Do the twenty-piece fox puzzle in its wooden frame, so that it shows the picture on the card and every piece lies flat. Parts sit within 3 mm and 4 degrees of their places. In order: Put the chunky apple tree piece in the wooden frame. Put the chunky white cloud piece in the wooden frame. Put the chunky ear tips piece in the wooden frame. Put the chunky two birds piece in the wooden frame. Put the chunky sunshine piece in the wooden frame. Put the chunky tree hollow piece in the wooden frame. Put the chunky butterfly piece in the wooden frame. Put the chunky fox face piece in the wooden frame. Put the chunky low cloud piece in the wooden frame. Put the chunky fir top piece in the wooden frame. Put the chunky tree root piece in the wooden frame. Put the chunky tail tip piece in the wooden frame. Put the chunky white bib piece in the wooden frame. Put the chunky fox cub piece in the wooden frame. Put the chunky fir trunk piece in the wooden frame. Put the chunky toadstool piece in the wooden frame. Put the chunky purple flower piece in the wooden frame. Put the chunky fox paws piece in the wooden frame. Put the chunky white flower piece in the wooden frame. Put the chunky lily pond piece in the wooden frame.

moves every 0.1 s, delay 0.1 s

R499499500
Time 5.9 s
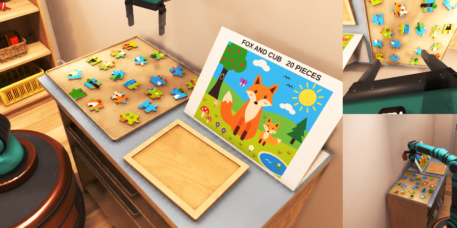C542 R478623491500600500414500551110

R497499499
R494501498500501500500
R484506495500502500500
R471513491500504500500
R453524486500507500500
R438533481500509500500
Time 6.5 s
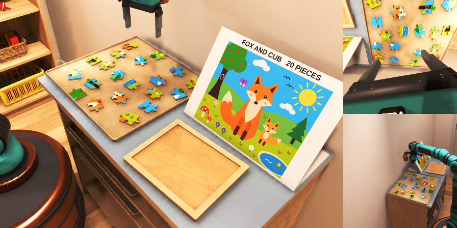C542 R474625490500600500415500552110

R427541478500511499500
R421546476500512499500
R419548475500512500500
R420549475500512500500
R427549478500511500500
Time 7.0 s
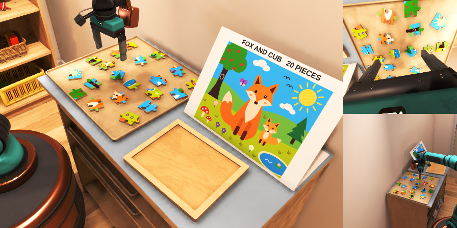C542 R445642481500600500424500565110

R438547481500509500500
R455542486500507501500
R472534491
R485524495
R493514498500501500500
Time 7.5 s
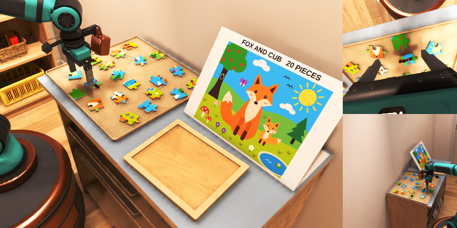C542 R422662473500600500433500574110

R497506499
hold
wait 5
R499498499
hold
hold
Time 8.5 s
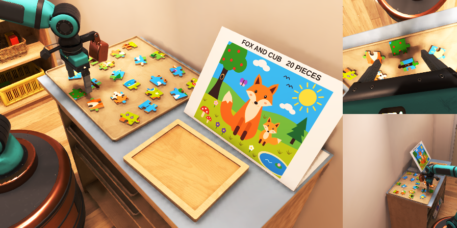C542 R420665473500600500433500575110

hold
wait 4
R499500499500500500460
R499501499500500500460
R500504499500500500460
R500507499500500500468
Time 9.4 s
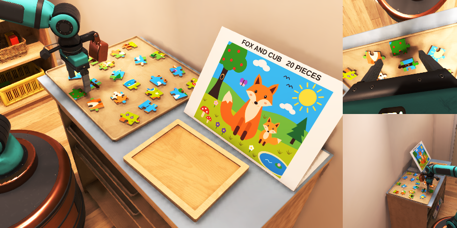C542 R420665473500600500433500575087

R500510500
R500512500
R499513500
R499513499
R499513499
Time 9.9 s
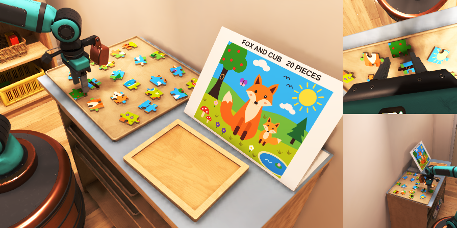C542 R420670473500600500433500575055

R500511499
R500508500
hold
R499502500
hold
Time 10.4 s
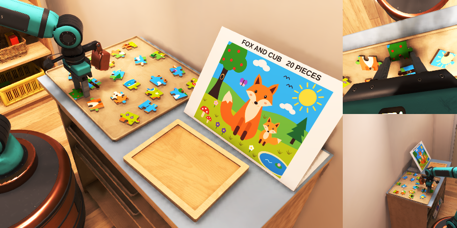C542 R420674473500600500433500575055

R499500499500500500480
hold
hold
hold
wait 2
R499494500
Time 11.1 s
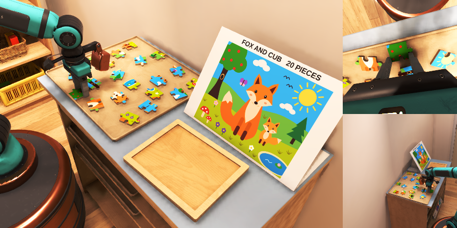C542 R420675473500600500433500575046

R500488500
R501475499500501499500
R504465496500504499500
R512465491500513500500
R522472484500524500500
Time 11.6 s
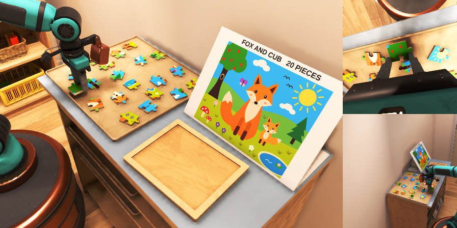C542 R421667472500600500436500576046

R535483476500538501500
R545491469500549500500
R553497464500558500500
R557499461499562500500
R558500460499563500500
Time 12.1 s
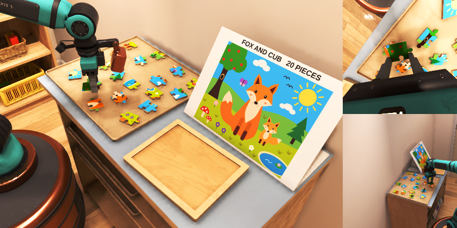C542 R438661462499600501493499600046

R558500460499564500500
R558500460499564499500
R559499460499564499500
R559499460499564500500
R559499460499564500500
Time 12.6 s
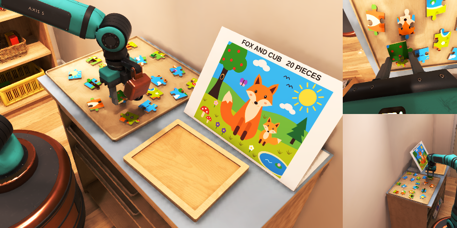C542 R463661445500600501576500564046

R558500460499564500500
R558500460499564500500
R557500461499563500500
R555501462499561500500
R548506467499553499500
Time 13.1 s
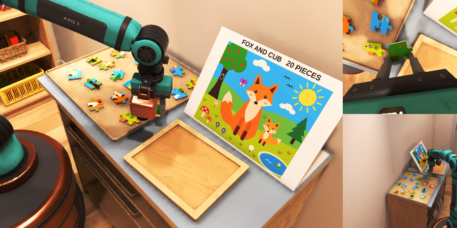C542 R488661429499600500597501476046

R539512473499543499500
R526517482500529499500
R515520489500518499500
R506517495
R501511498
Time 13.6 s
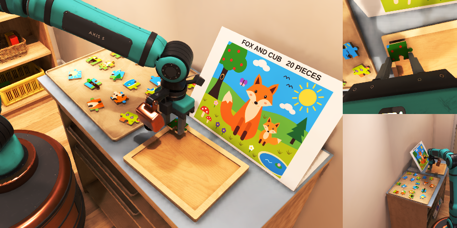C542 R502668420500600500573500432046

R500505499500501500500
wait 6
R498498500
hold
hold
hold
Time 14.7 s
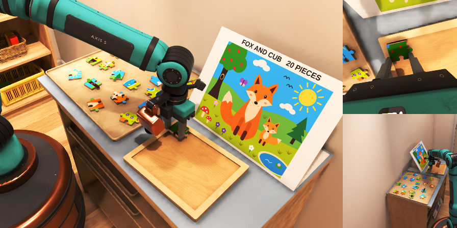C542 R502670420500600500572500431046

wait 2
R499501499
R499504499
R499506499
R499506499
R499504500
R499501501
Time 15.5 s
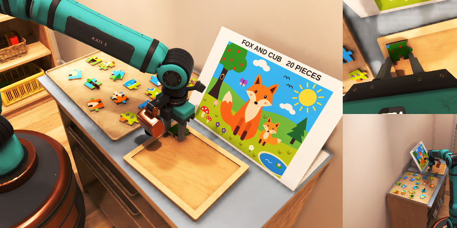C542 R502672420500600500572500431046

hold
R499499501500500500514
R499499500500500500509
R499499500
hold
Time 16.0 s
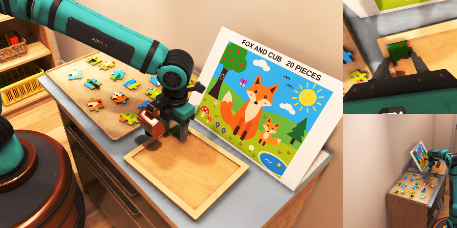C542 R502673420500600500572500431060

hold
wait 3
R499493500
R498486500
R498470500500498499500
R496456501500495500500
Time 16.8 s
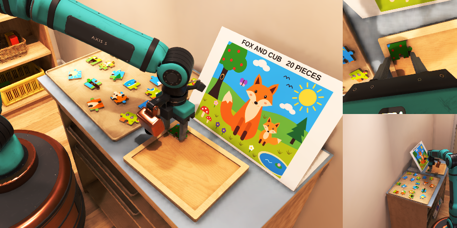C542 R502670420500600500572500431055

R490448504500487500500
R482450507500477500500
R473463511500463500500
R466479515500452500500
R461491519500445500500
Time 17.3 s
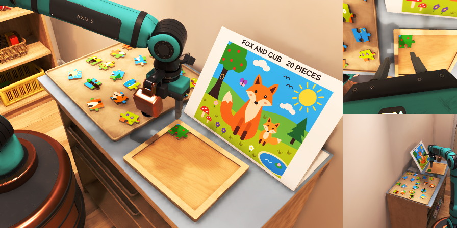C542 R496652423500600500590500456055

R459496521500441500500
R459498522500439500500
R459498523500438500500
R460498525501438500500
R462498528501439500500
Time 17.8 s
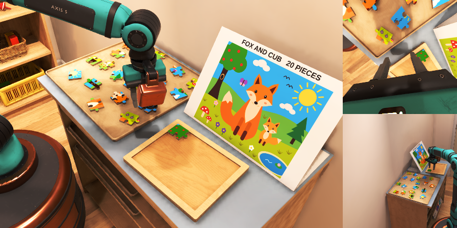C542 R479651432500600500591500541055

R466499532500439500500
R471499535500439500500
R481499539500438500500
R492499541500438500500
R507499541501438500500
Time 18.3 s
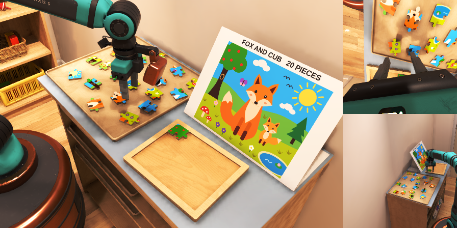C542 R467651446500600499524501597055

R519499538501439500500
R529499533501439501500
R535498528500439500500
R539498524500438500500
R540499521501438500500
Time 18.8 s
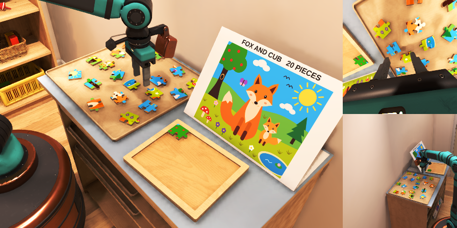C542 R477651461500600499439500579055

R542499519501439500500
R542499517501439500500
R542501516501440500500
R541505514500441500500
R536515511500448500500
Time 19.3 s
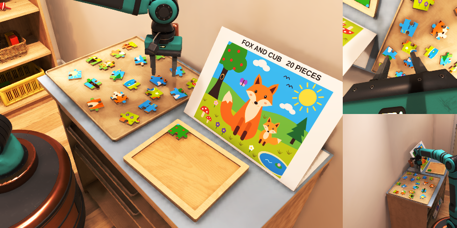C542 R495651469500600500400500501055

R529524509500458500500
R519531506501472499500
R511532503501483499500
R504525501
R501516500500497500500
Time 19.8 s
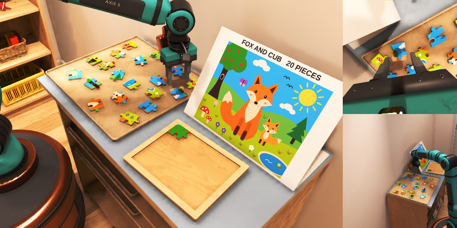C542 R505663472500600500412500453055

hold
hold
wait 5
R498502500
R498507500
R499515500
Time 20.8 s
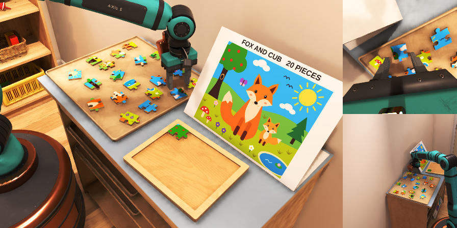C542 R506666472500600500412500452055

R499522500
R499521500
R499516500
hold
hold
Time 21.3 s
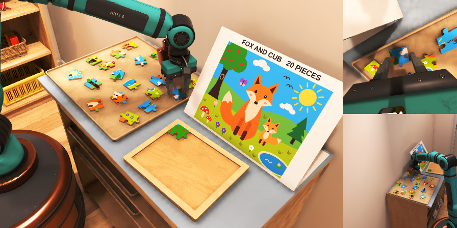C542 R506674472500600500412500452055

hold
R498499499500500500480
hold
hold
hold
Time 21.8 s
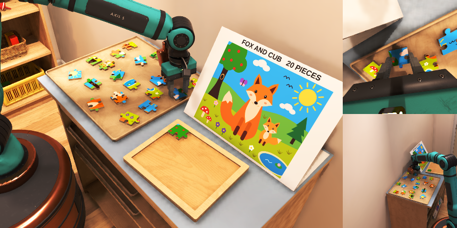C542 R505675472500600500412500452047

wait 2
R499494500
R499486500
R498469500500502500500
R496454499500505499500
R490445496500513500500
R482445493500523500500
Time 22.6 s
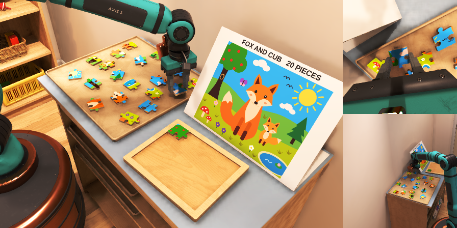C542 R505667472500600500411500454047

R472458490500536500500
R464474487500547500500
R458488483500555500500
R456494481500559500500
R456497478500561500500
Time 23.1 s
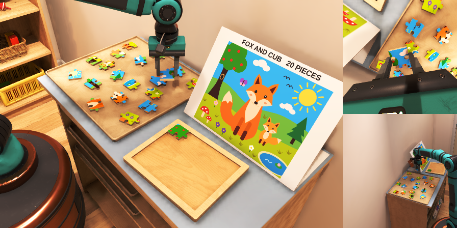C542 R494651468500600500400500505047

R457498476500561500500
R460499472500562500500
R463499468499562500500
R471499463499562500500
R480498459499561500500
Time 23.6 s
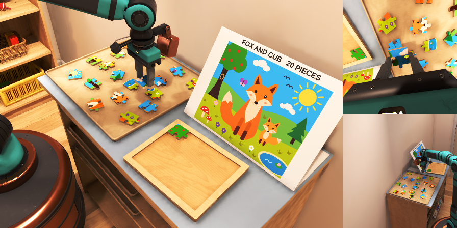C542 R477651457500600501442500582047

R494499456500561500500
R507498456500561500500
R519499458500561500500
R527499461499561501500
R532499465499561501500
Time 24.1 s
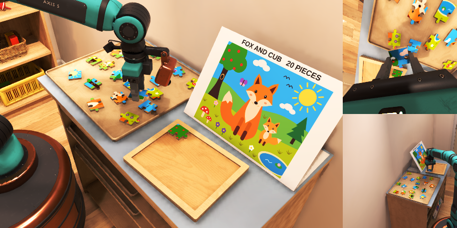C542 R475651439500600501528499596047

R536499468499562500500
R538499471499562500500
R539498473499562500500
R540499474499561500500
R541500476500561500500
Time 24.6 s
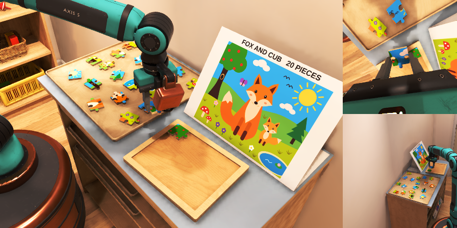C542 R491651426499600500593500537047

R541504478500560499500
R539511479500559499500
R534523482499551500500
R528534485500542500500
R519540490500528500500
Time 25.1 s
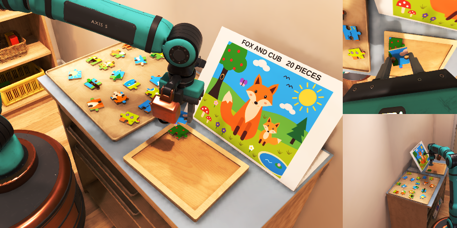C542 R508655417500600500588500453047

R511539494500517499500
R504529498
R501518499
R499508500500501500500
hold
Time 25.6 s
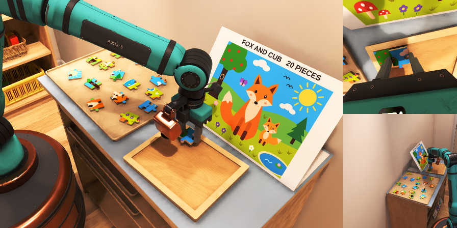C542 R513669414500600500573500432047

hold
R499498500
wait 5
R499499499
R499501499
R499502499
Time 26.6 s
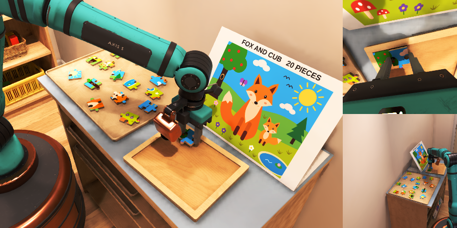C542 R513670414500600500573500431047

R499503500
R499502500
hold
hold
hold
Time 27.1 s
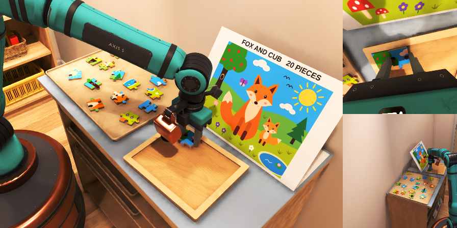C542 R513672414500600500573500431047

hold
R498499499
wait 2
R499499500
R499499500500501500514
R499499500500501500509
hold
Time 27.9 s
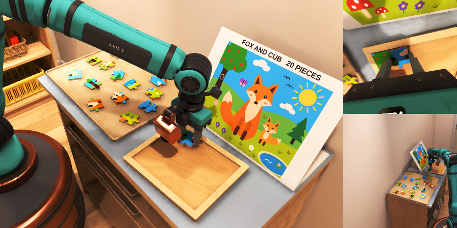C542 R513672414500600500572500431052

hold
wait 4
R499494500
R499489500
R498478502500498500500
R495470506500496500500
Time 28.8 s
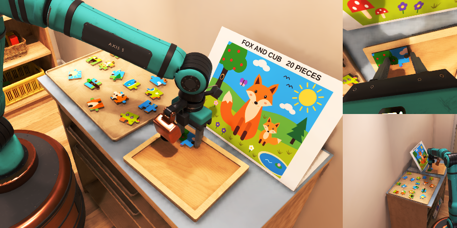C542 R513671414500600500572500431056

R487471517500489500500
R479478530500481499500
R469488548500470500500
R462493563500461500500
R459497576500455500500
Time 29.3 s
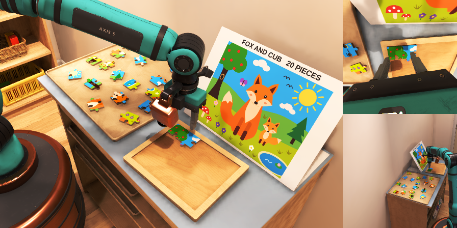C542 R508661423500600500584500446056

R460498583501452500500
R464499587501451500500
R469499589501450500500
R476499590501450500500
R482499588501452500500
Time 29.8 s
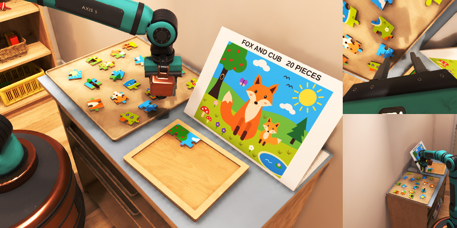C542 R492661457500600499599500512056

R489502578501458500500
R494504565501466500500
R498508544501477500500
R499510526501487500500
R500509511501494500500
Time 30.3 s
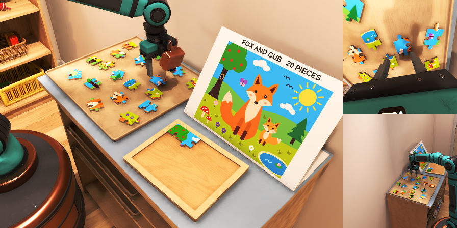C542 R487663488500600499576500565056

R500506504
hold
hold
hold
R499499500
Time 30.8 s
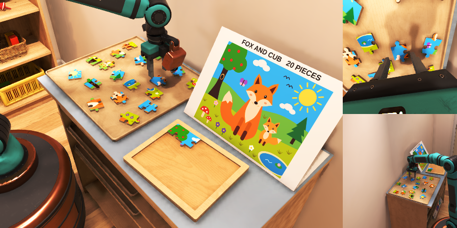C542 R487666491500600500573500569056

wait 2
R499502500
R499507500
R499515500
R499522500
R499521500
R499516500
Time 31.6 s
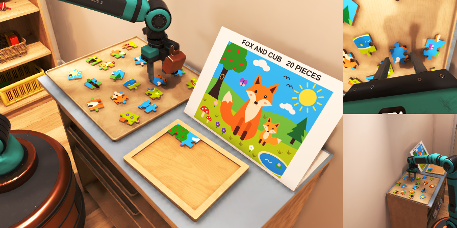C542 R487670491500600500573500569056

hold
hold
R499500499
R499499499500500500480
hold
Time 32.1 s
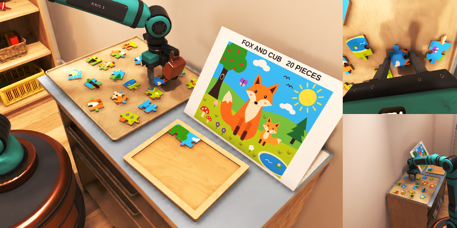C542 R487675491500600500573500569056

hold
hold
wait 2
R499494500
R498488500
R497475499500498500500
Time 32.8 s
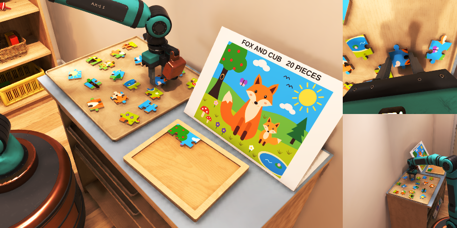C542 R487674491500600500573500569046

R496465496500496500500
R491464488500488500500
R485471478500478500500
R478482464500464500500
R475491452500454500500
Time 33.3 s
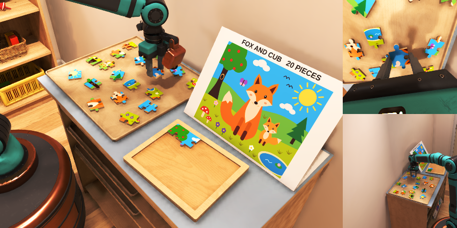C542 R484662487500600500560500580046

R477496444500448500500
R482498439500445500500
R492499437500444500500
R500499436499443500500
R511499436499443500500
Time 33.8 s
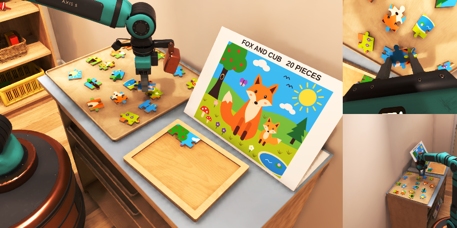C542 R478661463500600501487499599046

R519498437499442499500
R527499439500441500500
R533499441500441500500
R538499444500441500500
R542499447500441500500
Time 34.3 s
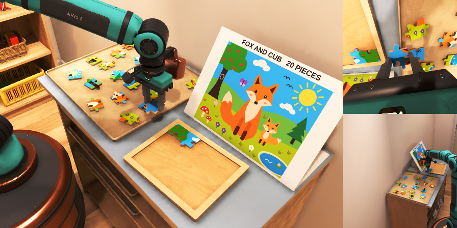C542 R488661437500600500417499556046

R546499450499440499500
R548499452499440499500
R550499455499441499500
R550500458500443500500
R545505463500449500500
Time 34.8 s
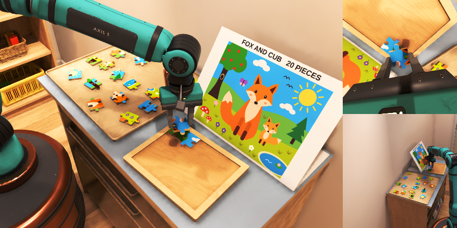C542 R508661417500600500404500472046

R538511470500457500500
R526517479499470500500
R516521488499482499500
R507518495499491499500
R502512498
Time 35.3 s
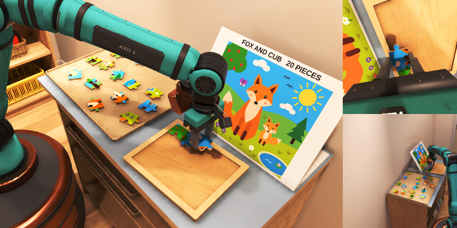C542 R522668407499600500429500429046

R500505499
hold
R499500500
hold
hold
hold
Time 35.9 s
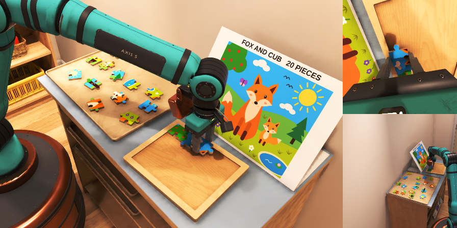C542 R522670406500600500431500428046

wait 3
R499499499
R499500499
R499502499
R499503500
R499502500
hold
hold
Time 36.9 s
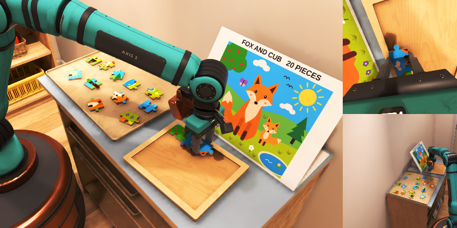C542 R522671406500600500431500428046

R499498500
R499496500
hold
R499497500
R499500500
R499502500
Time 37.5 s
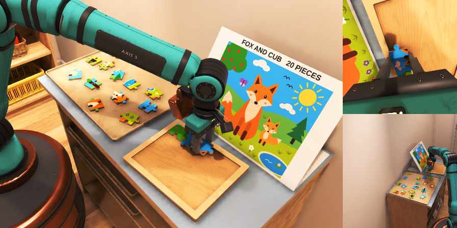C542 R522671406500600500431500428046

R499502500
hold
hold
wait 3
R499500499
R499502499
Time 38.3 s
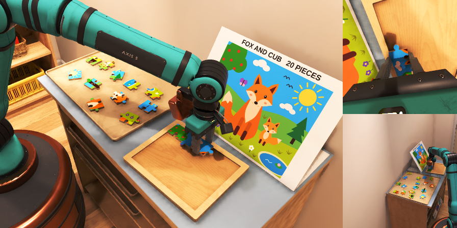C542 R523672406500600500431500428046

hold
R499501500500501500515
R499499500500501500509
hold
hold
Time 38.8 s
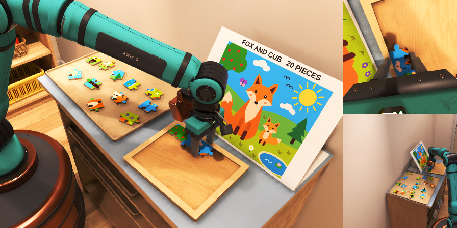C542 R523673406500600500430500428055

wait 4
R499494500
R498488500
R498477501500501500500
R496469502500504500500
R491470506500513500500
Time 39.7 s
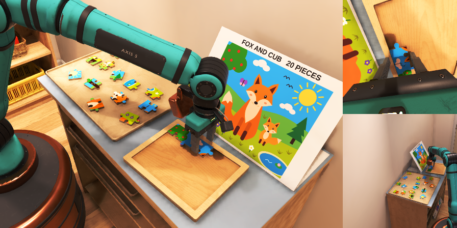C542 R522668406500600500430499429055

R484476510500524499500
R476486517500539500500
R470493522500550500500
R465496527500558500500
R463498529500562500500
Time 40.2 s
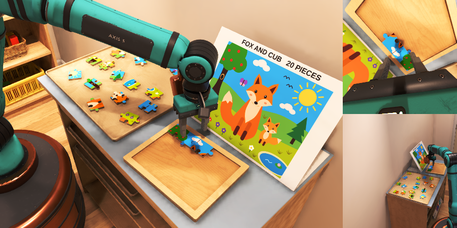C542 R514661413500600499405499469055

R463498531500564499500
R464499532500565499500
R465499532501565499500
R465499533501565500500
R466498534501565500500
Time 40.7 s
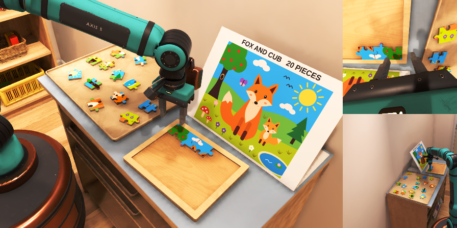C542 R499661426500600499419500559055

R467498535500565500500
R469498537500565500500
R471499538500565500500
R474499539500564499500
R476499539500562500500
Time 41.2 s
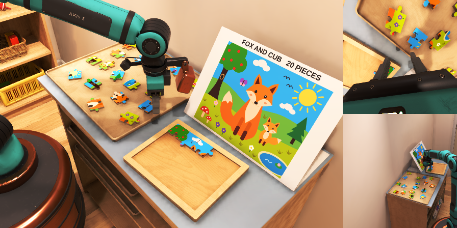C542 R486661441500600500501500600055

R480501535500554500500
R485504529500544500500
R491508520500530500500
R495510512501518500500
R497509505
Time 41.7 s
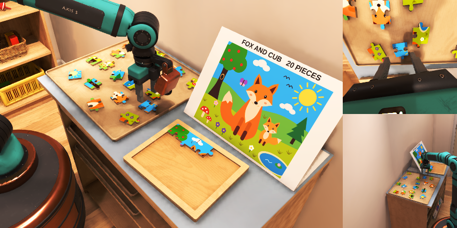C542 R480663454500600499564501577055

R498507501
hold
hold
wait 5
R499502500
R499506500
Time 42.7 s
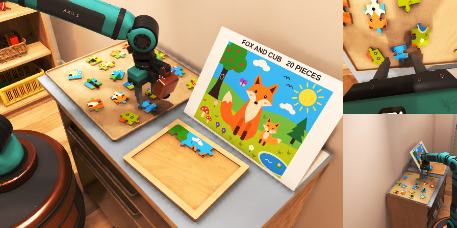C542 R480666454499600500567500574055

R499515500
R498521500
R498521500
R498516500
R499508500
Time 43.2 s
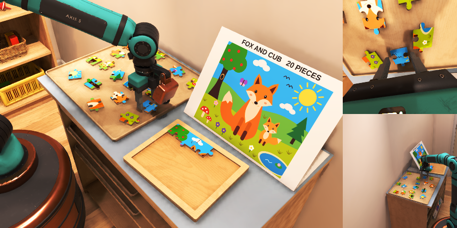C542 R479672455499600500567500574055

hold
R499500500
R499499500500500499480
hold
hold
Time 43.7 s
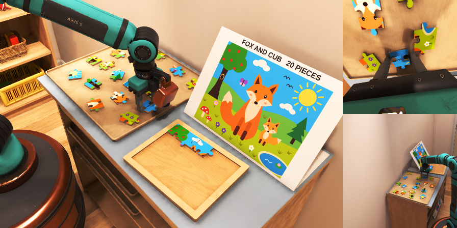C542 R479675455500600500567500574047

hold
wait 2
R499494500
R499488499
R500475498500501500500
R503465495500504500500
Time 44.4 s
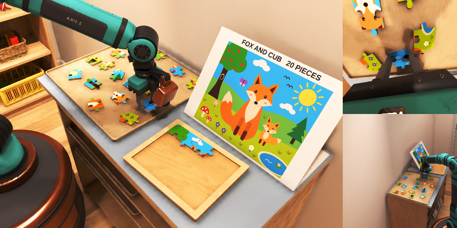C542 R479673455500600500567500574047

R511464486500511500500
R521471475500520500500
R535483460500531500500
R546492449500541501500
R553497440499548501500
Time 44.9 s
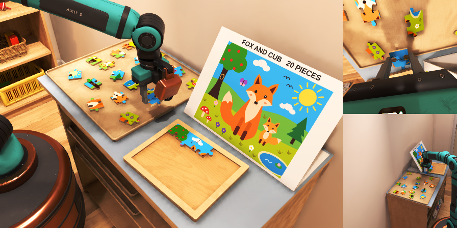C542 R486661448500600501580499559047

R556499436499551500500
R557499435499552500500
R557499434499552499500
R557499435499552500500
R555501437499550499500
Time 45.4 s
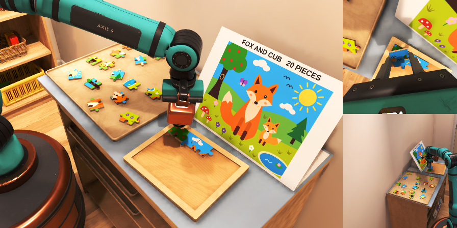C542 R510661422499600501600501490047

R548506445499544500500
R539512455500536499500
R526518470500525499500
R514520482500515499500
R505517492
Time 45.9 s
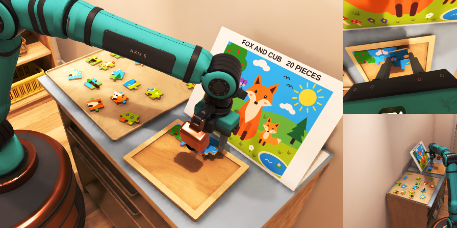C542 R530665400500600500576501435047

R501511497
hold
hold
hold
R499499500
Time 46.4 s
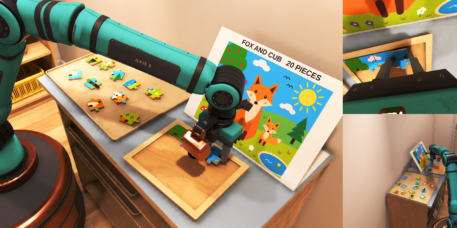C542 R531670398500600500572500431047

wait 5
R499499500
R499500500
R499502500
R499503500
hold
hold
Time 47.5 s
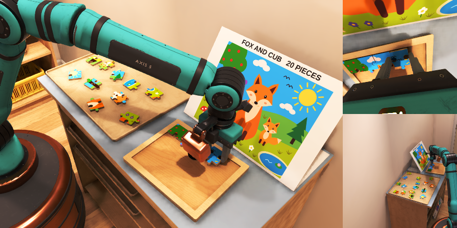C542 R531671398500600500572500431047

R499499499
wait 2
R499499500
R499500501500501500500
hold
R499499500500501500515
R499498500500500500508
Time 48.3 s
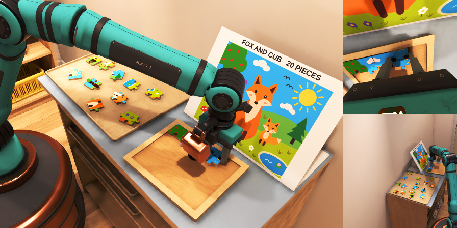C542 R532672398500600500572500430047

hold
hold
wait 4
R499495500
R498489500
R497478501
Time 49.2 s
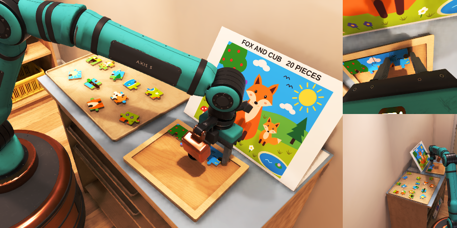C542 R532671399500600500572500430055

R494470504500499499500
R484471512500496499500
R471478522500493500500
R455487535500490500500
R443494546500487500500
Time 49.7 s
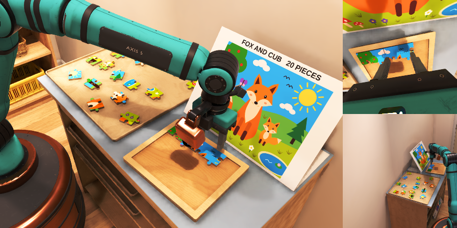C542 R526662403500600500575500434055

R434497554500485500500
R430498557500484500500
R428498558500484500500
R427498558501483501500
R427498559501483501500
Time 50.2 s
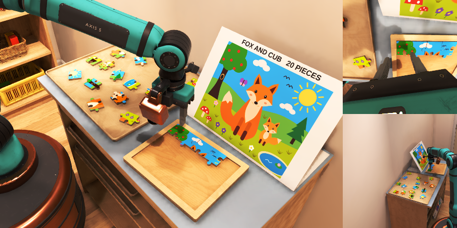C542 R498661426501600500588499452055

R427499559501483501500
R427499559500483500500
R427499559500483500500
R427498559500483500500
R427498559501483501500
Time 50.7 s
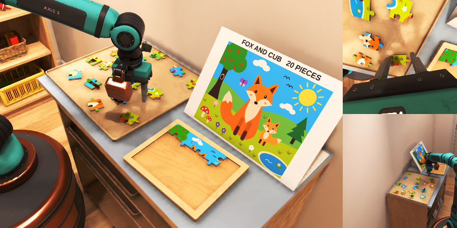C542 R467661451501600499597499475055

R427498559501483501500
R428499559501483501500
R428499559501484500500
R428499559501484500500
R428498558501484501500
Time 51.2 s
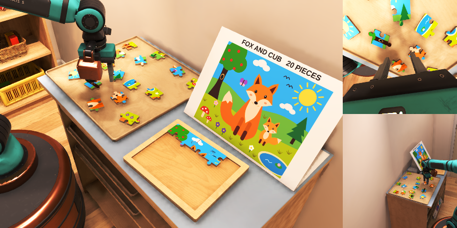C542 R437661475501600499600499499055

R431498556501484501500
R439501549501485501500
R450504540501488501500
R466508527501492501500
R481510516
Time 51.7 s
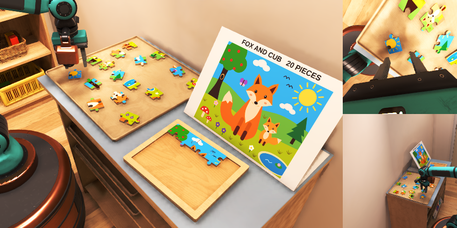C542 R411662496501600499598500520055

R491509508501498501500
R497506503
R499503501
hold
hold
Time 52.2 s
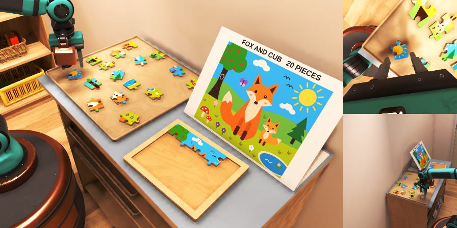C542 R408666499500600500597500523055

hold
hold
hold
hold
R500499499
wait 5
R499503499
R499507499
R499516499
R500522499
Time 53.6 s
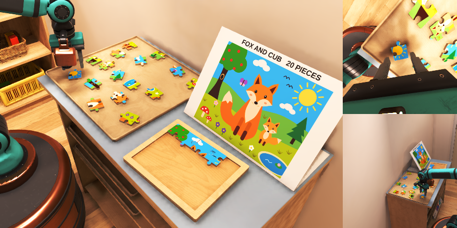C542 R408667499499600500597500523055

R500522499
R500516499
R499508499
hold
hold
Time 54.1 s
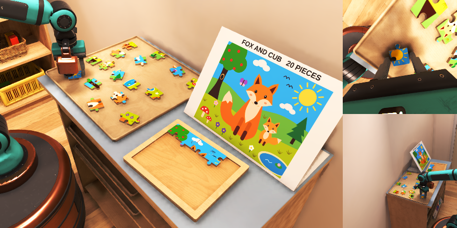C542 R408674499499600500597501523055

R500499500500500499480
hold
hold
hold
hold
hold
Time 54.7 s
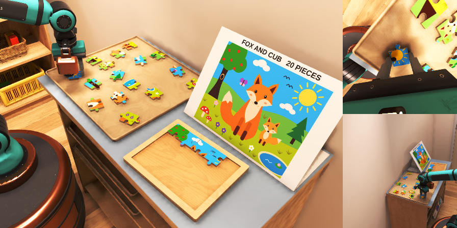C542 R408675499500600500597500523047

R499495499
R499489499
R501476498
R504466495
R514465487500498500500
R526472477500496500500
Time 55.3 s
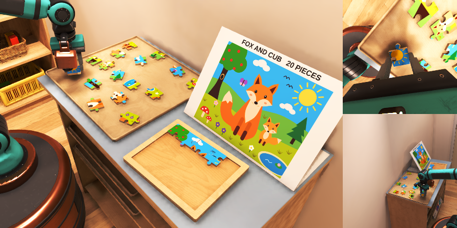C542 R409667498500600500597500523047

R542483464500495501500
R554492454500493500500
R563497446499492500500
R567499442499492499500
R569500440499492499500
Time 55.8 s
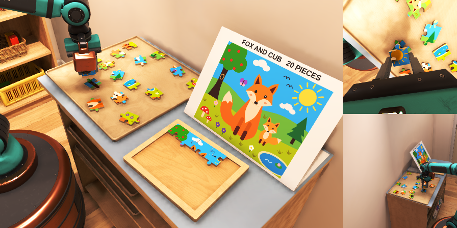C542 R429661482499600501595500532047

R569500439499491499500
R570500439499491499500
R570500439499491499500
R570500439499491499500
R569499440499491499500
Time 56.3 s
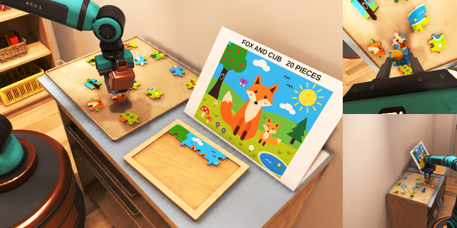C542 R458661457499600501590500544047

R569499440499491499500
R569499440499491499500
R569500440499491499500
R569500440499491499500
R569500440499492500500
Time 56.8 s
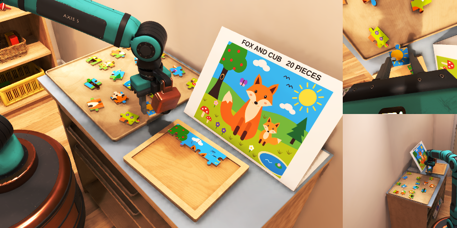C542 R488661433500600501583500555047

R569500440499491500500
R569500440499491499500
R569500441500491499500
R569500442500492499500
R566502444500492499500
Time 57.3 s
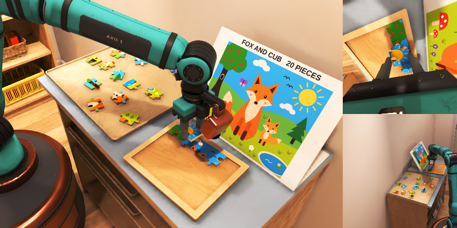C542 R517661408499600501576500565047

R558507451499493499500
R547512459499494499500
R531518473
R518520484500497500500
R508517493
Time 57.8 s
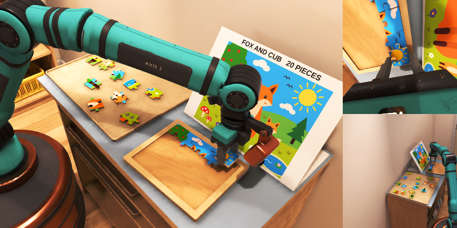C542 R539666391500600500570500572047

R503511497
R500506499
hold
hold
hold
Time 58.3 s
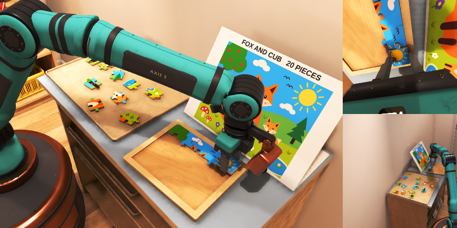C542 R540670390499600500569500572047

R499498500
hold
hold
R498497501
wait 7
R499500499
R499501499
R499503499500501500500
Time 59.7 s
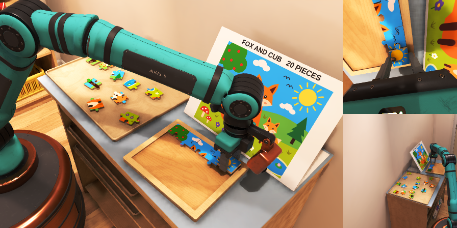C542 R540670390499600500569500572047

R499503500
R499502500
hold
hold
hold
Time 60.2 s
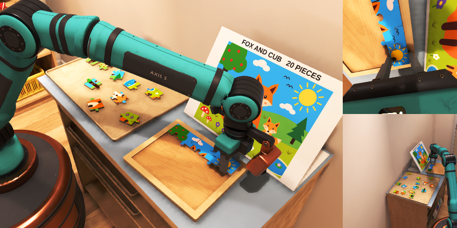C542 R540672390499600500570500572047

R498499500
hold
R498500500
R498502500
R499502500
R499501500500500500514
R499499500500500500509
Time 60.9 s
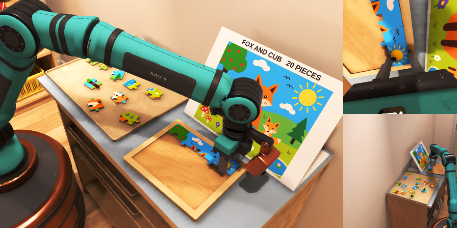C542 R540673390499600500570500572048

hold
R499498499
hold
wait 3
R499494500
R499488500
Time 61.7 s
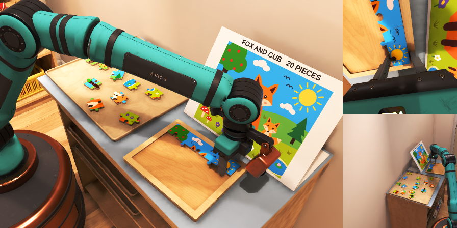C542 R540673390499600500570500572056

R497477501
R494469504
R485469512
R474476521500499500500
R460486534
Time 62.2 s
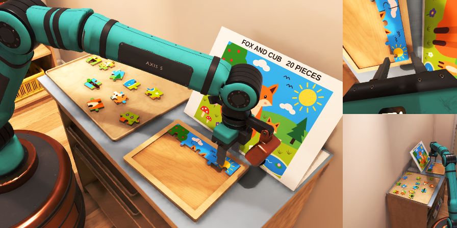C542 R537663392499600500570500572056

R448492544
R440496551500499500500
R436498554
R434499555500499500500
R434499556
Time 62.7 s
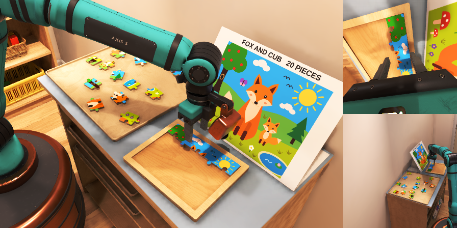C542 R515661411499600500569501573056

R433498556501499500500
R434498556501498500500
R434498556
R434499556
R434499557500499500500
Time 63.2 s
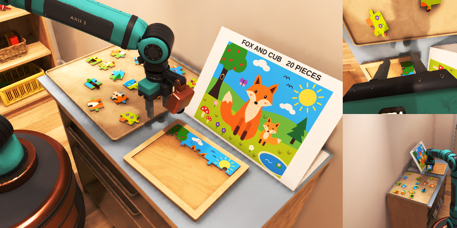C542 R487661435500600500567500574056

R434499557
R434498556
R434498556501499500500
R434498556
R434498556501498500500
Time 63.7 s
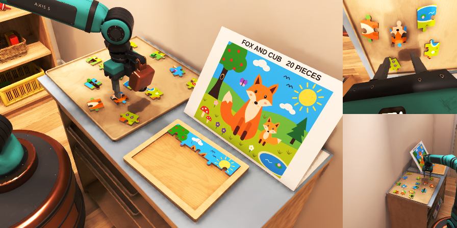C542 R459661458500600499566500575056

R435498555
R437499553
R445501547
R455504539501499501500
R470508526
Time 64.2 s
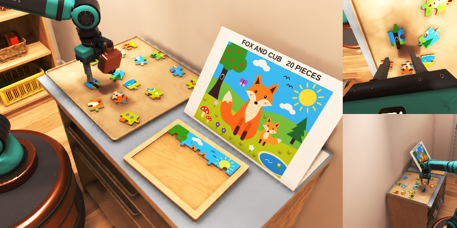C542 R433661480501600499565500576056

R482511515
R492509507
R497506503
R499502501
hold
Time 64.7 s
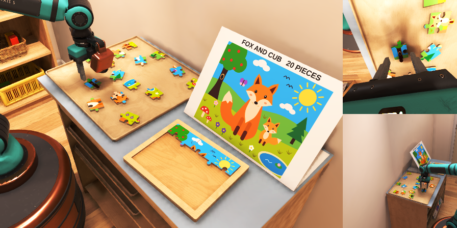C542 R427665486500600500564500576056

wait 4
R500500499
hold
hold
hold
R499503500
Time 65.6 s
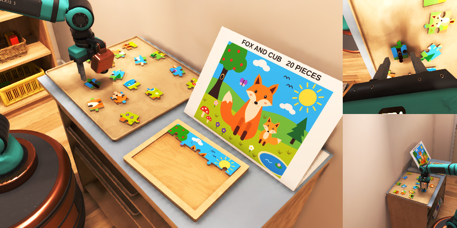C542 R427666485500600500564500576056

R499507500
R499516500
R499522500
R499522499
R499516499
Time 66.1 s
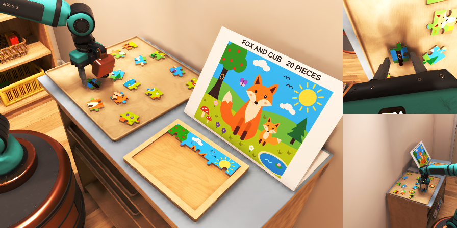C542 R427672486499600500564500576056

hold
hold
hold
R500499500500500500480
hold
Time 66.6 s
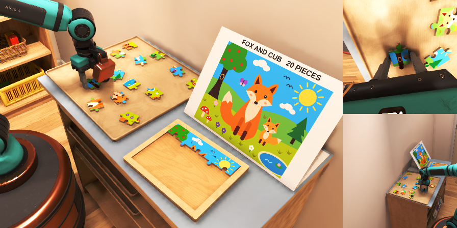C542 R427675485500600500564500576056

hold
hold
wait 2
R499495499
R499488499
R500476498500502499500
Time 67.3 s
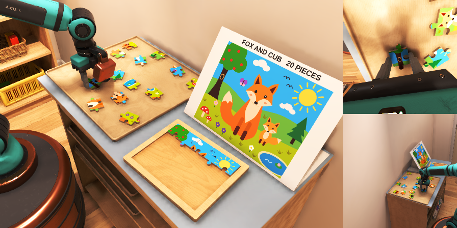C542 R428674486499600500564500576047

R504465495500504499500
R513465485500510500500
R524471473500517500500
R539483458500527501500
R551492446500535500500
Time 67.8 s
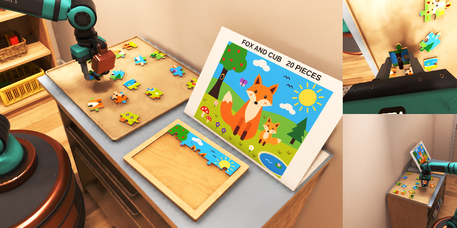C542 R433662480500600501574500567047

R560497436499540500500
R564499431499543500500
R565499429499545500500
R565500429499545500500
R565500429498546500500
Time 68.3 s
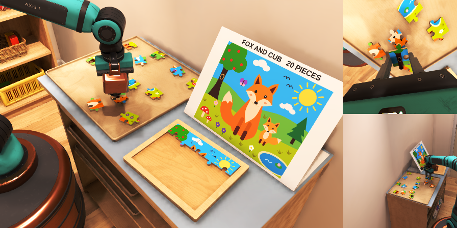C542 R459661454499600501599501514047

R565500429498545500500
R565500430499545499500
R562501432499543499500
R554507441499538499500
R544513451499531500500
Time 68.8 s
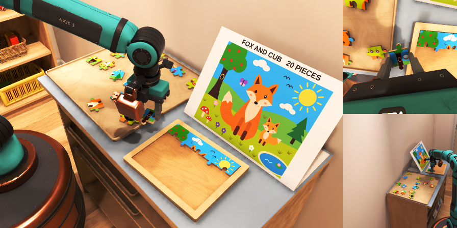C542 R486661425500600501587501451047

R530519467499522500500
R518521480499513500500
R508518491
R502511496500502499500
R500506499
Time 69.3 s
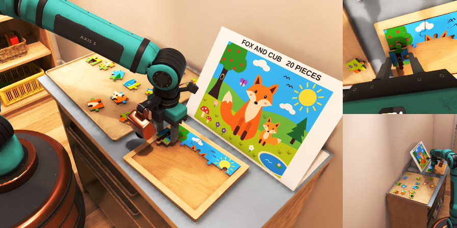C542 R497669414499600500572500431047

hold
hold
hold
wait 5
R498500500
R498502500
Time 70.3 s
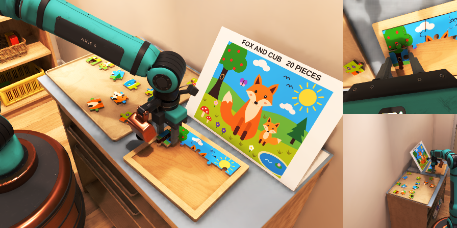C542 R497670414500600500572500431047

R498503500
R499502500
hold
hold
R499498500
R499496500
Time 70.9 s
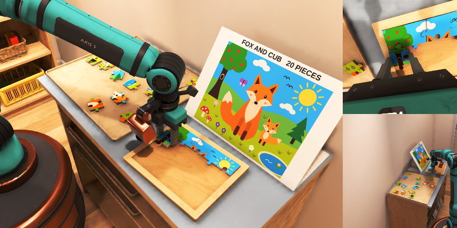C542 R497671414500600500572500431047

hold
R499497500
R499500500
R499502500
R499502500
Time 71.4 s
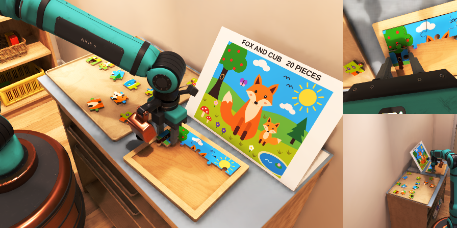C542 R497671414500600500572500431047

hold
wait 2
R499501499
R499503499
hold
R499501500500500500514
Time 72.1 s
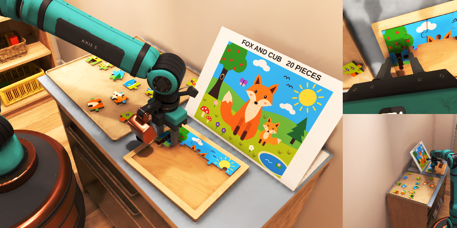C542 R497672414500600500572500431047

R498499500500500500509
hold
hold
hold
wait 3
R499494500
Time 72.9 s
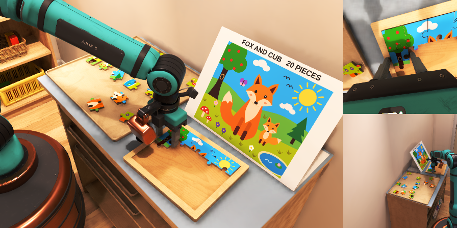C542 R497673414500600500572500431056

R499489500
R498477502500499500500
R496469506500497500500
R491469517500493500500
R484477531500488499500
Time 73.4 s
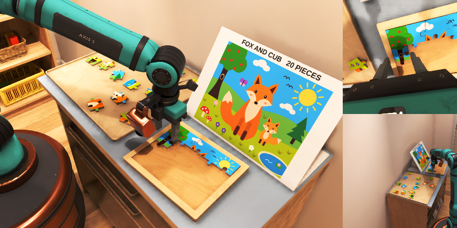C542 R496665416500600500573500432056

R478486551500481500500
R475493568500475500500
R479497580500471500500
R485499587501469500500
R494499590501468500500
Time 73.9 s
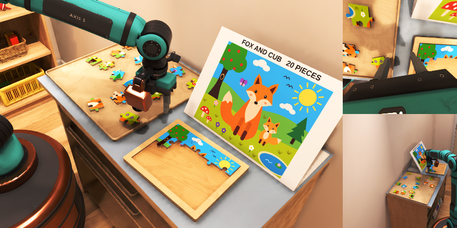C542 R488661440500600499591500458056

R504499591501468500500
R514499590501468500500
R523499589501467500500
R532499585501468500500
R537499580501469500500
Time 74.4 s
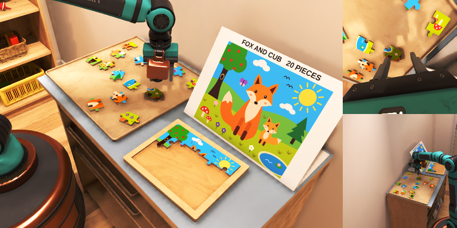C542 R492661478500600499600500504056

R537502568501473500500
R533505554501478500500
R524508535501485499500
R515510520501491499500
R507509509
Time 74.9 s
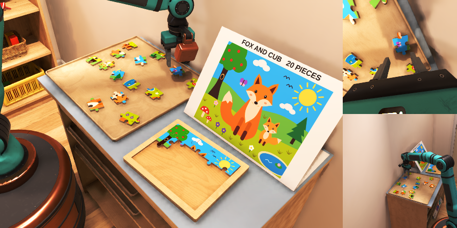C542 R505663502500600499593501537056

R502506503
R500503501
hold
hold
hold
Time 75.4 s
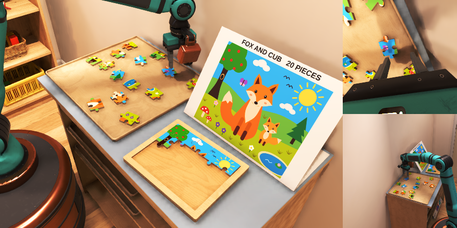C542 R506666504500600500592500539056

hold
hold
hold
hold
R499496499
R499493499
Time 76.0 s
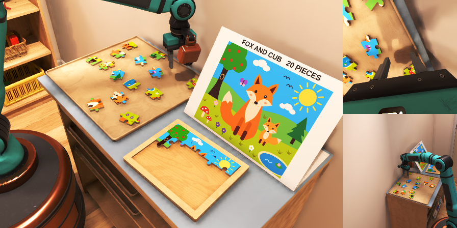C542 R506666504500600500592500539056

R497488500
R493485500
R482487501
R471491501500501500500
R463497502
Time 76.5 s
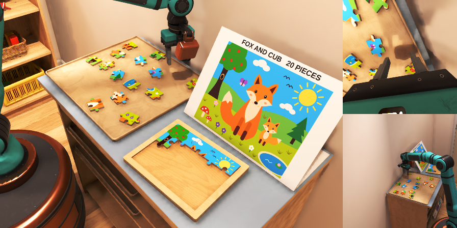C542 R503662504500600500592500539056

R461503502
R469508501500501500500
R479511501
R489509500
R495506500
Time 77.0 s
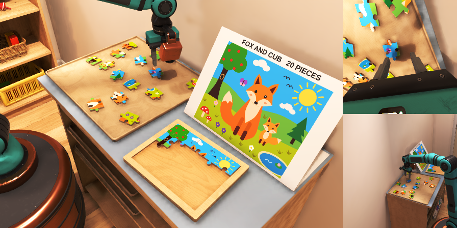C542 R491664504500600500593500538056

hold
R498500500
hold
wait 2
R499496500
R499493500
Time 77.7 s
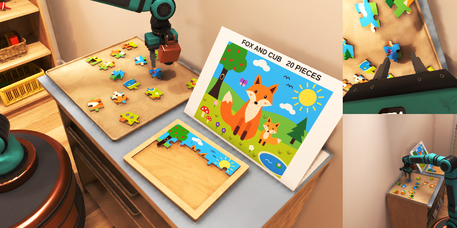C542 R490666505500600500593500538056

R498488499
R497485499
R493487499
R490492499
R487498498
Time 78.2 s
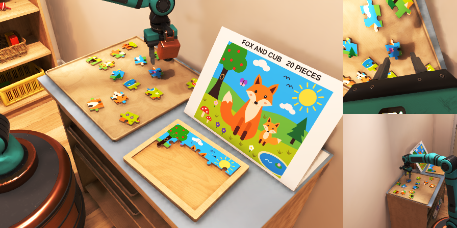C542 R489662504500600500593500538056

R486503498
R488508498
R492510499
R496509500
R498506500
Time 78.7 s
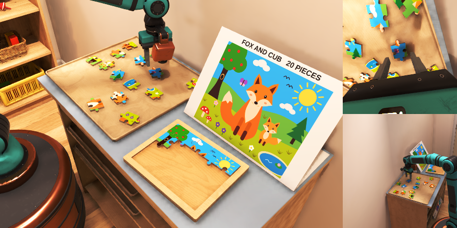C542 R485664504500600500593500538056

hold
hold
hold
R499502500
R499507500
R499516500
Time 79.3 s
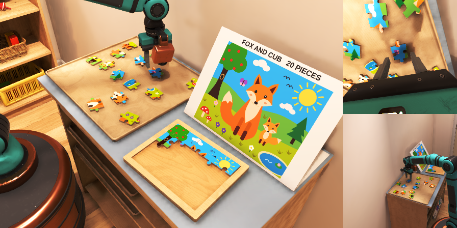C542 R485666504500600500593500538056

R499522499
R499521499
R499516499
hold
hold
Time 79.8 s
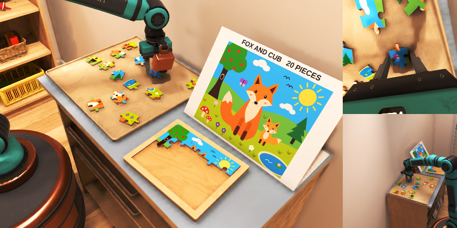C542 R485674504500600500593500538056

R498500500
R498499500500500500480
hold
hold
hold
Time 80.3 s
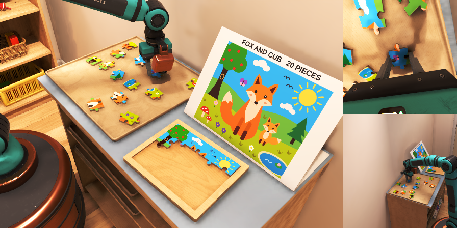C542 R485675504500600500593500538047

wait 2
R499494500
R499488500
R498475498500499500500
R497465495500496500500
R495464487500488500500
R491471478500478500500
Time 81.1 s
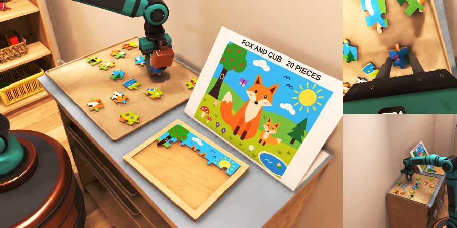C542 R485669503500600500592500539047

R488482465500464500500
R485490455500454500500
R486496446500446500500
R487498442500443500500
R491499441500442500500
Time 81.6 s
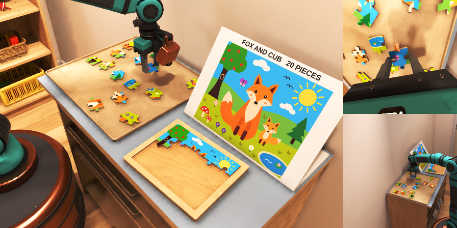C542 R480661489500600500561500579047

R494499441500442499500
R499498441499443499500
R502499441499443499500
R506499441499442500500
R509499441500441500500
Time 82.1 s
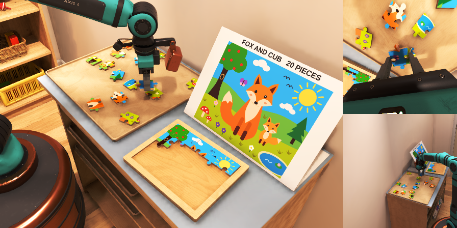C542 R479661464500600500481500598047

R513499441500440500500
R516498441500440500500
R519498442499440500500
R522499443499440500500
R525499445499440500500
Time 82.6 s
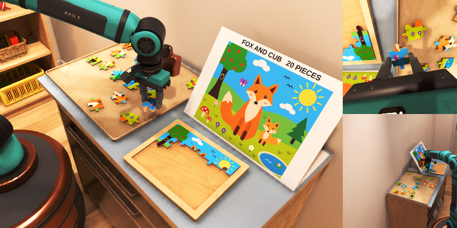C542 R485661439500600501413500548047

R528499446500440500500
R530499448500441500500
R531500449500442500500
R528505456499449499500
R524511464499457499500
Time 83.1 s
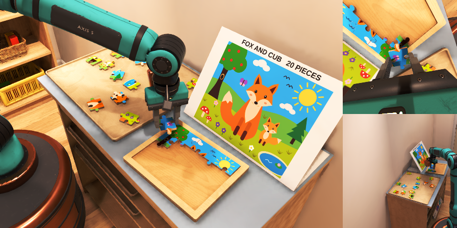C542 R498661417499600501407500464047

R517517475499470499500
R510521485499481500500
R505518492
R501513497
hold
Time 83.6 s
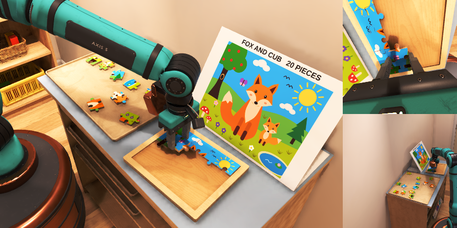C542 R505668407500600500430500428047

hold
hold
R499499500
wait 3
R498500499
R498502499
R499504499
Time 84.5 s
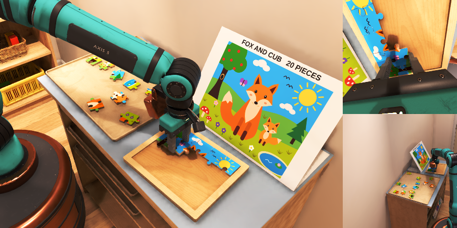C542 R505670406500600500431499428047

R499503500
hold
hold
R499497500499500494500
R498494500498500488500
R498494500498500488500
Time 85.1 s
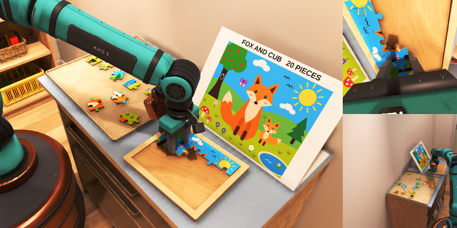C542 R505671406501600500431500428047

hold
R499499500
R500503500
hold
hold
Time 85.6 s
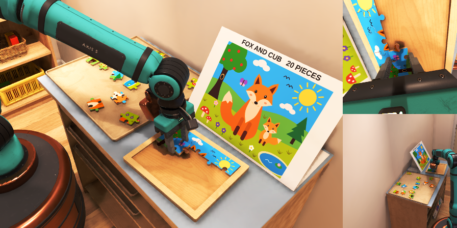C542 R505671406511599498431506428047

hold
hold
hold
R498499500
hold
R498499500500500501500
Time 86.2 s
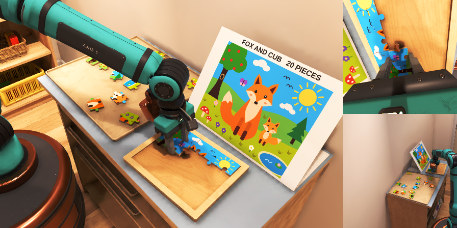C542 R505671406511599498431506428047

R499500499501500505500
R499501499502500508500
R500501499502500508500
hold
hold
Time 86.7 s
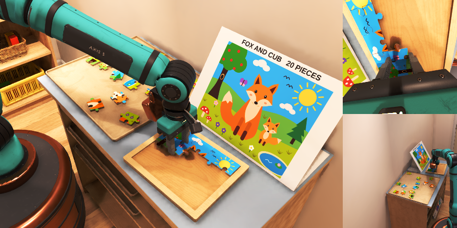C542 R505672406503600500431502428047

hold
hold
R499499500500500501500
R499498500500500503500
hold
R499499500501500501514
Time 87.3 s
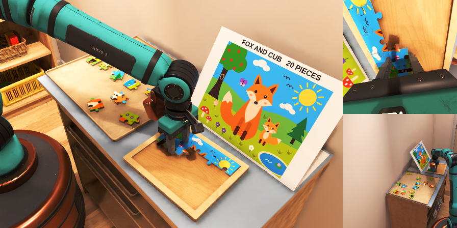C542 R505672406501600500431500428047

R498499500501500500509
hold
R499498500500500500500
hold
hold
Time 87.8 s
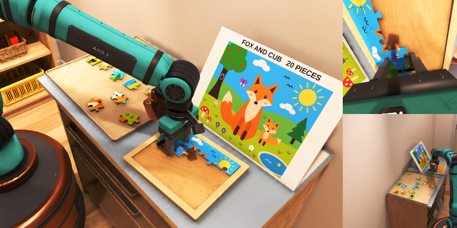C542 R505672406500600500431500428056

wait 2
R499495500
R498489500
R498478501500502500500
R496471502500505500500
R492472508500513500500
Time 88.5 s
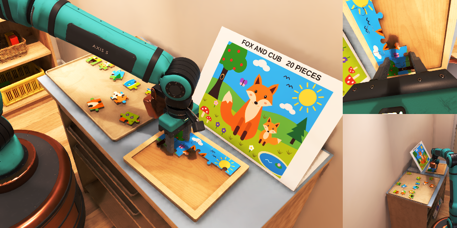C542 R505669407500600500431500428056

R487479514500522500500
R480488523500535500500
R473493530500546500500
R469497535500554500500
R467498537500558500500
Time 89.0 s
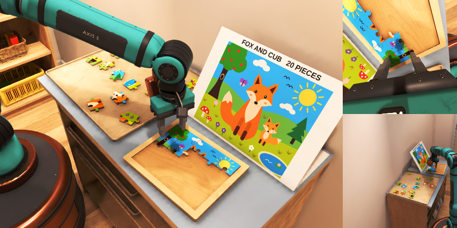C542 R499661413500600500409500458056

R467499538500560500500
R466499538500561500500
R466498538500561499500
R466498538501560499500
R466498538501560499500
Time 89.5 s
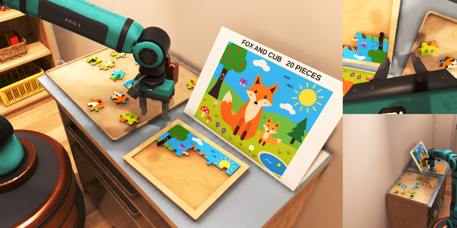C542 R486661429500600499410500543056

R466499539501560500500
R466499539500561500500
R466499539500561500500
R466498538500561500500
R466498538501560500500
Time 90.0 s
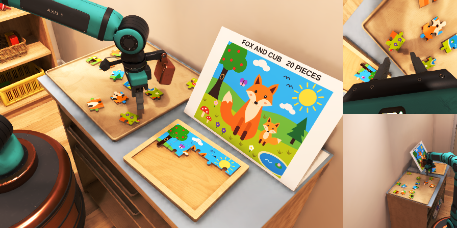C542 R472661446500600499476501597056

R467499538501559500500
R468499537500557500500
R472501532500551500500
R477504526500542500500
R484508517501528500500
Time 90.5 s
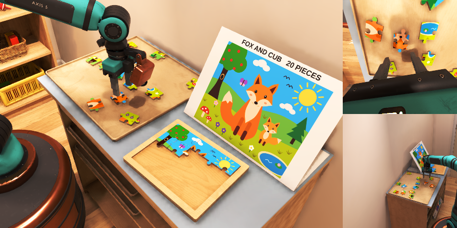C542 R458661461500600500557500582056

R490511510501516500500
R495510504500507500500
R497506501500503500500
R498503500
hold
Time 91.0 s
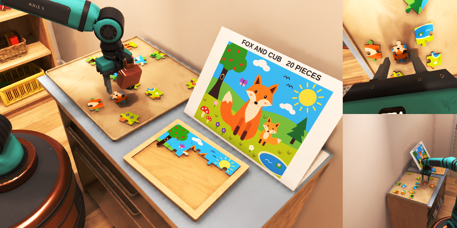C542 R454665466500600500576500564056

hold
hold
R499496500
R499493500
R498488499500498500500
R496485496500495500500
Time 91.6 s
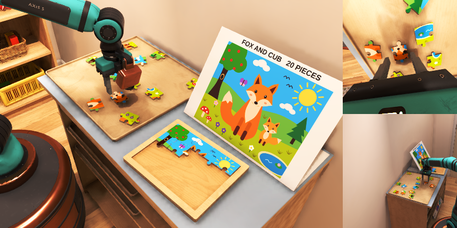C542 R454665466500600500577500564056

R491487491500486500500
R485491484500476500500
R476496475500461500500
R470498468500450500500
R466499464500443500500
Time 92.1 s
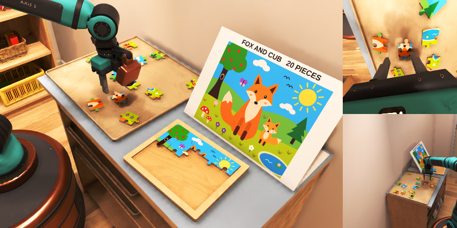C542 R450661461500600500558500581056

R465498463500441500500
R464499463500440500500
R464499463500440500500
R467502466500445500500
R472505470500453500500
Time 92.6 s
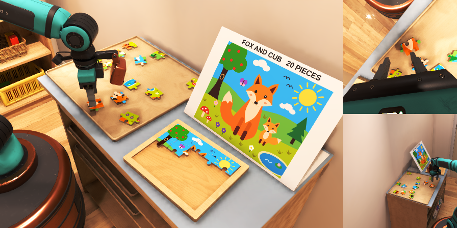C542 R436661446500600500477500597056

R479510478500466500500
R487513486499479500500
R493513493499489500500
R497509497
R498505499
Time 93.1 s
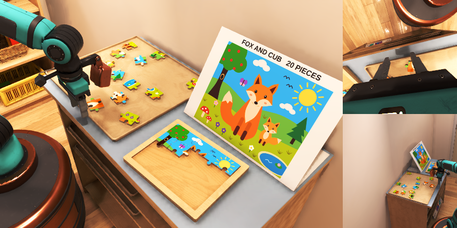C542 R428665437500600500434500576056

hold
hold
hold
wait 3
R500502498501501497500
R500506496501501495500
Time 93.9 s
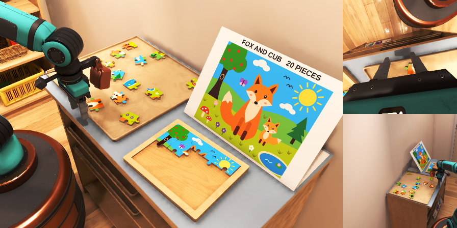C542 R428667437500600500433500575056

R499513494502501493500
R499519493501501493500
R499518495501500495500
R499514497
R499507499
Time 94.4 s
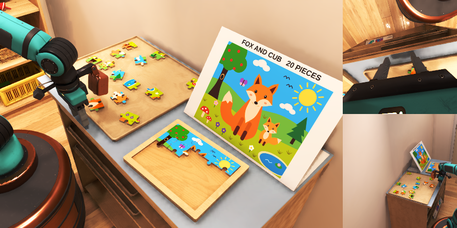C542 R428673435508600502435504575056

R499503499500500499500
hold
R499499499500500499480
R499499500500500500500
hold
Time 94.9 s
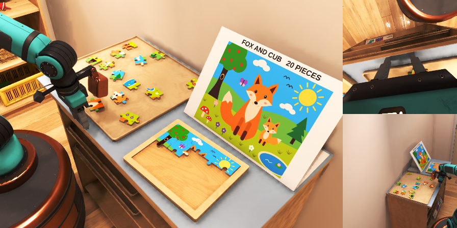C542 R428675435509600502434505575041

hold
hold
hold
R499499499500500500520
hold
hold
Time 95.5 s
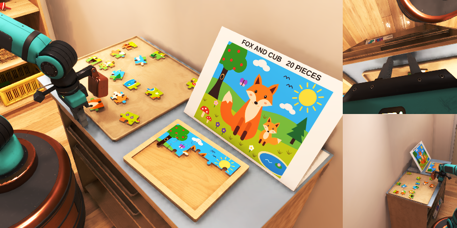C542 R428675435509600502434505575050

hold
R500497499
R500494499
R499487500
R499479500
R499476500
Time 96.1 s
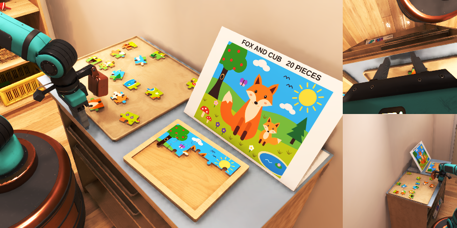C542 R428673435509600502434504575056

R499479499
R499486499
hold
hold
hold
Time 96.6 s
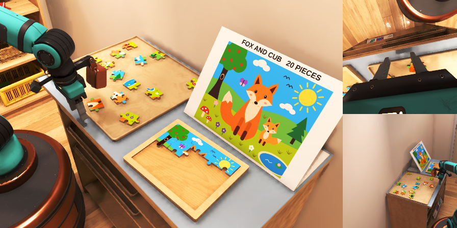C542 R428666435509600502434505575056

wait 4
R499500500500500501500
R499502501499500502500
R499506502496500506500
R498510504494500510500
R498513505492500513500
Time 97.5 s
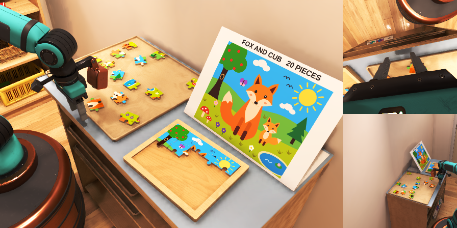C542 R428667435505600499434504575056

R498515505492500514500
R498514504493500511500
R498514502496500508500
R498510501
R498506500
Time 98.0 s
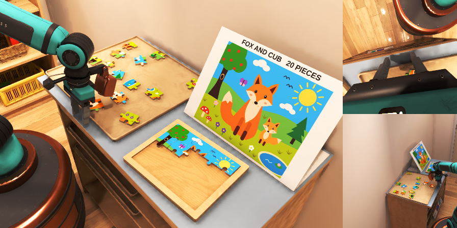C542 R427673437489599489434500575056

R499502500
hold
R499499500500500500480
R499499500
hold
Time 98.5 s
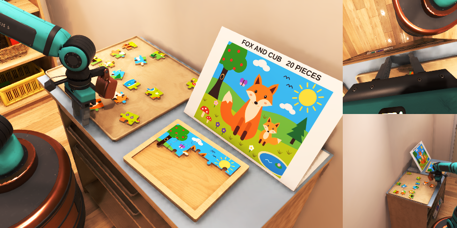C542 R427675437488599489434500575037

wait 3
R499499500500500500520
hold
hold
R499499499
R499497499
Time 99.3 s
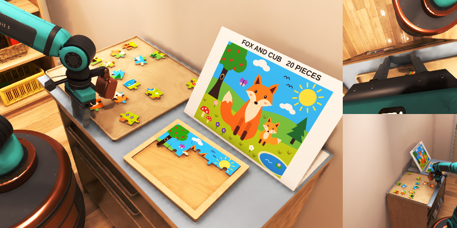C542 R427675437488599489434500575056

R499494499
R499487500
R499479500
R499476500
R499479500
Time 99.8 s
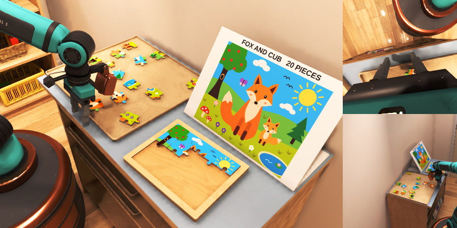C542 R427670437488599489434500575056

R499486500
hold
R499497499
hold
hold
hold
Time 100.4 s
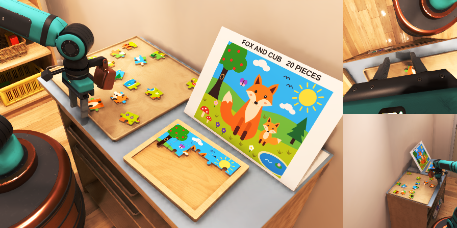C542 R427666437488599489434500575056

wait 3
R499496500
R499493500
R499488500500500499500
R499485500501500498500
R499487500503500496500
R500492500506500493500
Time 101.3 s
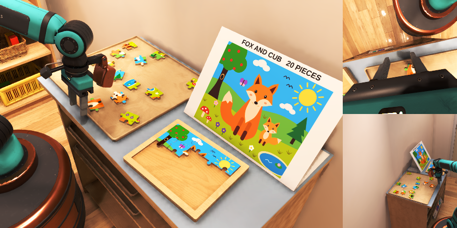C542 R427663437488599489434500575056

R500499499507499492500
R499504499507500492500
R499509500506500494500
R498511500504500496500
R499510500
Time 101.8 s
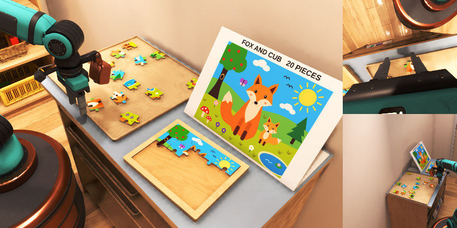C542 R427663438498600498434500575056

R499507499
hold
hold
hold
hold
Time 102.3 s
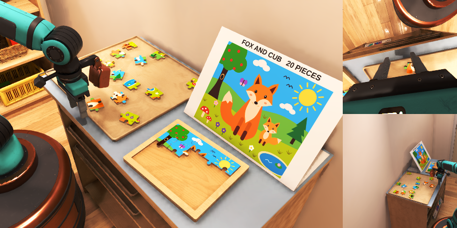C542 R427666437500600500434500575056

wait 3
R499500499499500501500
R500501499498500502500
R501505498494500506500
R502509497491500509500
R502512496488500512500
R502514496488500513500
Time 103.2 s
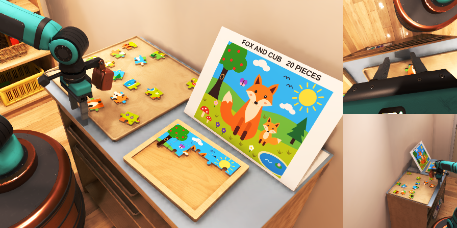C542 R427668437492599493434500575056

R502513497490501510500
R501512498494501507500
R500509499497500503500
hold
hold
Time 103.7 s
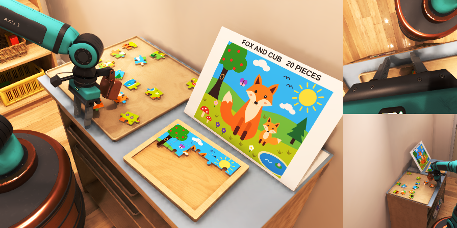C542 R428674436481596482434501575056

R498500499
R499500499500500500480
hold
R499499500
hold
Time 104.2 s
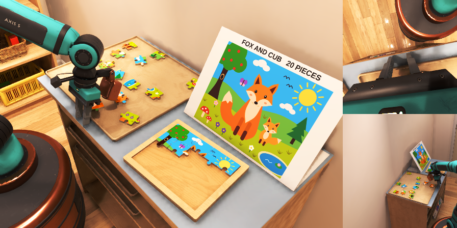C542 R428674436481596482434501575036

hold
hold
R499499500500500500520
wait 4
R499496499
R499491499
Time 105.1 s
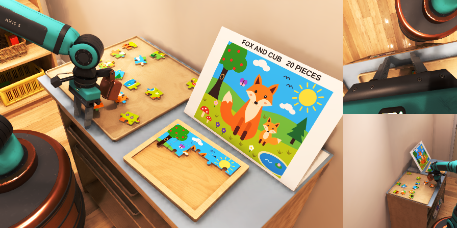C542 R428674436480596482434501575056

R499482500
R499476500
R499477500
R499482499
R499490499
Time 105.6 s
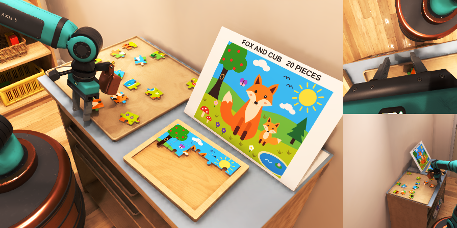C542 R428667436481596482434501575056

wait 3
R499499500
hold
hold
R499496500
R499493500
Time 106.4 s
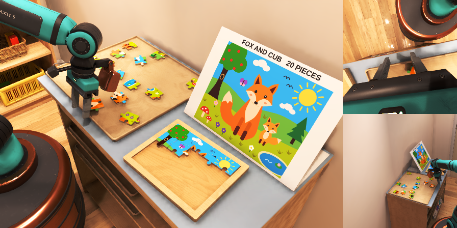C542 R428665436480596482434501575056

R499489500501500499500
R499487500502500497500
R499489500506500493500
R499493500509500490500
R499499500512500487500
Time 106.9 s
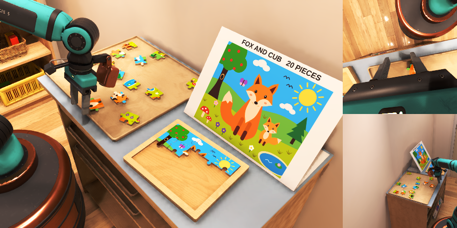C542 R429661436485598485434501575056

R499503500512500487500
R499507500510500490500
R499509500506500493500
R500509499
R499506499
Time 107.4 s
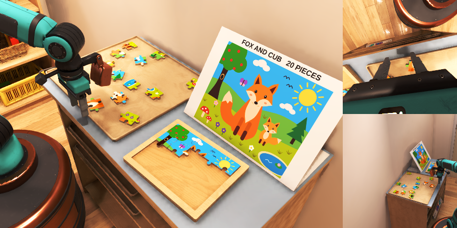C542 R428664436499600499434500575056

hold
hold
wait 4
R499497500
R499494500
R500490501501502500500
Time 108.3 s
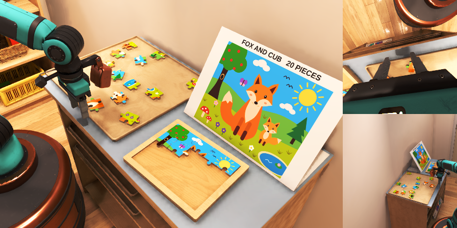C542 R428665436500600500434500575056

R502488502501505500500
R507489508500514500500
R513493515500524500500
R521497524500538500500
R527499531500548500500
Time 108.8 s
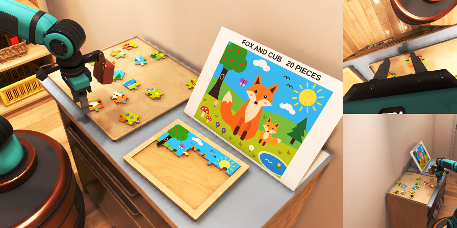C542 R431661439500600500445500583056

R531499535500555500500
R532499537500558499500
R532499538500559499500
R532499538500560499500
R530501535500555499500
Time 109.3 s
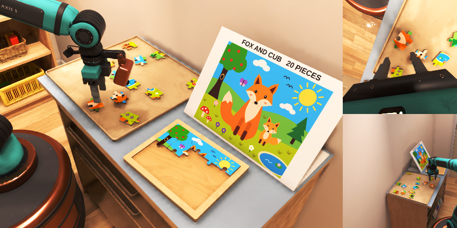C542 R443661453500600499519501598056

R526503530501548499500
R519507522501535499500
R511510514501523500500
R505510507
R501508503500505500500
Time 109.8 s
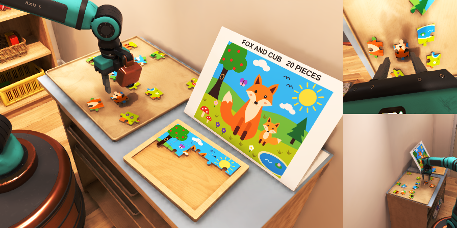C542 R454663465500600500574500567056

hold
hold
hold
R499500500
R499502500
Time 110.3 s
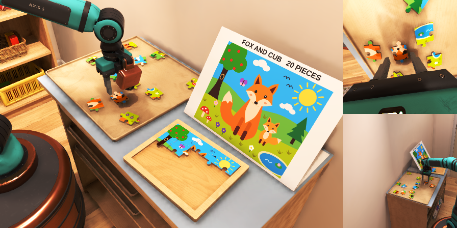C542 R454666466500600500577500564056

R499507500
R498515501500501500500
R498522501
R498521501
R499516500
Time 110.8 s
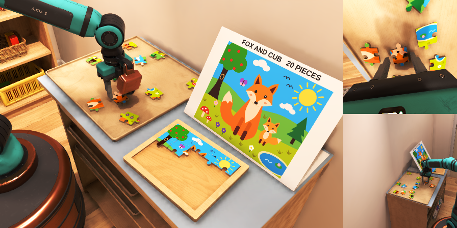C542 R454672466500600500577500564056

R499508500
hold
hold
R499499499500500500480
hold
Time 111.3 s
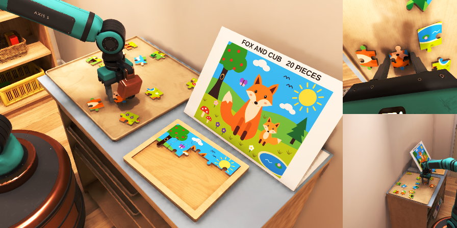C542 R454675466500600500577500563052

hold
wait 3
R499494500
R499488500
R500475498500499499500
R503465495500497499500
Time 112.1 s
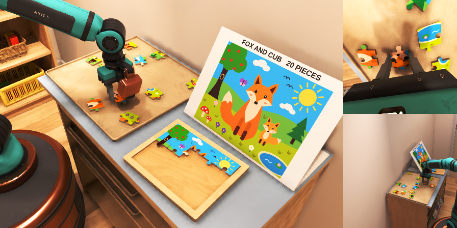C542 R454674466499600500577501563047

R510464486500490500500
R520471475500482500500
R533483460500472501500
R544491447500464500500
R551497438500458500500
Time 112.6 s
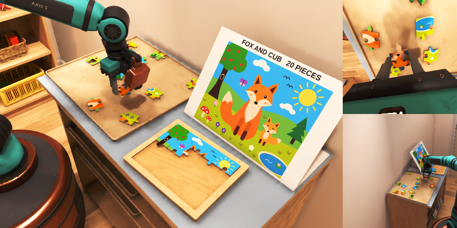C542 R460662459500600500564500576047

R554499434500455499500
R555499433500454499500
R555499432499453499500
R555499432499453499500
R555499432499453499500
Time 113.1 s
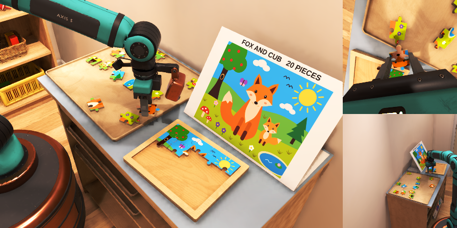C542 R483661433500600501505499600047

R555499433500453500500
R553501435500455500500
R546507443500461500500
R537513454499468499500
R525518469499478499500
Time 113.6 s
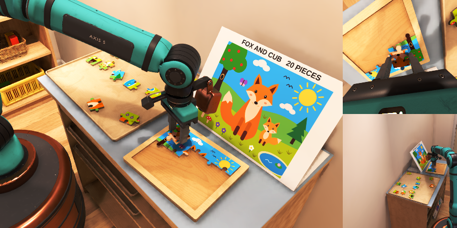C542 R506662405499600501443499582047

R514521482499487499500
R506517491
R501512496
R500505499
hold
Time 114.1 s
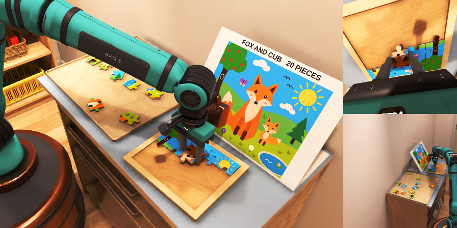C542 R514670397500600500427500569047

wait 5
R498499500
R498500500
R498501500
R499503500
hold
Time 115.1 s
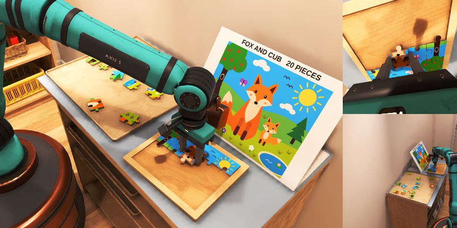C542 R513671397500600500427500569047

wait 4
R498499500
hold
hold
R499499500500500500514
R499499500500500500509
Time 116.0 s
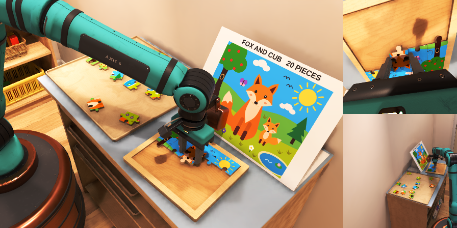C542 R513672397500600500427500569047

hold
hold
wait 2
R499494499
R498489500
R497478501500499500500
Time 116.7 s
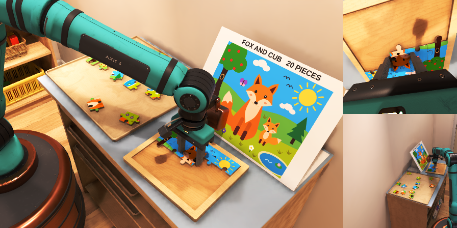C542 R513672397500600500427500569056

R495471505500498500500
R488471514500496499500
R478479527500493500500
R466487543500490500500
R457493556500486500500
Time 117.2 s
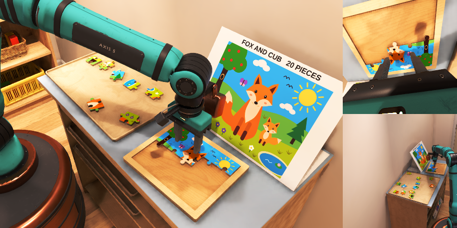C542 R510663401500600500425500566056

R452497567500484500500
R450498572501483500500
R452499576501482500500
R455499578501482500500
R458499580501482500500
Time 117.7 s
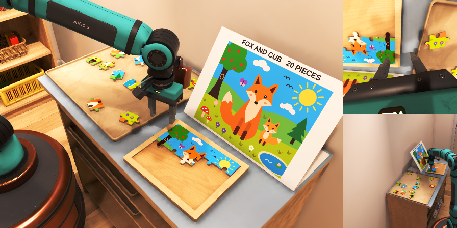C542 R491661428500600499412501547056

R461499582501482500500
R464498584501482501500
R468498585501482501500
R473499586501483501500
R477499587501483500500
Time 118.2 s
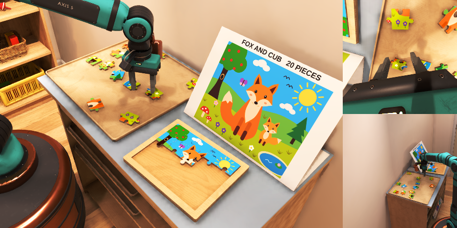C542 R475661463500600499402500522056

R482499589501482500500
R486498590501482500500
R491498590501482500500
R495499587501483500500
R499502576501485500500
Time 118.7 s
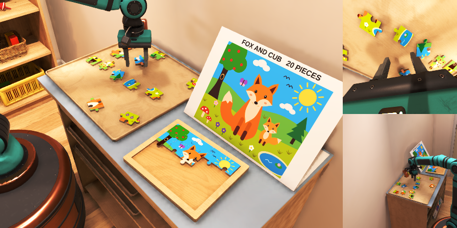C542 R468661500500600499400500496056

R502505562501488500500
R502508542501492500500
R502510525501495501500
R501509512
R500506505501499500500
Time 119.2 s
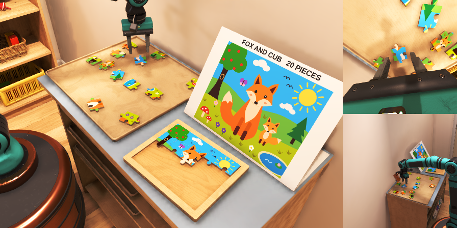C542 R468664524500600499402500480056

hold
R499500500
hold
hold
R499502500
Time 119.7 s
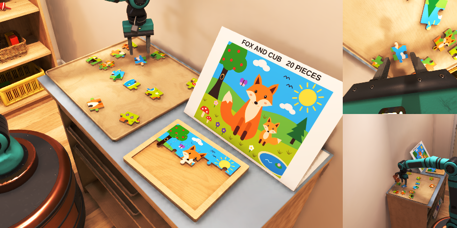C542 R468666525500600500402500479056

R499507500
R499516500
R499522500
R499521500
R499515499
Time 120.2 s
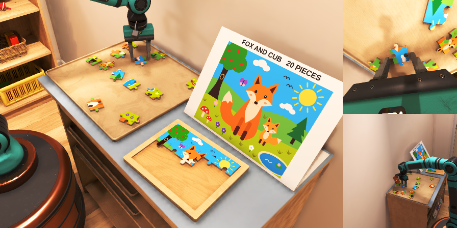C542 R468672525500600500402500479056

R499507499
R499503499
hold
R499499500500500500480
hold
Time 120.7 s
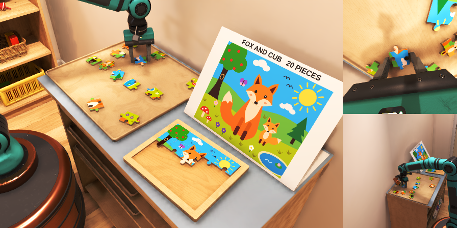C542 R468675525500600500402500479056

hold
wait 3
R499494500
R499488499
R499475498500501500500
R499465493500503500500
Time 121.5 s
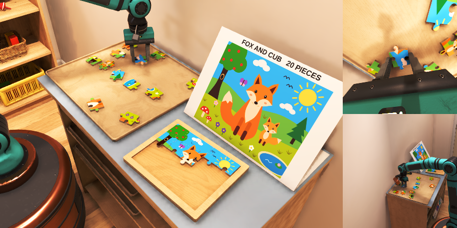C542 R468674525500600500402500479047

R499464482500509500500
R498471466500516500500
R500483447500526500500
R502491432500533500500
R505496421500538500500
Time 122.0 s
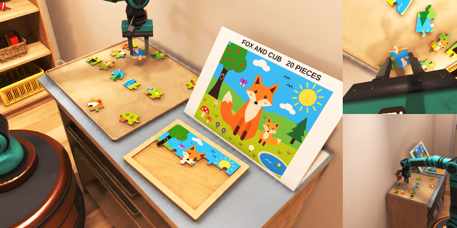C542 R468662515500600500400500496047

R508499416499541500500
R512499414499542499500
R516499414499542499500
R520499415499542500500
R524499415498542500500
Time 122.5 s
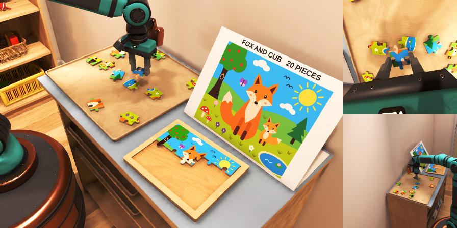C542 R473661481500600501414499552047

R528500417498543500500
R531499417498543500500
R534499419499543500500
R536499420499542500500
R539499421499542500500
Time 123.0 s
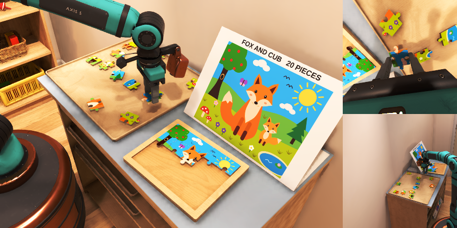C542 R485661447499600501461499592047

R542500422499542500500
R545500424499542500500
R547500426498542500500
R548500428498542500500
R548501431498541499500
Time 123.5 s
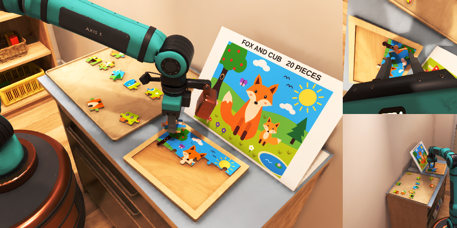C542 R503661415499600501521499598047

R543507440499536499500
R536513452499529499500
R525519468499520500500
R515521482499511500500
R507518492500505500500
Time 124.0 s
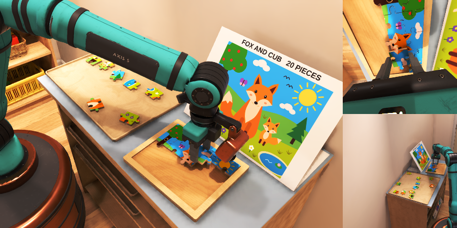C542 R521665392500600500565500576047

R502512496500502499500
hold
hold
R499499500
R499499500
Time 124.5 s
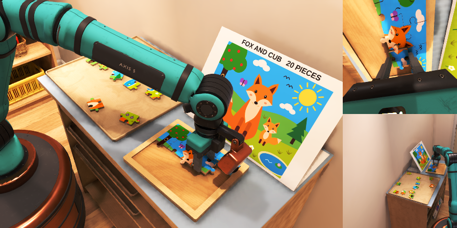C542 R523670390500600500569500573047

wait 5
R499499500
R499500500
R499502500
R499503500
hold
hold
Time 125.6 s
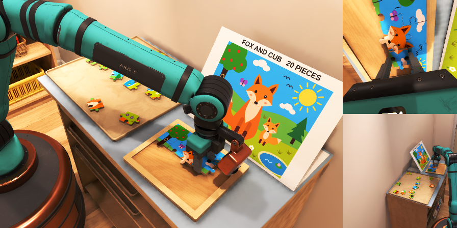C542 R523671390500600500568500573047

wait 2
R498499500500501500500
R498500500
hold
R499499499500500500515
R499499499500500500509
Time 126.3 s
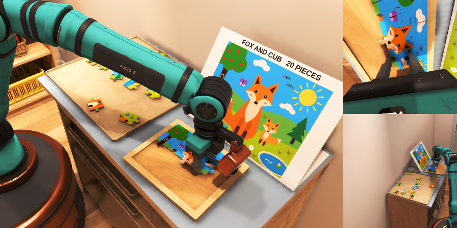C542 R522672390500600500569500572047

hold
hold
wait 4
R499494500
R499488500
R498478502
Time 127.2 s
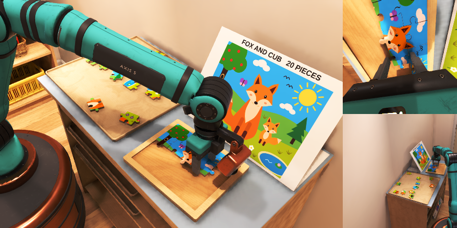C542 R523671390500600500569500572056

R495470505500501499500
R489471515500504500500
R480478527500507500500
R471488543500510500500
R462494556500513500500
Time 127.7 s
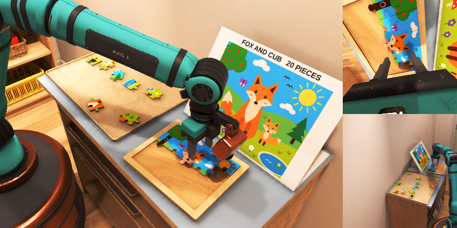C542 R519662396500600500573500569056

R456497564500516500500
R452498568501517500500
R451499570501517500500
R451498571501517500500
R451498571500517500500
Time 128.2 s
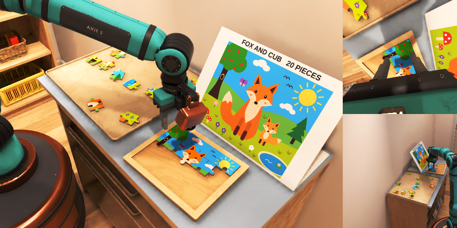C542 R500661423500600500587500550056

R451498571500517500500
R451499571501517500500
R451499571501517501500
R451499571501517501500
R451499571501517500500
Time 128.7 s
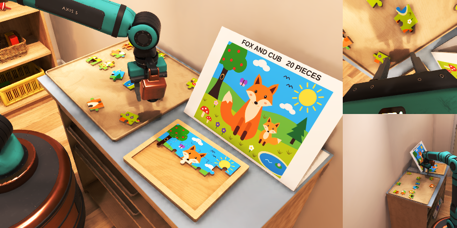C542 R479661453500600499596500527056

R451499571501517500500
R451498571501517500500
R452498570501517501500
R454499568501517501500
R459501560501515501500
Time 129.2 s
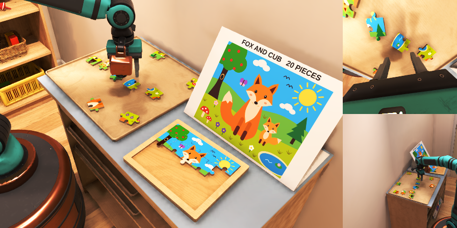C542 R459661482500600499600500502056

R466504549501512500500
R477508533501508500500
R486510519
R494510509
R498506504
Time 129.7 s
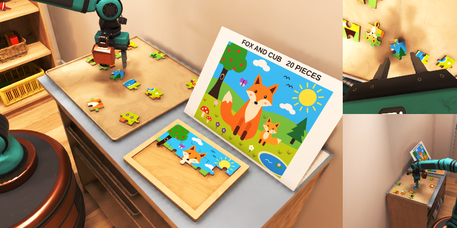C542 R448664499500600499599500488056

R499503501
hold
hold
hold
R499502500
R499507500
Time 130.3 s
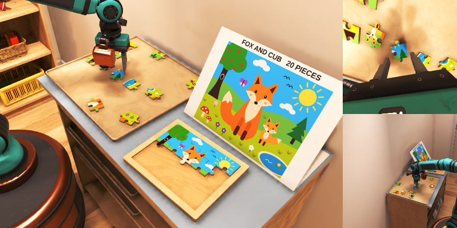C542 R448666499500600500599500488056

R499515501
R499522501
R499521500
R499515500
R499508499
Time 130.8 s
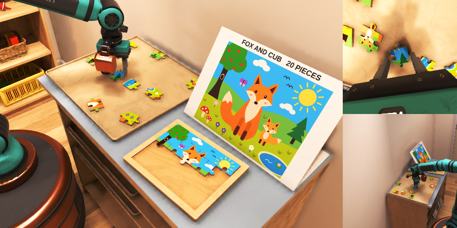C542 R448673499500600500599500488056

hold
hold
R499499500500500500480
hold
hold
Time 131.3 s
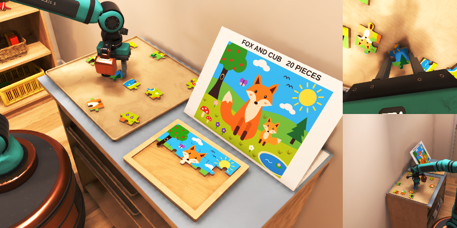C542 R448675499500600500599500488047

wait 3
R499494500
R499488499
R500475498
R503465494500501500500
R510464484500503500500
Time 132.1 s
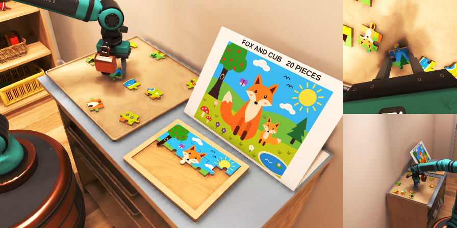C542 R448672499500600500599500488047

R519471471500505500500
R531483453500507500500
R540492440500509500500
R547497429500511500500
R550499424499511499500
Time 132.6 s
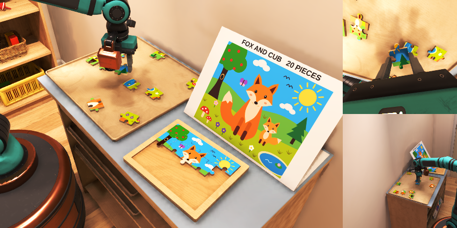C542 R457661486499600501598501480047

R552499422499512499500
R552499422499512499500
R552499421499512500500
R552499421499512500500
R552500421498512500500
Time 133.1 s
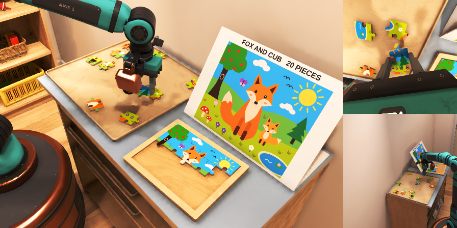C542 R480661454499600501593501464047

R552500421498512499500
R553500422499512499500
R553499422499512499500
R552499422499512499500
R552499422499512499500
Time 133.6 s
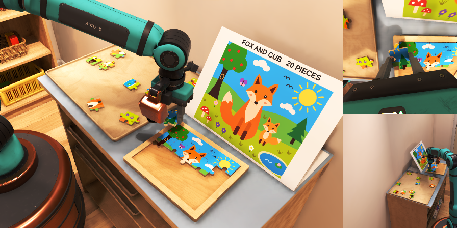C542 R502661422499600501586501449047

R551500423499512499500
R550502426499511500500
R544507434499510500500
R536513446500508500500
R524519464500505499500
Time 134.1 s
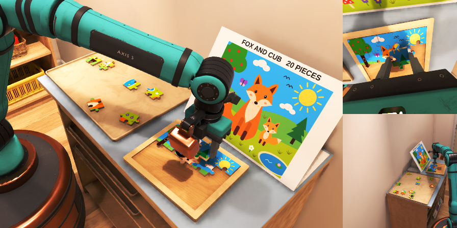C542 R524662391499600500576501435047

R513521479500503499500
R506518491
R501511496
R500506498
hold
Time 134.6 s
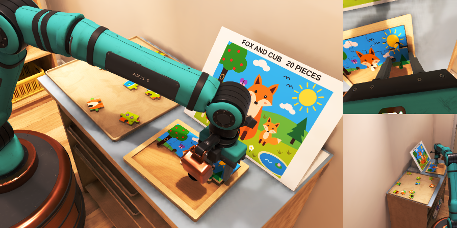C542 R531670381500600500573500431047

hold
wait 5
R499499500
R499499500500501500500
R499501500
R499503500
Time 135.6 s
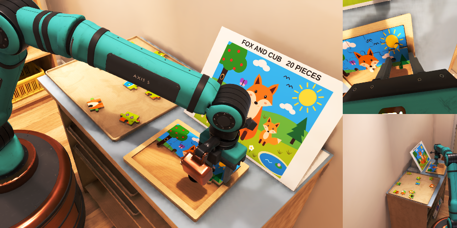C542 R531671381500600500572500431047

hold
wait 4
R499499500
hold
R499499499500500500515
R499499499500500500509
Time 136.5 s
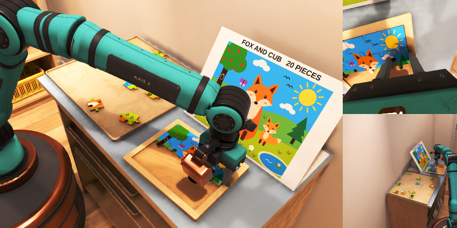C542 R531672381500600500572500431047

hold
hold
R499498500
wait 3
R499494500
R499489500
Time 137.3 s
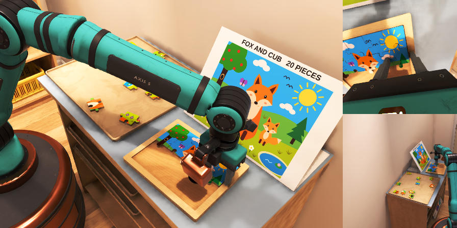C542 R531672381500600500572500431056

R498478501
R495471505500498500500
R487472515500495500500
R478479527500491500500
R467487542500487500500
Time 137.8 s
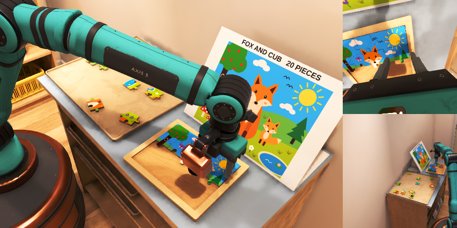C542 R530664383500600500574500432056

R458493554500483500500
R451497563500480500500
R447498568500478500500
R446498569501478500500
R446498570501478500500
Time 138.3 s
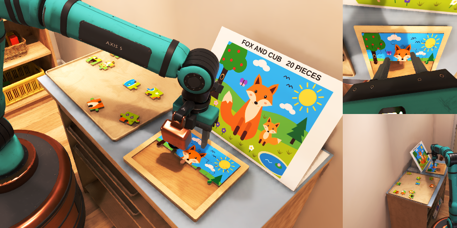C542 R513661405500600500588500452056

R446499570501478500500
R445499570500478500500
R445499570500478500500
R445498570501478500500
R446498570501478500500
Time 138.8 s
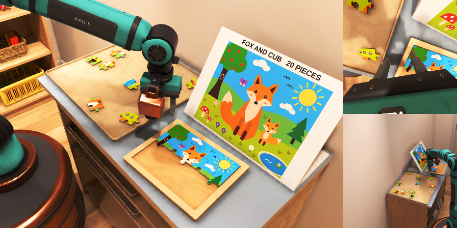C542 R490661434500600499598500483056

R446498570501478501500
R446498570501478501500
R446499570501478500500
R446499570501478500500
R446498570501478500500
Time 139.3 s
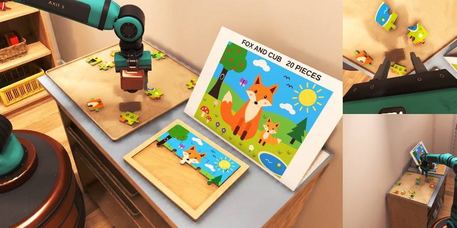C542 R467661464500600499599500515056

R446498570501478500500
R446498570501477500500
R446498571501477500500
R446498571501478501500
R447499570501478501500
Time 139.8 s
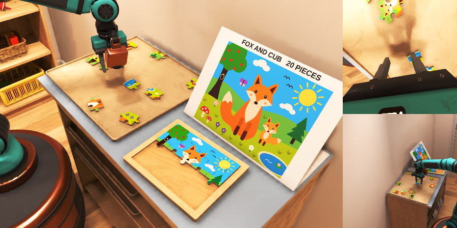C542 R445661493501600499589500546056

R449499567501479501500
R455501559501481501500
R463504548501485500500
R475507533501490500500
R485510520501494500500
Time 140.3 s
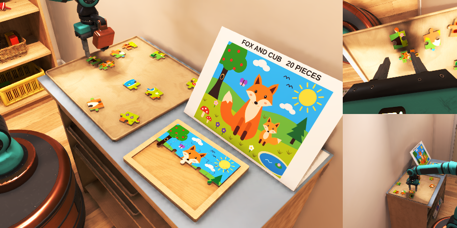C542 R424662519500600499572501570056

R493509509
R497506504
R499502501
R500500500
hold
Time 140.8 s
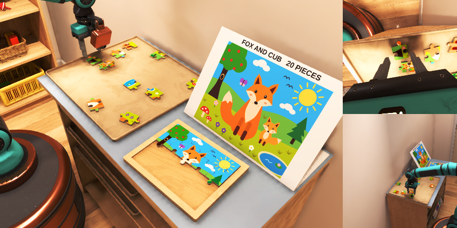C542 R420666525500600499568500574056

hold
R500502500
R500507500
R500516500
R500522500
R499522500
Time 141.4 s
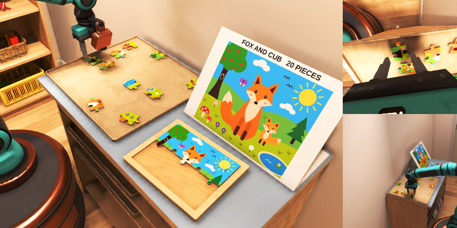C542 R421668525500600500568500574056

R499516500
R499508500
hold
hold
R499500499500500500480
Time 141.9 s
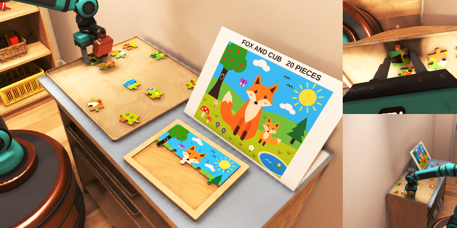C542 R421675525500600500568500574056

hold
hold
hold
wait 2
R500494500
R500488499
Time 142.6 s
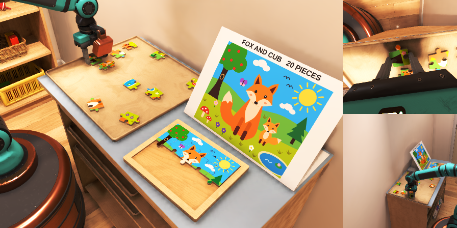C542 R421675525500600500568500574047

R501475498500498500500
R502466494500496500500
R508465483500488500500
R515472471500479500500
R524482456500467500500
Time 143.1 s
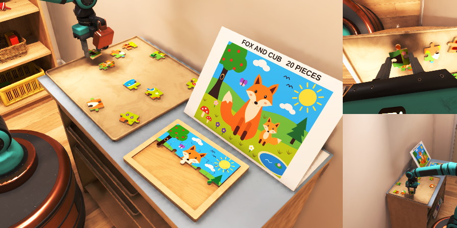C542 R423664522500600500561500579047

R530491444500459500500
R535497436500453500500
R536499433500451499500
R537499432499450499500
R537499431499450499500
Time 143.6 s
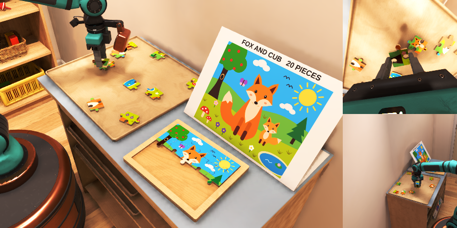C542 R436661498499600501504499600047

R537499431499449499500
R538500430499448499500
R538500429499448499500
R539499428499448499500
R539499428499447500500
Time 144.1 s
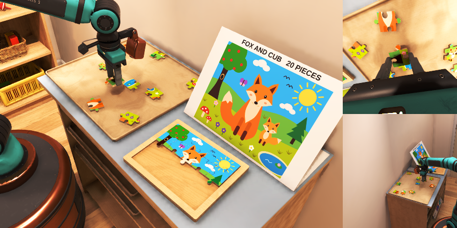C542 R453661469500600501435499576047

R539499427499446500500
R540500426499446500500
R540500426499445499500
R541499425499445499500
R540499425499445499500
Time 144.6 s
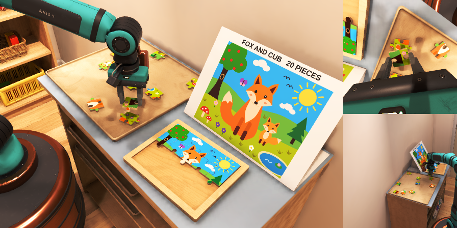C542 R470661439500600501400500507047

R541500425499445500500
R537505431499449500500
R532510440499456500500
R523516456499468499500
R514521473499480499500
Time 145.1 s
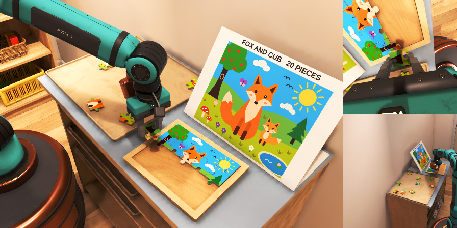C542 R486663411500600501421500438047

R507520487499490500500
R503514494
R500507498
R499503499
hold
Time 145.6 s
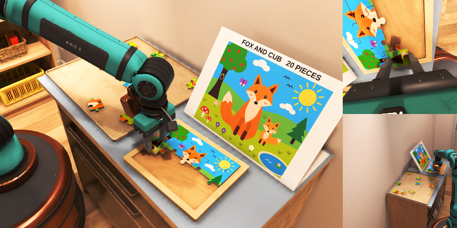C542 R489670406499600500430499429047

hold
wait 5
R499500500
R499501499
R498502499
R498503499
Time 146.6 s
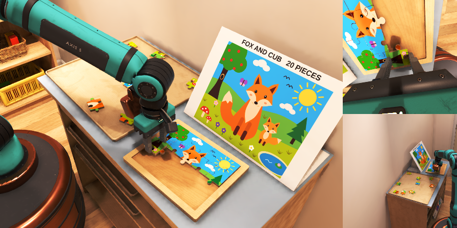C542 R489671406499600500430499429047

hold
R499501500
hold
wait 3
R499499499500499500500
hold
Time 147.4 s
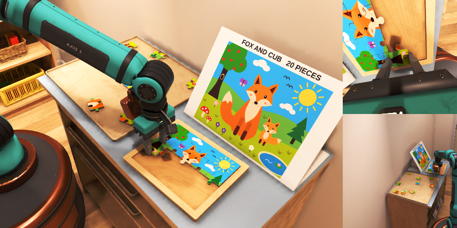C542 R489672406499600500430499429047

hold
hold
R499499500500500500515
R499499500500500500509
hold
hold
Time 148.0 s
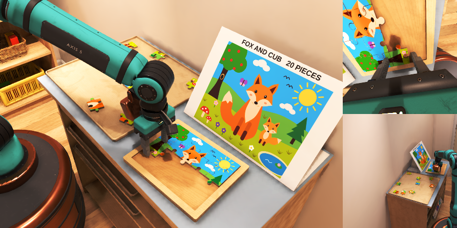C542 R489672406499600500431499428060

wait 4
R499495500
R499489500
R498478502500502499500
R497471506500504499500
R493472518500512500500
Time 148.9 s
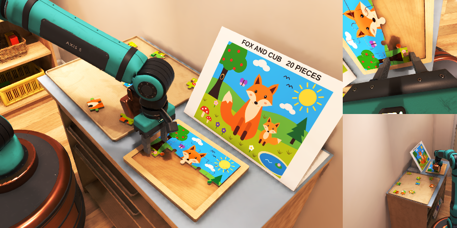C542 R489669406499600500430499428056

R488479532500521500500
R482487551500534500500
R477493566500544500500
R473497576501550500500
R472499580501553499500
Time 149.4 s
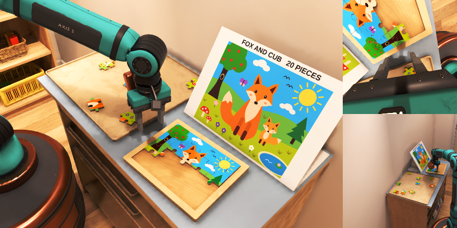C542 R484661421499600499410499457056

R471499581501554499500
R471499582501554500500
R471499581501554500500
R472499580501553500500
R472499578501552499500
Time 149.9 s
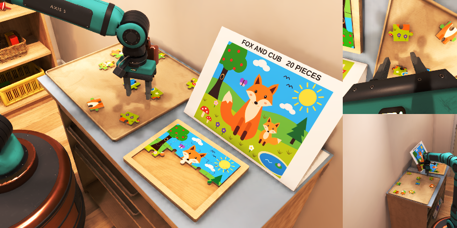C542 R472661455500600499406500533056

R472499578501552499500
R473499578501552500500
R473498579501552500500
R473499579501552500500
R472499579501552500500
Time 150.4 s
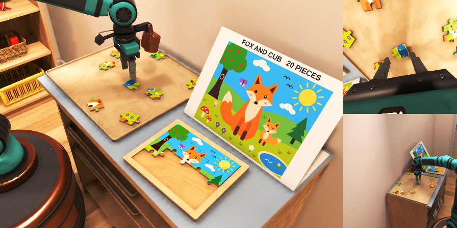C542 R461661488500600499455501589056

R472499578501552500500
R473499578501552500500
R473499578501551500500
R476501570501546500500
R479505560501539500500
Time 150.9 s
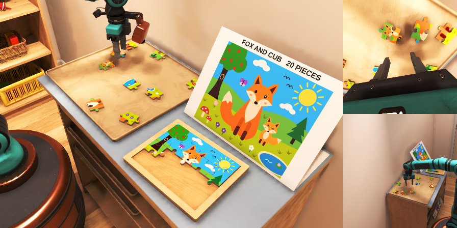C542 R449661520500600499529501596056

R485508541501527500500
R490511525501516500500
R495510512501508500500
R498507505
hold
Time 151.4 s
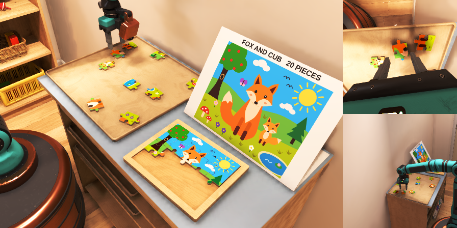C542 R443665537500600500563500577056

R499501500
hold
hold
hold
R499502500
R499506500
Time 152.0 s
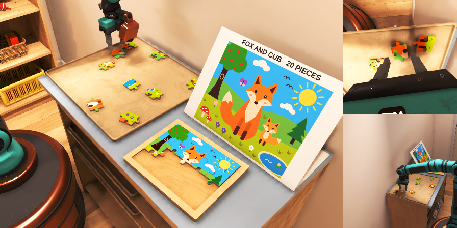C542 R443666538500600500564500577056

R499515500
R499522500
R499521500
R499515500
R499508499
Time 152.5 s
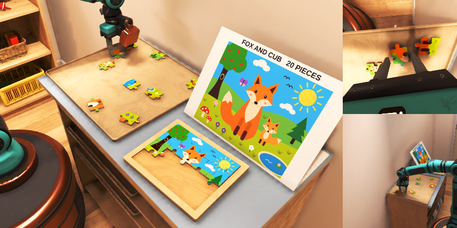C542 R443672538500600500564500577056

hold
hold
R499499500500500500480
hold
hold
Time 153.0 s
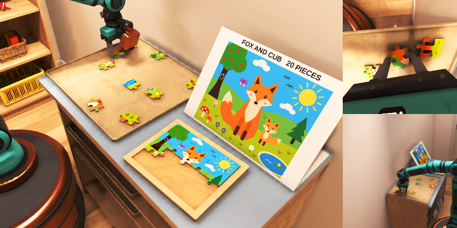C542 R443675538500600500564500577048

hold
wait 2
R499494499
R499488499
R500475497500499500500
R501465494500498500500
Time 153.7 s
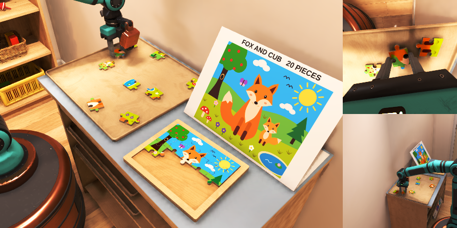C542 R443673538500600500564500577047

R505464482500494500500
R511471469500490500500
R518483451500485500500
R523492436500481500500
R526496425499478499500
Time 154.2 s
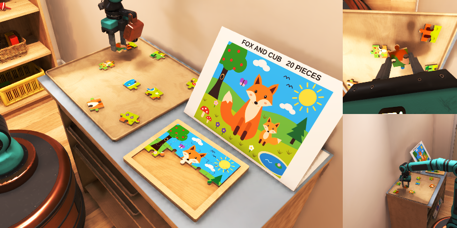C542 R448661526499600501553500585047

R528498419499476499500
R529499417499475499500
R530500417499475500500
R530500417499475499500
R530500417499475499500
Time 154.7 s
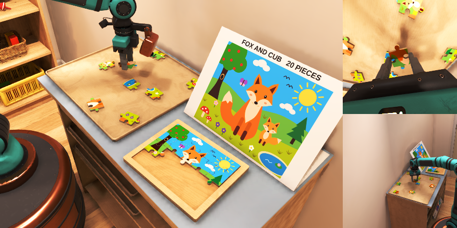C542 R461661493499600501521499598047

R529499416499475499500
R529499416499475499500
R530499416499475499500
R530500417499475500500
R530499416499475500500
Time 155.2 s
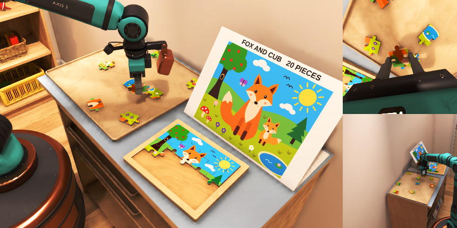C542 R474661458500600501485499599047

R530499416499475500500
R530499416499475499500
R530499417499475499500
R529500418499475499500
R528501420499476500500
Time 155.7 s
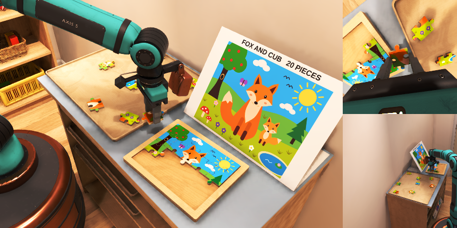C542 R487661424500600501450499587047

R524507430499479500500
R520513443499483500500
R513519461499488500500
R508521477499493499500
R503518489499496499500
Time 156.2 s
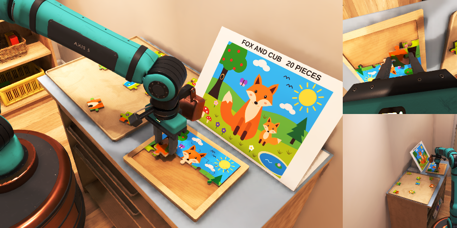C542 R496666399499600501429499571047

R500511496
hold
R499501500
hold
hold
hold
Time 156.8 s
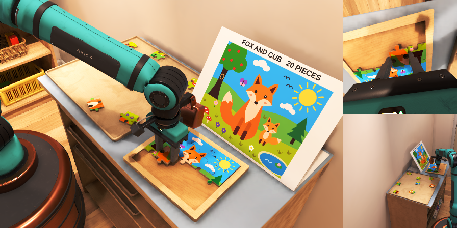C542 R497670397500600500428500569047

hold
hold
R499500500
R499501500
R499502500
R499503499
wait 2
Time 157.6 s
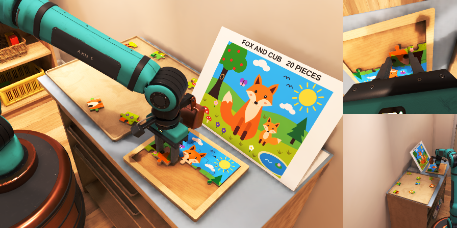C542 R497671397500600500428500569047

R499499500
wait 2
R499499500
R499499500500501500500
hold
R499499500500501500514
R498499500500500500509
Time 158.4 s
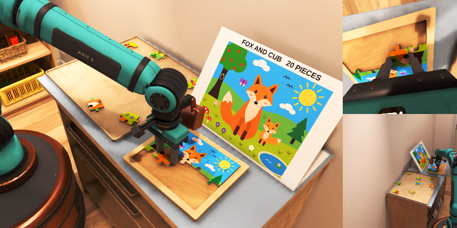C542 R497672397500600500428500570047

hold
hold
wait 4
R499495500
R499489500
R498478501
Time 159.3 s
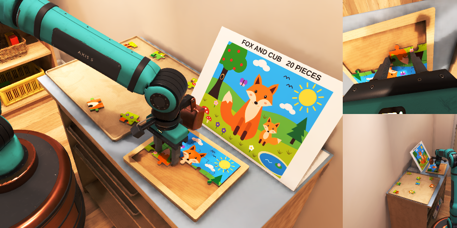C542 R497672398500600500428500570056

R495470504500498500500
R486472512500493500500
R476479521500487500500
R463487534500479500500
R453494544500473500500
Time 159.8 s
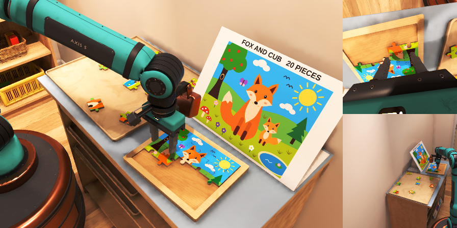C542 R493662401500600500424500565056

R446497552501469500500
R442498555501468500500
R441499556501467500500
R440499556500466500500
R440499557500466500500
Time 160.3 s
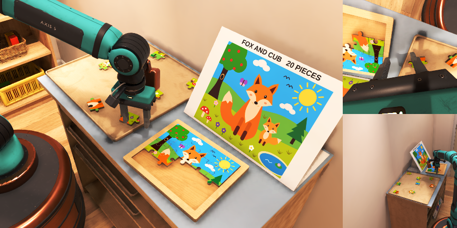C542 R472661422500600500404500527056

R439499557501466501500
R440499556501467501500
R442499554501468501500
R450501547501472500500
R459504539501477500500
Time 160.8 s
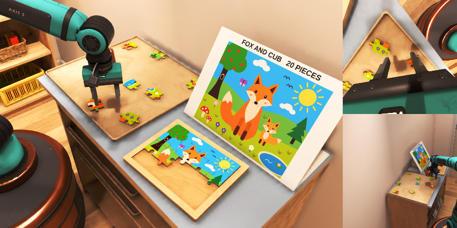C542 R447661445500600499402500478056

R472509526501484501500
R483511515500490501500
R492510507
R497506503
R498503501501500500500
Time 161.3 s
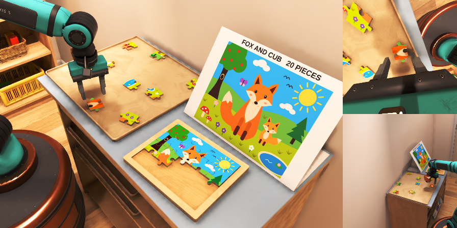C542 R435665456500600499410500456056

hold
hold
hold
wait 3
R499502499
R499507499
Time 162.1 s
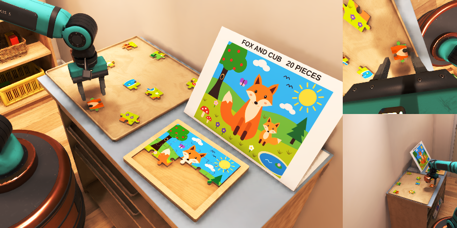C542 R435666456500600500410500456056

R499515499
R499522500
R499521500
R499516500
R499508499
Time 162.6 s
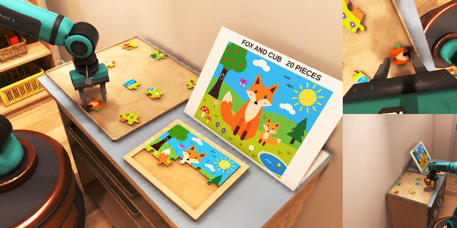C542 R435673456500600500410500456056

hold
hold
R499499500500500500480
hold
hold
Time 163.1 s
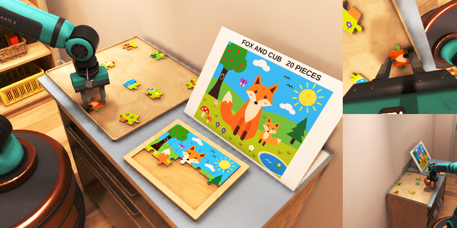C542 R435675456500600500410500456046

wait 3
R499494499
R500488499
R501475498500501500500
R503466496500504500500
R509466490500512500500
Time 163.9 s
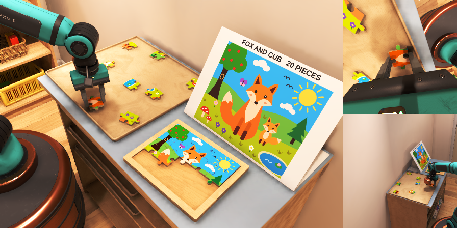C542 R435671456500600500410500456046

R518472481500522500500
R530484470500535500500
R539492461500545500500
R545497455499552500500
R548499452499556500500
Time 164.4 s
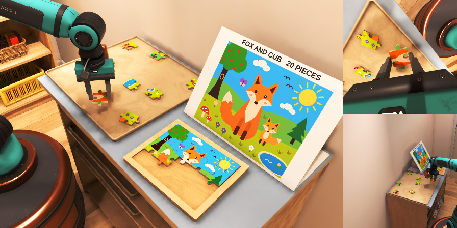C542 R444661448499600501400499491046

R549499450499558499500
R550499450499558499500
R550499450499558499500
R550499450499558500500
R550499450499558500500
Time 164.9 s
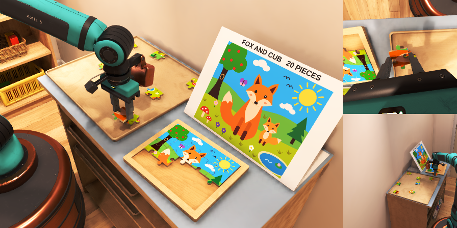C542 R465661427499600501426499568046

R550499450499558499500
R550499450499559499500
R549499450499559499500
R549500451499558500500
R547501453499555500500
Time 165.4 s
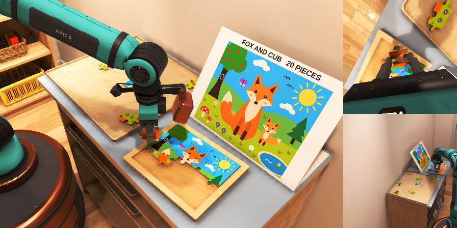C542 R487661407500600501503499600046

R542506459499548500500
R534512466499540500500
R523518478499527499500
R513520487499516499500
R505516494
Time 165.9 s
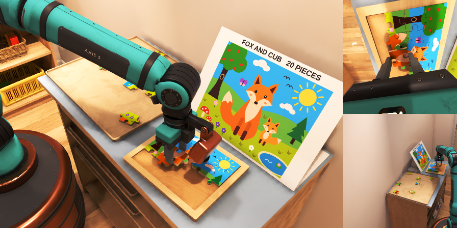C542 R504665391499600500565500576046

R501511497
R499506499500501500500
hold
hold
R499498500
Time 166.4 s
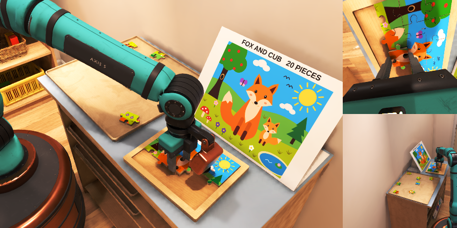C542 R506670389500600500570500572046

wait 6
R499499500502500505500
R499500500504501510500
R500500499504501510500
R500500499
R499500500
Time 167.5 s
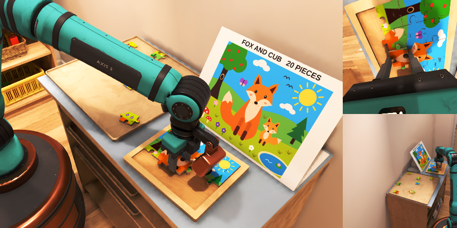C542 R506670389492600503570504571046

R498501500
R499502500
hold
hold
hold
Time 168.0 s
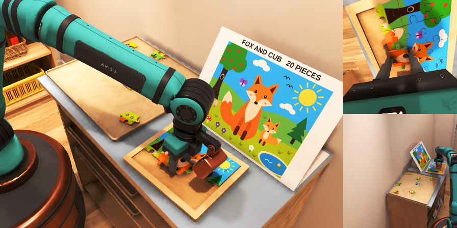C542 R506671389490599504570505571046

hold
R499499499500499500500
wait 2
R499499500499500496500
R499500500498500493500
hold
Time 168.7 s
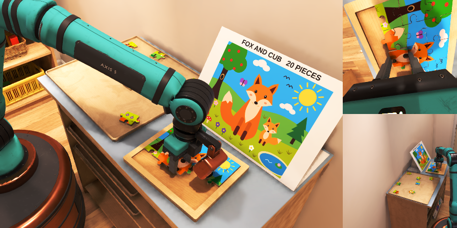C542 R506672389491600503569504572046

R498499500499500496500
hold
hold
hold
R499498500499500498500
R498498500498500496500
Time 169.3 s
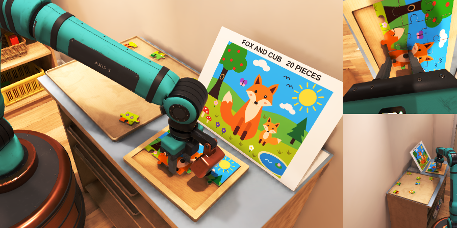C542 R506672389496600502569501572046

hold
R498499500499500497515
R499499500500500499509
hold
hold
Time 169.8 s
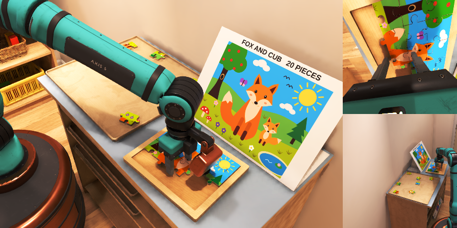C542 R506672389500600500570500572058

hold
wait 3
R499494500
R499489500
R498478502
R496471505500498500500
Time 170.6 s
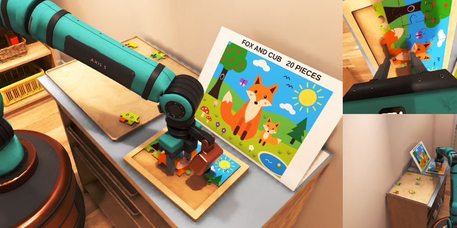C542 R506670389500600500570500572055

R490472515500495500500
R484479528500490500500
R475488545500485500500
R468494558500481499500
R462497567500478500500
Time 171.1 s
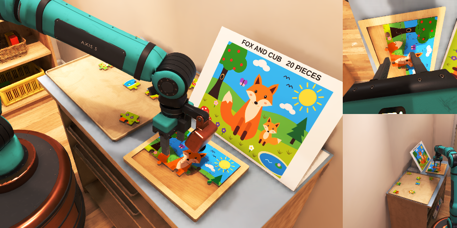C542 R500661400500600500560500580055

R459498572501476500500
R459499574501475500500
R458499574501475500500
R458499574501475500500
R458499574501475500500
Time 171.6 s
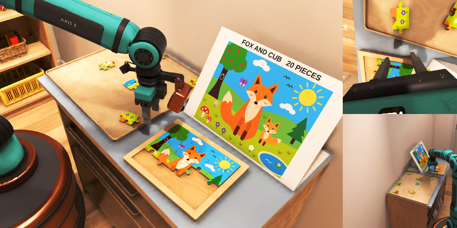C542 R483661430500600500529500596055

R459499575501475500500
R459499575501475500500
R459499575501475500500
R458498574501475500500
R458498574501475500500
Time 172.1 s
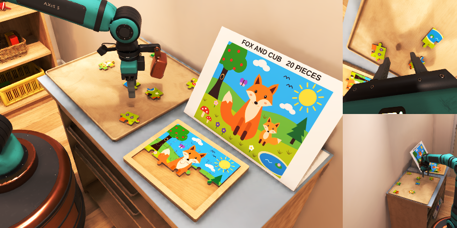C542 R466661462500600500492500600055

R458499575501475501500
R459499575501475501500
R459499575501475501500
R459498574501476500500
R460499571501477500500
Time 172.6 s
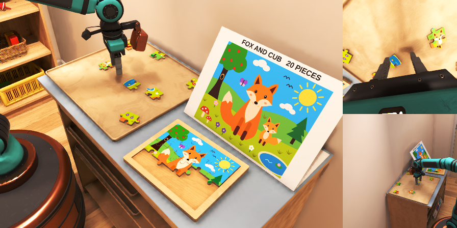C542 R449661493500600499457501590055

R465501563501479500500
R471504551501483500500
R481508535501488501500
R489511521
R495510510501497501500
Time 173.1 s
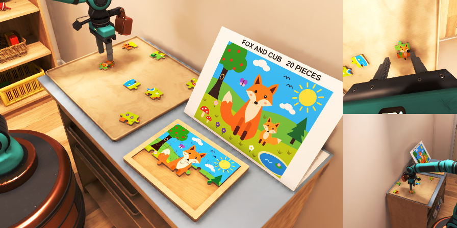C542 R436663515500600499435501576055

R498507504501499500500
hold
hold
hold
R499502499
R499507499
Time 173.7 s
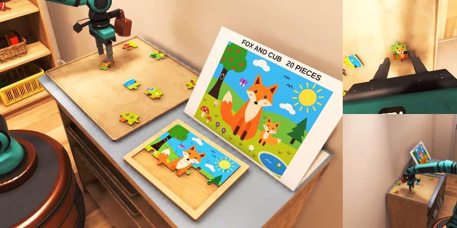C542 R435666517500600500434500575055

R498516500
R498522500
R498521500
R499516500
hold
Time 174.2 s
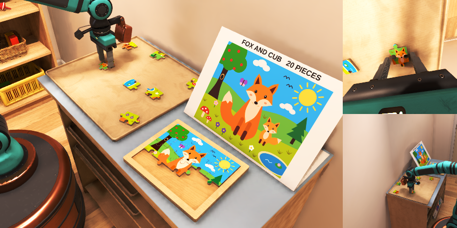C542 R435673517500600500434500575055

hold
hold
R499499499500500500480
hold
hold
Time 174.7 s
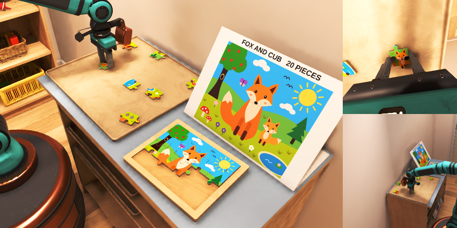C542 R435675517500600500434500575047

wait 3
R499495500
R500488499
R501475498500501500500
R503465494500504500500
R508465483500511500500
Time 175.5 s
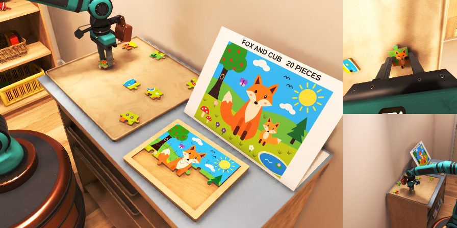C542 R435670516500600500434500575047

R516471470500519500500
R526483452500530500500
R534492438500539500500
R540497427499546500500
R543499421499549500500
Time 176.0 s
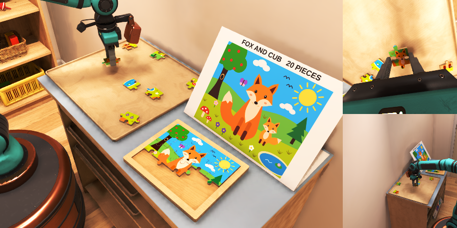C542 R445661500499600501467499594047

R545499419498551499500
R545500419498551499500
R544500419498551499500
R544499419499551500500
R544499418499552500500
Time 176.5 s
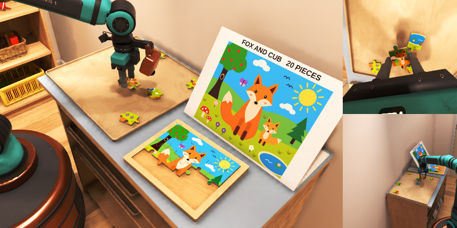C542 R464661467500600501539499592047

R545500418499552500500
R545500418498551500500
R544499419498551500500
R544499419498551500500
R544499419499552500500
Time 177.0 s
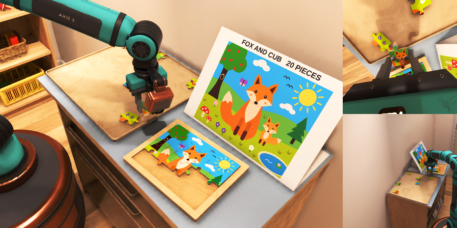C542 R484661433500600501591500540047

R545500419499551500500
R545500419499551500500
R544500420499551500500
R542502423499549500500
R537507432499543500500
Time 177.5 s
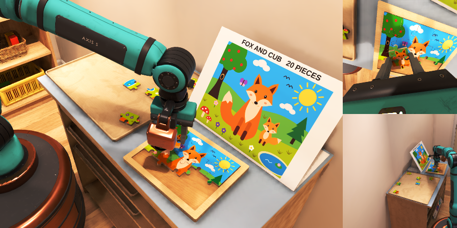C542 R503661400500600501595501467047

R530513444499535500500
R520518462499524499500
R511520478499514499500
R505517490
R502511496500503500500
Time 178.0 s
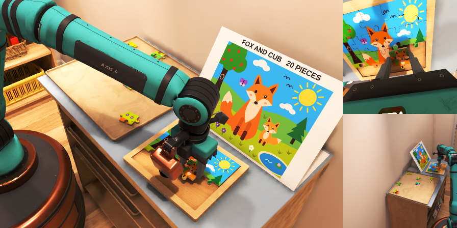C542 R514668381500600500574500432047

R500505499
hold
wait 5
R499499499
R499501499
R499502499
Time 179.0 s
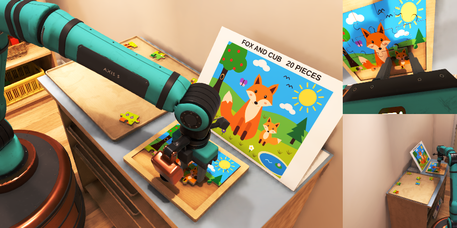C542 R514670381500600500572500431047

R499504499
hold
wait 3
R499499500
R499500501
hold
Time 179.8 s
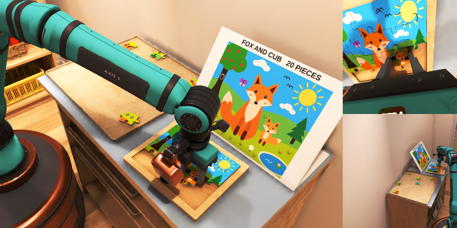C542 R514672381500600500572500431047

R499500500500500500514
R499499500500500500508
hold
hold
hold
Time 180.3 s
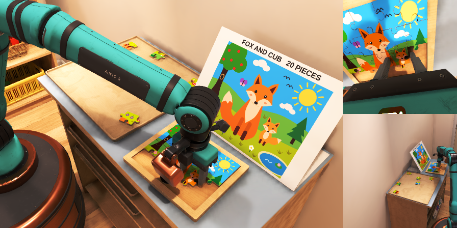C542 R514672381499600500572500431055

hold
R499494500
R499489500
R498478502
R496470506501500499500
R492471517
R487478532502500498500
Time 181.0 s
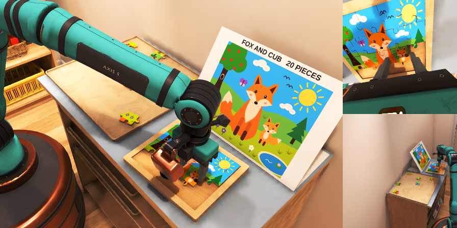C542 R514667382500600500572500431055

R480488551502499498500
R475493566503499497500
R472497577503499497500
R471498583504499497500
R472499586504499497500
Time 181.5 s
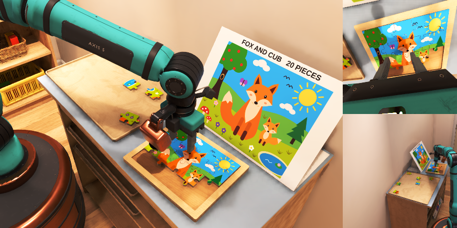C542 R506661403503600503573500432055

R473499587504499497500
R475498588504498497500
R476498588504498497500
R478498588504498497500
R479498589504499497500
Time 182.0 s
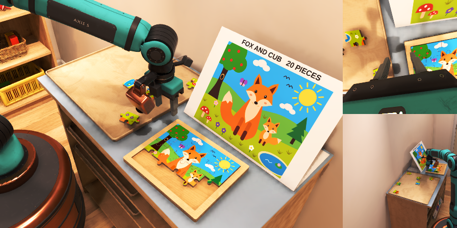C542 R495661439507599508574500433055

R481498589504499497500
R482499590504499497500
R485499590504499497500
R486499591504498498500
R489498591504498497500
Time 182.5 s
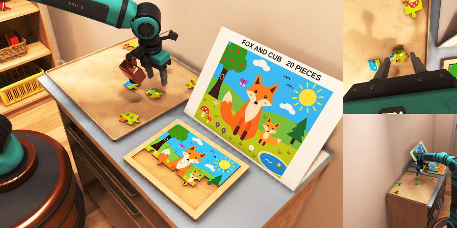C542 R487661477511599512575499434055

R490498591504498497500
R492498590504499497500
R493499587504499497500
R495501577504499498500
R497504563504499498500
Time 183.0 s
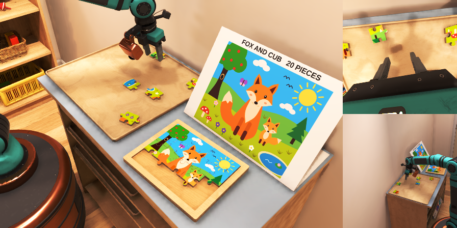C542 R483661514515598516576499435055

R499508543504499498500
R500511526
R499509512
R499506504
hold
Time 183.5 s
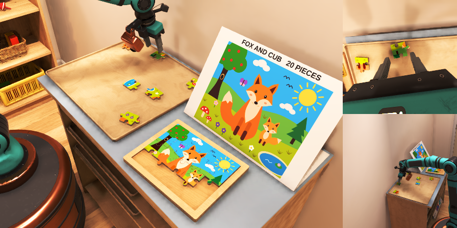C542 R482665533517596520577500436055

R500500500
R500499500
hold
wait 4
R499502500
R499506500500499500500
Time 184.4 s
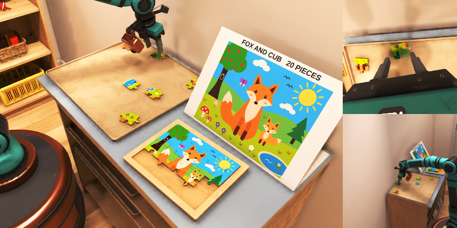C542 R482666533517596521577500436055

R499515500
R500521500500499500500
R500520500
R499515499
hold
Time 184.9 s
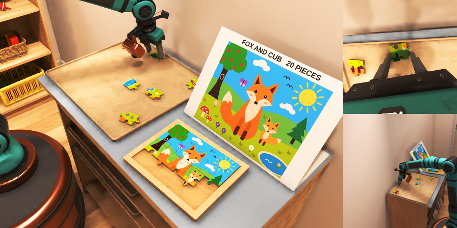C542 R483672533517596521578500437055

hold
R499499500
R499499500500500500480
hold
hold
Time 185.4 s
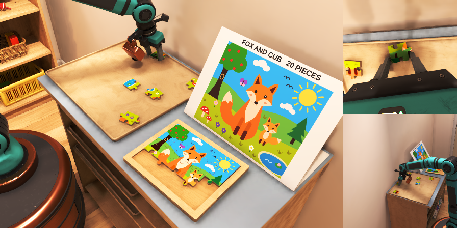C542 R483674533517596521578500437047

hold
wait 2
R499494500
R499488499
R499475498500499500500
R498465494500496500500
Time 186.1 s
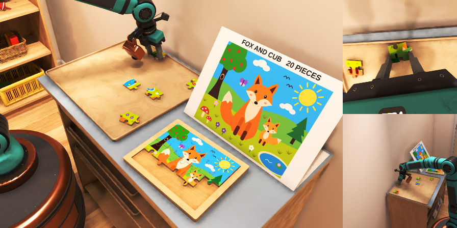C542 R483672533516596521578500437047

R497465482500490500500
R495472467500482500500
R495483448500472500500
R494491433500464500500
R496497422500459500500
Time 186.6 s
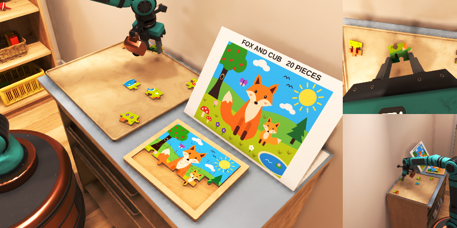C542 R482661520511596524590500457047

R498498416500456500500
R501499413500454500500
R504499413499453500500
R507500412499453500500
R510499412499453500500
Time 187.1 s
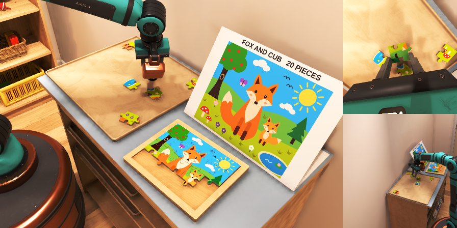C542 R483661486494596527598500521047

R513499412499454500500
R517499412499453500500
R520500413499453500500
R523500413499453500500
R526500413499453500500
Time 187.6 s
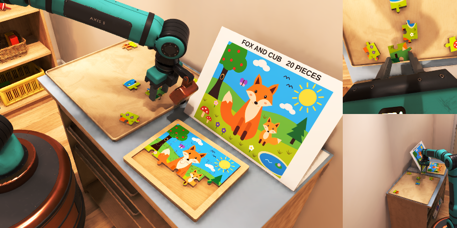C542 R490661449479596517562500578047

R528499414499453500500
R532499415499453500500
R534499416499453500500
R537499417499453500500
R539500418499454500500
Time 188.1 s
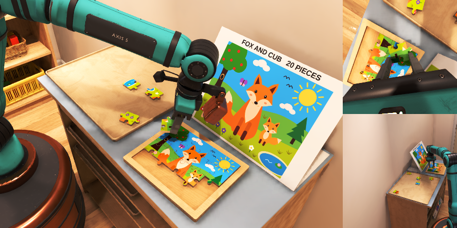C542 R503661414473596501499499600047

R542500420498454500500
R542501423498455499500
R539506433498461499500
R532512446499468500500
R523518464499478500500
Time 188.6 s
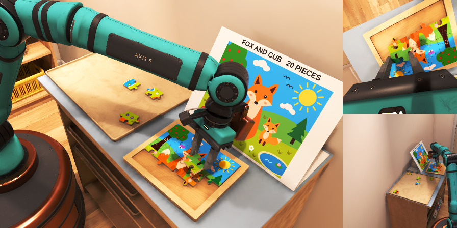C542 R520662383479596485440500580047

R513521479499486500500
R506518491
R502511496
R500505499
hold
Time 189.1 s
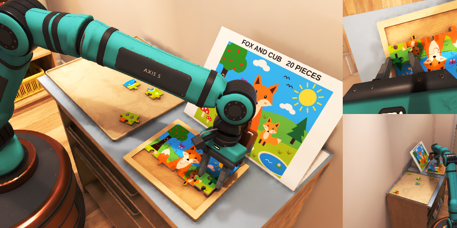C542 R525669375481596480428500569047

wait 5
R499499499
R499500499
R499502499
R498503499
hold
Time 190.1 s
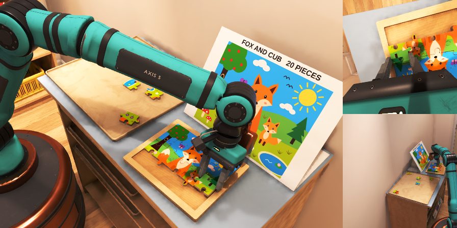C542 R525670375481596480428500569047

hold
R499499500
hold
hold
R499499500
hold
R499500500
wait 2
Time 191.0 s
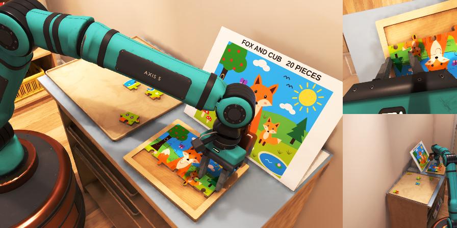C542 R525671375481596480428500569047

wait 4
R499498499
R499498499500501500514
R499498499500501500509
hold
hold
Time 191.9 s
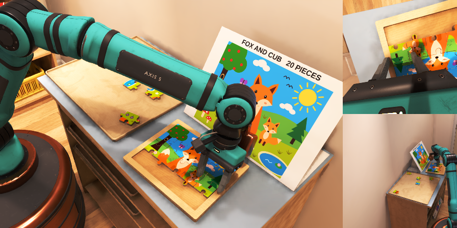C542 R525671375481596480428500570055

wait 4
R499494500
R499489500
R497479502500499500500
R494471505500497500500
R487472515501492499500
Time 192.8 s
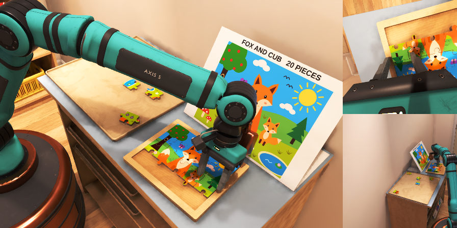C542 R525669375481596480428500570056

R478478527501486499500
R467488544501479499500
R458494558501473499500
R454497570502469499500
R455498577502466499500
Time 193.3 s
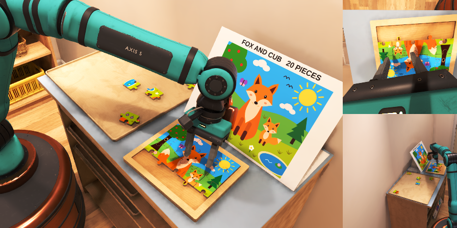C542 R516661388486597478415500552056

R460499582502465500500
R465499585502465500500
R473499588503465500500
R480499590503465500500
R491499592503465500500
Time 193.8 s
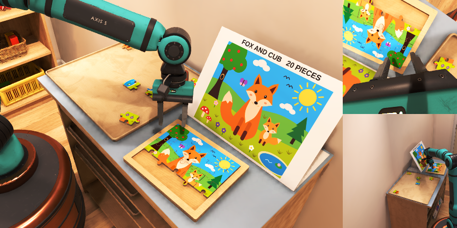C542 R499661422499597476400500504056

R501499593503465501500
R512499592503465501500
R523499591503465501500
R533499587503465501500
R539499582503466501500
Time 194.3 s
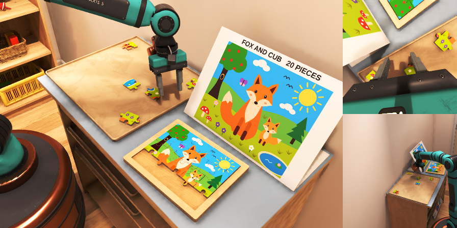C542 R500661461509598481411499454056

R540501569502470501500
R536504555502476501500
R526508536502484500500
R516511521501490500500
R507509510
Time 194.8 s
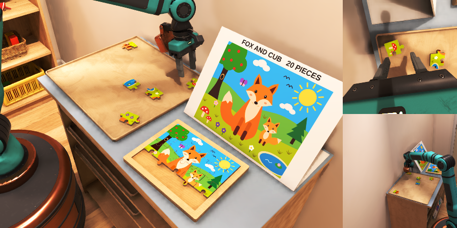C542 R515663488513598488436499423056

R502506504
hold
hold
hold
hold
hold
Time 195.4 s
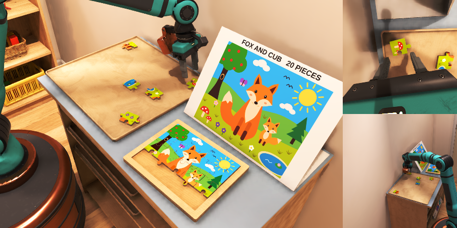C542 R517666491514598489440500420056

hold
R499502499
R500507499
R500515499
R500521499500499500500
R499520499
R499515499
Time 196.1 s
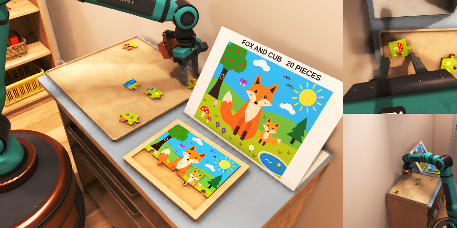C542 R517671491514598489440499420056

hold
hold
hold
R499499500501500500480
hold
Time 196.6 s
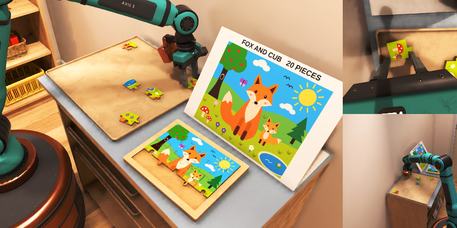C542 R517675490514598489440500420056

hold
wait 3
R499494500
R499488500
R497475498500502499500
R495465496500505499500
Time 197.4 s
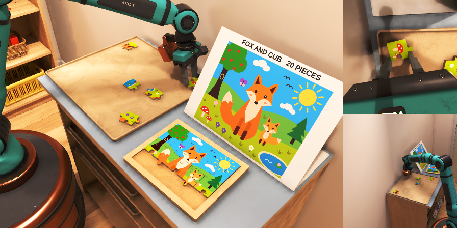C542 R517673491514598490440500420047

R488464488500513500500
R480471480500523500500
R470482467500536500500
R461490457499547500500
R456496448500554501500
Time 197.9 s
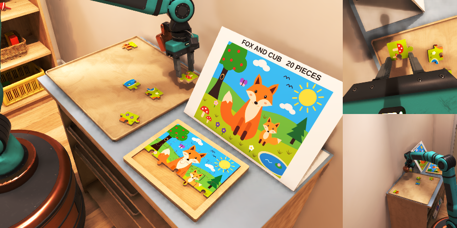C542 R510661483511598486419501442047

R455498445500558501500
R457499442500560501500
R459498441499561500500
R462499439499561500500
R466498438499560500500
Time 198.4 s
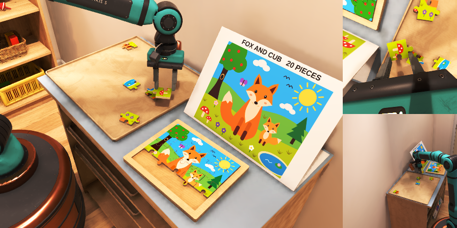C542 R493661459496599483403500523047

R470499436500560501500
R474499435500560501500
R479499434500561500500
R484498434499561500500
R490498433499560500500
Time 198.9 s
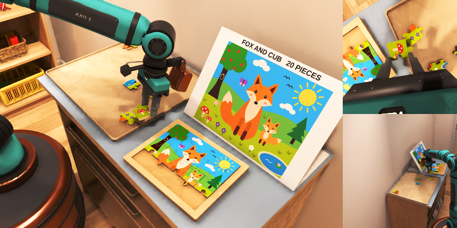C542 R482661432484599493457499590047

R495499432499560500500
R500499433500559500500
R504501435500557500500
R507506443499550500500
R508512453499541500500
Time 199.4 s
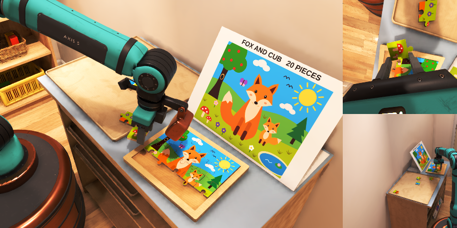C542 R481661404484598508541499591047

R507518469499528500500
R504520481499517500500
R502518491
R500511497
R500505499
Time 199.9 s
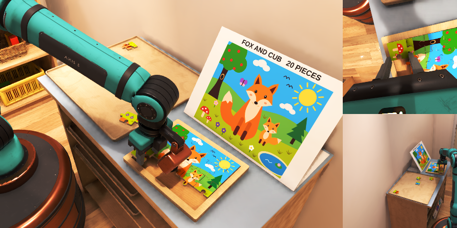C542 R484669394487598512569500572047

hold
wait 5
R498499500
R498500500
R498502500
R499503500
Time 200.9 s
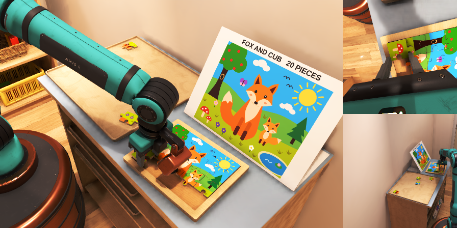C542 R484670394487599512569500572047

hold
R499501500
hold
hold
hold
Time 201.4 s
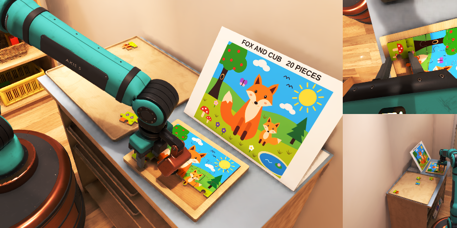C542 R484671394487599512569500572047

hold
R500499501
hold
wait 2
R498499499500501500514
R498499499500501500509
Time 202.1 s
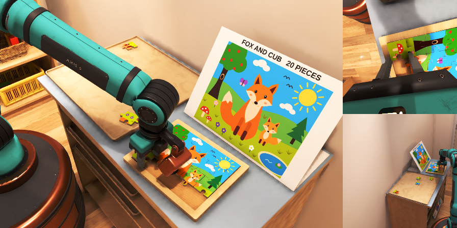C542 R484671394487599512569500572047

hold
hold
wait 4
R499495500
R499489500
R498479502500499499500
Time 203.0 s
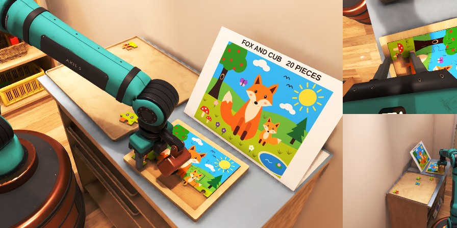C542 R484671394487598512570501572056

R496471506
R492472518498497498500
R486479532497495497500
R479488551496491495500
R473494566496489494500
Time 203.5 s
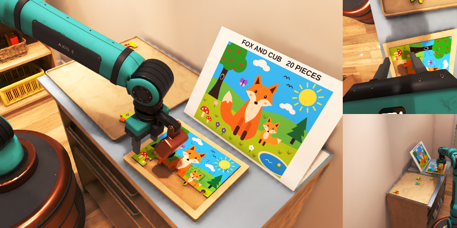C542 R481662401489599509567500575056

R469497576496487494500
R468499578496487494500
R471502570497488494500
R476505558497491495500
R483508539498494496500
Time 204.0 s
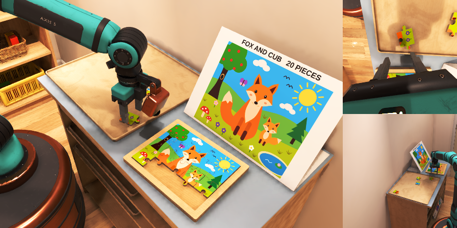C542 R469662431497600501552501585056

R490510523
R495509510
R497507504501499499500
hold
hold
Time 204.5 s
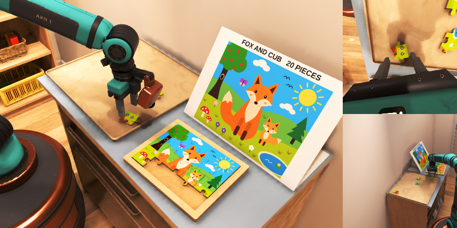C542 R466666439500600500548500587056

R499499500500500500500
hold
hold
R499502500
R499506500
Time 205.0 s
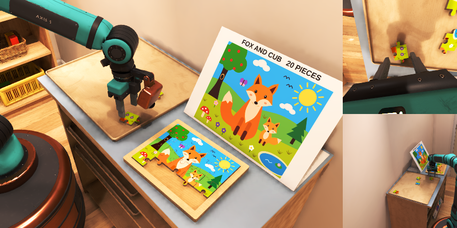C542 R466666439500600500548500588056

R499515500
R499522500
R499522500
R499516500
R499508500
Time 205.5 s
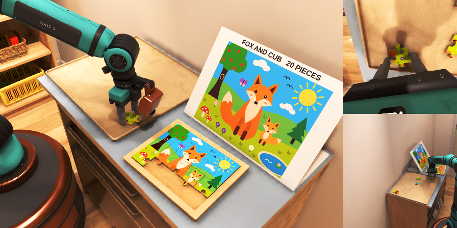C542 R466673439500600500548500588056

hold
hold
R499499500500500500480
hold
hold
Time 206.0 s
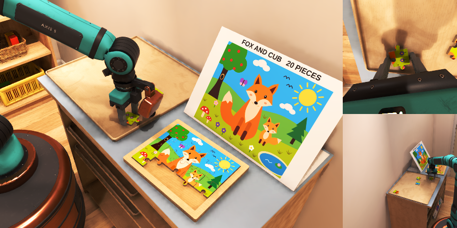C542 R466675440500600500548500588047

hold
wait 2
R499494499
R499487499
R499475499500498500500
R500465497500495500500
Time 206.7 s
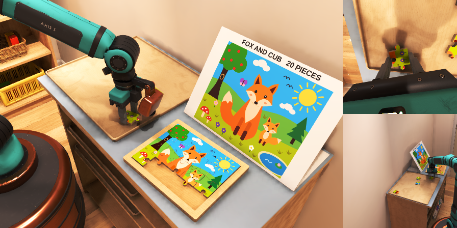C542 R466673439500600500548500588046

R502465492500487500500
R505472486500478500500
R509483478500465500500
R512491471500454500500
R514496466500446500500
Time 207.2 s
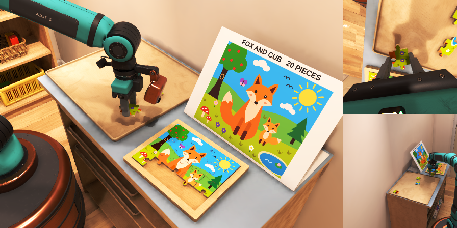C542 R468661434500600500520500598046

R515499464500442500500
R515499463500441500500
R515499463500441500500
R515498463500440500500
R515498463500440500500
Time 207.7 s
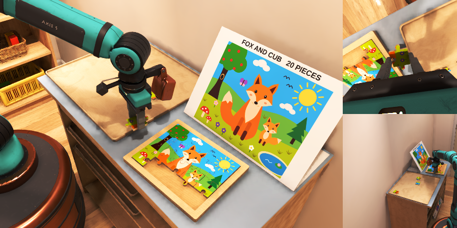C542 R475661419500600500440500580046

R515499463500440500500
R515499463500440500500
R515499463500440500500
R515499463500441500500
R515499463500441500500
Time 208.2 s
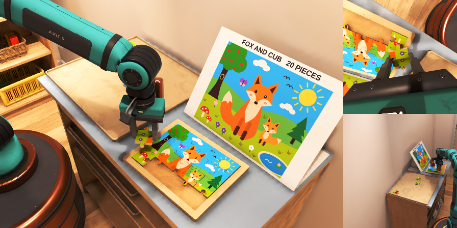C542 R482661404500600500400500504046

R515501464500443500500
R513506469500450500500
R510512475500459500500
R506518483499472499500
R503521490499484499500
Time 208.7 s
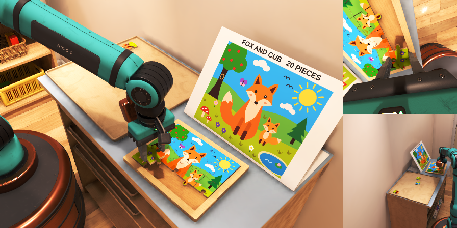C542 R488664391499600501423500436046

R500517495
R500512498500497500500
hold
hold
hold
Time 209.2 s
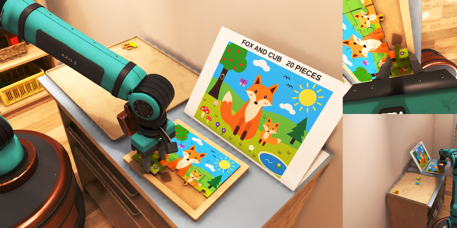C542 R489670389500600500430500428046

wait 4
R498498500499500494500
R498497500497500489500
R498497500497500489500
hold
R499501499
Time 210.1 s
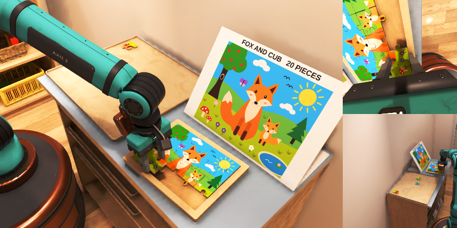C542 R489670389510600498430505428046

R499503499
R499503500
hold
hold
hold
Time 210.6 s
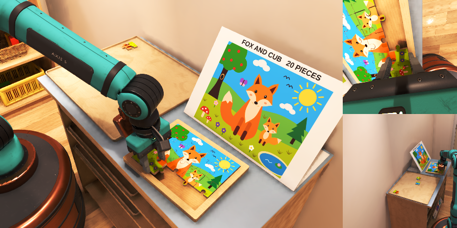C542 R489671389510599497430505428046

R498498499
hold
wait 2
R499500500501501503500
R499501500502501507500
R499502500502500507500
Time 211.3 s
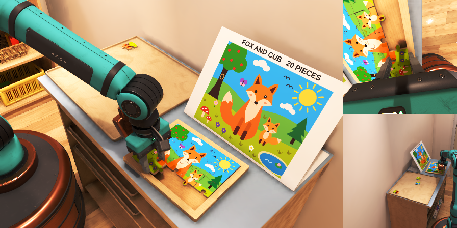C542 R489671389510599497430505429046

hold
hold
hold
hold
R499499500501500502500
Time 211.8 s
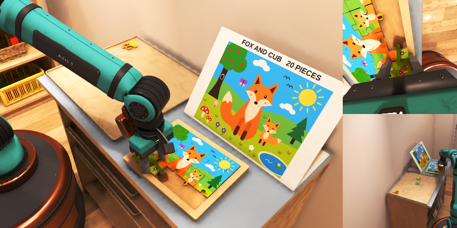C542 R489672389504600499430502429046

R500499500501500503500
R500499500501500503500
hold
hold
R498498499500500500514
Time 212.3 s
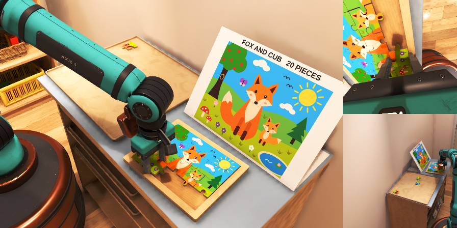C542 R489672389501600500430500429046

R498498499500500500509
hold
hold
R499499500
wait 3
R499494500
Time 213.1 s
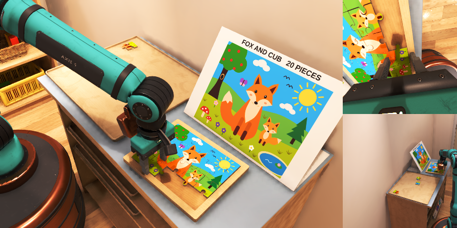C542 R489672389500600500430500429055

R499489500
R498478502
R498471506
R496472518
R493480532500501500500
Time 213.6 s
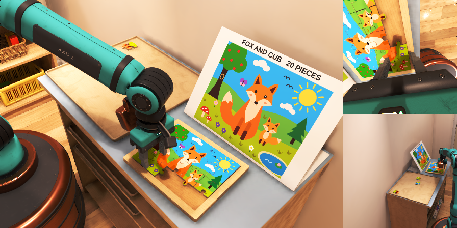C542 R488665390500600500430500429055

R489489552
R486494567500502500500
R484497578500503500500
R482498583501503500500
R482499586501503500500
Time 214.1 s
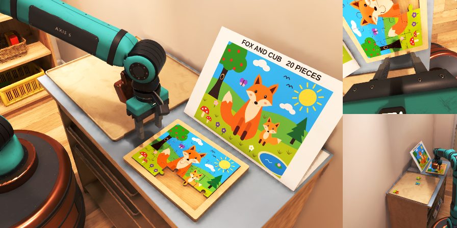C542 R484661415500600499428500431055

R482499586501503500500
R482499586501503500500
R482499586501503500500
R482498587501503500500
R482498587501503500500
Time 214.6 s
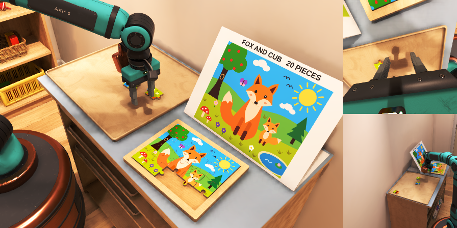C542 R476661451500600499425499434055

R482498587501503500500
R482499587501503500500
R483499587
R483499587502503500500
R483499587502503500500
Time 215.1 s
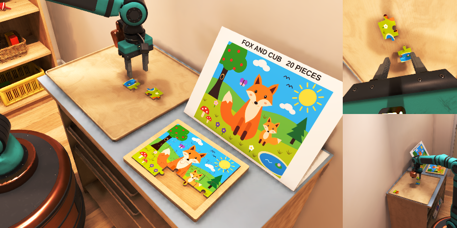C542 R469661488500600499422499437055

R482498587501503500500
R482498587501503500500
R482499587
R483499586501503500500
R483499583
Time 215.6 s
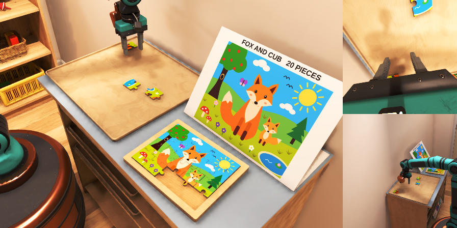C542 R462661524500600499420499441055

R485502573501503500500
R488505560
R491508540
R495510524
R497509511
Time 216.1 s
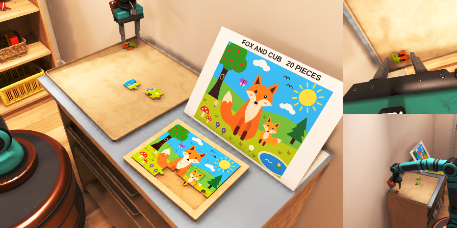C542 R456663550500600499418499443055

R499506504
R499503501501500500500
hold
hold
hold
hold
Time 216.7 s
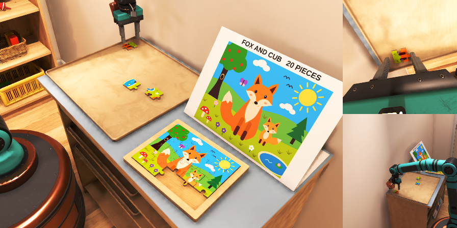C542 R456666552500600500418500443055

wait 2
R500502500
R500507500
R500515500500499500500
R500522499
R499521499
R499516499
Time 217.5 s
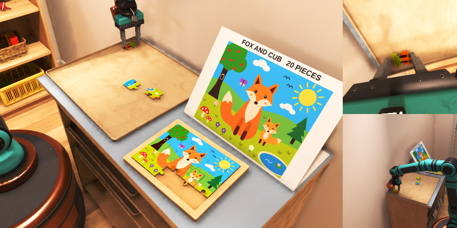C542 R456672552500600500418500442055

R499507500
hold
hold
R499499500500500500480
hold
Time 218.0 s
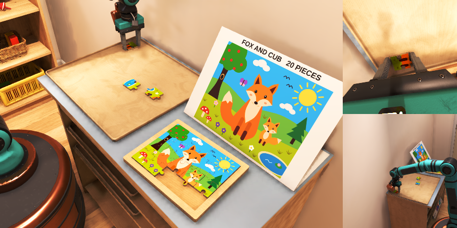C542 R456675552500600500418500442055

hold
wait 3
R499494499
R499488499
R499475497500501500500
R500465493500503500500
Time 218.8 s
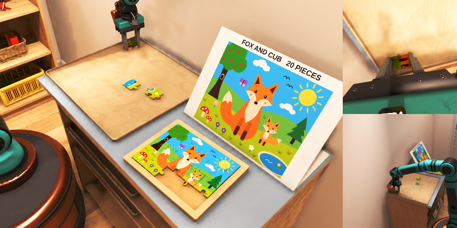C542 R456674552500600500418500442047

R503464481500510500500
R506471466500517500500
R511483446500527500500
R514491430500535499500
R517497418499540499500
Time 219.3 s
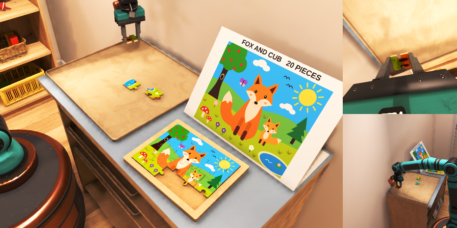C542 R459662542499600500409500458047

R517498413499543500500
R518498411499544500500
R518499410499545500500
R518499409499545499500
R519499409499545499500
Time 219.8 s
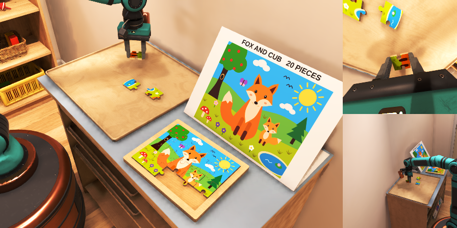C542 R467661506499600501402499518047

R519499409498545500500
R519499409498545500500
R518500409498545500500
R518500409499545500500
R518499409499545500500
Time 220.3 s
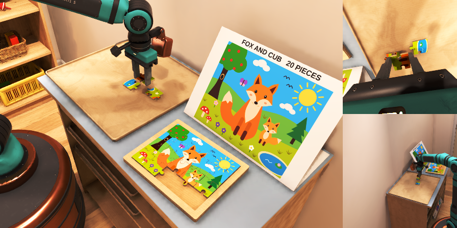C542 R475661469499600501434499575047

R519499409499545500500
R518499409498545500500
R519499409498545500500
R518499409498544500500
R519499409499544500500
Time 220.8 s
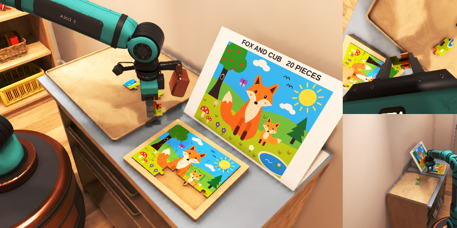C542 R484661431500600501494499600047

R519500410499544500500
R518501413499543500500
R515507424498538500500
R512513437498531500500
R508519458499521500500
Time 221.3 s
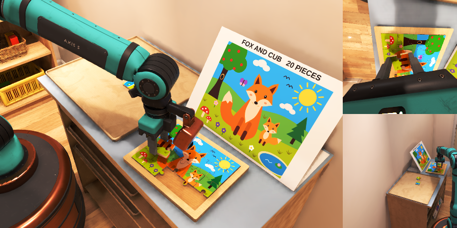C542 R492662395500600501554499584047

R505521475499512500500
R502518489
R500512496
hold
hold
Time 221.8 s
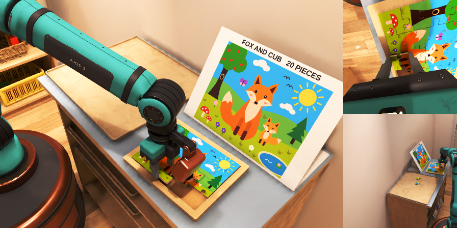C542 R495669383499600500569500572047

hold
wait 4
R500499499
R500500499
R500502499
R499503500
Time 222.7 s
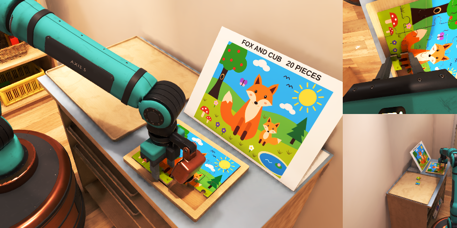C542 R495670383500600500569500572047

hold
R499501500
hold
hold
hold
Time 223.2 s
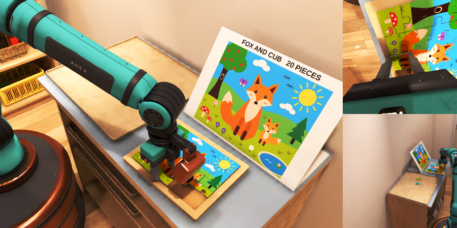C542 R495671383500600500569500572047

R499497500499500505500
R499494500498500508500
R499494500498500508500
hold
R498498500
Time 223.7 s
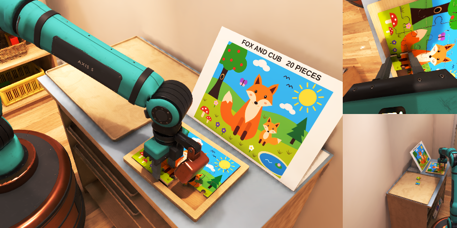C542 R495670383493600498569506572047

R498501500
R499502500
hold
hold
R499500499
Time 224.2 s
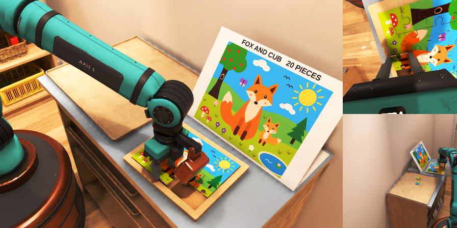C542 R495671383492600498569507572047

hold
hold
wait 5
R499500500501501497500
R499501500501501495500
R499501500501500495500
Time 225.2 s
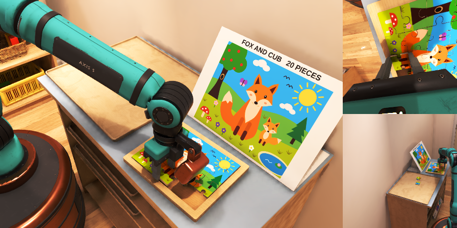C542 R495671383493600498569506572047

hold
hold
hold
hold
R499499500501500498500
R498499500501500496500
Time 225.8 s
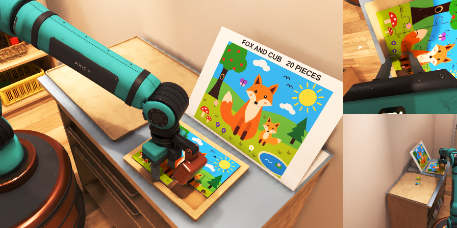C542 R495672383497600499569503572047

hold
R498499499500500498514
R499499499500500499509
hold
hold
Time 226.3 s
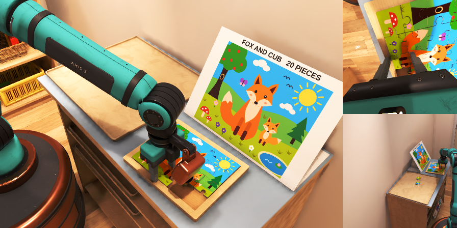C542 R495672383500600500569500572055

hold
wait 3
R499494500
R499489500
R499478502500498500500
R498471505500495500500
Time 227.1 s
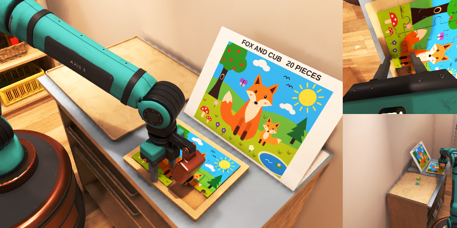C542 R495670383500600500569500572056

R497472514500486500500
R496479524500476500500
R495488539500462500500
R494495550500451500500
R492498559501443500500
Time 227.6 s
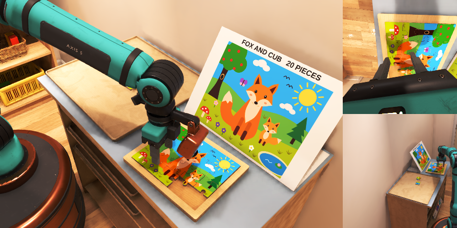C542 R494661392500600500543500590056

R491498562501439500500
R491499564501437500500
R492498564501436500500
R492499565501436500500
R492498565501436500500
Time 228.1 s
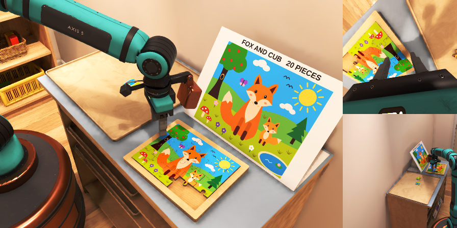C542 R491661419500600500455500589056

R491499565501436500500
R491499565501436500500
R491499565501436500500
R491499565501436500500
R492499564501437500500
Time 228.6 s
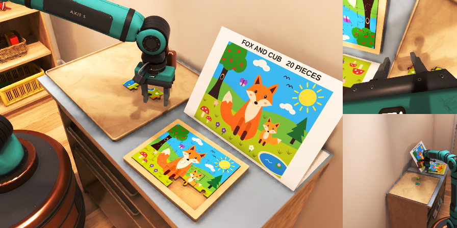C542 R487661446500600500401500516056

R492499562501439500500
R493501554501446500500
R494504544500456500500
R495508530500470500500
R497510518501483500500
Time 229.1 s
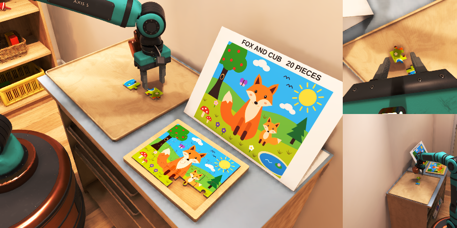C542 R484662469500600499419500441056

R498509508501492500500
R499506503
R499503501
hold
hold
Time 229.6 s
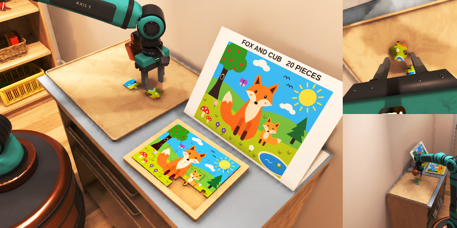C542 R484666473500600500426500433056

hold
R499502499
R499506499
R499515500
R499521500
R499521500
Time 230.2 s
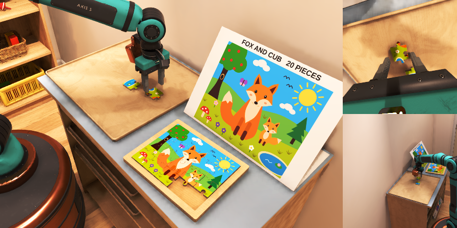C542 R484669473500600500426500433056

R498516500
R499508500
hold
hold
R499499499500500500480
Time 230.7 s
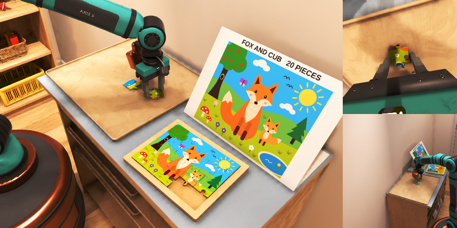C542 R484675473500600500426500433056

hold
hold
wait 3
R499494500
R499488500
R499475498500502500500
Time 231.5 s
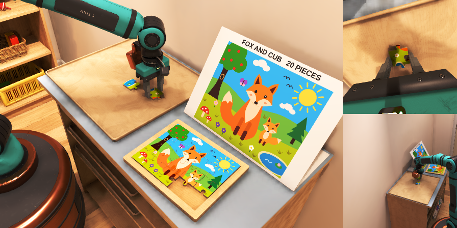C542 R484675472500600500426500433046

R500465495500505500500
R502464484500514500500
R504471472500524500500
R508483456500538500500
R511492443500549500500
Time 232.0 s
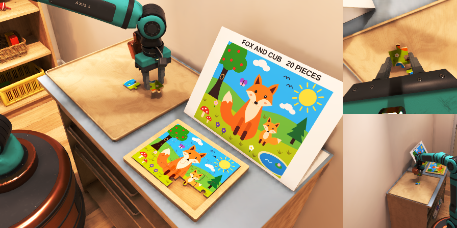C542 R485663468500600500418500443046

R513496434500558500500
R513498429499562500500
R514498427499563500500
R514499426499564500500
R514499426499564500500
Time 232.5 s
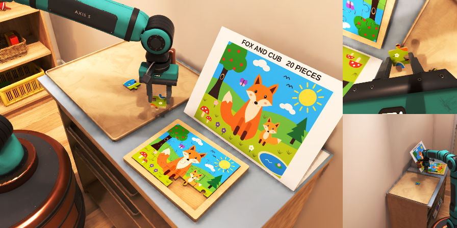C542 R491661442499600501402499521046

R514499426499564500500
R514499426499564500500
R514499426499564500500
R514499426498564500500
R514499426498564500500
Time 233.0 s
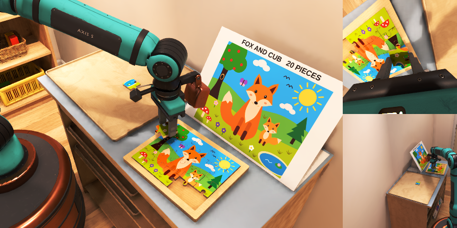C542 R498661411500600501460499592046

R514500427499563500500
R514501430499561500500
R512506438499553500500
R510512450499543500500
R506519466499529500500
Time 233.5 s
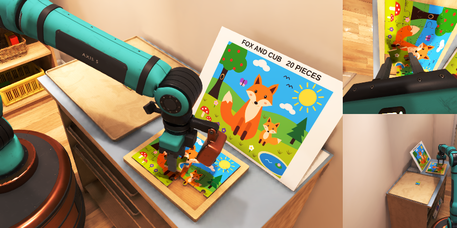C542 R504662381500600501547499588046

R503521480499518500500
R501517491
R500511497
R499505499
hold
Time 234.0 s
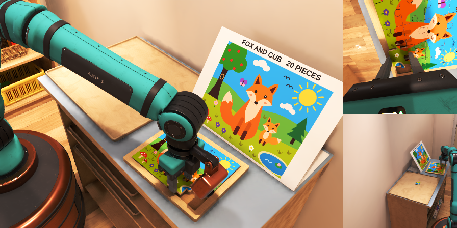C542 R506669372500600500569500572046

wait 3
R499499500
hold
hold
R499499500
R500500499
R500502499
R499504499
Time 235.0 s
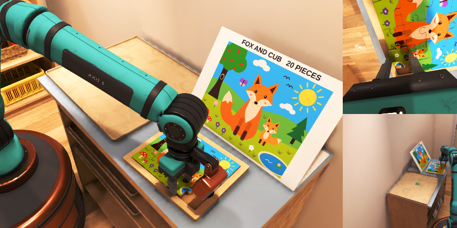C542 R506670372500600500569500572046

hold
hold
R499499500
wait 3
R499499500
hold
R499500501
hold
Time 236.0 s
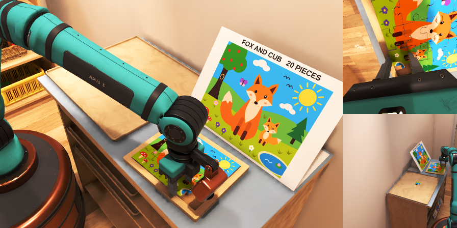C542 R506672372500600500569500572046

R499499500500500500515
R499498499500500500509
hold
hold
R499499500
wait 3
R499494500
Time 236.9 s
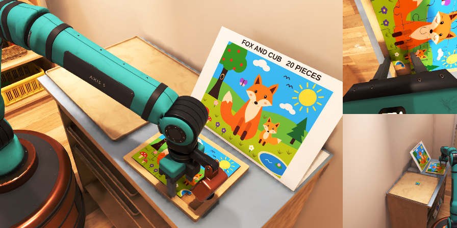C542 R506672372499600500569500572055

R499489500
R498478502
R496471506
R492471517
R487478530
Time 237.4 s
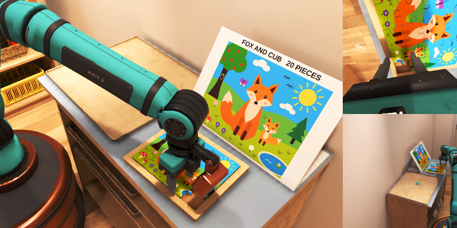C542 R506667373499600500569500572055

R481487549
R475494563
R471497575
R469498579
R469498581
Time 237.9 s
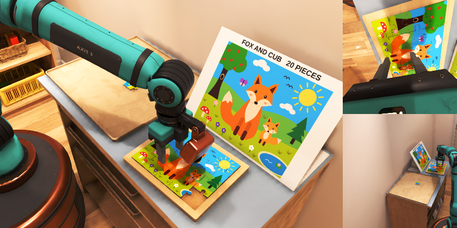C542 R498661393500600500569501572055

R468499582501501500500
R468499582
R468499582
R468498582
R468498582
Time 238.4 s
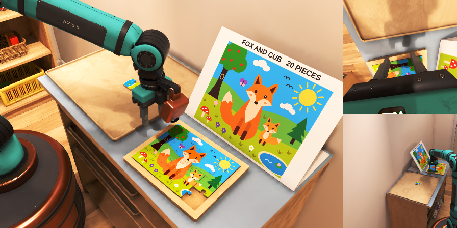C542 R485661428500600499570501571055

R468498582
R468499582
R469499581
R470499578501501500500
R474501569
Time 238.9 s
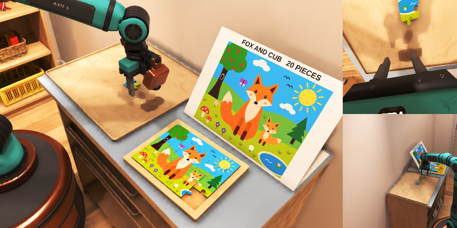C542 R472661462500600499570501571055

R478504556
R485508538
R491510523
R495509511
R498506504
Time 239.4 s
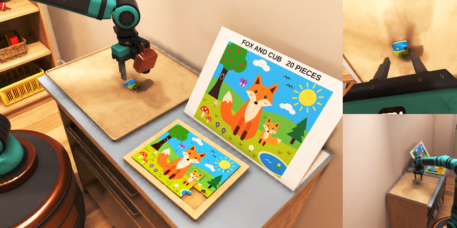C542 R464664484500600499571500571055

hold
R499500500
hold
hold
R499502500
R499507500
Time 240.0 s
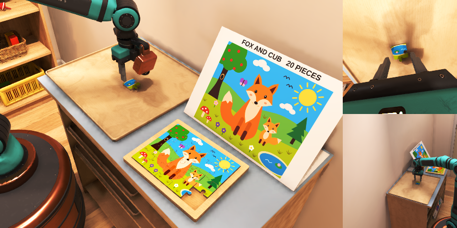C542 R463666485500600500571500571055

R499516500
R499522500
R499521500
R499516500
hold
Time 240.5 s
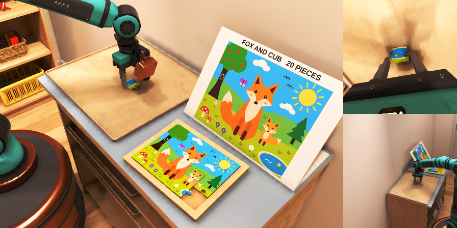C542 R463672485500600500571500571055

hold
hold
R499499500500500500480
hold
hold
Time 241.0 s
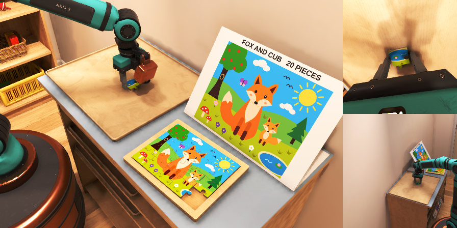C542 R463675485500600500571500571048

hold
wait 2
R499494499
R499488499
R500475497
R501466494500498499500
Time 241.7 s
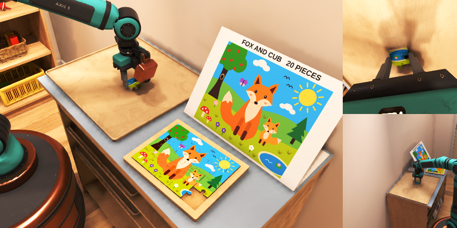C542 R463673485499600500571500571046

R506465483500494500500
R511472470500489500500
R519482453500483500500
R524491439500477500500
R529496429499473500500
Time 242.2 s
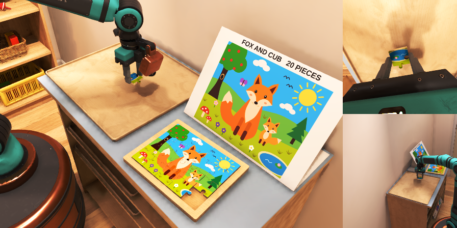C542 R468661474500600501560500580046

R531499424499472500500
R532499421499471499500
R531499421499471499500
R531499420499471499500
R531499421499471499500
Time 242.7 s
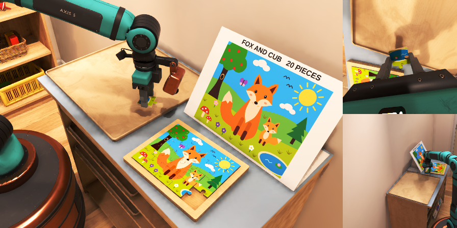C542 R482661442500600501522499597046

R532499421499470500500
R532499421499470500500
R532500420500470500500
R532500420500471500500
R531499421500471499500
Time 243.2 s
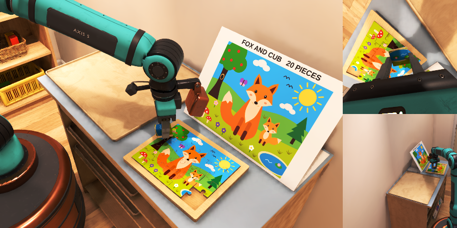C542 R496661409499600501479499598046

R531499421499471499500
R531499422499471499500
R530501425499472500500
R526507434499476500500
R521513446499480500500
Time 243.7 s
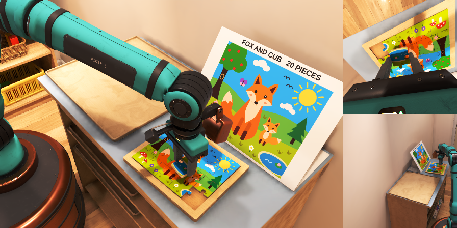C542 R510661377500600501441499581046

R514518464499486500500
R508520479
R503517491
R500512496500499499500
hold
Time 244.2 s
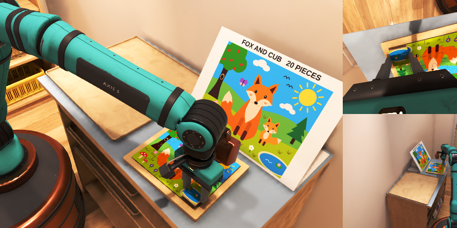C542 R515669365499600500429500571046

hold
R499499500
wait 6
R498499499500501500500
R498501499
R498503499
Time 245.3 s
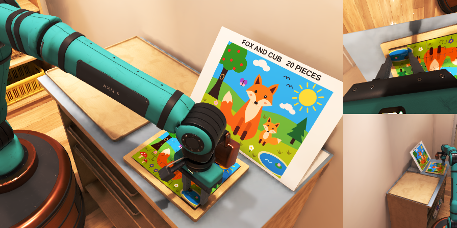C542 R515670365500600500429500571046

hold
R499501500
hold
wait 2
R499499500500499500500
R499500499500498500500
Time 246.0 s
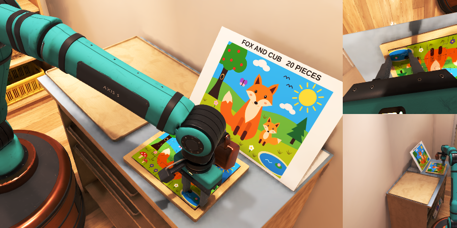C542 R515672365500600500429500571046

hold
R499499499500499500514
R499499500500499500509
hold
hold
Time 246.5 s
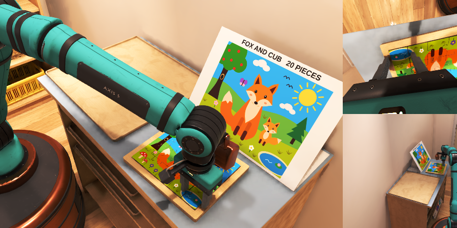C542 R515672364500600500428500569055

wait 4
R498495499
R498491499500500499540
R498479499500500499540
R497467498500500500540
R493452494500500500534
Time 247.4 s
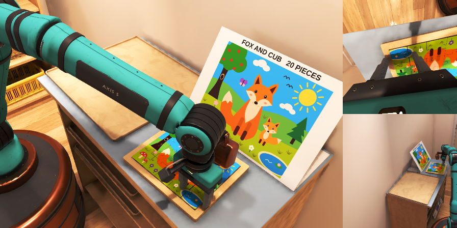C542 R515670364500600500428500569076

R488443490
R483436486
R480433484
R478435482
R477439481
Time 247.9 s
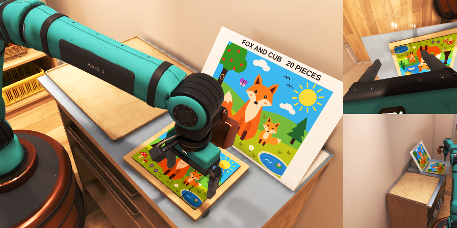C542 R510647360500600500428500569110

R479451483
R482464486
R487479490
R492489493
R496495497
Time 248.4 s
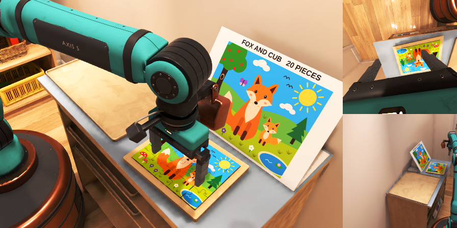C542 R503628353500600500428500569110

hold
hold
hold
hold
hold
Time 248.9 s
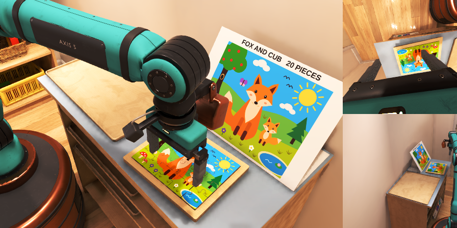C542 R502627353500600500428500569110

hold
hold
hold
hold
hold
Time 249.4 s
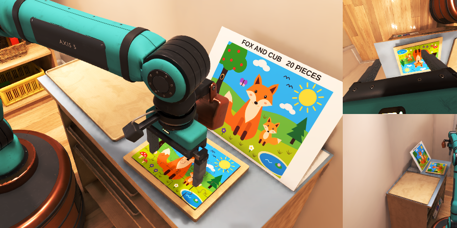C542 R502627353500600500428500569110

done
